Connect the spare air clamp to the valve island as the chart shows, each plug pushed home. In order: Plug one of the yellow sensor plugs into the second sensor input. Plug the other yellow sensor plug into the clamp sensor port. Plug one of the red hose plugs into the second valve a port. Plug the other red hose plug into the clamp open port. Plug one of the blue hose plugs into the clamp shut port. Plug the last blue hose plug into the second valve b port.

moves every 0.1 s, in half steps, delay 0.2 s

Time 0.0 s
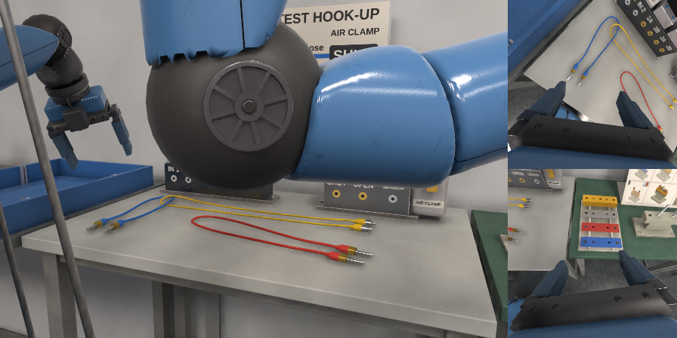C511 R596533362532569565595480475094e499503312 L428534452517588544596476512094e399502351

hold
B502501504
B509504515
B517507530
B524511543
B529514552
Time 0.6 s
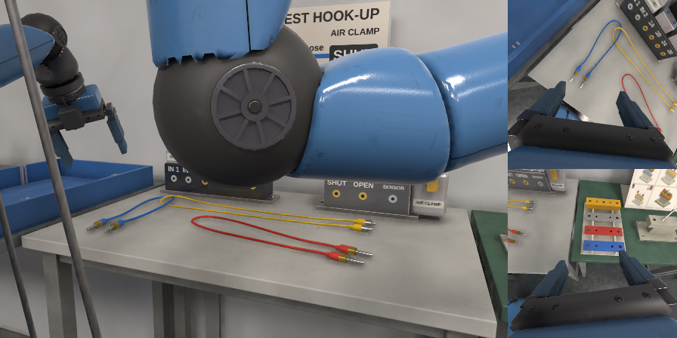C511 R595532369530569566596480478094e499503315 L424533454515588545596476515094e398502352

B533516558
B534516561
B533515560
B530514555
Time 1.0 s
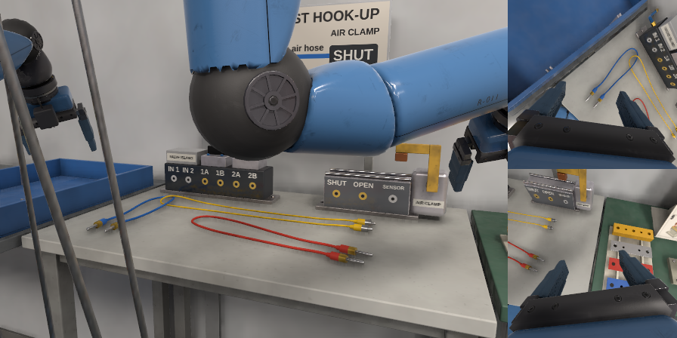C511 R585533411518569570598480495094e500503338 L403534465507588547592476531094e395502359

B525512546
B518509534
B510505520
hold
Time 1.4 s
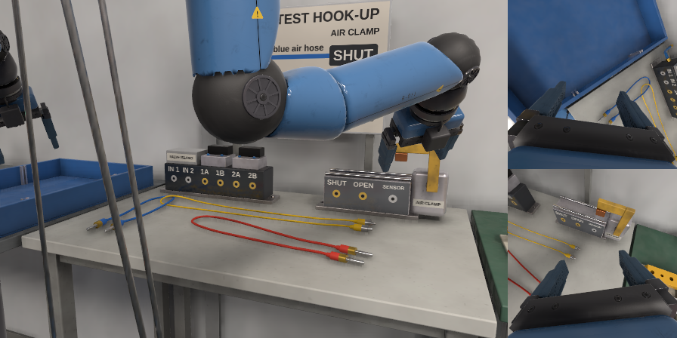C511 R570533446507569572597480510094e497503363 L381534472500588547586476545094e390502366

hold
hold
hold
hold
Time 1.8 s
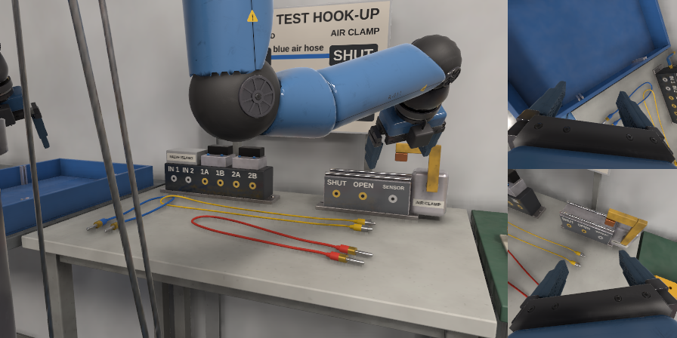C511 R567532450505569572597480512094e496503367 L378534471499588547585476547094e388502367

hold
hold
hold
hold
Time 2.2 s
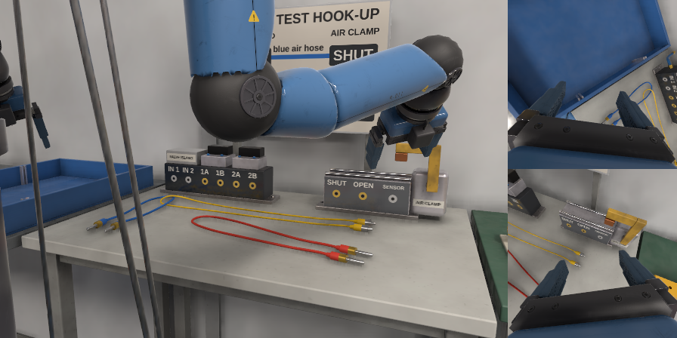C511 R567533451505569572597480512094e496503367 L378534472499588547585476547094e388502367

hold
R498504504494498494460 L505498498500494496460
R495508509488496489460 L511498497501486489460
R492510514483494484460 L515498494501480485460
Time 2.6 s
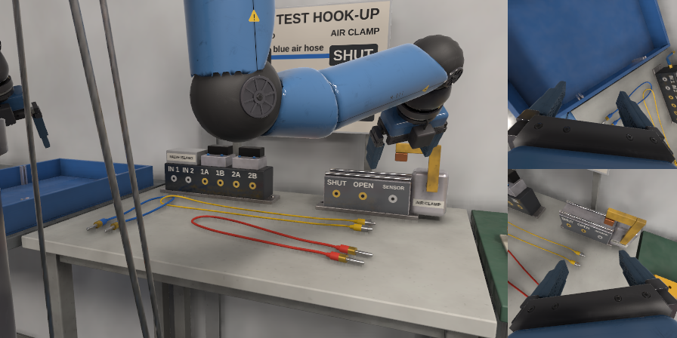C511 R567533450506570572597479512094e496503367 L378534471499588547585475547094e388502367

R490512515479492480500 L518498492502474480500
R490512515476490478500 L522496489502470476500
R491512513474488477460 L524496490500470475460
R490514515473488479465 L523496492499472477464
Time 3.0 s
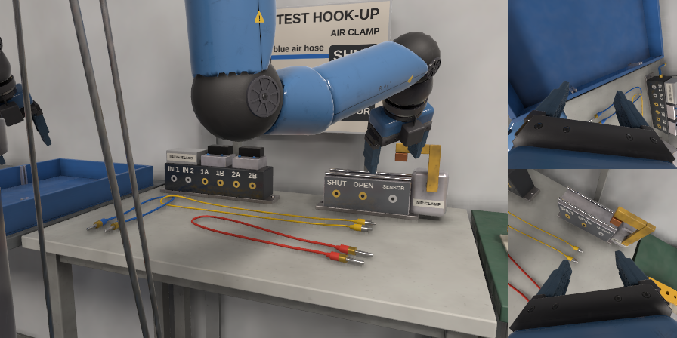C511 R565535453512578561593469521074e496503368 L382533470502587548571464561076e388502365

R489514517473488479500 L521496491501472478500
R491514516473488479500 L522496489499470477500
R490514515472488480500 L524496490499470477500
R490512515471488482500 L523496492499472477500
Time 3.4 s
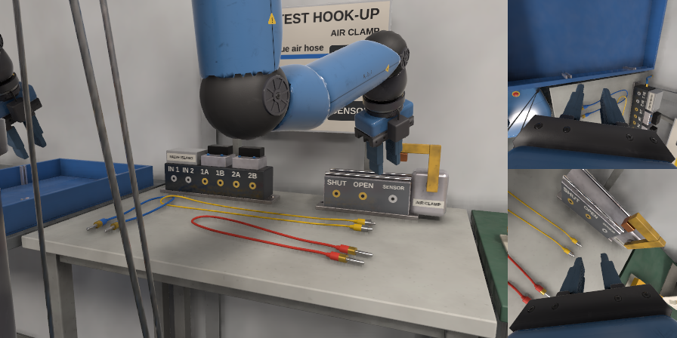C511 R563538457521586546583460537032e498503371 L387532468507587550548453574033e388501362

R490512515471488482500 L521496491499472477500
R490510515473488483500 L522496489497472476500
R490512515472486485500 L524496490497472476500
R490510515469486486500 L523496492497472476500
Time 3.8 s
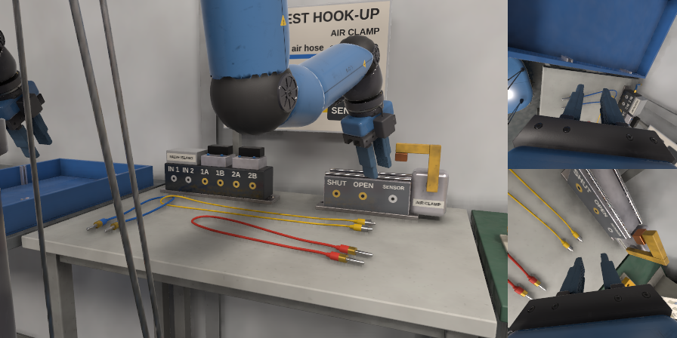C511 R561541460531591528573458554032e500502376 L392532466511585551521448583033e387500359

R490510515469488486500 L521496491497472476500
R490510515469488486500 L522496489497472476500
R490510515469488486500 L524496490495472475500
R490510515470486488500 L523494492495472475500
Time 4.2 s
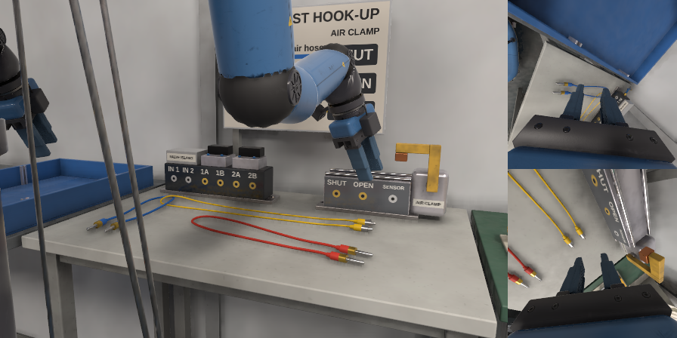C511 R559544464540591510562465570032e502501384 L397531464516584552492449586033e386499356

R488510514469486490500 L521496491495472475500
R490508515467488489500 L522496489495472475500
R489508517467488489500 L522496489495472475500
R490508515468490492500 L523496492494474474500
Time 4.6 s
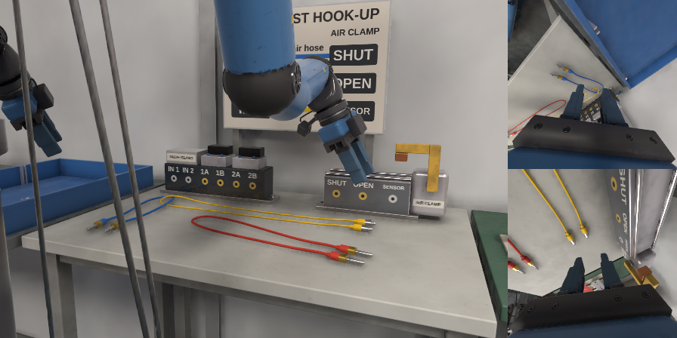C511 R556546467548588493552479583032e503498394 L402530461521582553464456582033e385498353

R491508513472490494500 L521496491493474476500
R492506511478492495500 L522494489493474476500
R494502506484494496500 L524494490494474474500
R496500503 L524496490494472474500
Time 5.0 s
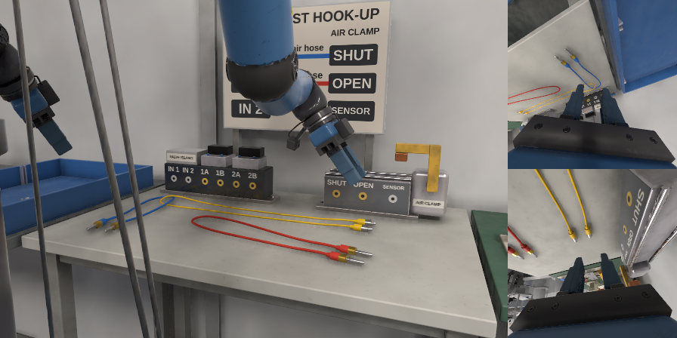C511 R554548470555581477544496590032e503494405 L407529459525581554440469574033e383498350

L522496489493474476500
L520496488491476475500
L521496491492476477500
L515496494493482483500
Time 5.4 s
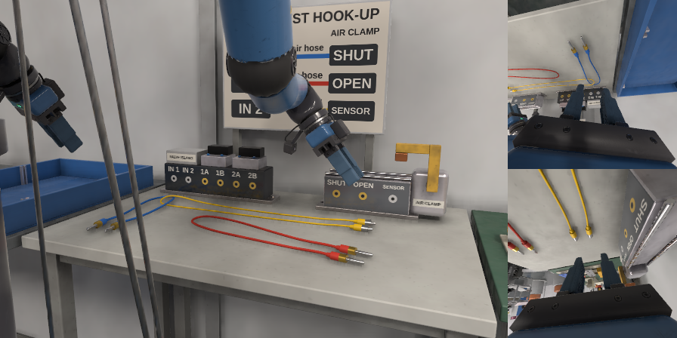C511 R554548471556579474542500591032e503492409 L412528457530578555420490559033e380496347

L509498496496488486500
L505498498
hold
L500500500500500500500
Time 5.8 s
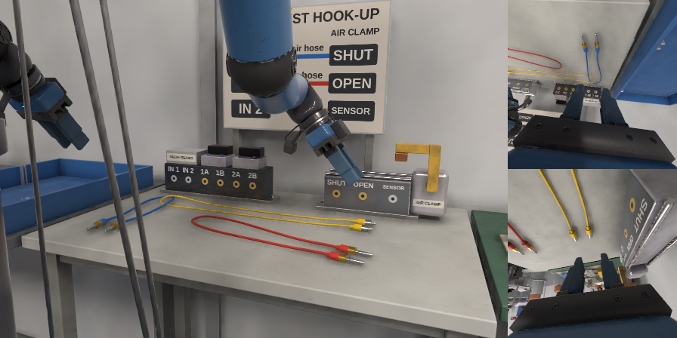C511 R554549471556579474542500591032e503492409 L415528456532577556414500550033e379496346

hold
R500500500
R500510500e501510503 L500510500e500510500
R500526500e501526503 L500526500e500526500
R500538500e501538503 L501538498e500538500
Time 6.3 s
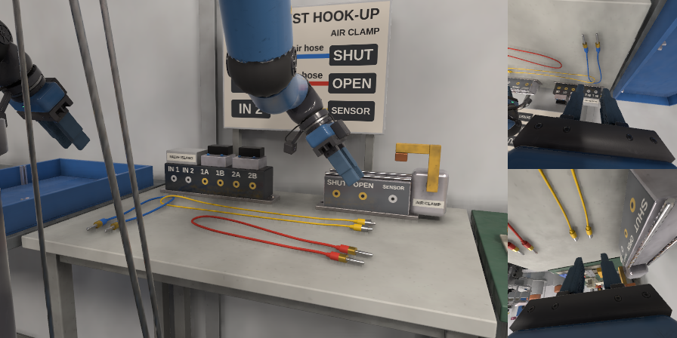C511 R554549471556579474542500591032e503492409 L415528456532577556414500550033e379496346

R500540500e500540500 L500540500e500542500
R500532500e500536500 L500532500e500536500
R500516500e500520500 L500516500e500522500
hold
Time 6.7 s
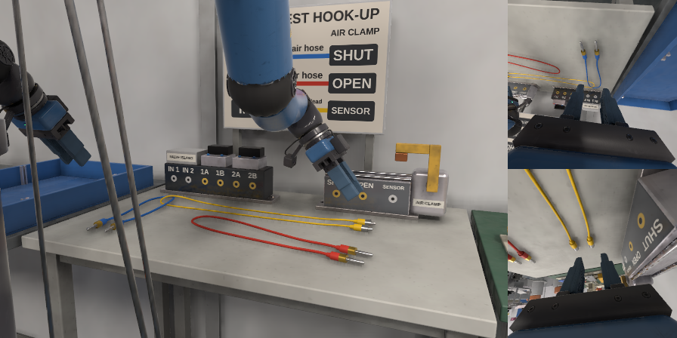C511 R554557471556579474542500591032e503499409 L415536456532577556414500550033e379503346

hold
hold
hold
R512518495
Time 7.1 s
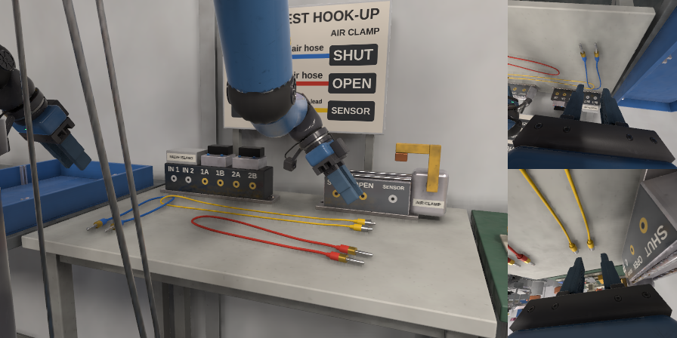C511 R554558471556579474542500591032e503502409 L415537456532577556414500550033e379506346

R522536489497498501500
R520538488
R513534493
R506532497
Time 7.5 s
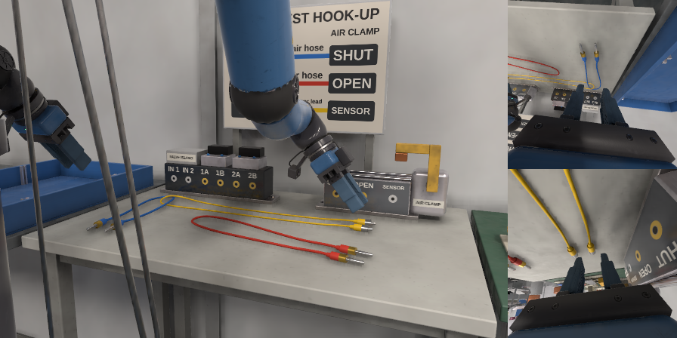C511 R557563469556579474541501591032e504501409 L415537456532577556414500550033e379506346

R503526499 L498500499
R500514500
hold
hold
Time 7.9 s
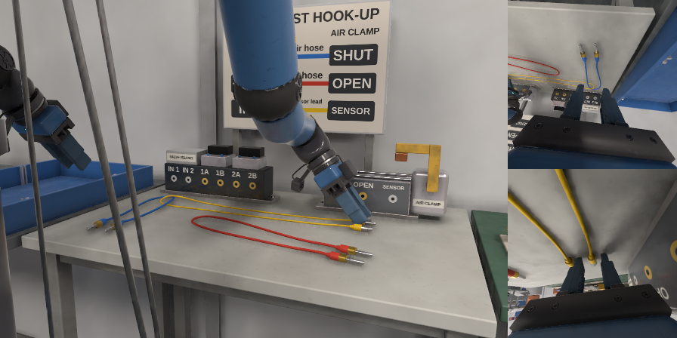C511 R558570469556579474541501591032e505501410 L415537456532577556414500550033e379506346

R500500500500500500468
hold
hold
hold
hold
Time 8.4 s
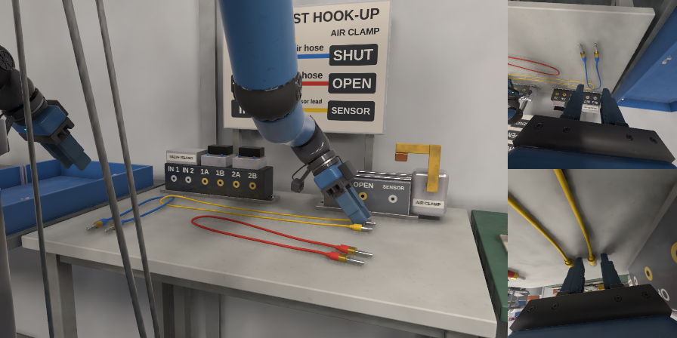C511 R558570469556579474541501591025e505500410 L415537456532577556414500550033e379506346

hold
hold
hold
R497478501
R491456504500496500500
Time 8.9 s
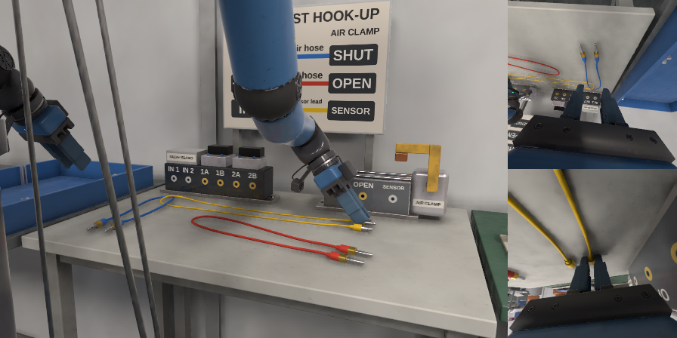C511 R558570469556579474541501591013e505500410 L415537456532577556414500550033e379506346

R466462516500484500500
R440480527500472500500
R424490536501466498500
R417496539500464500500
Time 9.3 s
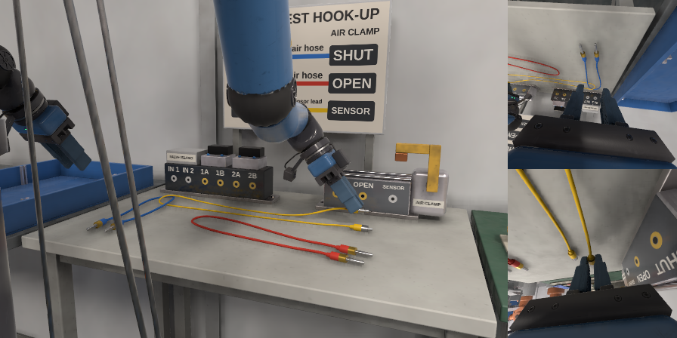C511 R553563471558579479533501594013e503502407 L415537456532577556414500550033e379506346

R416498541500462500500
R416500541500462500500
R416500541500462500500
R416500538500462500500
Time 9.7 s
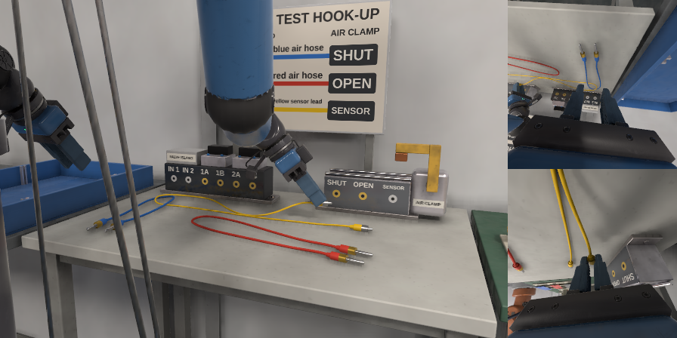C511 R534562480562578496505500600013e496505403 L415537456532577556414500550033e379506346

R413500539502462501500
R415500540501464503500
R415498540499464502500
R412498541500462500500
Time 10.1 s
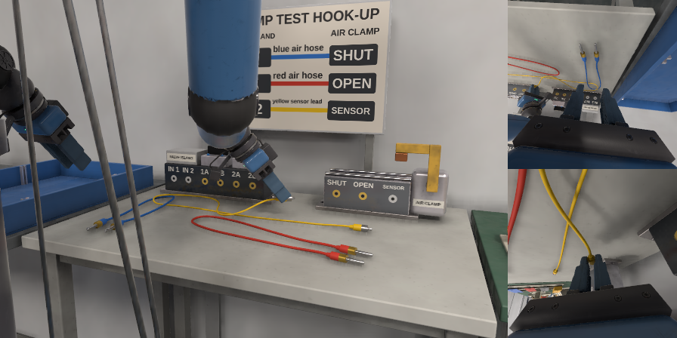C511 R513562490560579516473500596013e488505402 L415537456532577556414500550033e379506346

R413500539500462500500
R413500539500462500500
R411498538500462500500
R411498538499462502500
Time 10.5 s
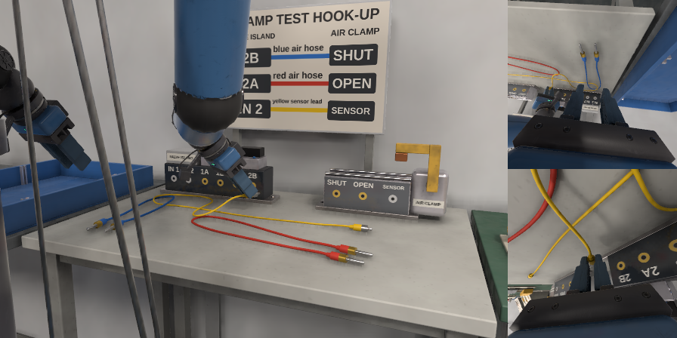C511 R496562498554578531450501586013e484504403 L415537456532577556414500550033e379506346

R411498538501462503500
R411498538502462501500
R411500538500462500500
R411498538500462500500
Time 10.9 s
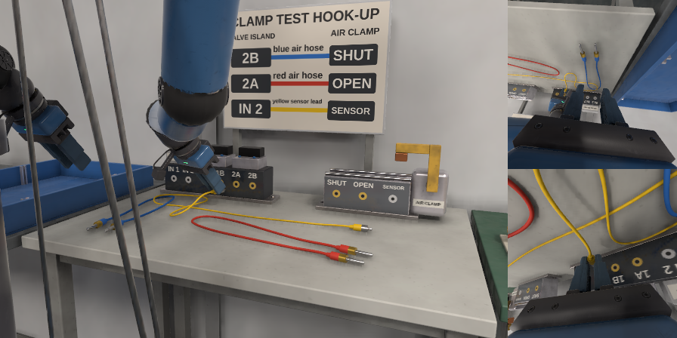C511 R475562507543579545427501568013e479502406 L415537456532577556414500550033e379506346

R414498538502464501500
R422498535499468502500
R452498533499478502500
R486498531500488500500
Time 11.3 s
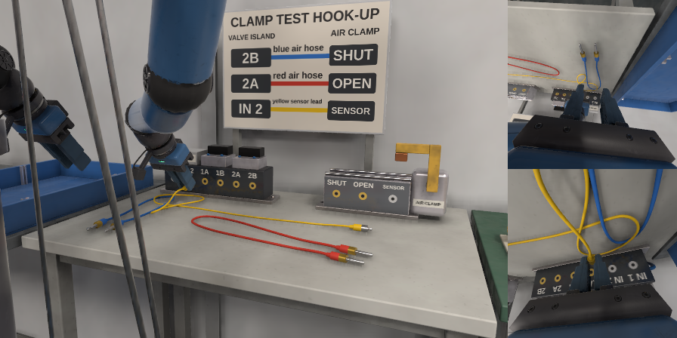C511 R456562515529578555411501545013e473498412 L415537456532577556414500550033e379506346

R501500519
hold
hold
hold
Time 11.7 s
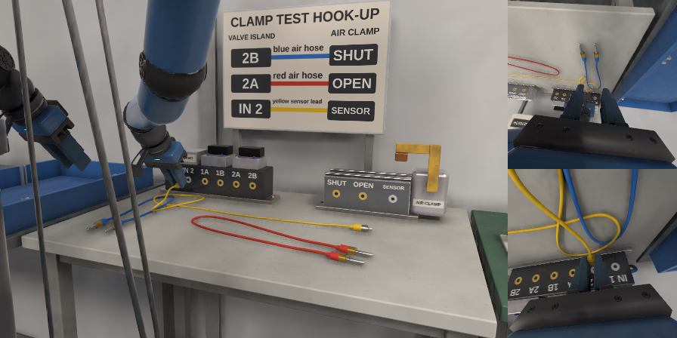C511 R452562521524579557407501537013e470493417 L415537456532577556414500550033e379506346

hold
R500500500
hold
hold
hold
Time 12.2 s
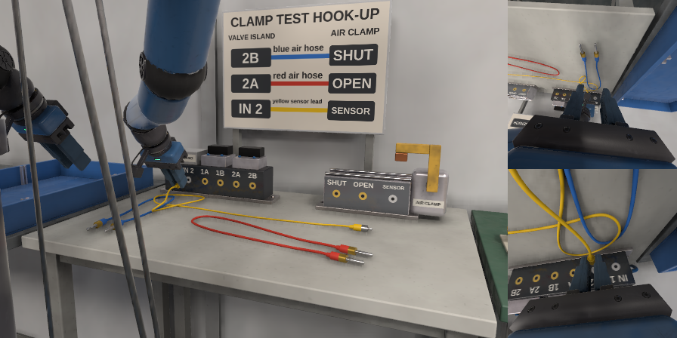C511 R452562521524579557407501538013e470493417 L415537456532577556414500550033e379506346

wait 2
R502494505
R504492509501500503500
R505494512
R504498514500500500500
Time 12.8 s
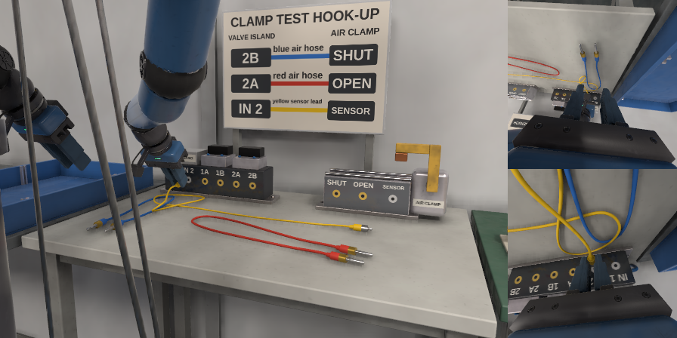C511 R452561522524578557407501538013e470493418 L415537456532577556414500550033e379506346

R505498516
R508498515
R508498515
R507500517
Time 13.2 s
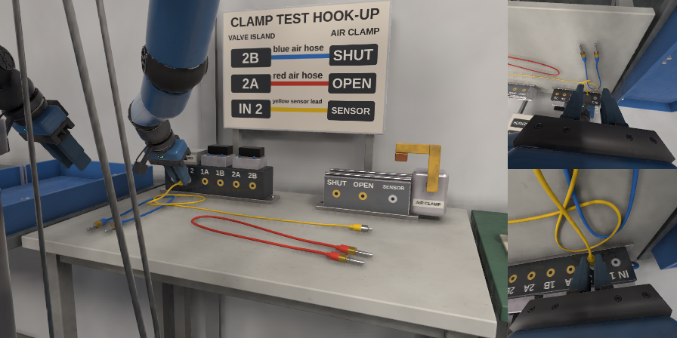C511 R454561525524579557407500538013e470491421 L415537456532577556414500550033e379506346

R508500518
R509500521
R507500520
hold
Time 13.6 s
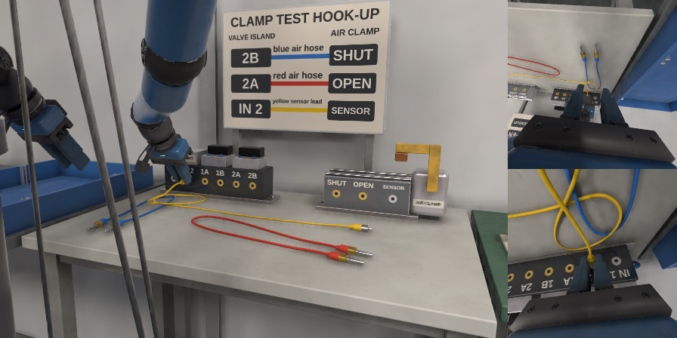C511 R454560526523579557407500538013e469488424 L414537455532576556414500550033e379505346

hold
hold
R502500505
R499500497
R498500495
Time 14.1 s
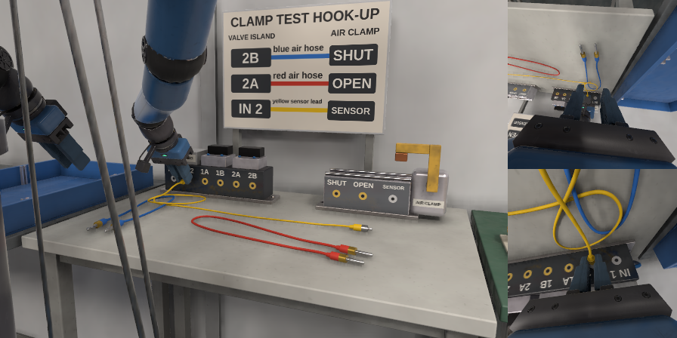C511 R454560527523579556407500538013e469487424 L415537455532577556414500550033e379506346

hold
hold
hold
hold
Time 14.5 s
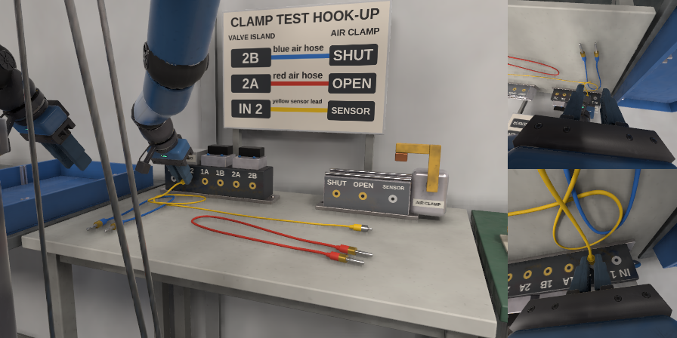C511 R454561527523578557407500538013e470489423 L415537456532577555414500550033e379506346

R499500497500500500515
R500500500500500500511
hold
hold
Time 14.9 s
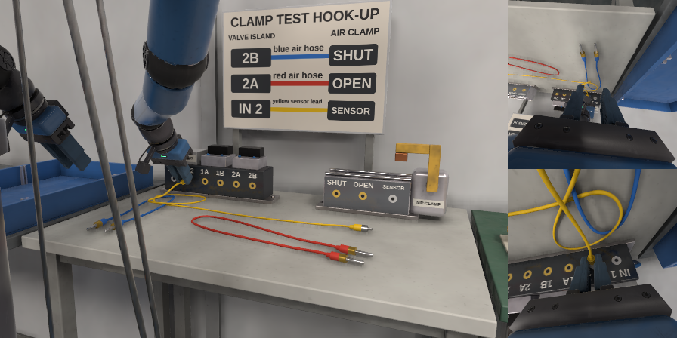C511 R454561527523578558407500538013e470489423 L415537456532577556414500550033e379506346

hold
hold
hold
hold
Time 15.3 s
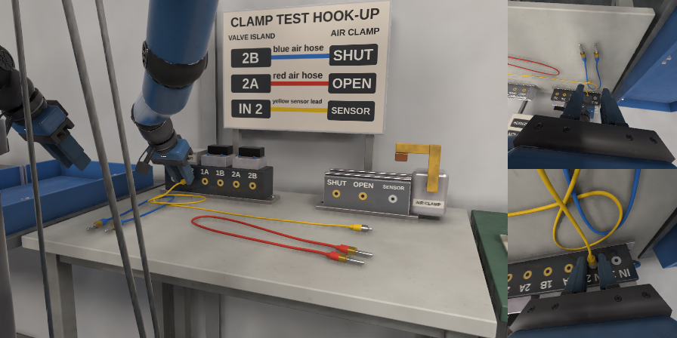C511 R454561527523578558407500538024e470489423 L415537456532577556414500550033e379506346

R497480489
R496466478500502500508
R514470469500510500500
R538480464500520500500
R559492459500528500500
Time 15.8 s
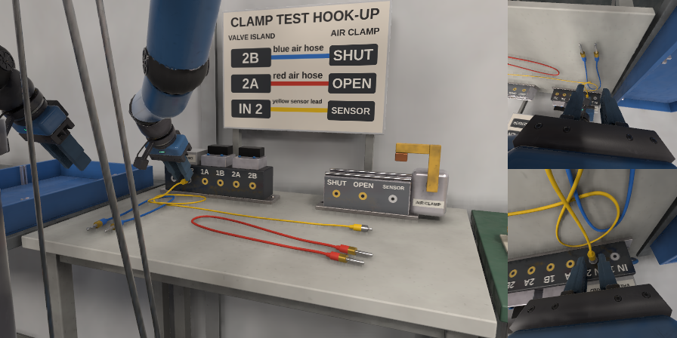C511 R454557524524578557408500538024e470492419 L415537456532577555414500550033e379506346

R573502458500534500500
R576504457498536499500
R574504456498536499500
R574504456500536500500
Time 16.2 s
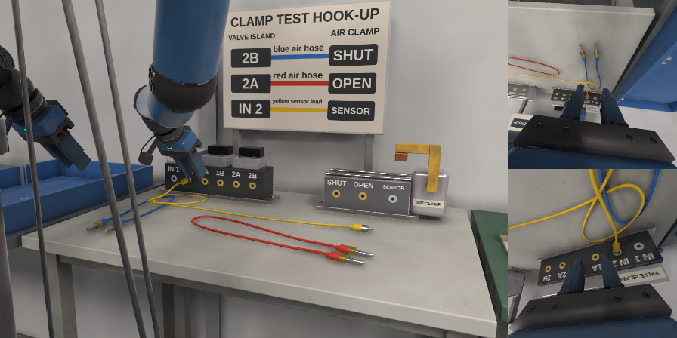C511 R466555515534579551417499556032e475498412 L415537456532577556414500550033e379506346

R575504454500536500500
R575502454501536498500
R574502456501534498500
R574504456498534499500
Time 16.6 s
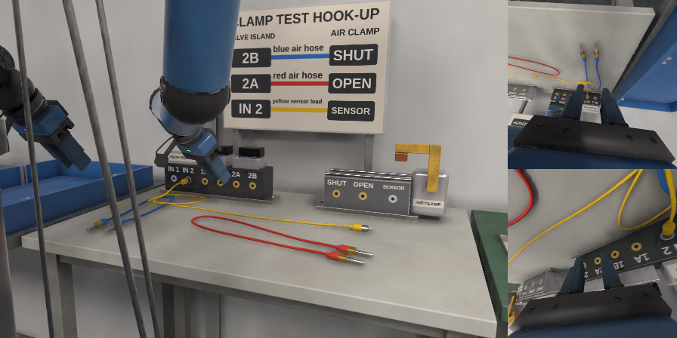C511 R484555504548579538438500579032e481503405 L415537456532577556414500550033e379506346

R572504455498536499500
R571504452500536500500
R572502455500536500500
R570504454500536500500
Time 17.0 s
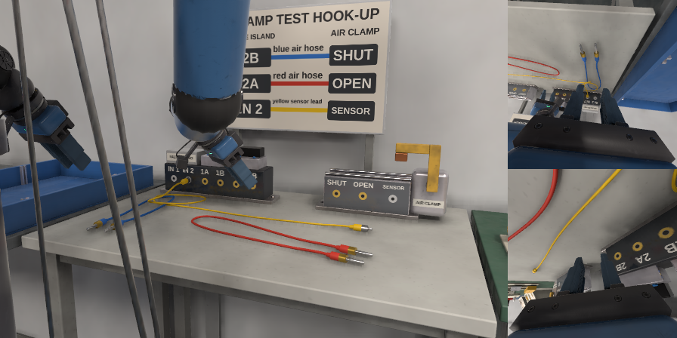C511 R501556494557579524461500592032e486505402 L415537456532577556414500550033e379506346

R570502454500536500500
R571502452498534499500
R570504454498534499500
R569504453500536500500
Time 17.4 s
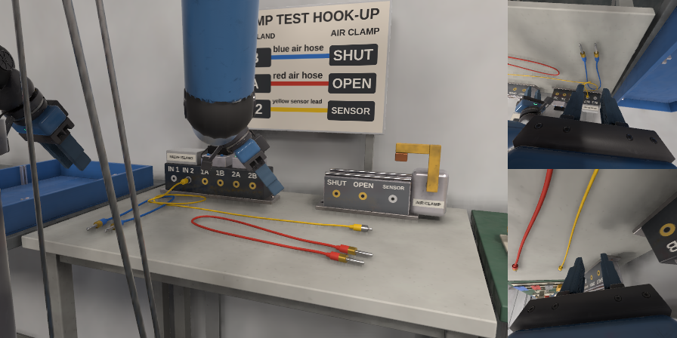C511 R515557485560579510485499599032e489506400 L415537456532577556414500550033e379506346

R569502453500536500500
R569502453500534500500
R568502455500534500500
R567504456498534499500
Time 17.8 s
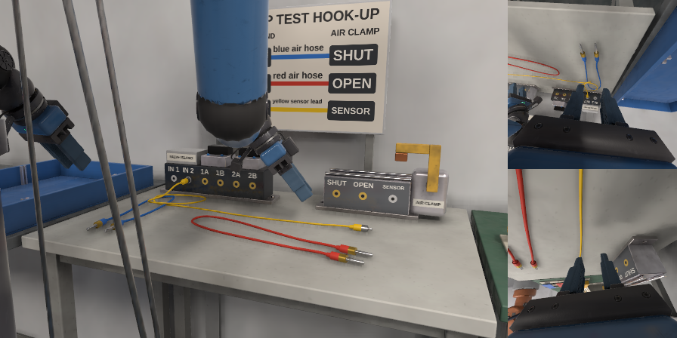C511 R530558474560579493512500599032e494507399 L415537456532577556414500550033e379506346

R560502460498532499500
R546500470500524500500
R529500479500516500500
R513500489
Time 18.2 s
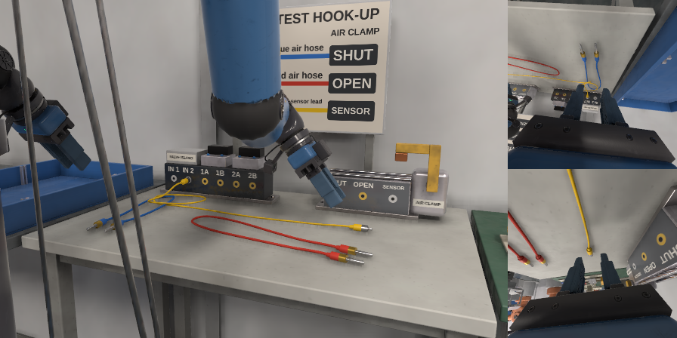C511 R545559465556579477537500593032e499506399 L415537456532577556414500550033e379506346

hold
R500500500501500498500
hold
hold
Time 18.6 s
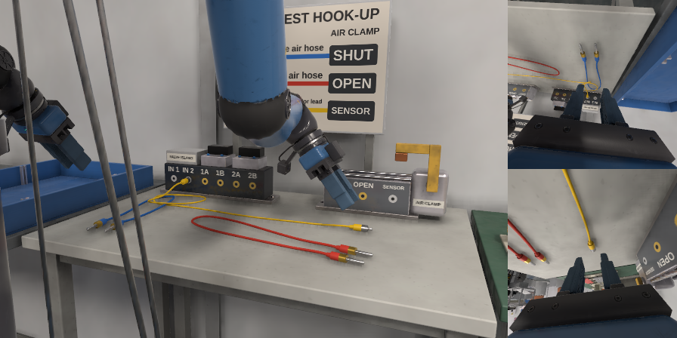C511 R549559462555579473544500590032e500506399 L415537456532577556414500550033e379506346

R513516493500496500500
R523532487500492500500
R522536489500492500500
R515532494500494500500
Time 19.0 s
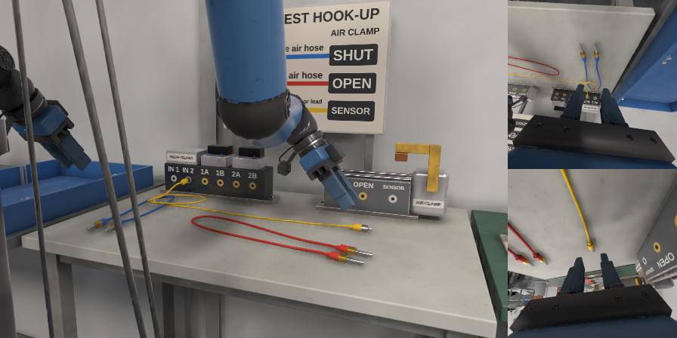C511 R550560461555579474543500590032e501506399 L415537456532577556414500550033e379506346

R506530497
R503526499
R499514502
R499504502
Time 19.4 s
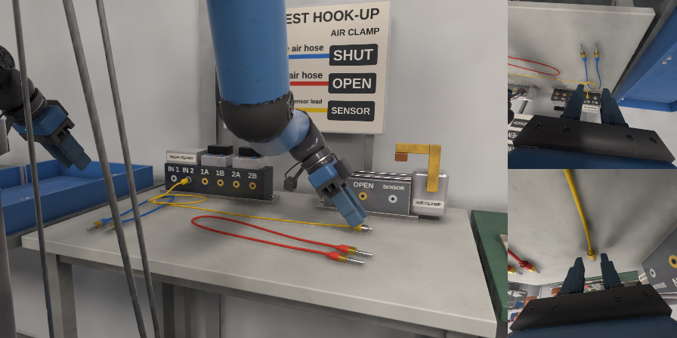C511 R554568459556579476539500592032e501507397 L415537456532577556414500550033e379506346

hold
R500500500500500500469
hold
hold
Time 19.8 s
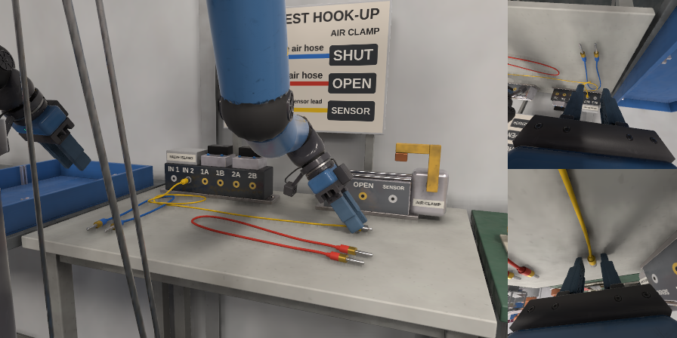C511 R554570460556579476539500592032e501507398 L415537456532577556414500550033e379506346

hold
hold
hold
hold
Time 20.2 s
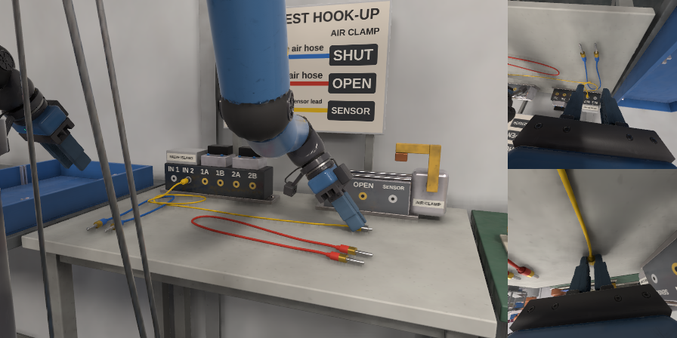C511 R554570460556579476539500592013e501507398 L415537456532577556414500550033e379506346

hold
R501478498
R504458500500498500500
R510462503500486500500
R513480505500472500500
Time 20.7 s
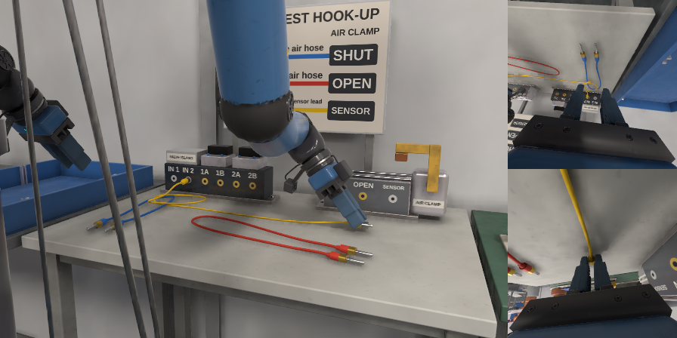C511 R554565460557579477538500592013e501507397 L415537456532577556414500550033e379506346

R515490506500466500500
R517494507500464500500
R516498509500462500500
R516500509501462498500
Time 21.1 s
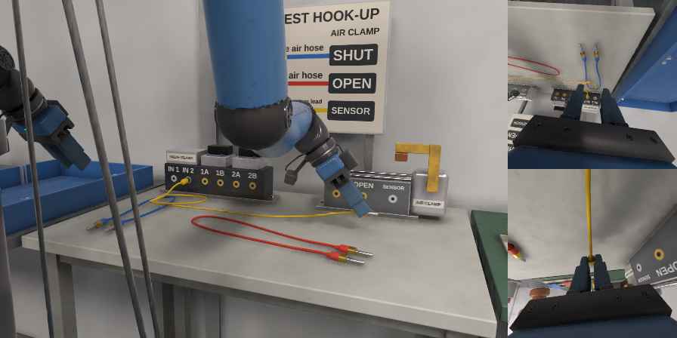C511 R557562461560579489518500598013e500509392 L415537456532577556414500550033e379506346

R516498509501462498500
R516498509500464500500
R516500509500464500500
R516500509500462500500
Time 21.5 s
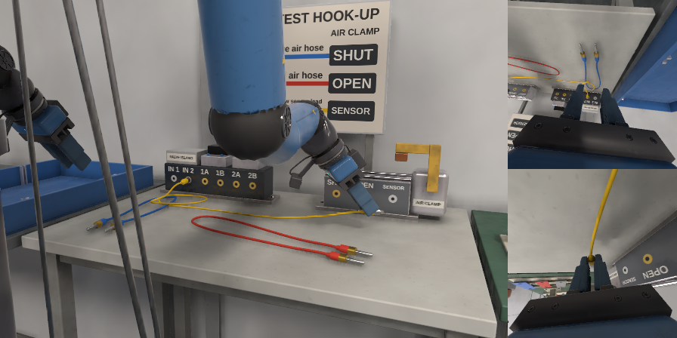C511 R560562463561579507489500599013e499511384 L415537456532577556414500550033e379506346

R514498508501462498500
R514498508501464498500
R514500508500464500500
R512498507500462500500
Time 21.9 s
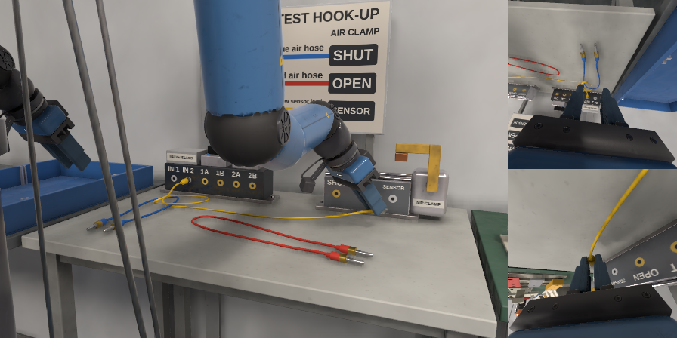C511 R564562465557579524461500592013e499512378 L415537456532577556414500550033e379506346

R512498507500462500500
R512500507500464500500
R512500507500464500500
R513498505500462500500
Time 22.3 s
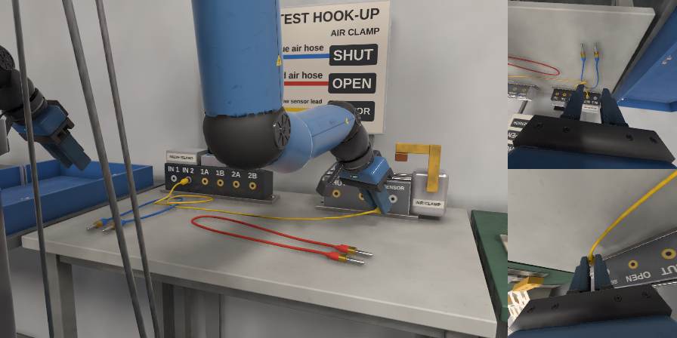C511 R567562467546579540434500575013e499512375 L415537456532577556414500550033e379506346

R513498505500462500500
R511498506500462500500
R510498507500464500500
R510500507500468500500
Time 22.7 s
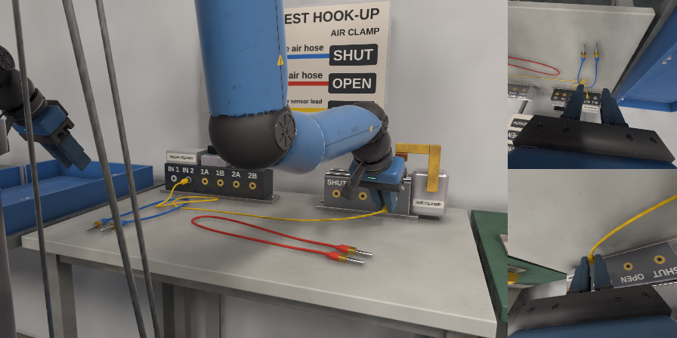C511 R569562468534579551417500556013e500512375 L415537456532577556414500550033e379506346

R512500516500480500500
R513500523500490500500
R508500515
hold
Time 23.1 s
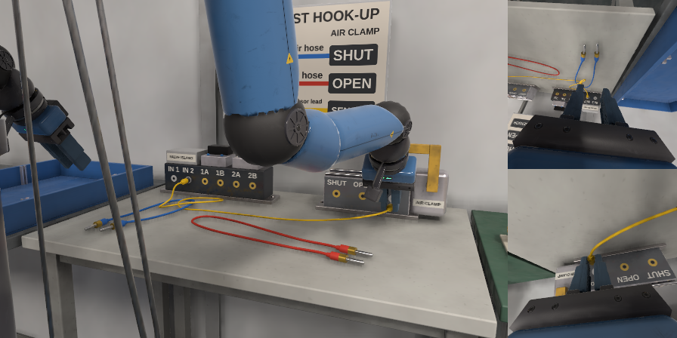C511 R572562471524579557408500538013e504511378 L415537456532577556414500550033e379506346

R500498500
hold
hold
hold
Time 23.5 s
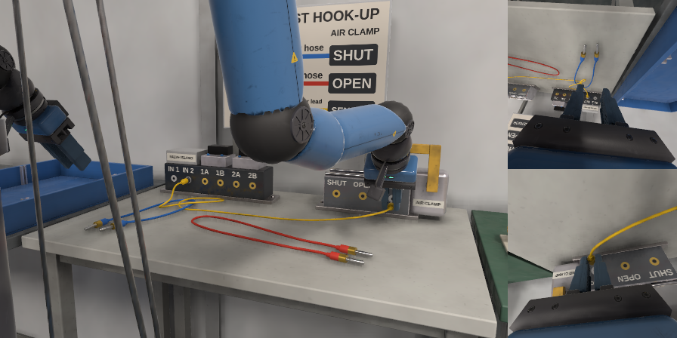C511 R573562472523579557407500538013e506511379 L415537456532577556414500550033e379506346

R502496505
R504492509
R505492512
R504496514
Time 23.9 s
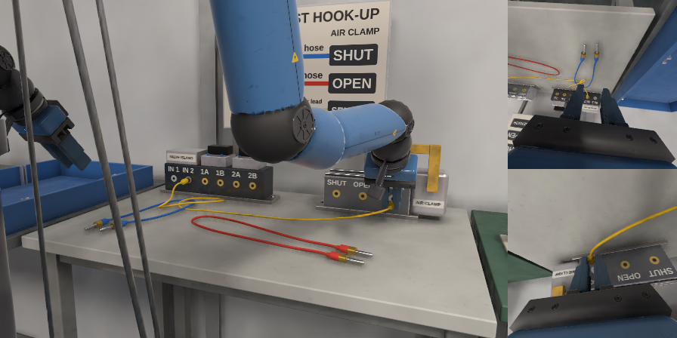C511 R573561473523579557407500538013e506511380 L415537456532577556414500550033e379506346

R506500515
R508500515
R508498515
R508500515
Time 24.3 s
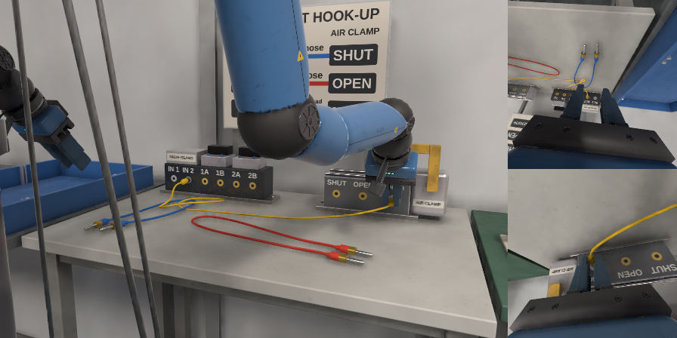C511 R574561476523579557407500538013e508510382 L415537456532577556414500550033e379506346

R508500518501500498500
R509500521
R510500519
hold
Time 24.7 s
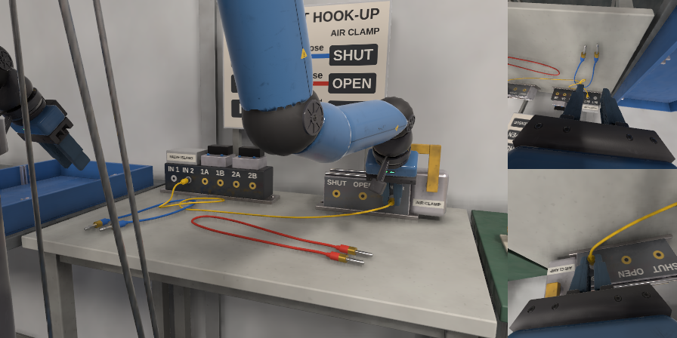C511 R575561477523580556407500537013e509509384 L414537455532576556414500550033e379505346

hold
hold
R503500504
R499500497
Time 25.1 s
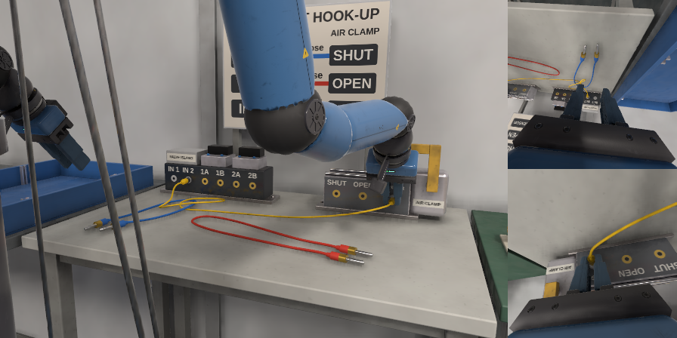C511 R575561478522580556407500537013e510509385 L414537455532577556414500550033e379506346

R498500495
hold
hold
hold
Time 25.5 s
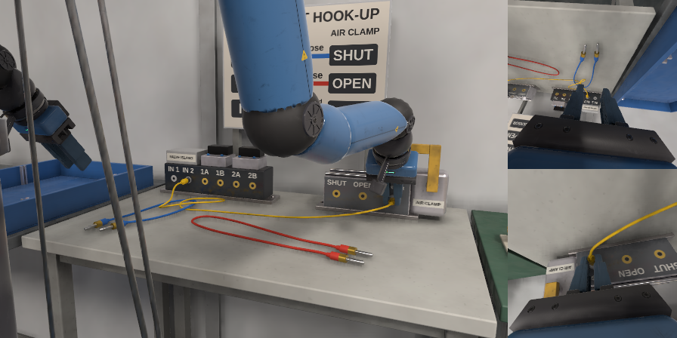C511 R575561478523579557407500537013e509510384 L415537456532577555414500550033e379506346

R498500499500500500514
R500500500500500500511
hold
R500498500
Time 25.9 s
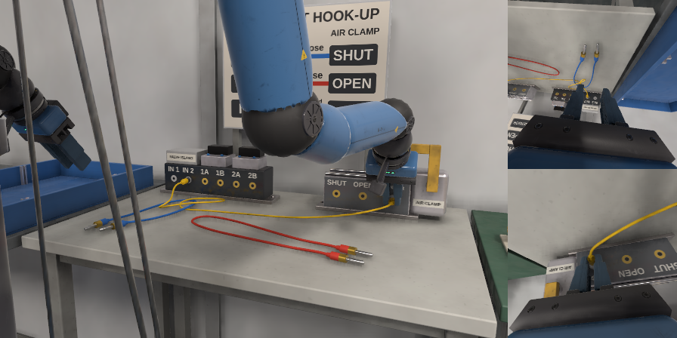C511 R575561478523579557407500537014e509510384 L415537456532577556414500550033e379506346

hold
hold
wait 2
R497482489
R491466479500502500512
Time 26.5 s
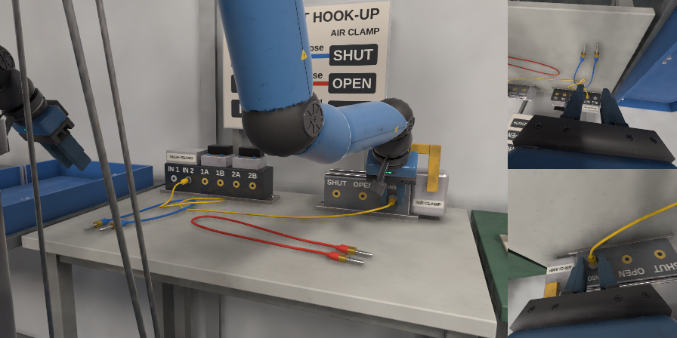C511 R575561478523579557407500537024e509510384 L415537456532577556414500550033e379506346

R485470474500510500500
R483480473500518500500
R479492472500526500500
R477502472499534502500
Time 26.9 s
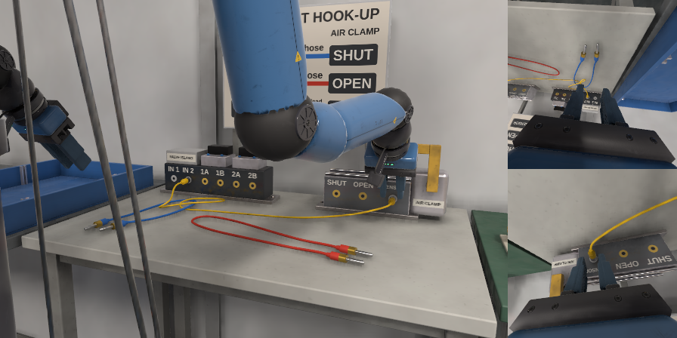C511 R573556474525579556409500541024e506511381 L415537456532577556414500550033e379506346

R477504472499536502500
R477504472500534500500
R475504471498534499500
R473502470498536499500
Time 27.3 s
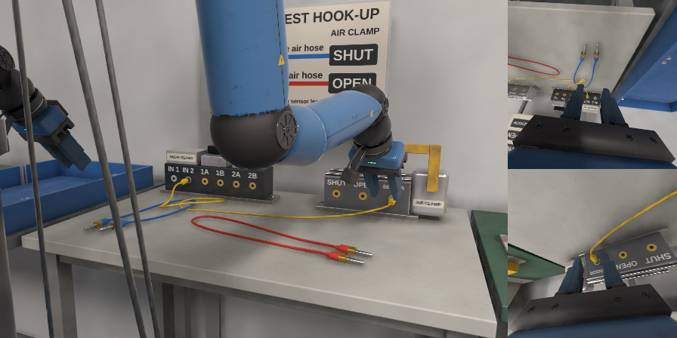C511 R568555468537579548421500561036e500512375 L415537456532577556414500550033e379506346

R475502471500536500500
R475504471500534500500
R475504471500534500500
R474504468500536500500
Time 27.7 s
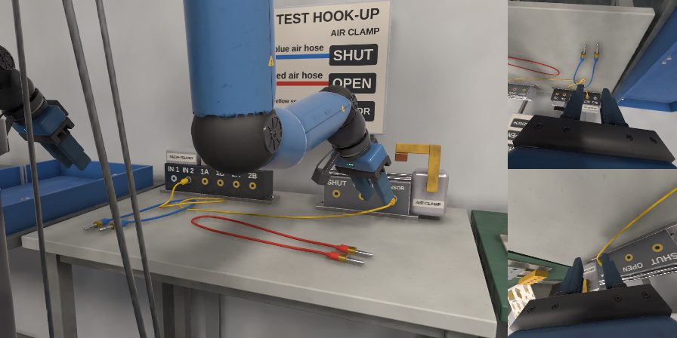C511 R562556461549579536440501580036e495513370 L415537456532577556414500550033e379506346

R474502468500536500500
R473502470500536500500
R473504470499536502500
R471504469499534502500
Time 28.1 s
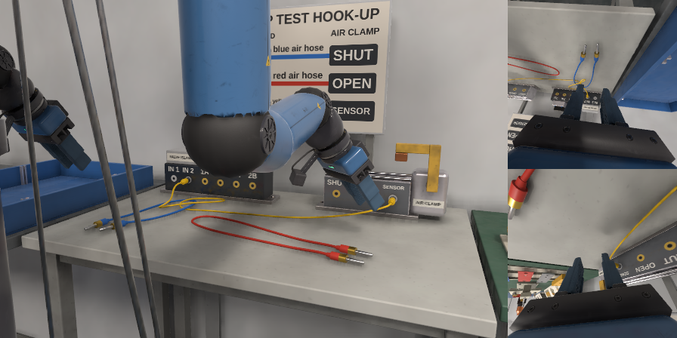C511 R556556454557579522464500593036e494513367 L415537456532577556414500550033e379506346

R471504469500534500500
R472504467500536500500
R472504467499536502500
R471504470499534502500
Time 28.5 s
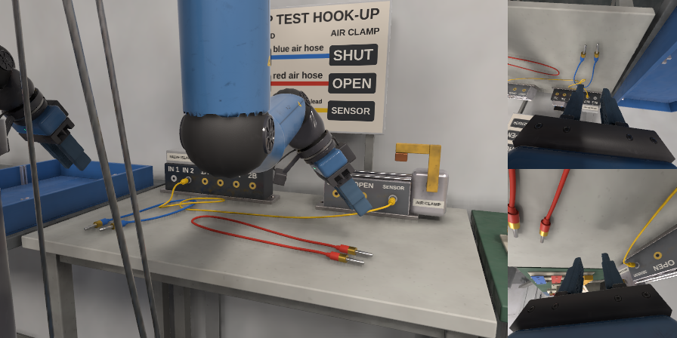C511 R550557447561579506490500600036e494513367 L415537456532577556414500550033e379506346

R471504470500534500500
R471502470500536500500
R471502470499534502500
R472504471499530502500
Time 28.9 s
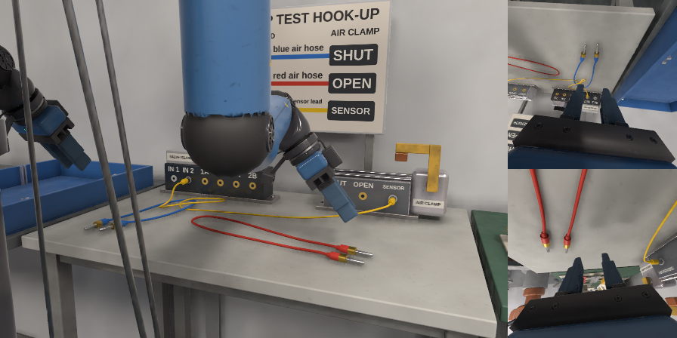C511 R544558440560579489517500598036e494513368 L415537456532577556414500550033e379506346

R480504478500524500500
R487500486500516500500
R492500493500508500500
hold
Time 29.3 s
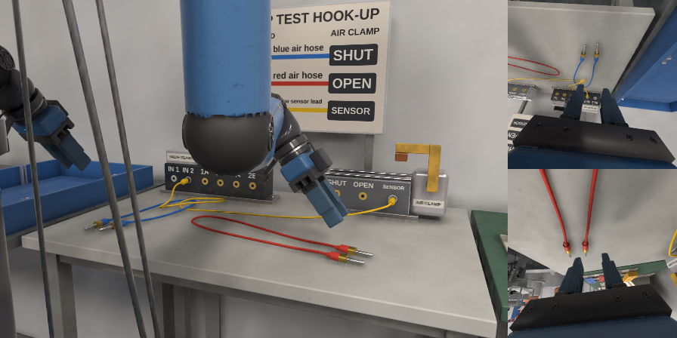C511 R538559434556580476540500592036e494513369 L415537456532577556414500550033e379506346

hold
hold
R512516491
R523532483
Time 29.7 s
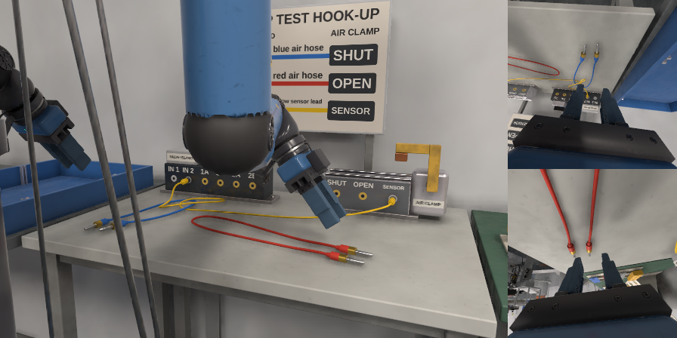C511 R537559433555580474543500590036e494513369 L415537456532577556414500550033e379506346

R521536482
R515532490
R507530495
R501526498
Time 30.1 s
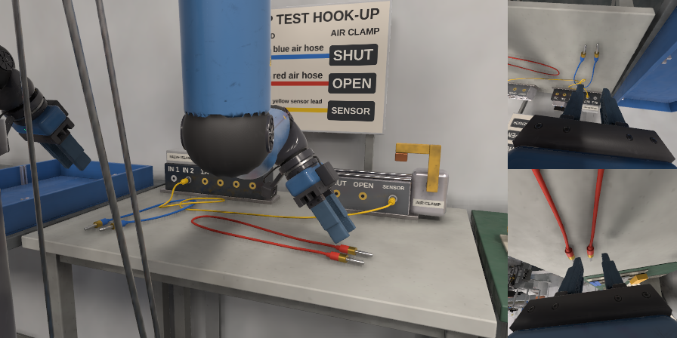C511 R541565430555580474543500590036e494513367 L415537456532577556414500550033e379506346

R500516500
hold
hold
R500500500501500503464
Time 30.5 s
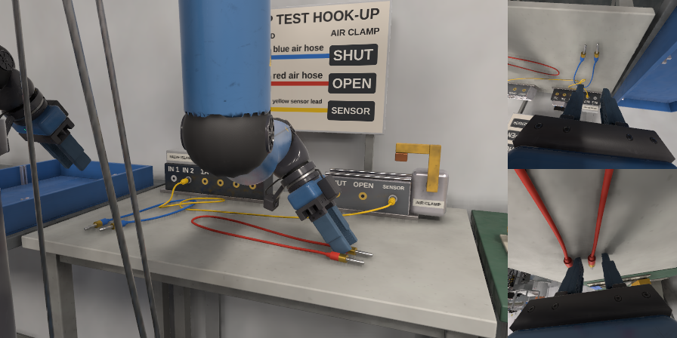C511 R541570430555579474543500590035e494513367 L415537456532577556414500550033e379506346

hold
hold
hold
hold
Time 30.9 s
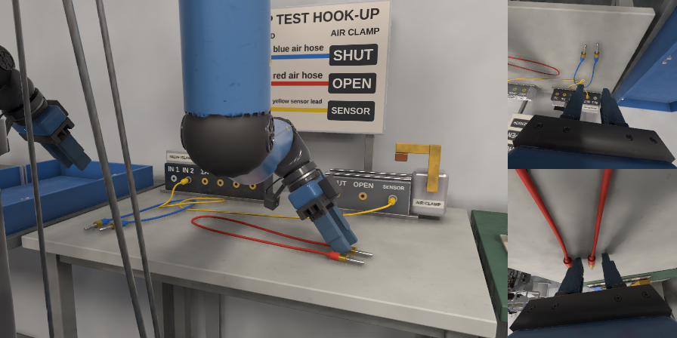C511 R541570430554580474543500590036e494513367 L415537456532577556414500550033e379506346

hold
hold
hold
hold
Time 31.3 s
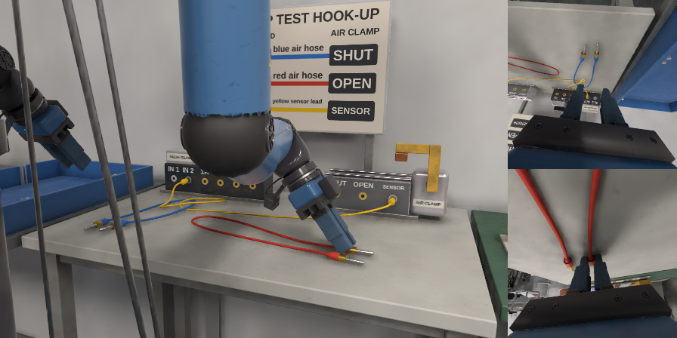C511 R541570430554580474543500590013e494513367 L415537456532577556414500550033e379506346

hold
R490480506
R475462512500498500500
R457464525500494500500
R443476538500490500500
R445486547500478500500
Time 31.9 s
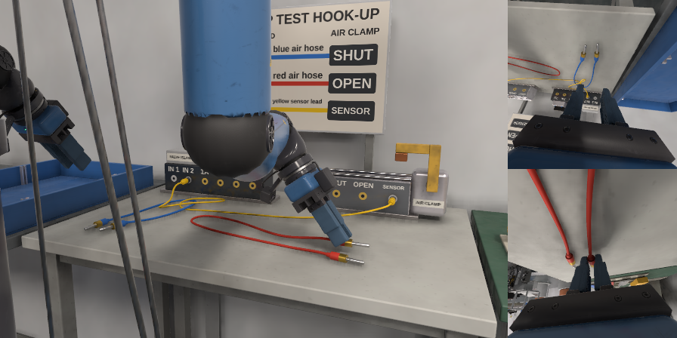C511 R539566431554580475542500591013e494513367 L415537456532577556414500550033e379506346

R457496550500468500500
R463500551500464500500
R463500553500464500500
R463498553500462500500
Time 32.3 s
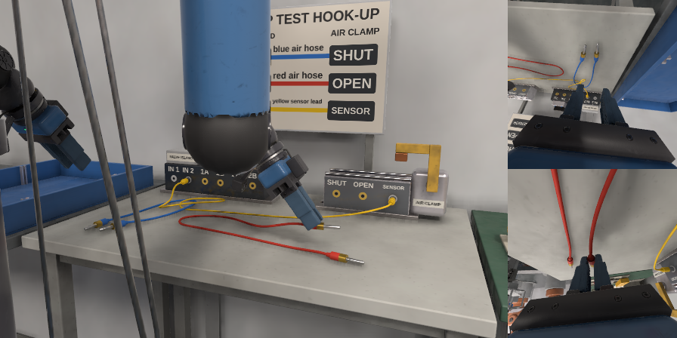C511 R527562441558580484527500596013e493513371 L415537456532577556414500550033e379506346

R463498553500462500500
R463500553501464503500
R461500552501464503500
R461498552500462500500
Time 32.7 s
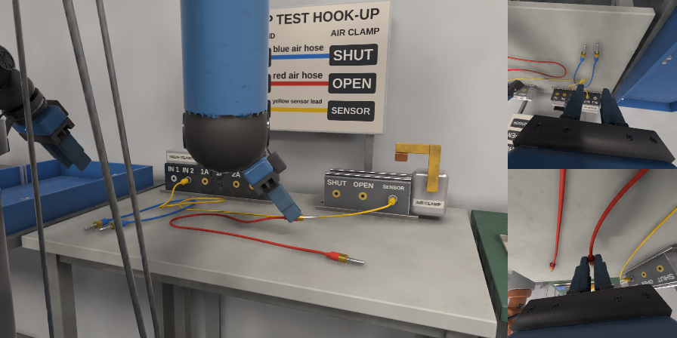C511 R519562453561580500498501600013e493513373 L415537456532577556414500550033e379506346

R461498552500462500500
R461500552502464501500
R461498552502464501500
R459498551500462500500
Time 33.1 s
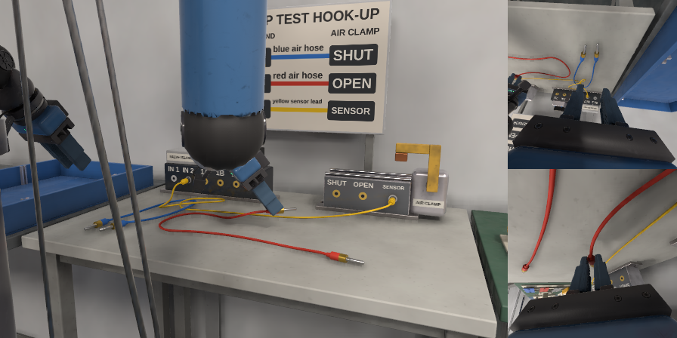C511 R510562464557580517470501595013e491512376 L415537456532577556414500550033e379506346

R459500551500462500500
R459500551499464502500
R456498551499464502500
R457498550502462501500
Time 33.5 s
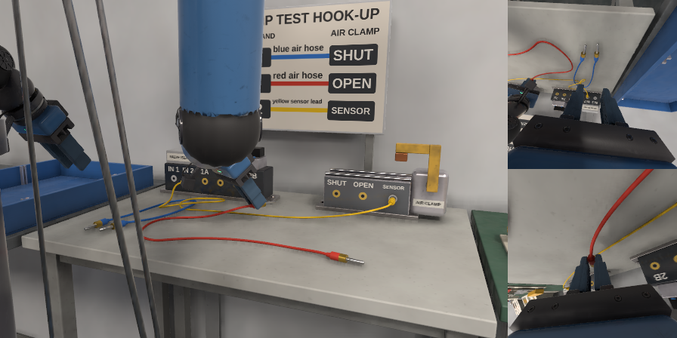C511 R501562476550580533444501583013e490512379 L415537456532577556414500550033e379506346

R459498551502462501500
R457498550500464500500
R458498548500464500500
R459498546500464500500
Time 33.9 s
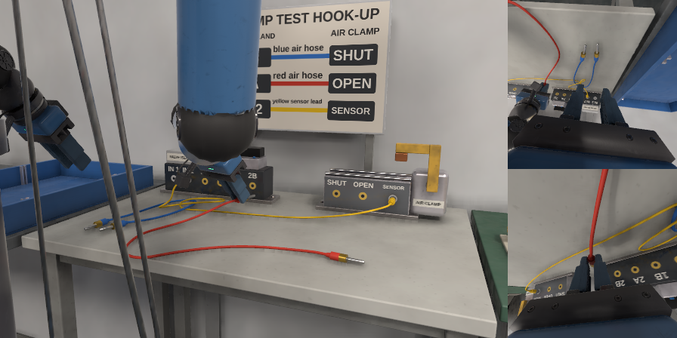C511 R492562488538580546423500564013e489511383 L415537456532577556414500550033e379506346

R465498545499468502500
R483498541501480503500
R500500534502492501500
R503500520500496500500
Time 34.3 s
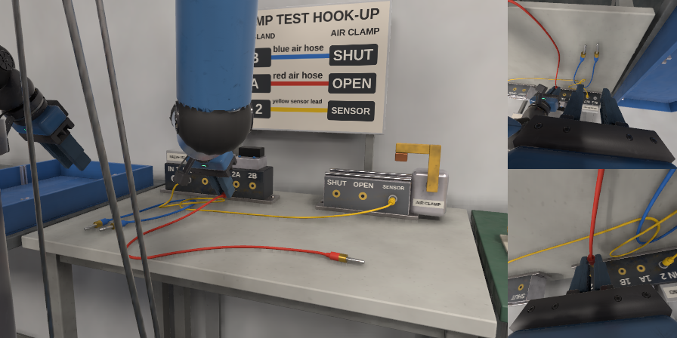C511 R482562499524580554408501540013e487509391 L415537456532577556414500550033e379506346

hold
hold
hold
hold
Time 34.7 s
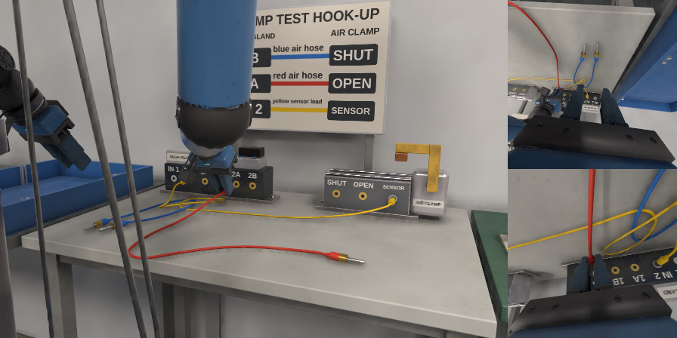C511 R483562503522580555407500537013e487509393 L415537456532577556414500550033e379506346

R502494505
R503490511
R505492512
R507498513
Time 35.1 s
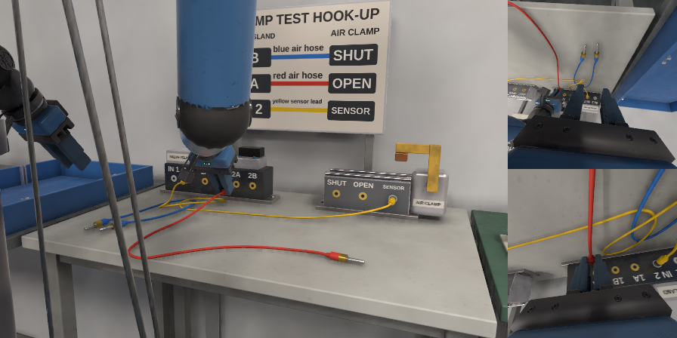C511 R483561504522580555407500537013e487508394 L415537456532577556414500550033e379506346

R506500515
R507498517
R507498520
R508500523
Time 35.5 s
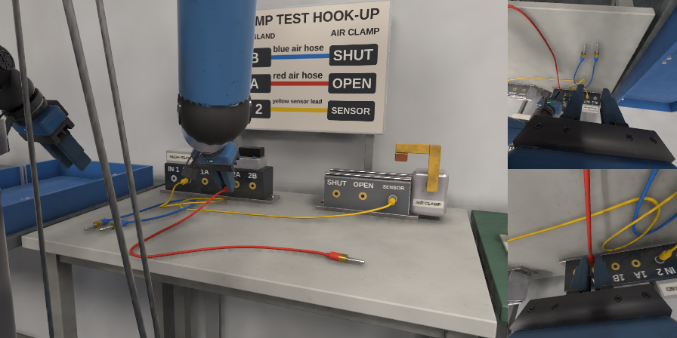C511 R484561506522580555407500537013e487508396 L415537456532577556414500550033e379506346

R509500525
R511498526
R511498526
R512500529
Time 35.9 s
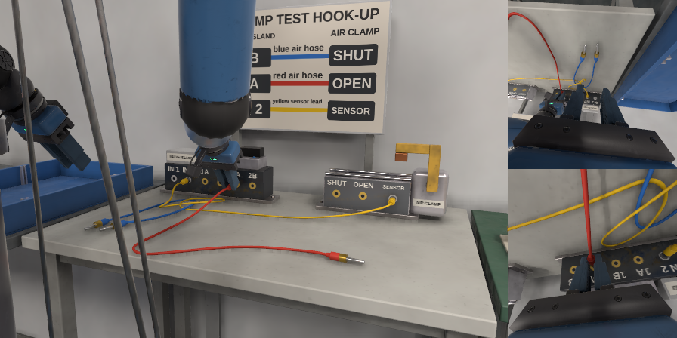C511 R486560511523581555407501537013e487506401 L415537456532577556414500550033e379505346

R510500524
hold
hold
hold
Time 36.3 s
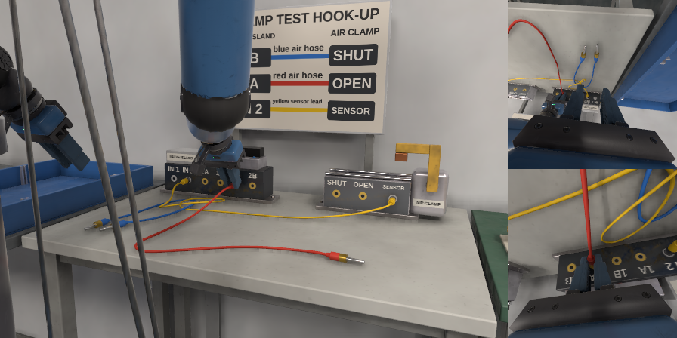C511 R487560514522581554407500537013e487504404 L414537455532577556414500550033e379505346

R503498504
R500498496
R498498495
hold
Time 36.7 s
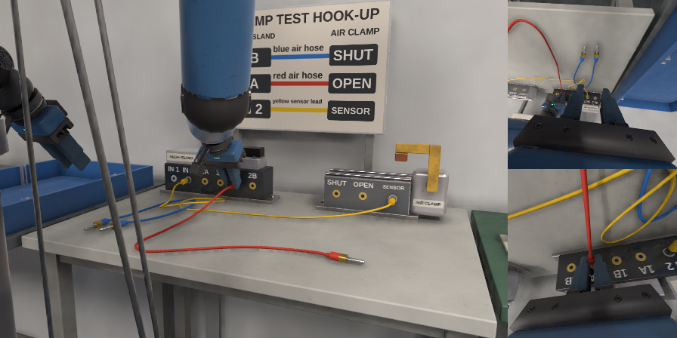C511 R487560514522581555407500537013e487504404 L415537456532577556414500550033e379506346

hold
hold
R499498497500502500515
R501498498500502500511
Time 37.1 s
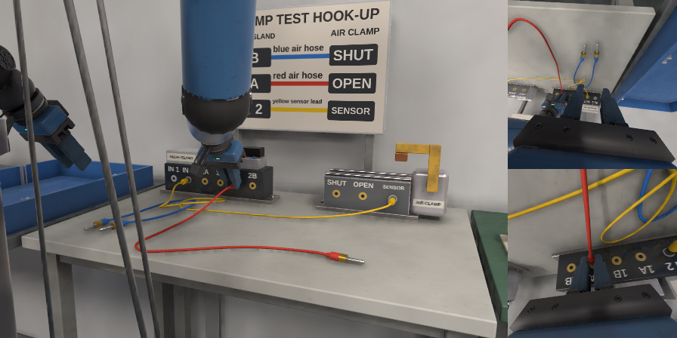C511 R487561514522580555407500537013e487505403 L415537456532577556414500550033e379506346

R501498498500500500500
hold
hold
hold
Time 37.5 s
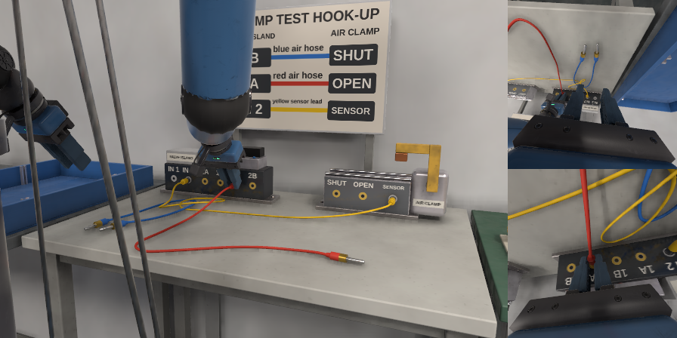C511 R487560514522580555407500537021e487505403 L415537456532577556414500550033e379506346

hold
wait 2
R497482489
R494466477500502500515
R504470463500510500500
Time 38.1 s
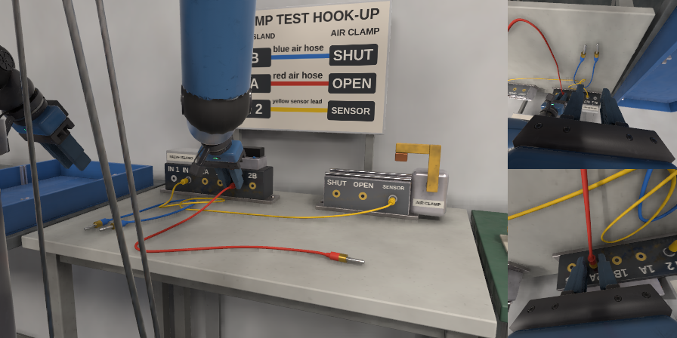C511 R487560514522580555407500538024e487505403 L415537456532577556414500550033e379506346

R518482453500520500500
R530494441500528500500
R537500436500534500500
R541504433500536500500
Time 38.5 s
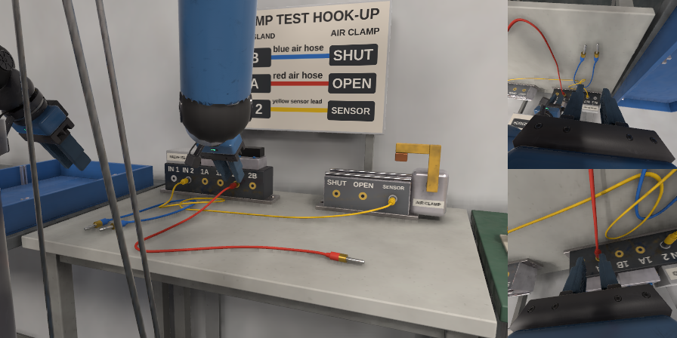C511 R488554506526580553411500545033e488507396 L415537456532577556414500550033e379506346

R541504433500536500500
R541504433498536499500
R539504432499534497500
R540504431501534498500
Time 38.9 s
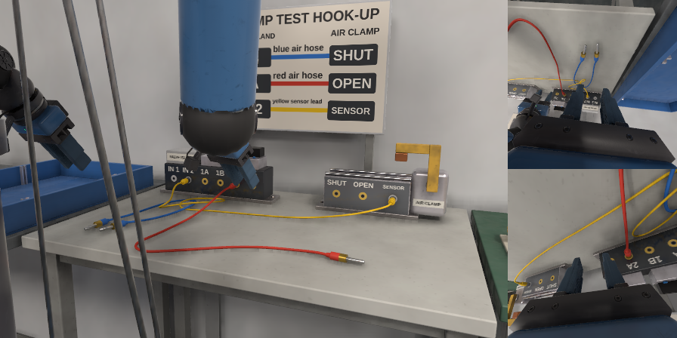C511 R497555491539581544426499567039e489510386 L415537456532577556414500550033e379506346

R540504431500536500500
R539504432500536500500
R539504432498536499500
R538504430498536499500
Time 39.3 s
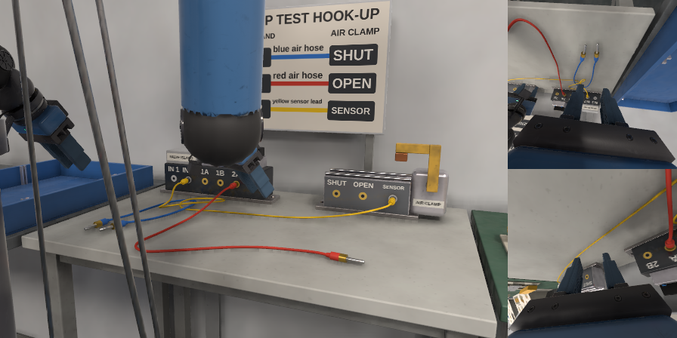C511 R506556475550580532446500584039e491512378 L415537456532577556414500550033e379506346

R537502431500536500500
R537504431500536500500
R538504430498536499500
R535504430499536497500
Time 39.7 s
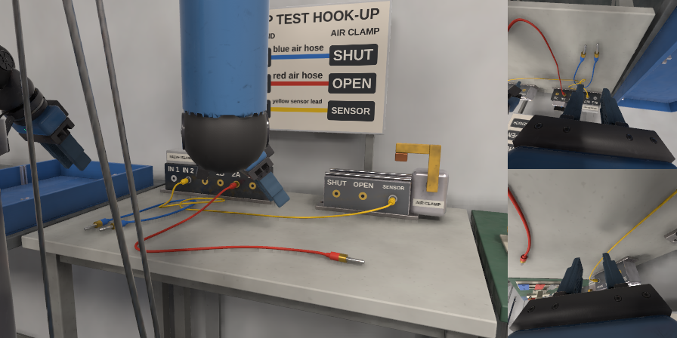C511 R514557460557580517471500596039e493513371 L415537456532577556414500550033e379506346

R535502430501536498500
R535504430500534500500
R535504430498534499500
R533502434498534499500
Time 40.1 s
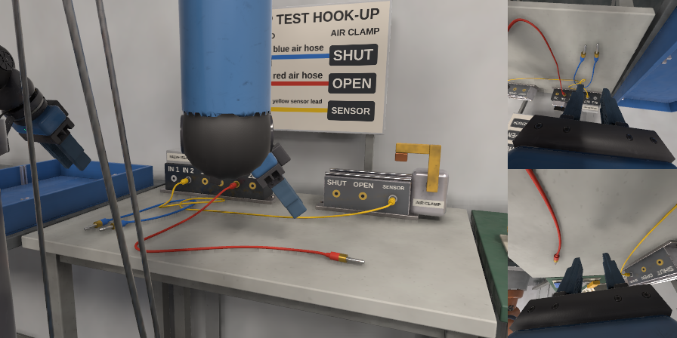C511 R522557444560580501499499600039e494513364 L415537456532577556414500550033e379506346

R531502439500532500500
R524502452500524500500
R515502467498516499500
R508500486498508499500
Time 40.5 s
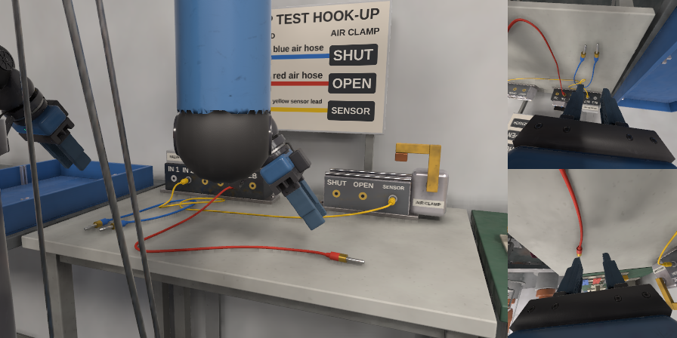C511 R530558430558580486524500597039e493513358 L415537456532577556414500550033e379506346

R502500496
hold
hold
R511516492500504500497
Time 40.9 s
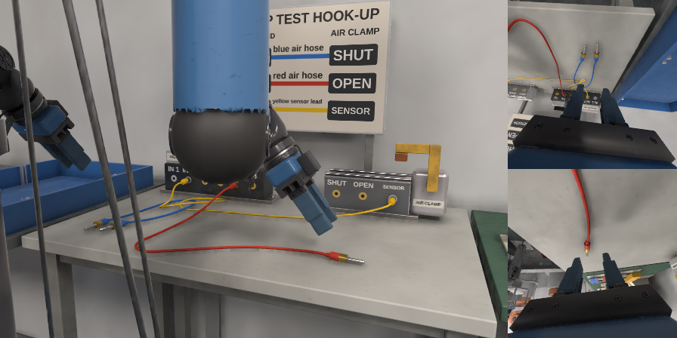C511 R532559425557580481531500595039e493512357 L415537456532577556414500550033e379506346

R520532484500508500500
R518536483500506500500
R511534488501504498500
R506530494
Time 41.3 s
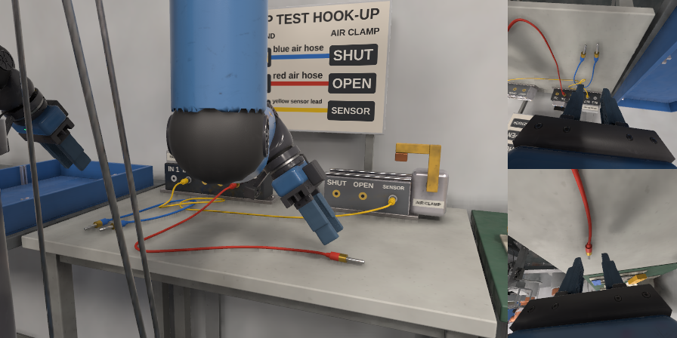C511 R535563423556580479535500594036e492512356 L415537456532577556414500550033e379506346

R501526498500500500500
R500516500
hold
hold
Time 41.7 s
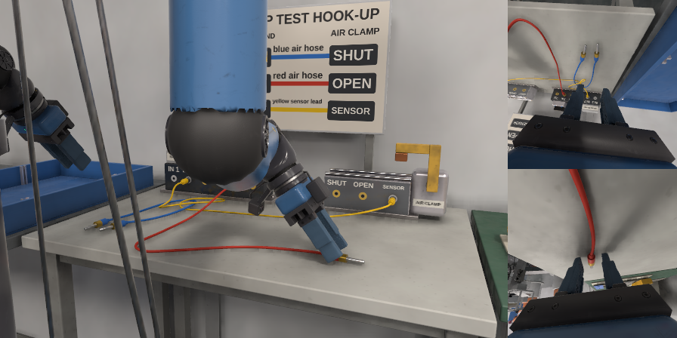C511 R536570422556580478536500593036e492512356 L415537456532577556414500550033e379506346

R500498500500500500464
hold
hold
hold
hold
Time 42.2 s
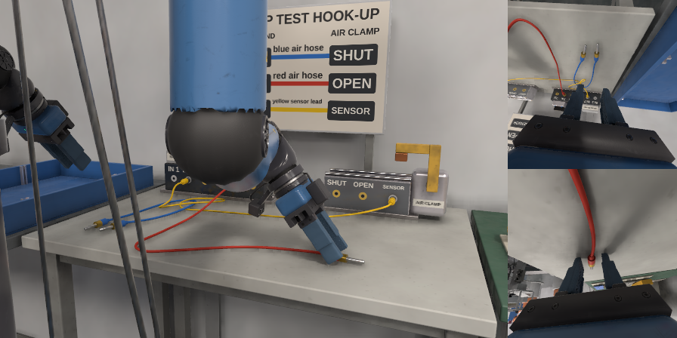C511 R536570422556580478536500593022e492512356 L415537456532577556414500550033e379506346

hold
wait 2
R499478502
R502458505500498500500
R508464515500486500500
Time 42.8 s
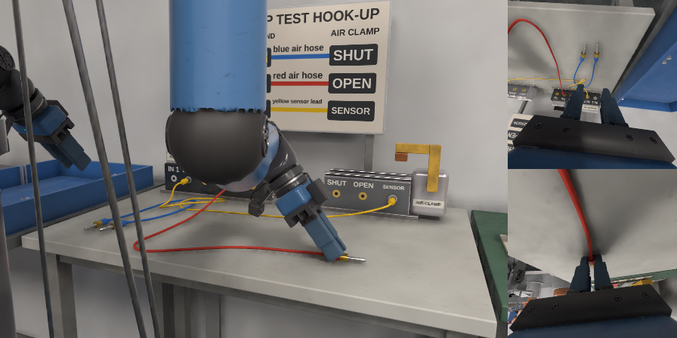C511 R536570422556580478536500593013e492512356 L415537456532577556414500550033e379506346

R514478525500474500500
R516488534500468500500
R518496539500464500500
R518500542500462500500
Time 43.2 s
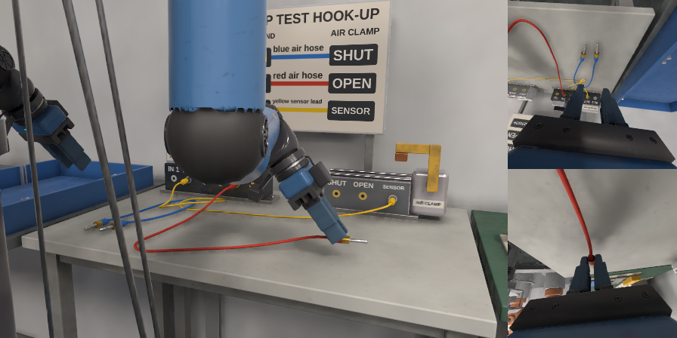C511 R537563425558580484526500597013e492512355 L415537456532577556414500550033e379506346

R519500540501462498500
R518498539501462498500
R515498540500464500500
R515498540500464500500
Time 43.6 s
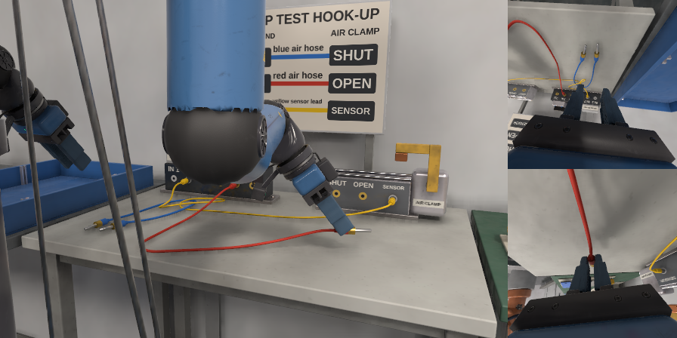C511 R541562434560580501498500600013e491512355 L415537456532577556414500550033e379506346

R517498541502462501500
R517498541502462501500
R515498540500464500500
R513500539500464500500
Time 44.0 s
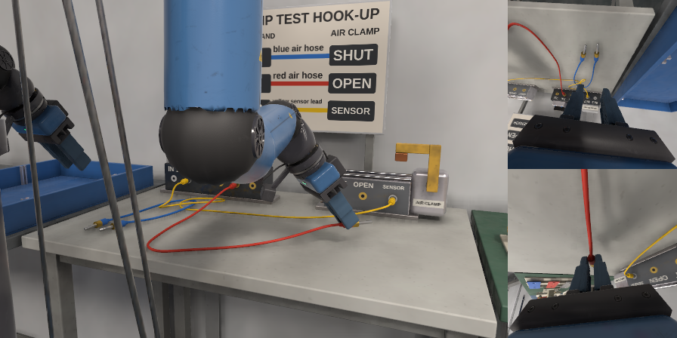C511 R545562443557580518469500595013e491512355 L415537456532577556414500550033e379506346

R515498540501464498500
R515498540501464498500
R513498539500462500500
R513498539500462500500
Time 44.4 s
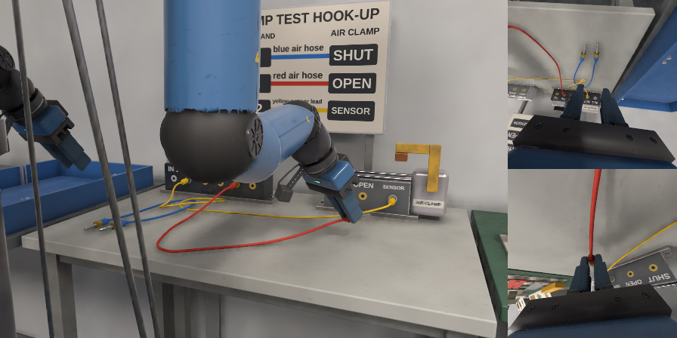C511 R548562452550580533444500583013e490512358 L415537456532577556414500550033e379506346

R513498539502464501500
R511498538500464500500
R511498538500464500500
R511500535500464500500
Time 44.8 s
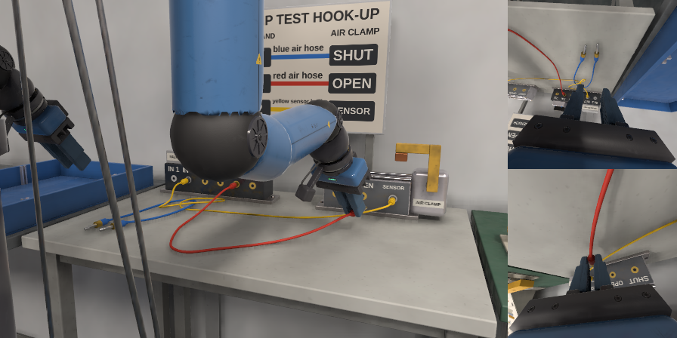C511 R551562461538580547423500564013e492513363 L415537456532577556414500550033e379506346

R511498533500468500500
R512498532500480500500
R513498530500492500500
R507498520
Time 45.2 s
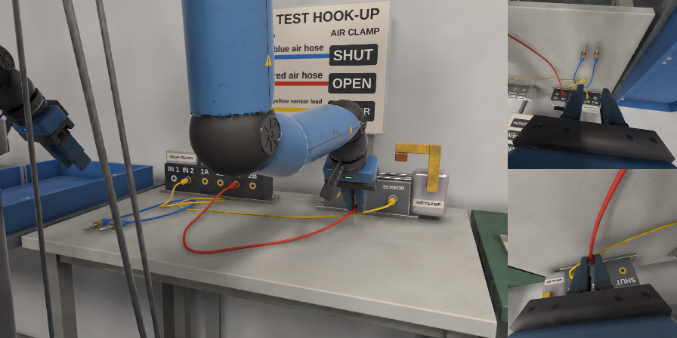C511 R554562469525580555409500541013e496513370 L415537456532577556414500550033e379506346

hold
hold
hold
hold
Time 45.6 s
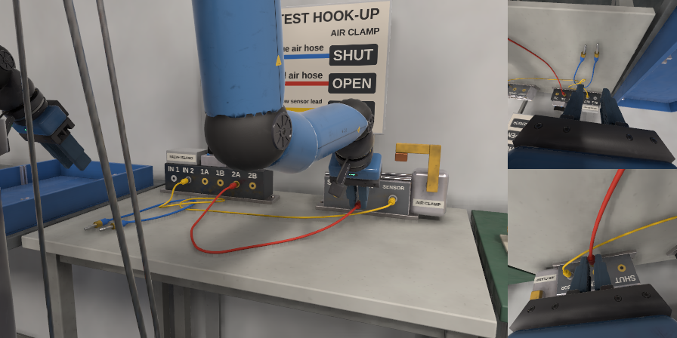C511 R556561474523580556407500538013e499512374 L415537456532577556414500550033e379506346

R503496504
R504492509499498502500
R505494512
R506498515
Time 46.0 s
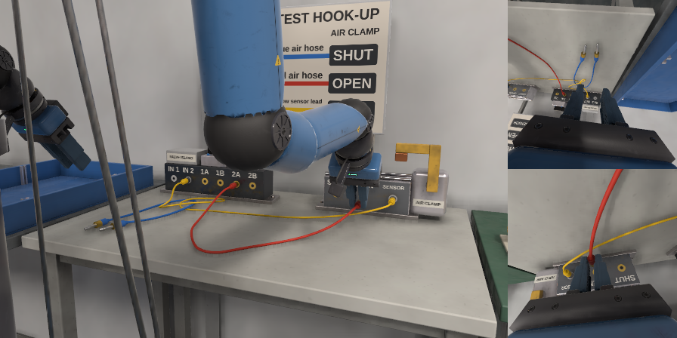C511 R556561474523580556407500538013e499512374 L415537456532577556414500550033e379506346

R505500516
R507498517
R507498520
R510498524
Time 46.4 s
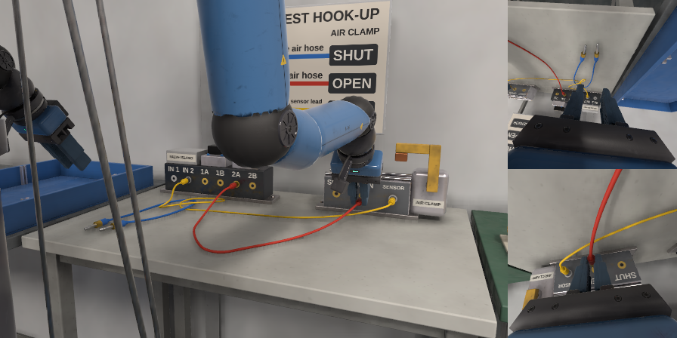C511 R557560477522580556407499537013e501512377 L415537456532577556414500550033e379506346

R512500525
R513500527
R513500527
R513498530
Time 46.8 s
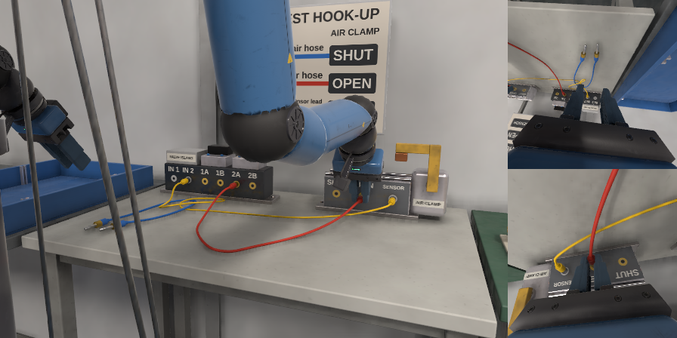C511 R559560482521580555407499537013e504511382 L415537456532577556414500550033e379505346

R512498525
hold
hold
hold
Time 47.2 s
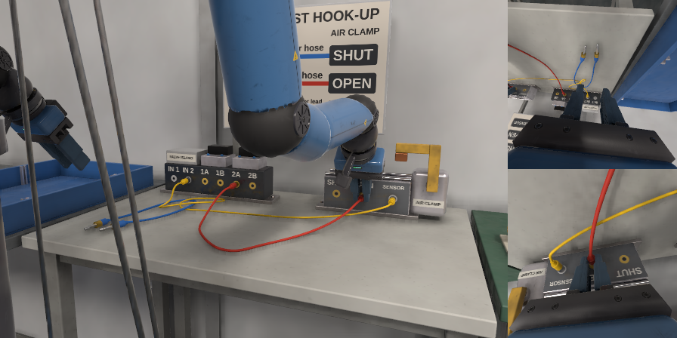C511 R560560484521581554407499537013e505510385 L415537455532577556414500550033e379505346

R503498504
R499498497
R498498495
R497498496501500498500
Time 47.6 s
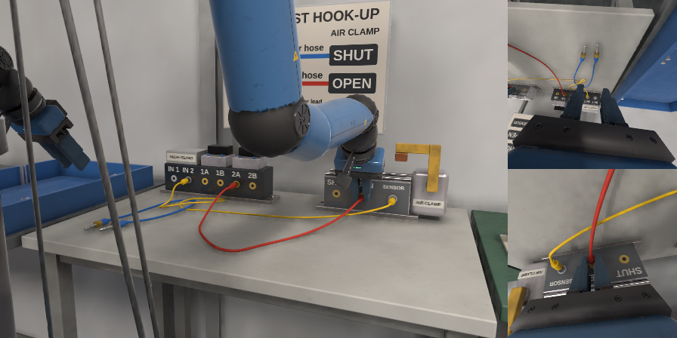C511 R560560484521581555407499537013e505510385 L415537456532577556414500550033e379506346

R499498497
hold
R499498497500500500515
R499498497500500500511
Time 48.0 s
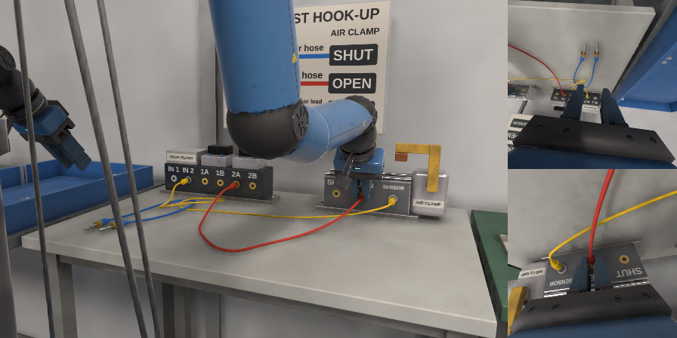C511 R560560484522580556407500537013e504510384 L415537456532577556414500550033e379506346

R500498500
hold
hold
hold
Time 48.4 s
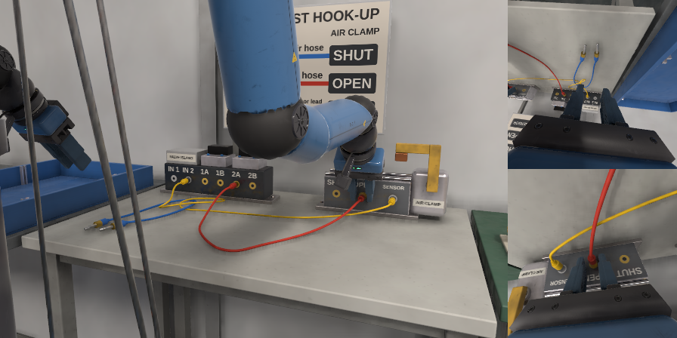C511 R560560484522580555407500537028e504510384 L415537456532577556414500550033e379506346

hold
hold
hold
R495480488 L484490509
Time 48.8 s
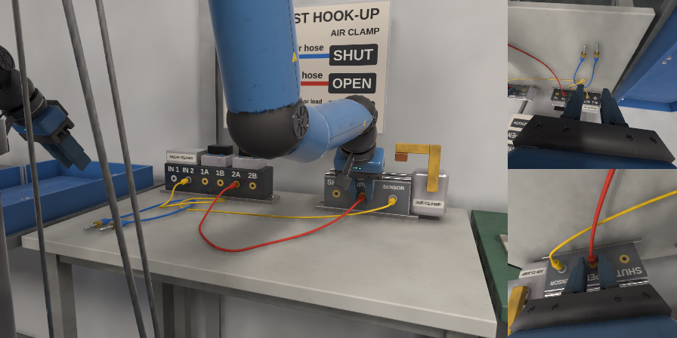C511 R560560484522580556407500537024e505510384 L415537456532577556414500550033e379506346

R486464479500498500512 L465480522
R472470480500488500500 L449472536
R457482488500478500500 L434466546
R444494495497470501500 L427462551
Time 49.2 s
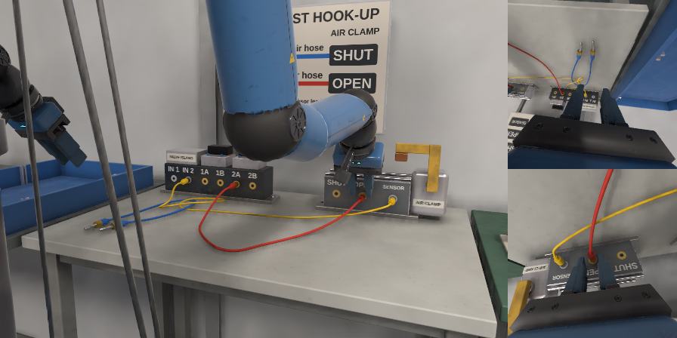C511 R559556482522580556407500537024e503511381 L411535458532577556414500550033e383506348

R437500498497464501500 L424460552
R435504499497462501500 L427462551
R433502498497462501500 L431464547
R434502496497462501500 L447472535
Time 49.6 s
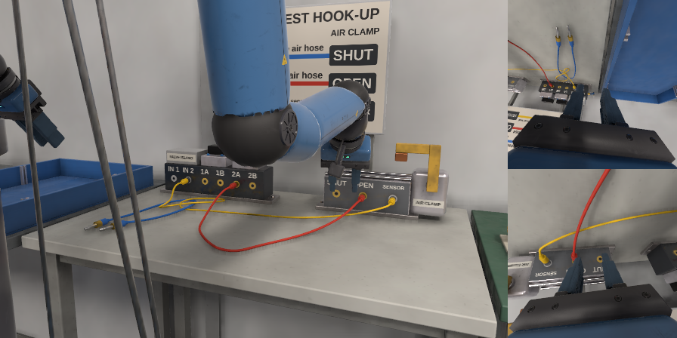C511 R547554480509581558401500515036e500512377 L395527469533576556414500550033e390511363

R435502494497462501500 L464482524
R436502493497462501500 L483490511
R435502494498462499500 L496496503
R435502494498462499500
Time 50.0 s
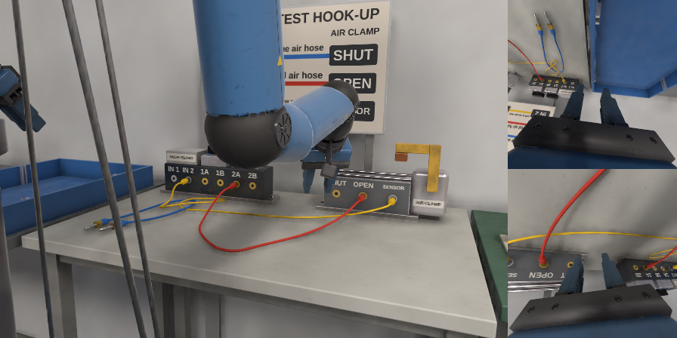C511 R532555479492582556401500486036e499512376 L383521477532577556414500550033e388513378

R435502494497464501500
R437502495497464501500
R435502494496462498500
R436500493496462498500
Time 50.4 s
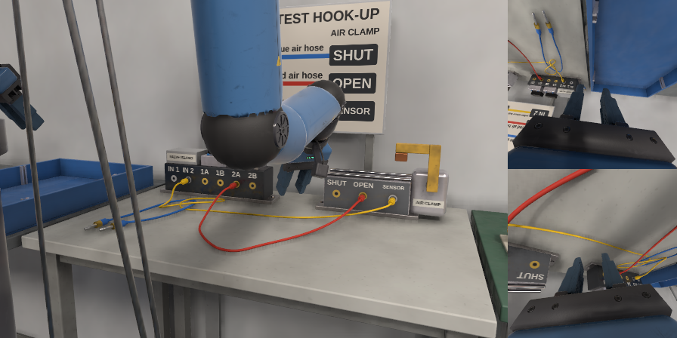C511 R517555478477583551409500459036e498512376 L383520478532577556414500550033e388513378

R438500494498462499500
R438502494498462499500
R437502491498462499500
R437502491498464499500
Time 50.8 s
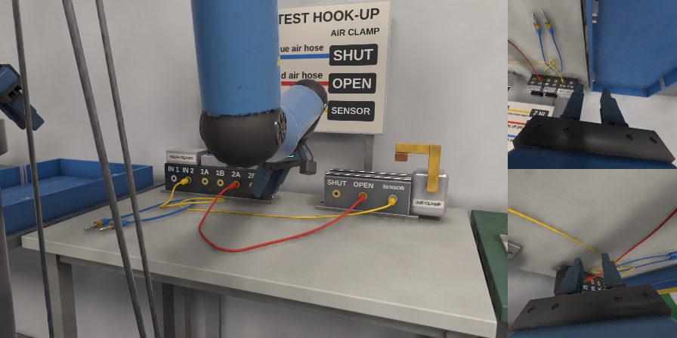C511 R503556477465585540425500434036e497512378 L383521478532577556414500550033e388513378

R439502492498464499500
R439502492498462499500
R439502492498462499500
R439500492499462497500
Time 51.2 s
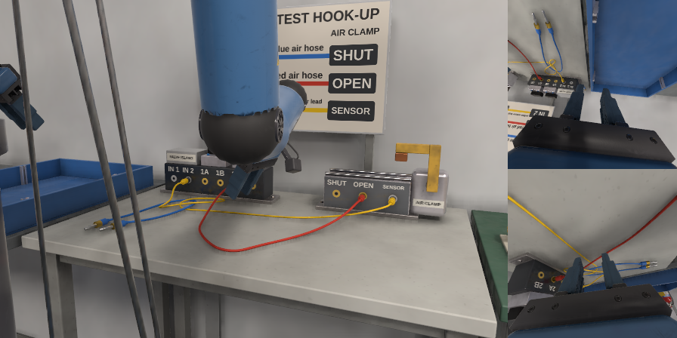C511 R489556475456586528447500415036e497512381 L383520478532577556414500550033e388513378

R439500492499464497500
R440502493499464497500
R440502493499462497500
R441502491498462499500
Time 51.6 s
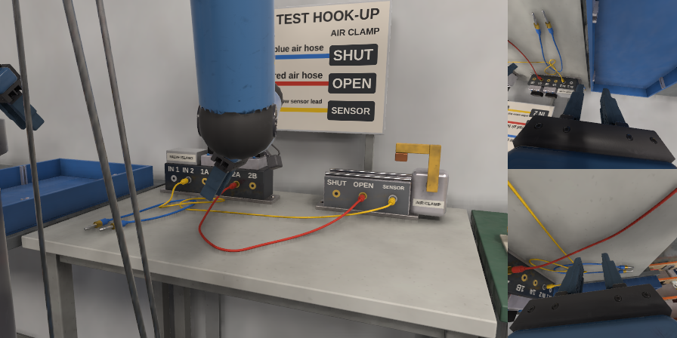C511 R475557473452587513474500404036e495511386 L383521478532577556414500550033e388513378

R441500491500464500500
R441500491501464498500
R441502491499462497500
R440502493499462497500
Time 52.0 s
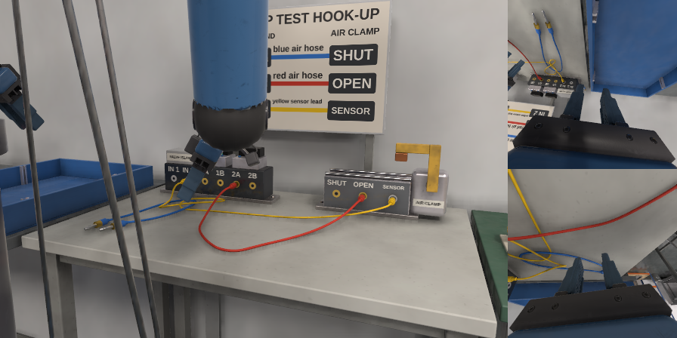C511 R461557471452587499502500400036e492509392 L383521478532577556414500550033e388513378

R442502494501464498500
R443500492501464498500
R443500492502462496500
R445500493502462496500
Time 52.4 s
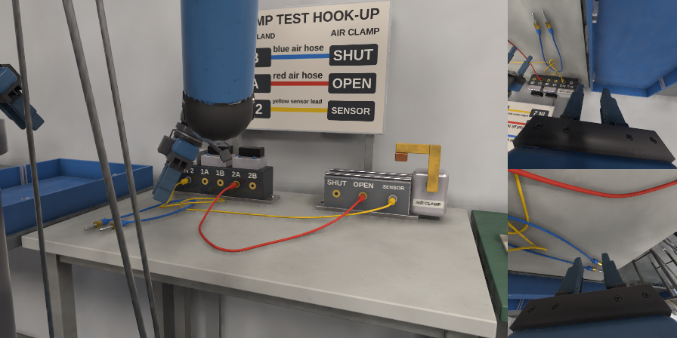C511 R447558469457589484534500406036e486505401 L383521478532577556414500550033e388513378

R444502495501464498500
R442502494501464498500
R442500494503464499500
R447500494503464499500
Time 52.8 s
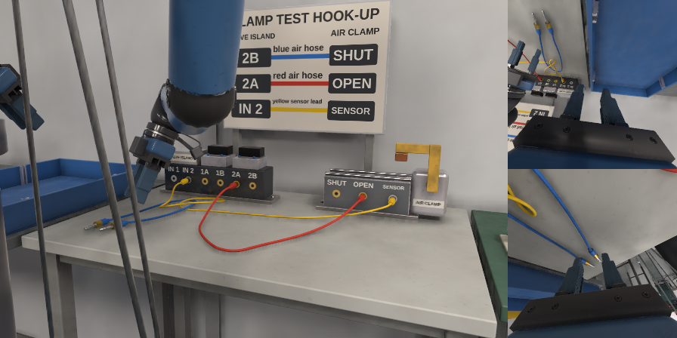C511 R434559468465590473560499420036e478501409 L383520478532577556414500550033e388513378

R451502494503466499500
R462500495503474499500
R474500497501484498500
R487500500500492500500
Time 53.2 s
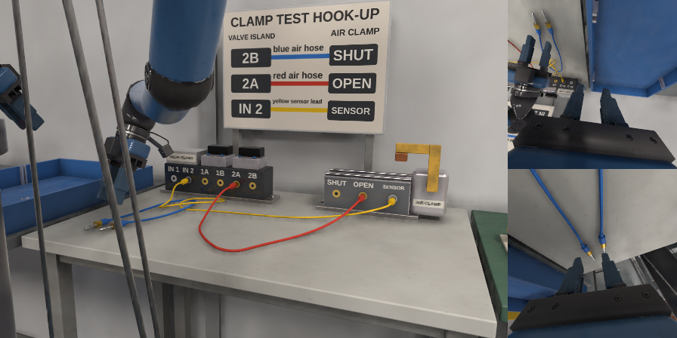C511 R423559467473590467578500437036e472496414 L383521478532577556414500550033e388513378

hold
hold
R503518499500496500500
R502536501500492500500
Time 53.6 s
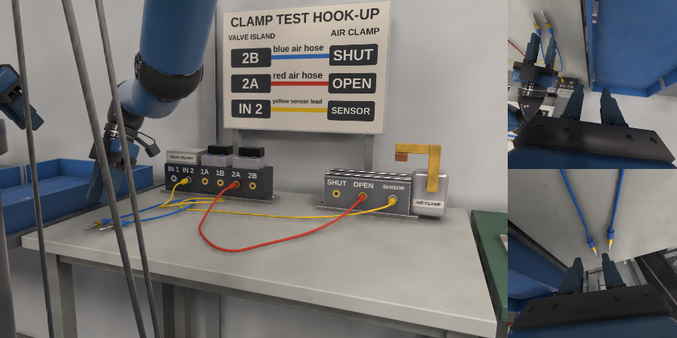C511 R419559466476591465583500444036e469494416 L383521478532577556414500550033e388513378

R499538502
R499532502500498500500
R500528500
R500524500
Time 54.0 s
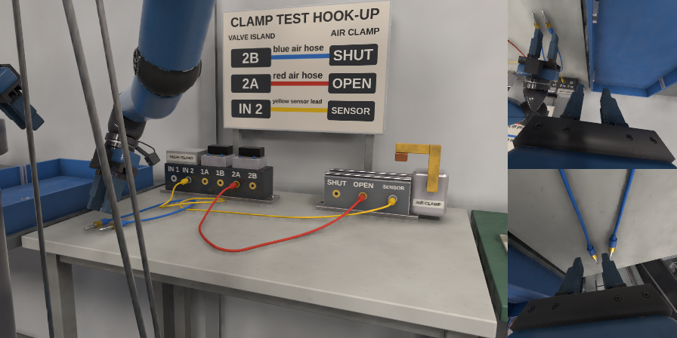C511 R420565466477591464585500447036e467491418 L383520478532577556414500550033e388513378

R500514500
hold
hold
R500500500502500501464
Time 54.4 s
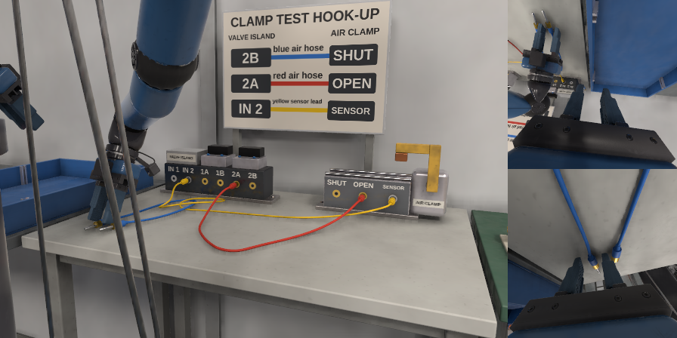C511 R420570466478590464585500447036e466489421 L383521478532577556414500550033e388513378

hold
hold
hold
hold
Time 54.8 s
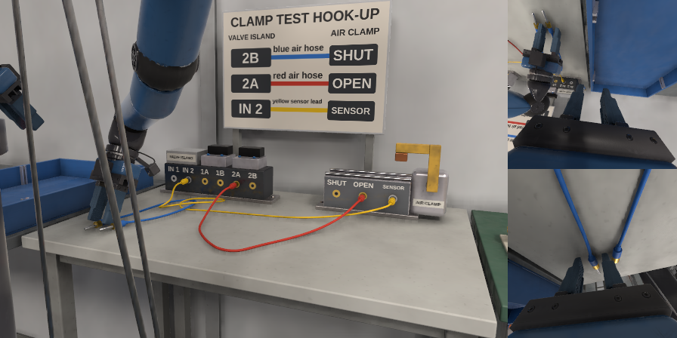C511 R420570467477591464585501447029e466490420 L383521478532577556414500550033e388513378

hold
hold
hold
R503476499
R504458500500502500500
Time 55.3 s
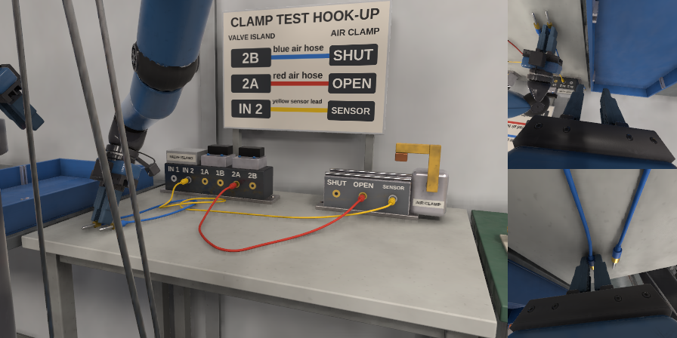C511 R420571467477591464585500447013e466490420 L383521478532577556414500550033e388513378

R518464501498512499500
R533478502498524499500
R542488502500532500500
R546496502500536500500
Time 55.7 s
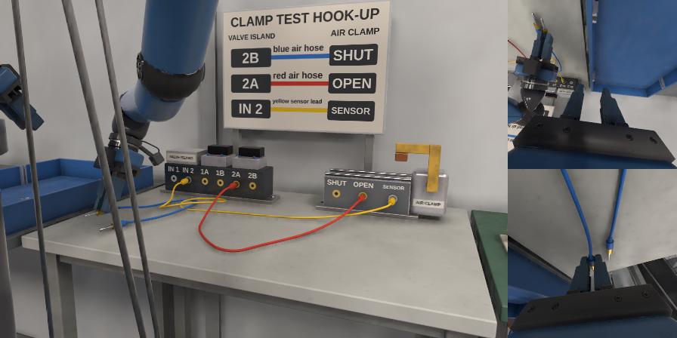C511 R422564467475591466581500441013e469493417 L383521478532577556414500550033e388513378

R548500503500538500500
R547500505500536500500
R547500505500536500500
R548500503500536500500
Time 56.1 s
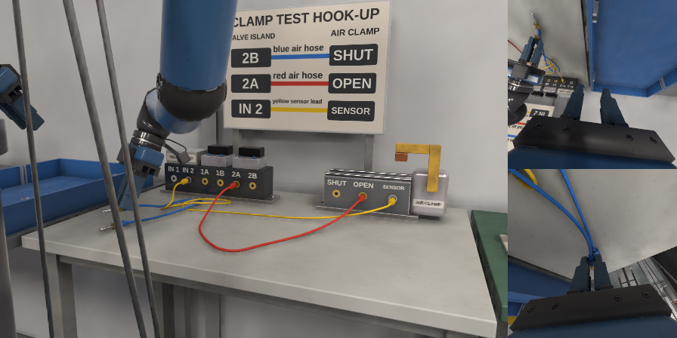C511 R433563468467591474561500421013e478501408 L383520478532577556414500550033e388513378

R548500503500536500500
R549500506500536500500
R549500506500536500500
R548498503500536500500
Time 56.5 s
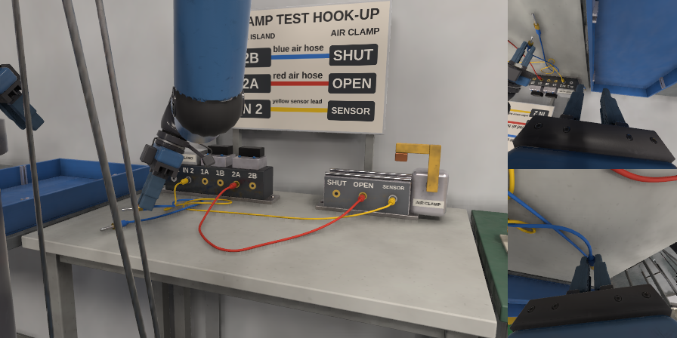C511 R444563469461591485537500407012e485505401 L383521478532577556414500550033e388513378

R548498503500536500500
R549500506500536500500
R549500506498536499500
R550500504498536499500
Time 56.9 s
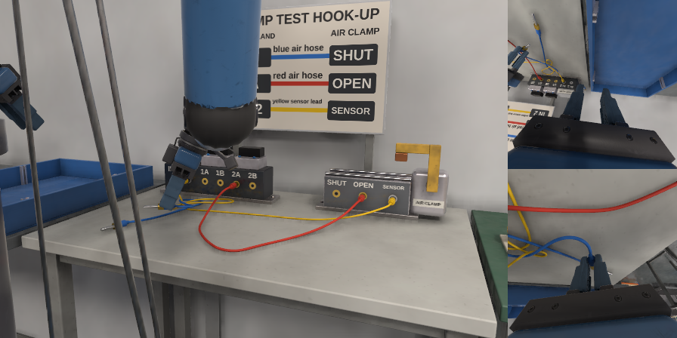C511 R455563470458591496510500400012e489508393 L383521478532577556414500550033e388513378

R552500505500536500500
R552500505500536500500
R552498505501536498500
R550500504501536498500
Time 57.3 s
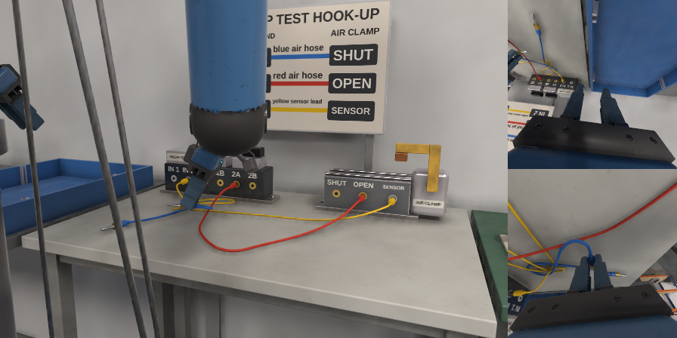C511 R468562471458590509478500402012e493511386 L383521478532577556414500550033e388513378

R552500505500538500500
R552500505500536500500
R552498505500536500500
R553500503500536500500
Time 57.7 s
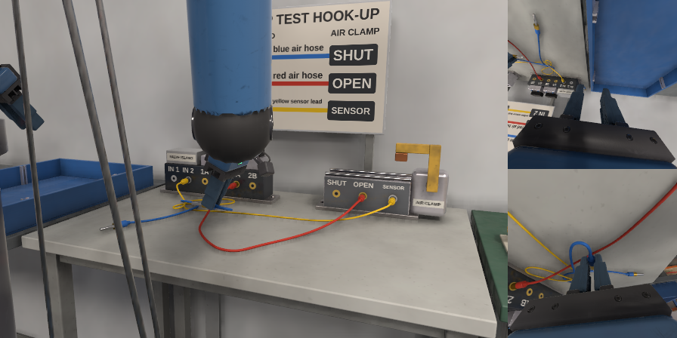C511 R478562472462591519454500411012e494511382 L383520478532577556414500550033e388513378

R553500503501536498500
R552498505501536498500
R553498503500536500500
R554500504500538500500
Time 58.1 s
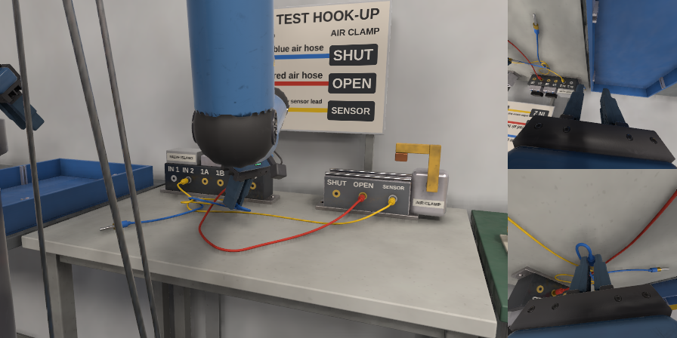C511 R491562473470591530429500430012e495512377 L383520478532577556414500550033e388513378

R554500504500538500500
R553500503498536499500
R554498502498536499500
R554498502501536498500
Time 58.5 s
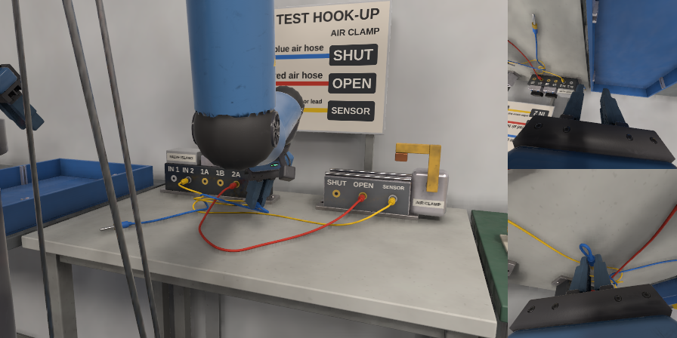C511 R502562474478591537414499450012e496512375 L383521478532577556414500550033e388513378

R554500502501536498500
R554500502500536500500
R555498503500536500500
R555498503501536498500
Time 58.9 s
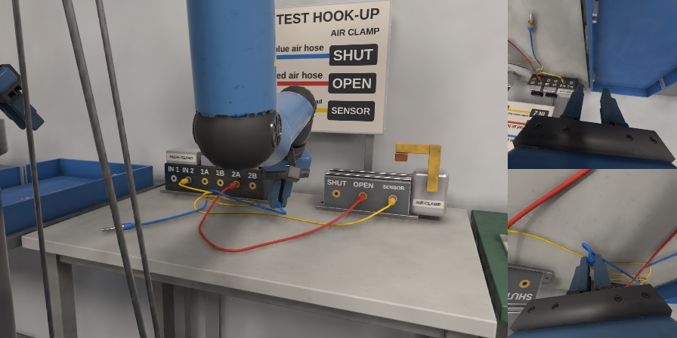C511 R514562475489591541403500476012e496512374 L383520478532577556414500550033e388513378

R554500502498538499500
R554500502500538500500
R556498501501536498500
R555498500500536500500
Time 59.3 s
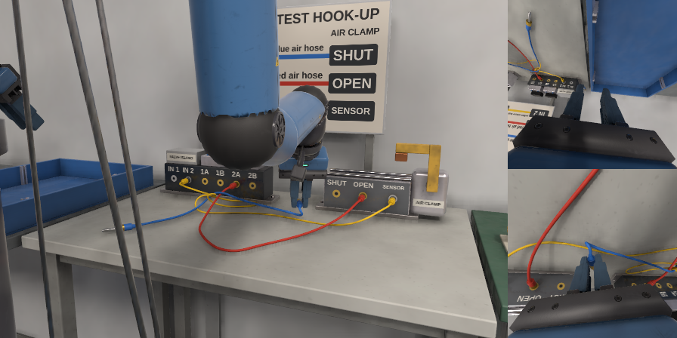C511 R527562475503591542400499508013e497512376 L383521478532577556414500550033e388513378

R550498500500534500500
R546498504498530499500
R535500515498520499500
R524500522501510498500
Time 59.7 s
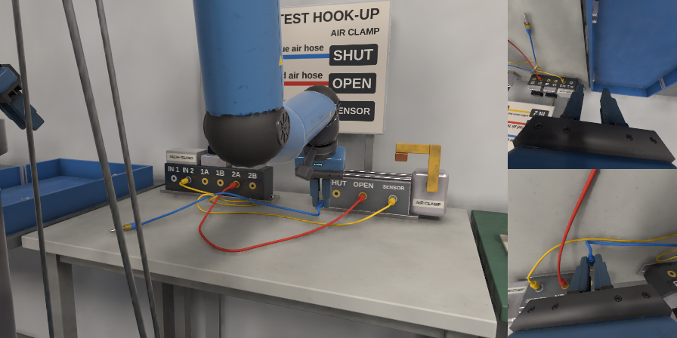C511 R537562475512591540405499531013e498512378 L383520478532577556414500550033e388513378

R512500516
hold
hold
hold
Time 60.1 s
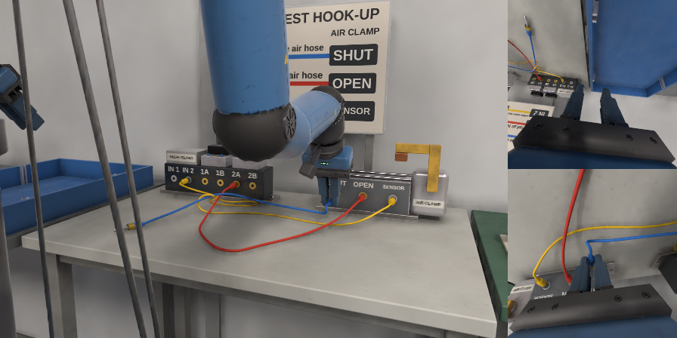C511 R542562479516591539407500537013e501511383 L383521478532577556414500550033e388513378

hold
R500494504
R502490508
R505492512
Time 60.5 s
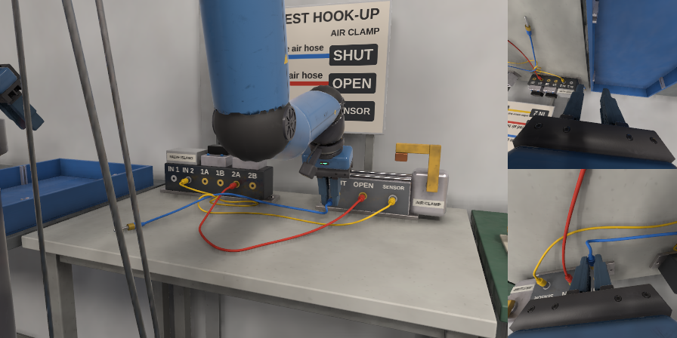C511 R542562479516591539407500537013e501511382 L383520478532577556414500550033e388513378

R506498515
R508500515
R508500515
R507498520
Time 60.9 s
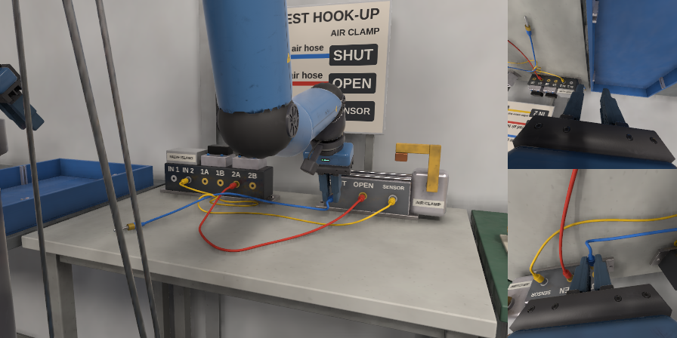C511 R543561482516591539407500537013e502510385 L383521478532577556414500550033e388513378

R510498524
R511498526
R511498526
R511498526
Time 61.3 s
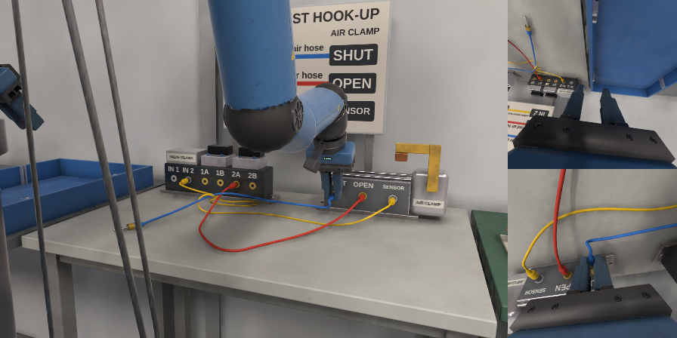C511 R545561487515591539407500537012e504509391 L383520477532577556414500550033e388513378

R512498529
R510498524
hold
hold
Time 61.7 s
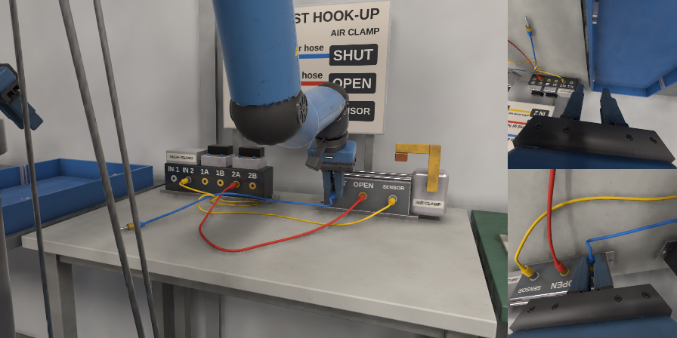C511 R546561490515591538407500537013e505508394 L383520477532577556414500550033e388513378

hold
R503498504
R499498497
R498498495
hold
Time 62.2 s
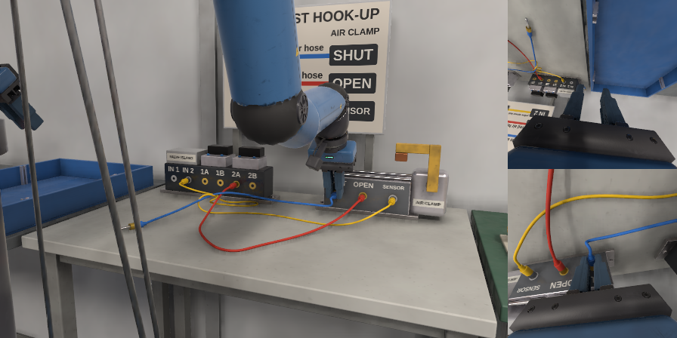C511 R546561490515591538407500537013e505508394 L383520477532577556414500550033e388513378

hold
hold
R499498497500500500514
R500498500500500500512
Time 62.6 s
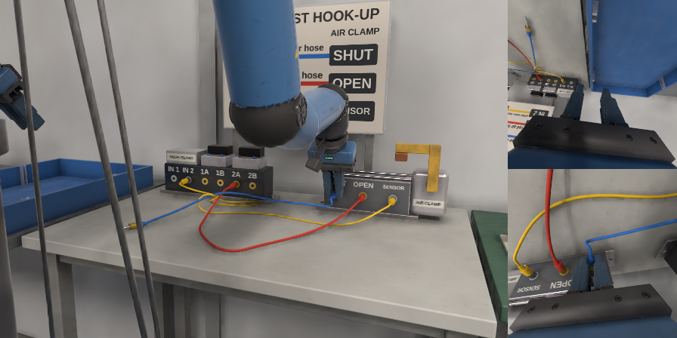C511 R546561490516590540407500537013e505508393 L383521478532577555414500550033e388513378

hold
hold
hold
hold
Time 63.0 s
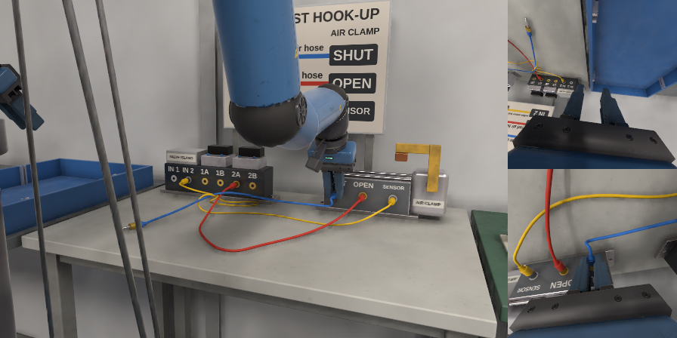C511 R546561490516590540407500537016e505508393 L383520478532577556414500550033e388513378

hold
R495482488
R486464479500498500511
R476468480500488500500
R465482485500478500500
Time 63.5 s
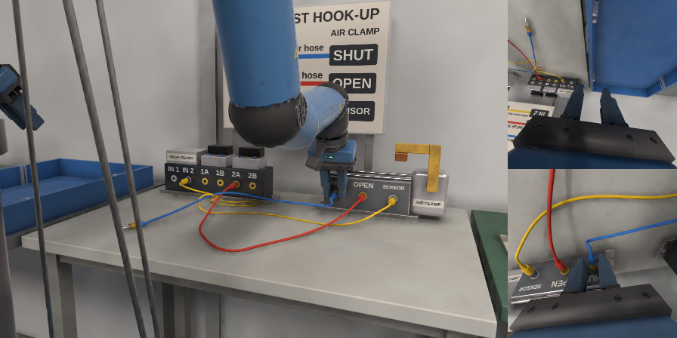C511 R546559489516590540407500537025e505508392 L383521478532577556414500550033e388513378

R456494490503470499500
R451500494503464499500
R448502495503462499500
R447502494504462502500
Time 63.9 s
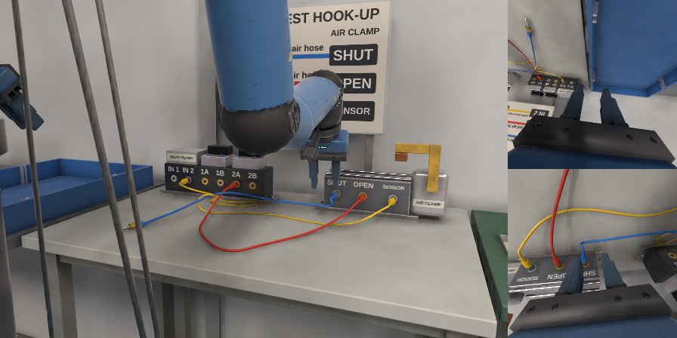C511 R538554485510590542403500523036e502510387 L383520477532577556414500550033e388513378

R447502492504464502500
R447500492503464499500
R447502492502462501500
R447502492504462502500
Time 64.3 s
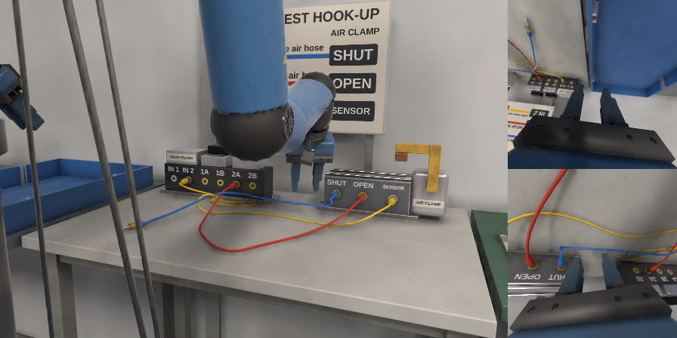C511 R527555484497589546400500494036e500511383 L383521478532577556414500550033e388513378

R447502492504464502500
R447502492504464502500
R448502490502462501500
R448502490502462501500
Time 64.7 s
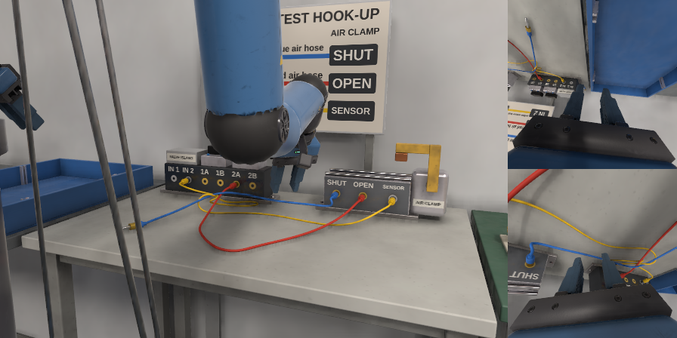C511 R515555482484588545406500466036e498512380 L383521478532577556414500550033e388513378

R448502490503464504500
R447502489503464504500
R448500490503462504500
R449500489501462503500
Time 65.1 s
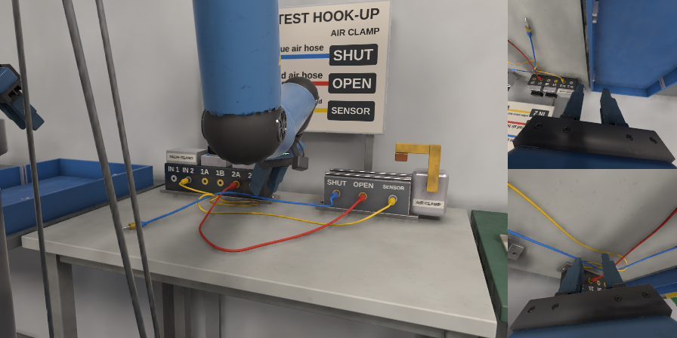C511 R503556480470587540420500440036e498512380 L383520478532577556414500550033e388513378

R449502489502464501500
R449502489503464504500
R449500489501462503500
R449500489501462503500
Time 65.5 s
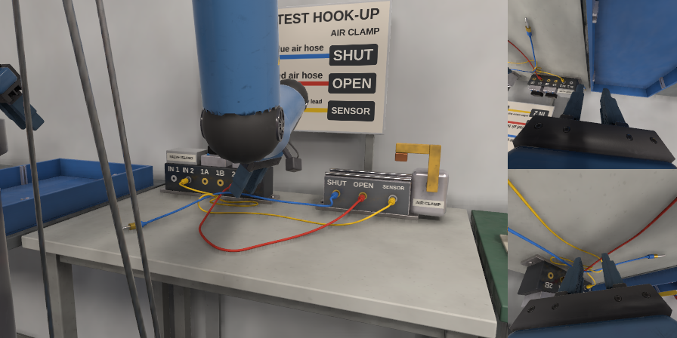C511 R491556477459586531440500420036e497511382 L383520478532577556414500550033e388513378

R448502488501464503500
R450502487501464503500
R450502487500462504500
R450500487500462504500
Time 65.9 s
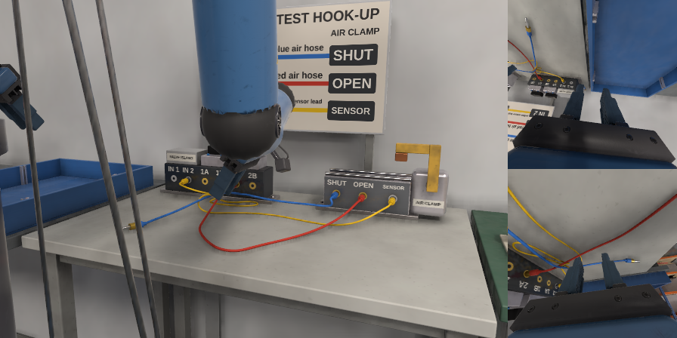C511 R480557475450585519465500406036e496511385 L383521478532577556414500550033e388513378

R452500488501464503500
R452502488501464503500
R450500487500464504500
R453500486500464504500
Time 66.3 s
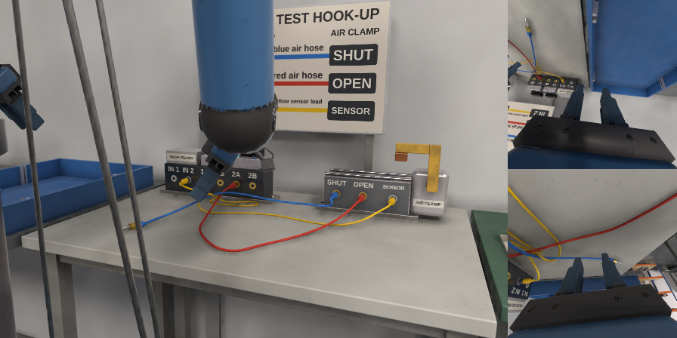C511 R467557472444583502497500400036e495509392 L383521478532577556414500550033e388513378

R453502486498462504500
R453502486499462502500
R455500487501464503500
R455500487498464504500
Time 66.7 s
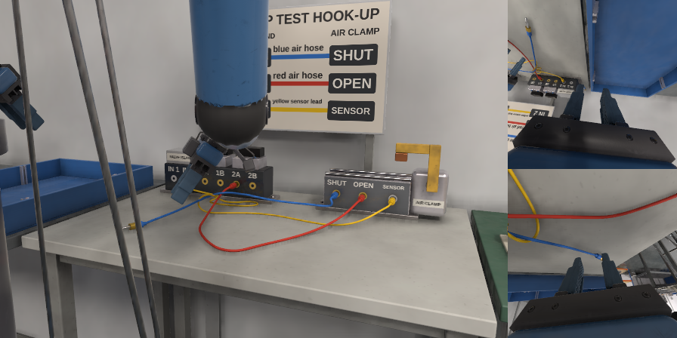C511 R458558469444582487523500403036e493507397 L383520478532577556414500550033e388513378

R455500487498464504500
R460500490499468502500
R470500493499476502500
R479500493499482502500
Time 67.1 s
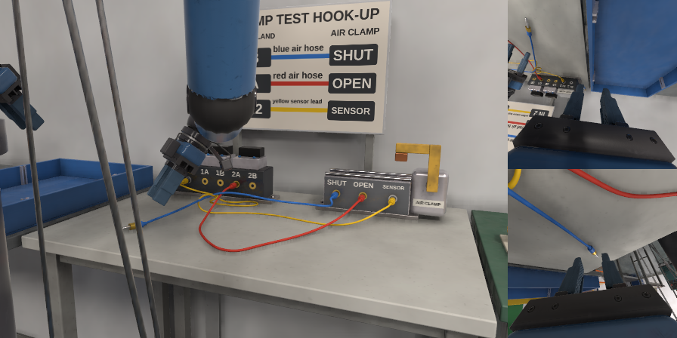C511 R447558466448580471549500413036e488504404 L383520478532577556414500550033e388513378

R489500494
R498500499500498500500
hold
R500498500
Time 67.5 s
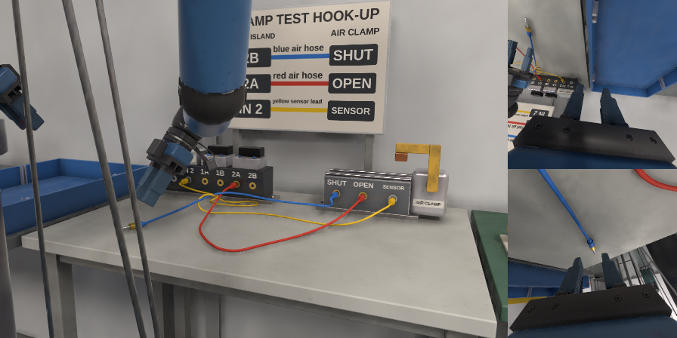C511 R442558465452580463561500421036e485502408 L383521478532577556414500550033e388513378

R498502499
R492518493500504500500
R486532488500510500500
R485536490500510500500
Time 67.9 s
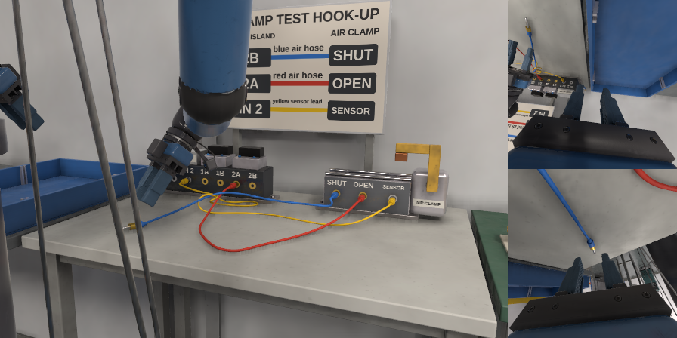C511 R442559465452580463561500421036e485502408 L383520478532577556414500550033e388513378

R490534493
R496530495
R498526499
R500514500
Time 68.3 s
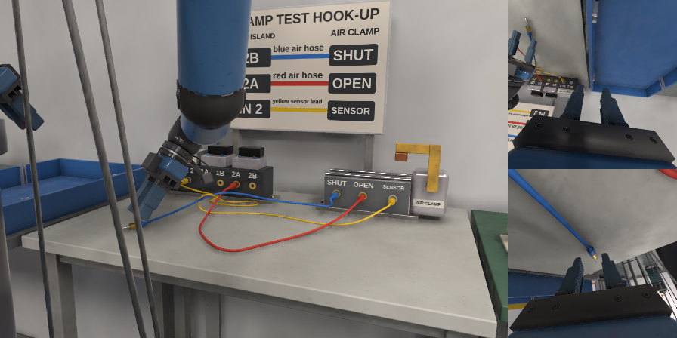C511 R440566463450579465557500418036e485503406 L383520478532577556414500550033e388513378

hold
R501500498
R501500498500502500465
hold
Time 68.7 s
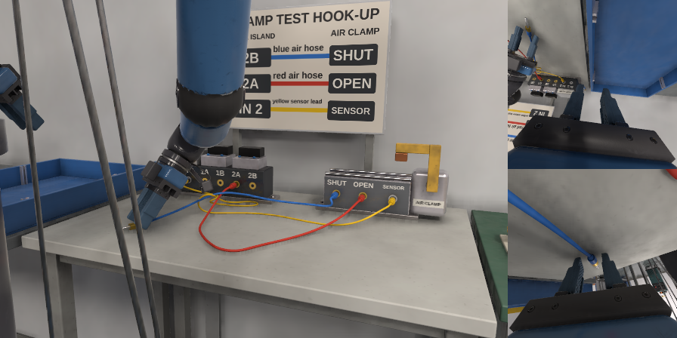C511 R439570462450580466557500418036e485503407 L383521478532577556414500550033e388513378

hold
hold
hold
hold
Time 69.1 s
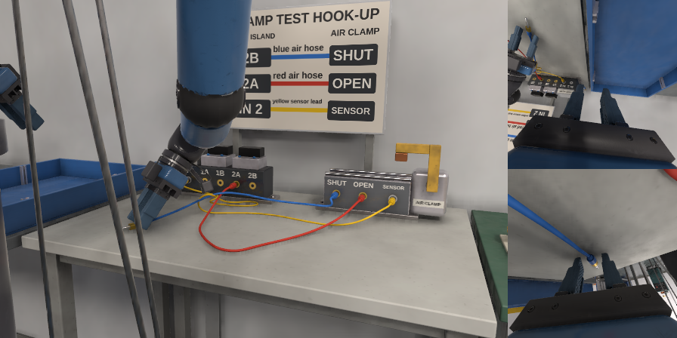C511 R439570462450580466556500417032e485503406 L383520478532577556414500550033e388513378

hold
hold
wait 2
R500476500
R500450500
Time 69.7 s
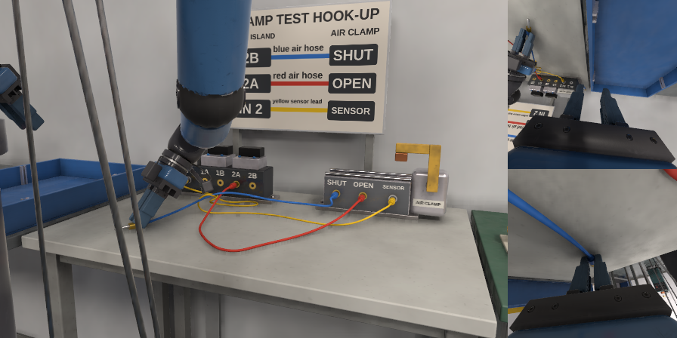C511 R439570462450580466556500417012e485503406 L383520478532577556414500550033e388513378

R504424502
R507412504500502500500
R511432508500512500500
R516462513499524502500
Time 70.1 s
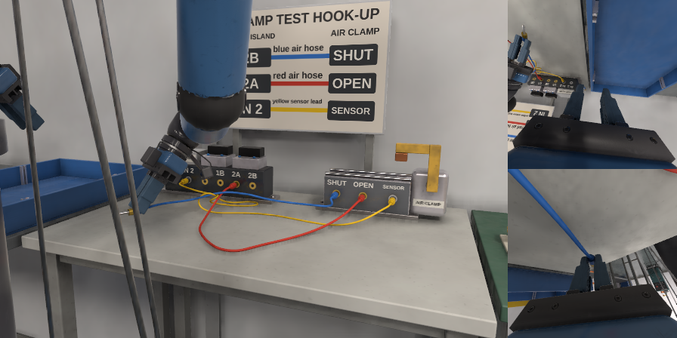C511 R440560463450580467556500417012e485504404 L383521478532577556414500550033e388513378

R517482516499532502500
R517490516500536500500
R518494517500538500500
R520496518500538500500
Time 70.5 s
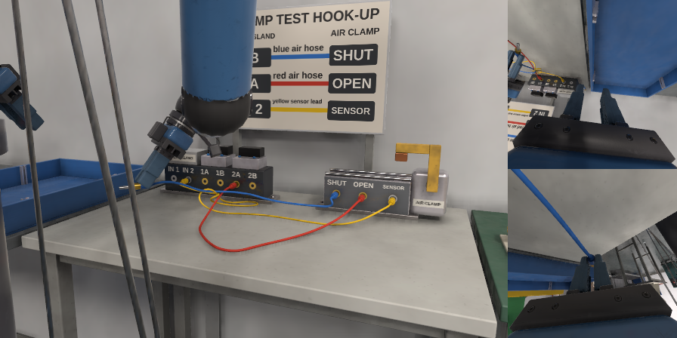C511 R443549465445580475541500409012e488506401 L383521478532577556414500550033e388513378

R522498519500538500500
R524500520500538500500
R524500520500538500500
R525500520500538500500
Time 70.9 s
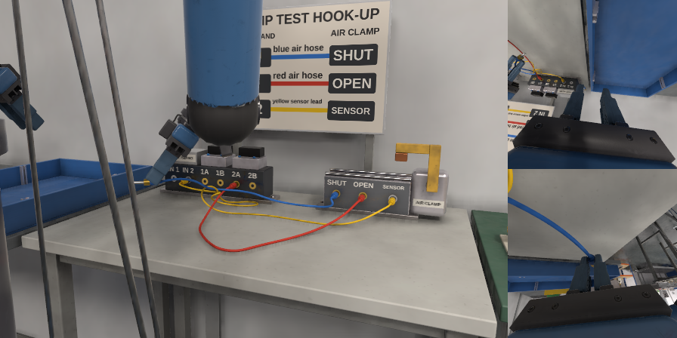C511 R447548469440580492513500401012e490508395 L383520478532577556414500550033e388513378

R525500520500538500500
R525500520500538500500
R524500518500538500500
R524500518500536500500
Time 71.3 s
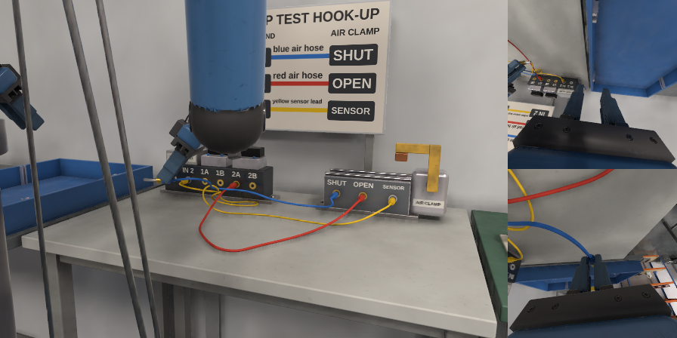C511 R453548474440580510483500401012e492510389 L383521478532577556414500550033e388513378

R526500519500536500500
R528498520502538501500
R529500518501538498500
R527500517501538498500
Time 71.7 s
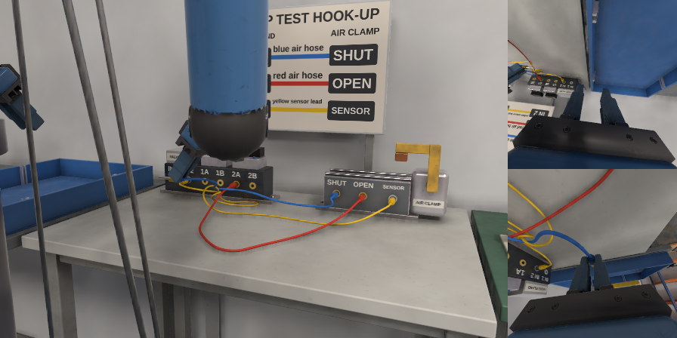C511 R459548478445580526456499410012e493511383 L383520478532577556414500550033e388513378

R527500517500538500500
R529498518500538500500
R529498518500538500500
R527500517500538500500
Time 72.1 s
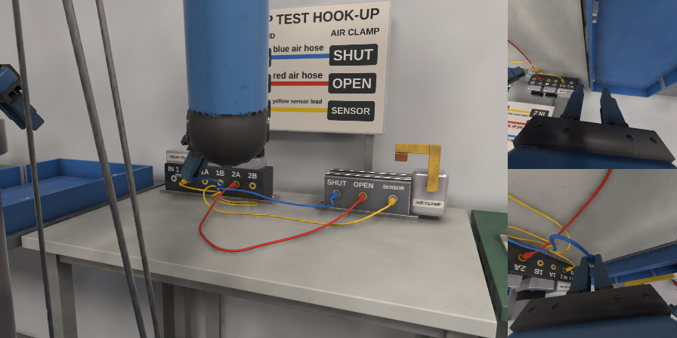C511 R465549482456580541432500427012e493512379 L383520478532577556414500550033e388513378

R529500518501538498500
R530500516501536498500
R528500515500536500500
R530500516500538500500
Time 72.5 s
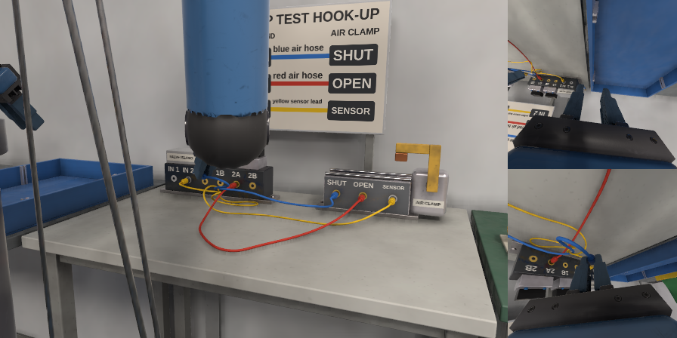C511 R472548487472580553412500453012e493512376 L383520478532577556414500550033e388513378

R530500516500538500500
R530498516500538500500
R531498514501538498500
R529500513501538498500
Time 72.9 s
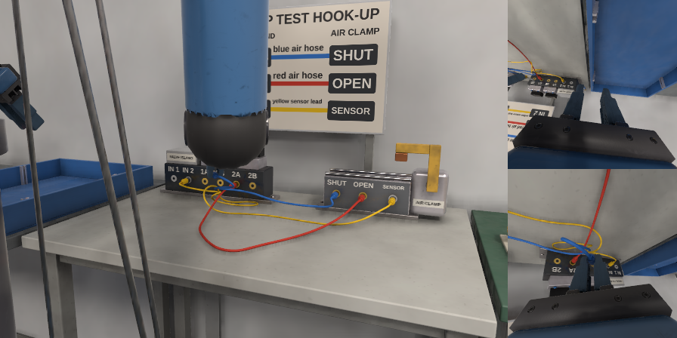C511 R478549490486580559403500477012e493512376 L383520478532577556414500550033e388513378

R529500513500538500500
R530500512500538500500
R528504511500538500500
R524506511500536500500
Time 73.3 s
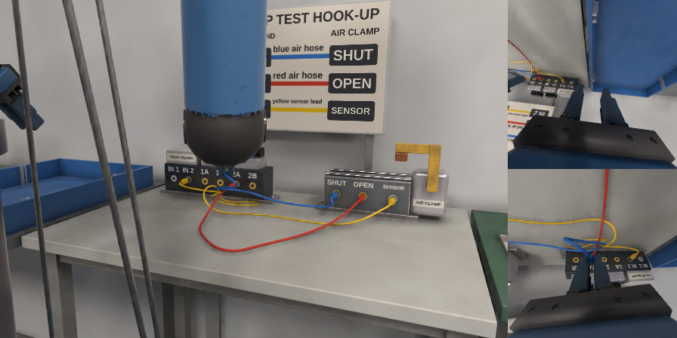C511 R486549493506580560401500510012e492512380 L383520478532577556414500550033e388513378

R520510509500528500500
R518516510500522500500
R515530510
R511542513
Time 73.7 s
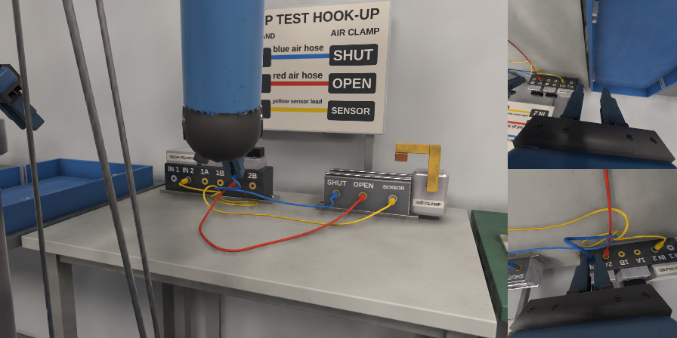C511 R490550496519580557405500532012e491511383 L383521478532577556414500550033e388513378

R509544512
R504538509
R501522503
hold
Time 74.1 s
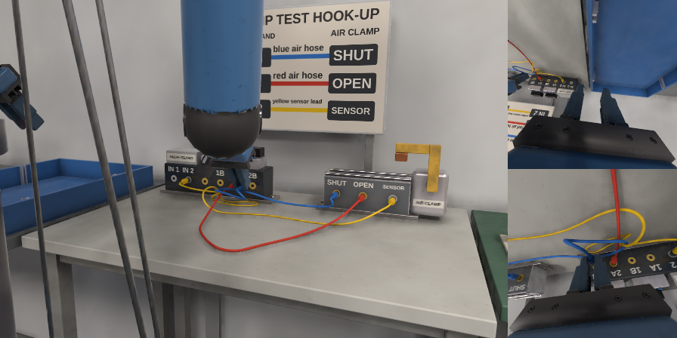C511 R493558498522580556407500537012e491511386 L383520478532577556414500550033e388513378

hold
hold
R500486500
R501476503500502500500
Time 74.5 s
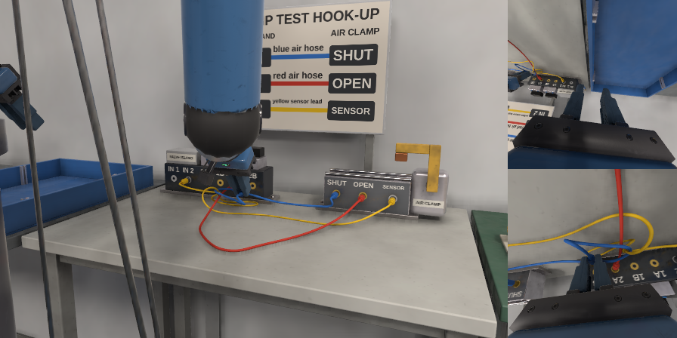C511 R493561499522580556407500537012e491510386 L383521478532577556414500550033e388513378

R504484509
R505496516
R504506514
R503512506
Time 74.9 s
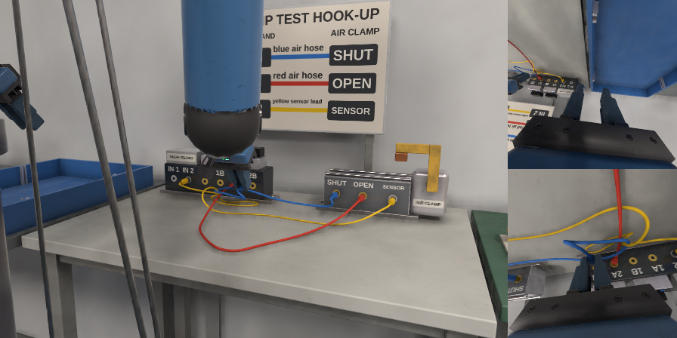C511 R494558500523580556407500538012e491510387 L383520478532577556414500550033e388513378

R502510501
hold
hold
hold
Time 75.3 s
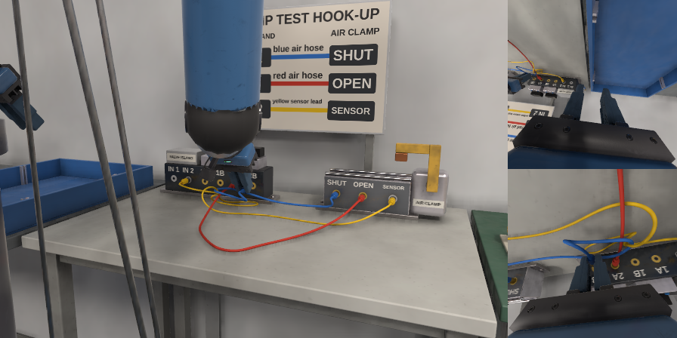C511 R494560502523580556407500538012e491510389 L383521478532577556414500550033e388513378

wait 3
R501500503
R504498509
R506498515
R507500520
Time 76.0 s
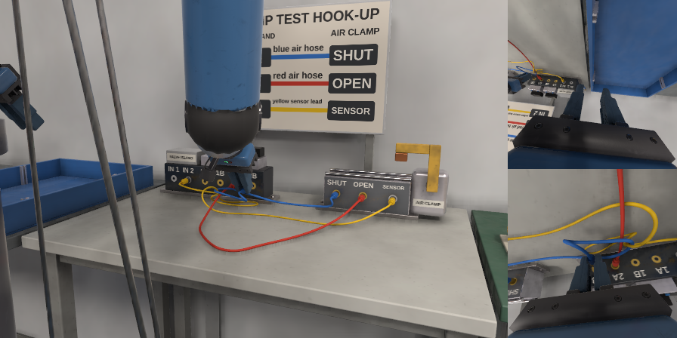C511 R494560502523580556407500538012e490510389 L383520478532577556414500550033e388513378

R510498524
R511498526
R512498529
R513498527
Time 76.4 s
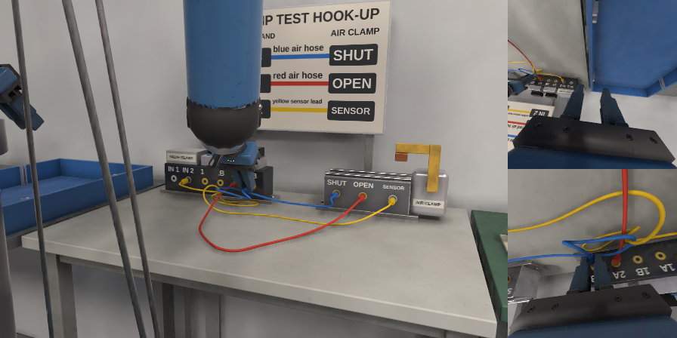C511 R496560506523580556407500537012e491509393 L383520477532577556414500550033e388513378

R512498529
R510498524
hold
hold
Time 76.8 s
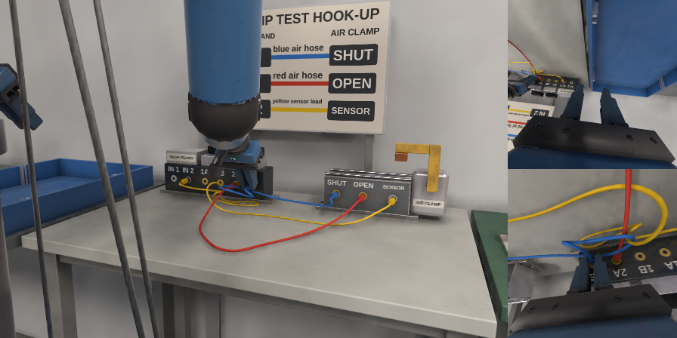C511 R497560509522581555407500538012e491507398 L382520477532577556414500550033e388513378

R504498505
R500498496
hold
R500498496
hold
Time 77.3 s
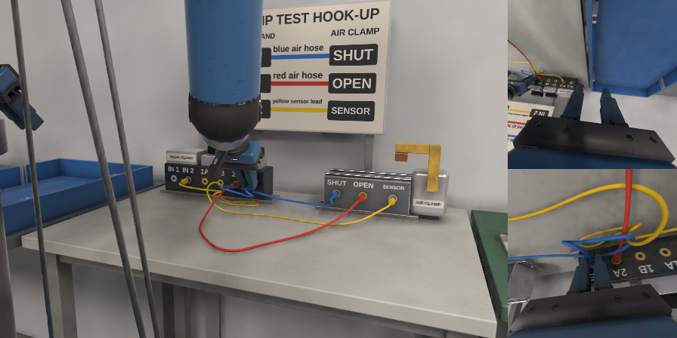C511 R497560509522580556407500537012e491507397 L383521478532577556414500550033e388513378

hold
R501498498500500500515
R501498498500500500512
hold
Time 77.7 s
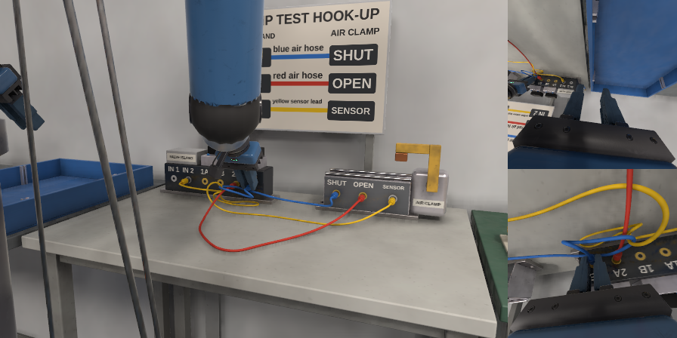C511 R497560509522580556407500537012e491507397 L383521478532577556414500550033e388513378

R501498498
hold
hold
hold
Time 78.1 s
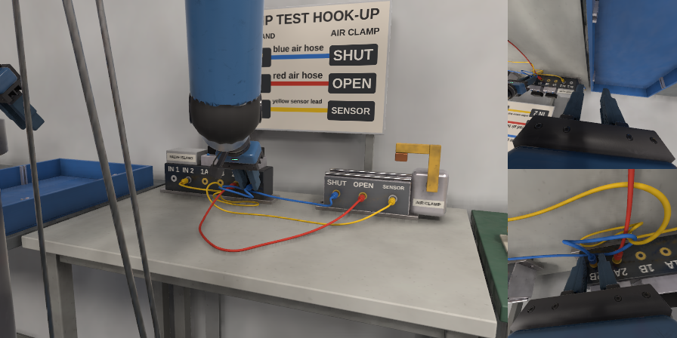C511 R498560509522580556407500537024e491507397 L383520478532577556414500550033e388513378

R499500502
hold
hold
hold
R496482491
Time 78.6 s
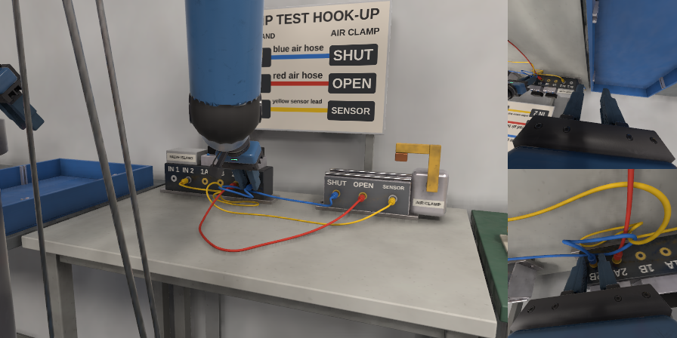C511 R497560509522580556407500537024e491507397 L383521478532577556414500550033e388513378

R491466479500500500516
R486458463
R482456449
R475454437
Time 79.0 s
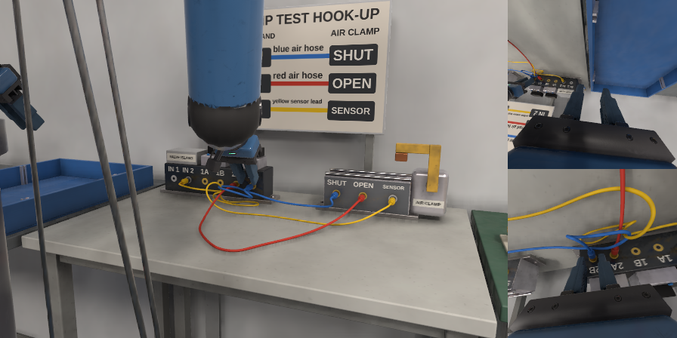C511 R496555506522580556407500537024e491508394 L383521478532577556414500550033e388513378

R471454427
R471456427
R474460434
R479470450
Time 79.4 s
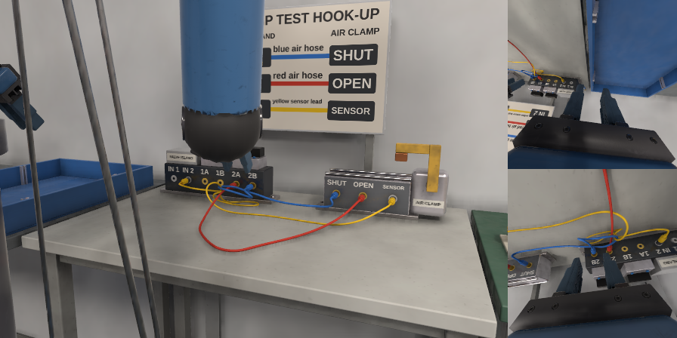C511 R490545491522580556407500537040e491511382 L383520478532577556414500550033e388513378

R486480467
R493490483
R498498495
hold
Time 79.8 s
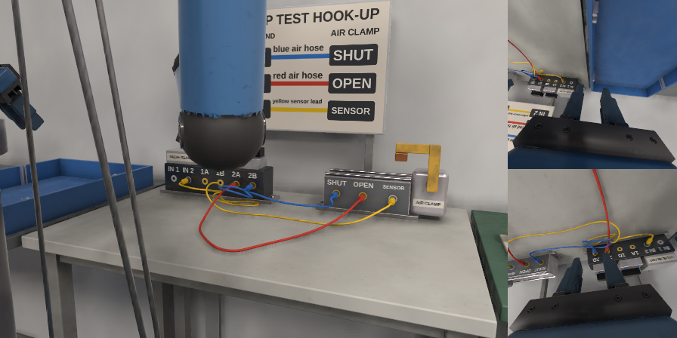C511 R486539481522580556407500537040e491513373 L383520478532577556414500550033e388513378

hold
hold
hold
hold
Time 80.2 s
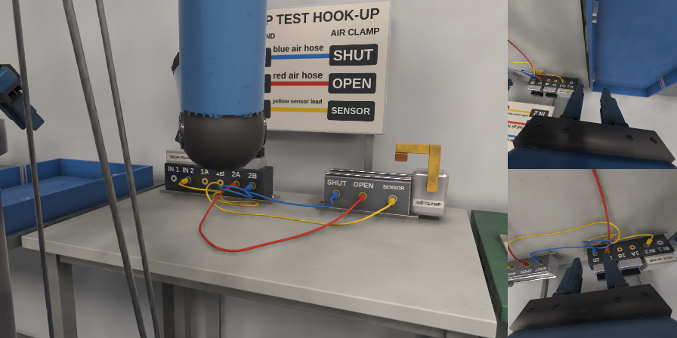C511 R486539481522580556407500537040e492513373 L383521478532577556414500550033e388513378

hold
hold
hold
hold
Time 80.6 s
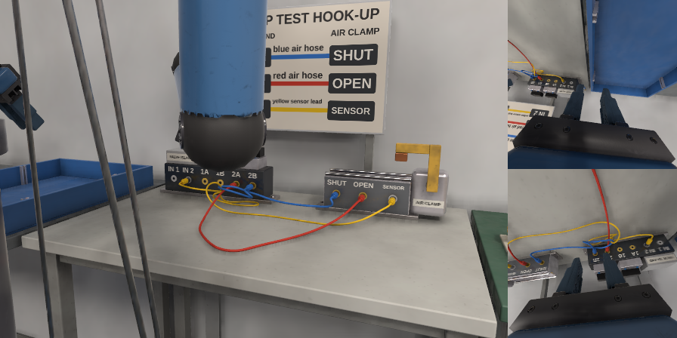C511 R486539481522580556407500537040e491513373 L383520478532577556414500550033e388513378

done
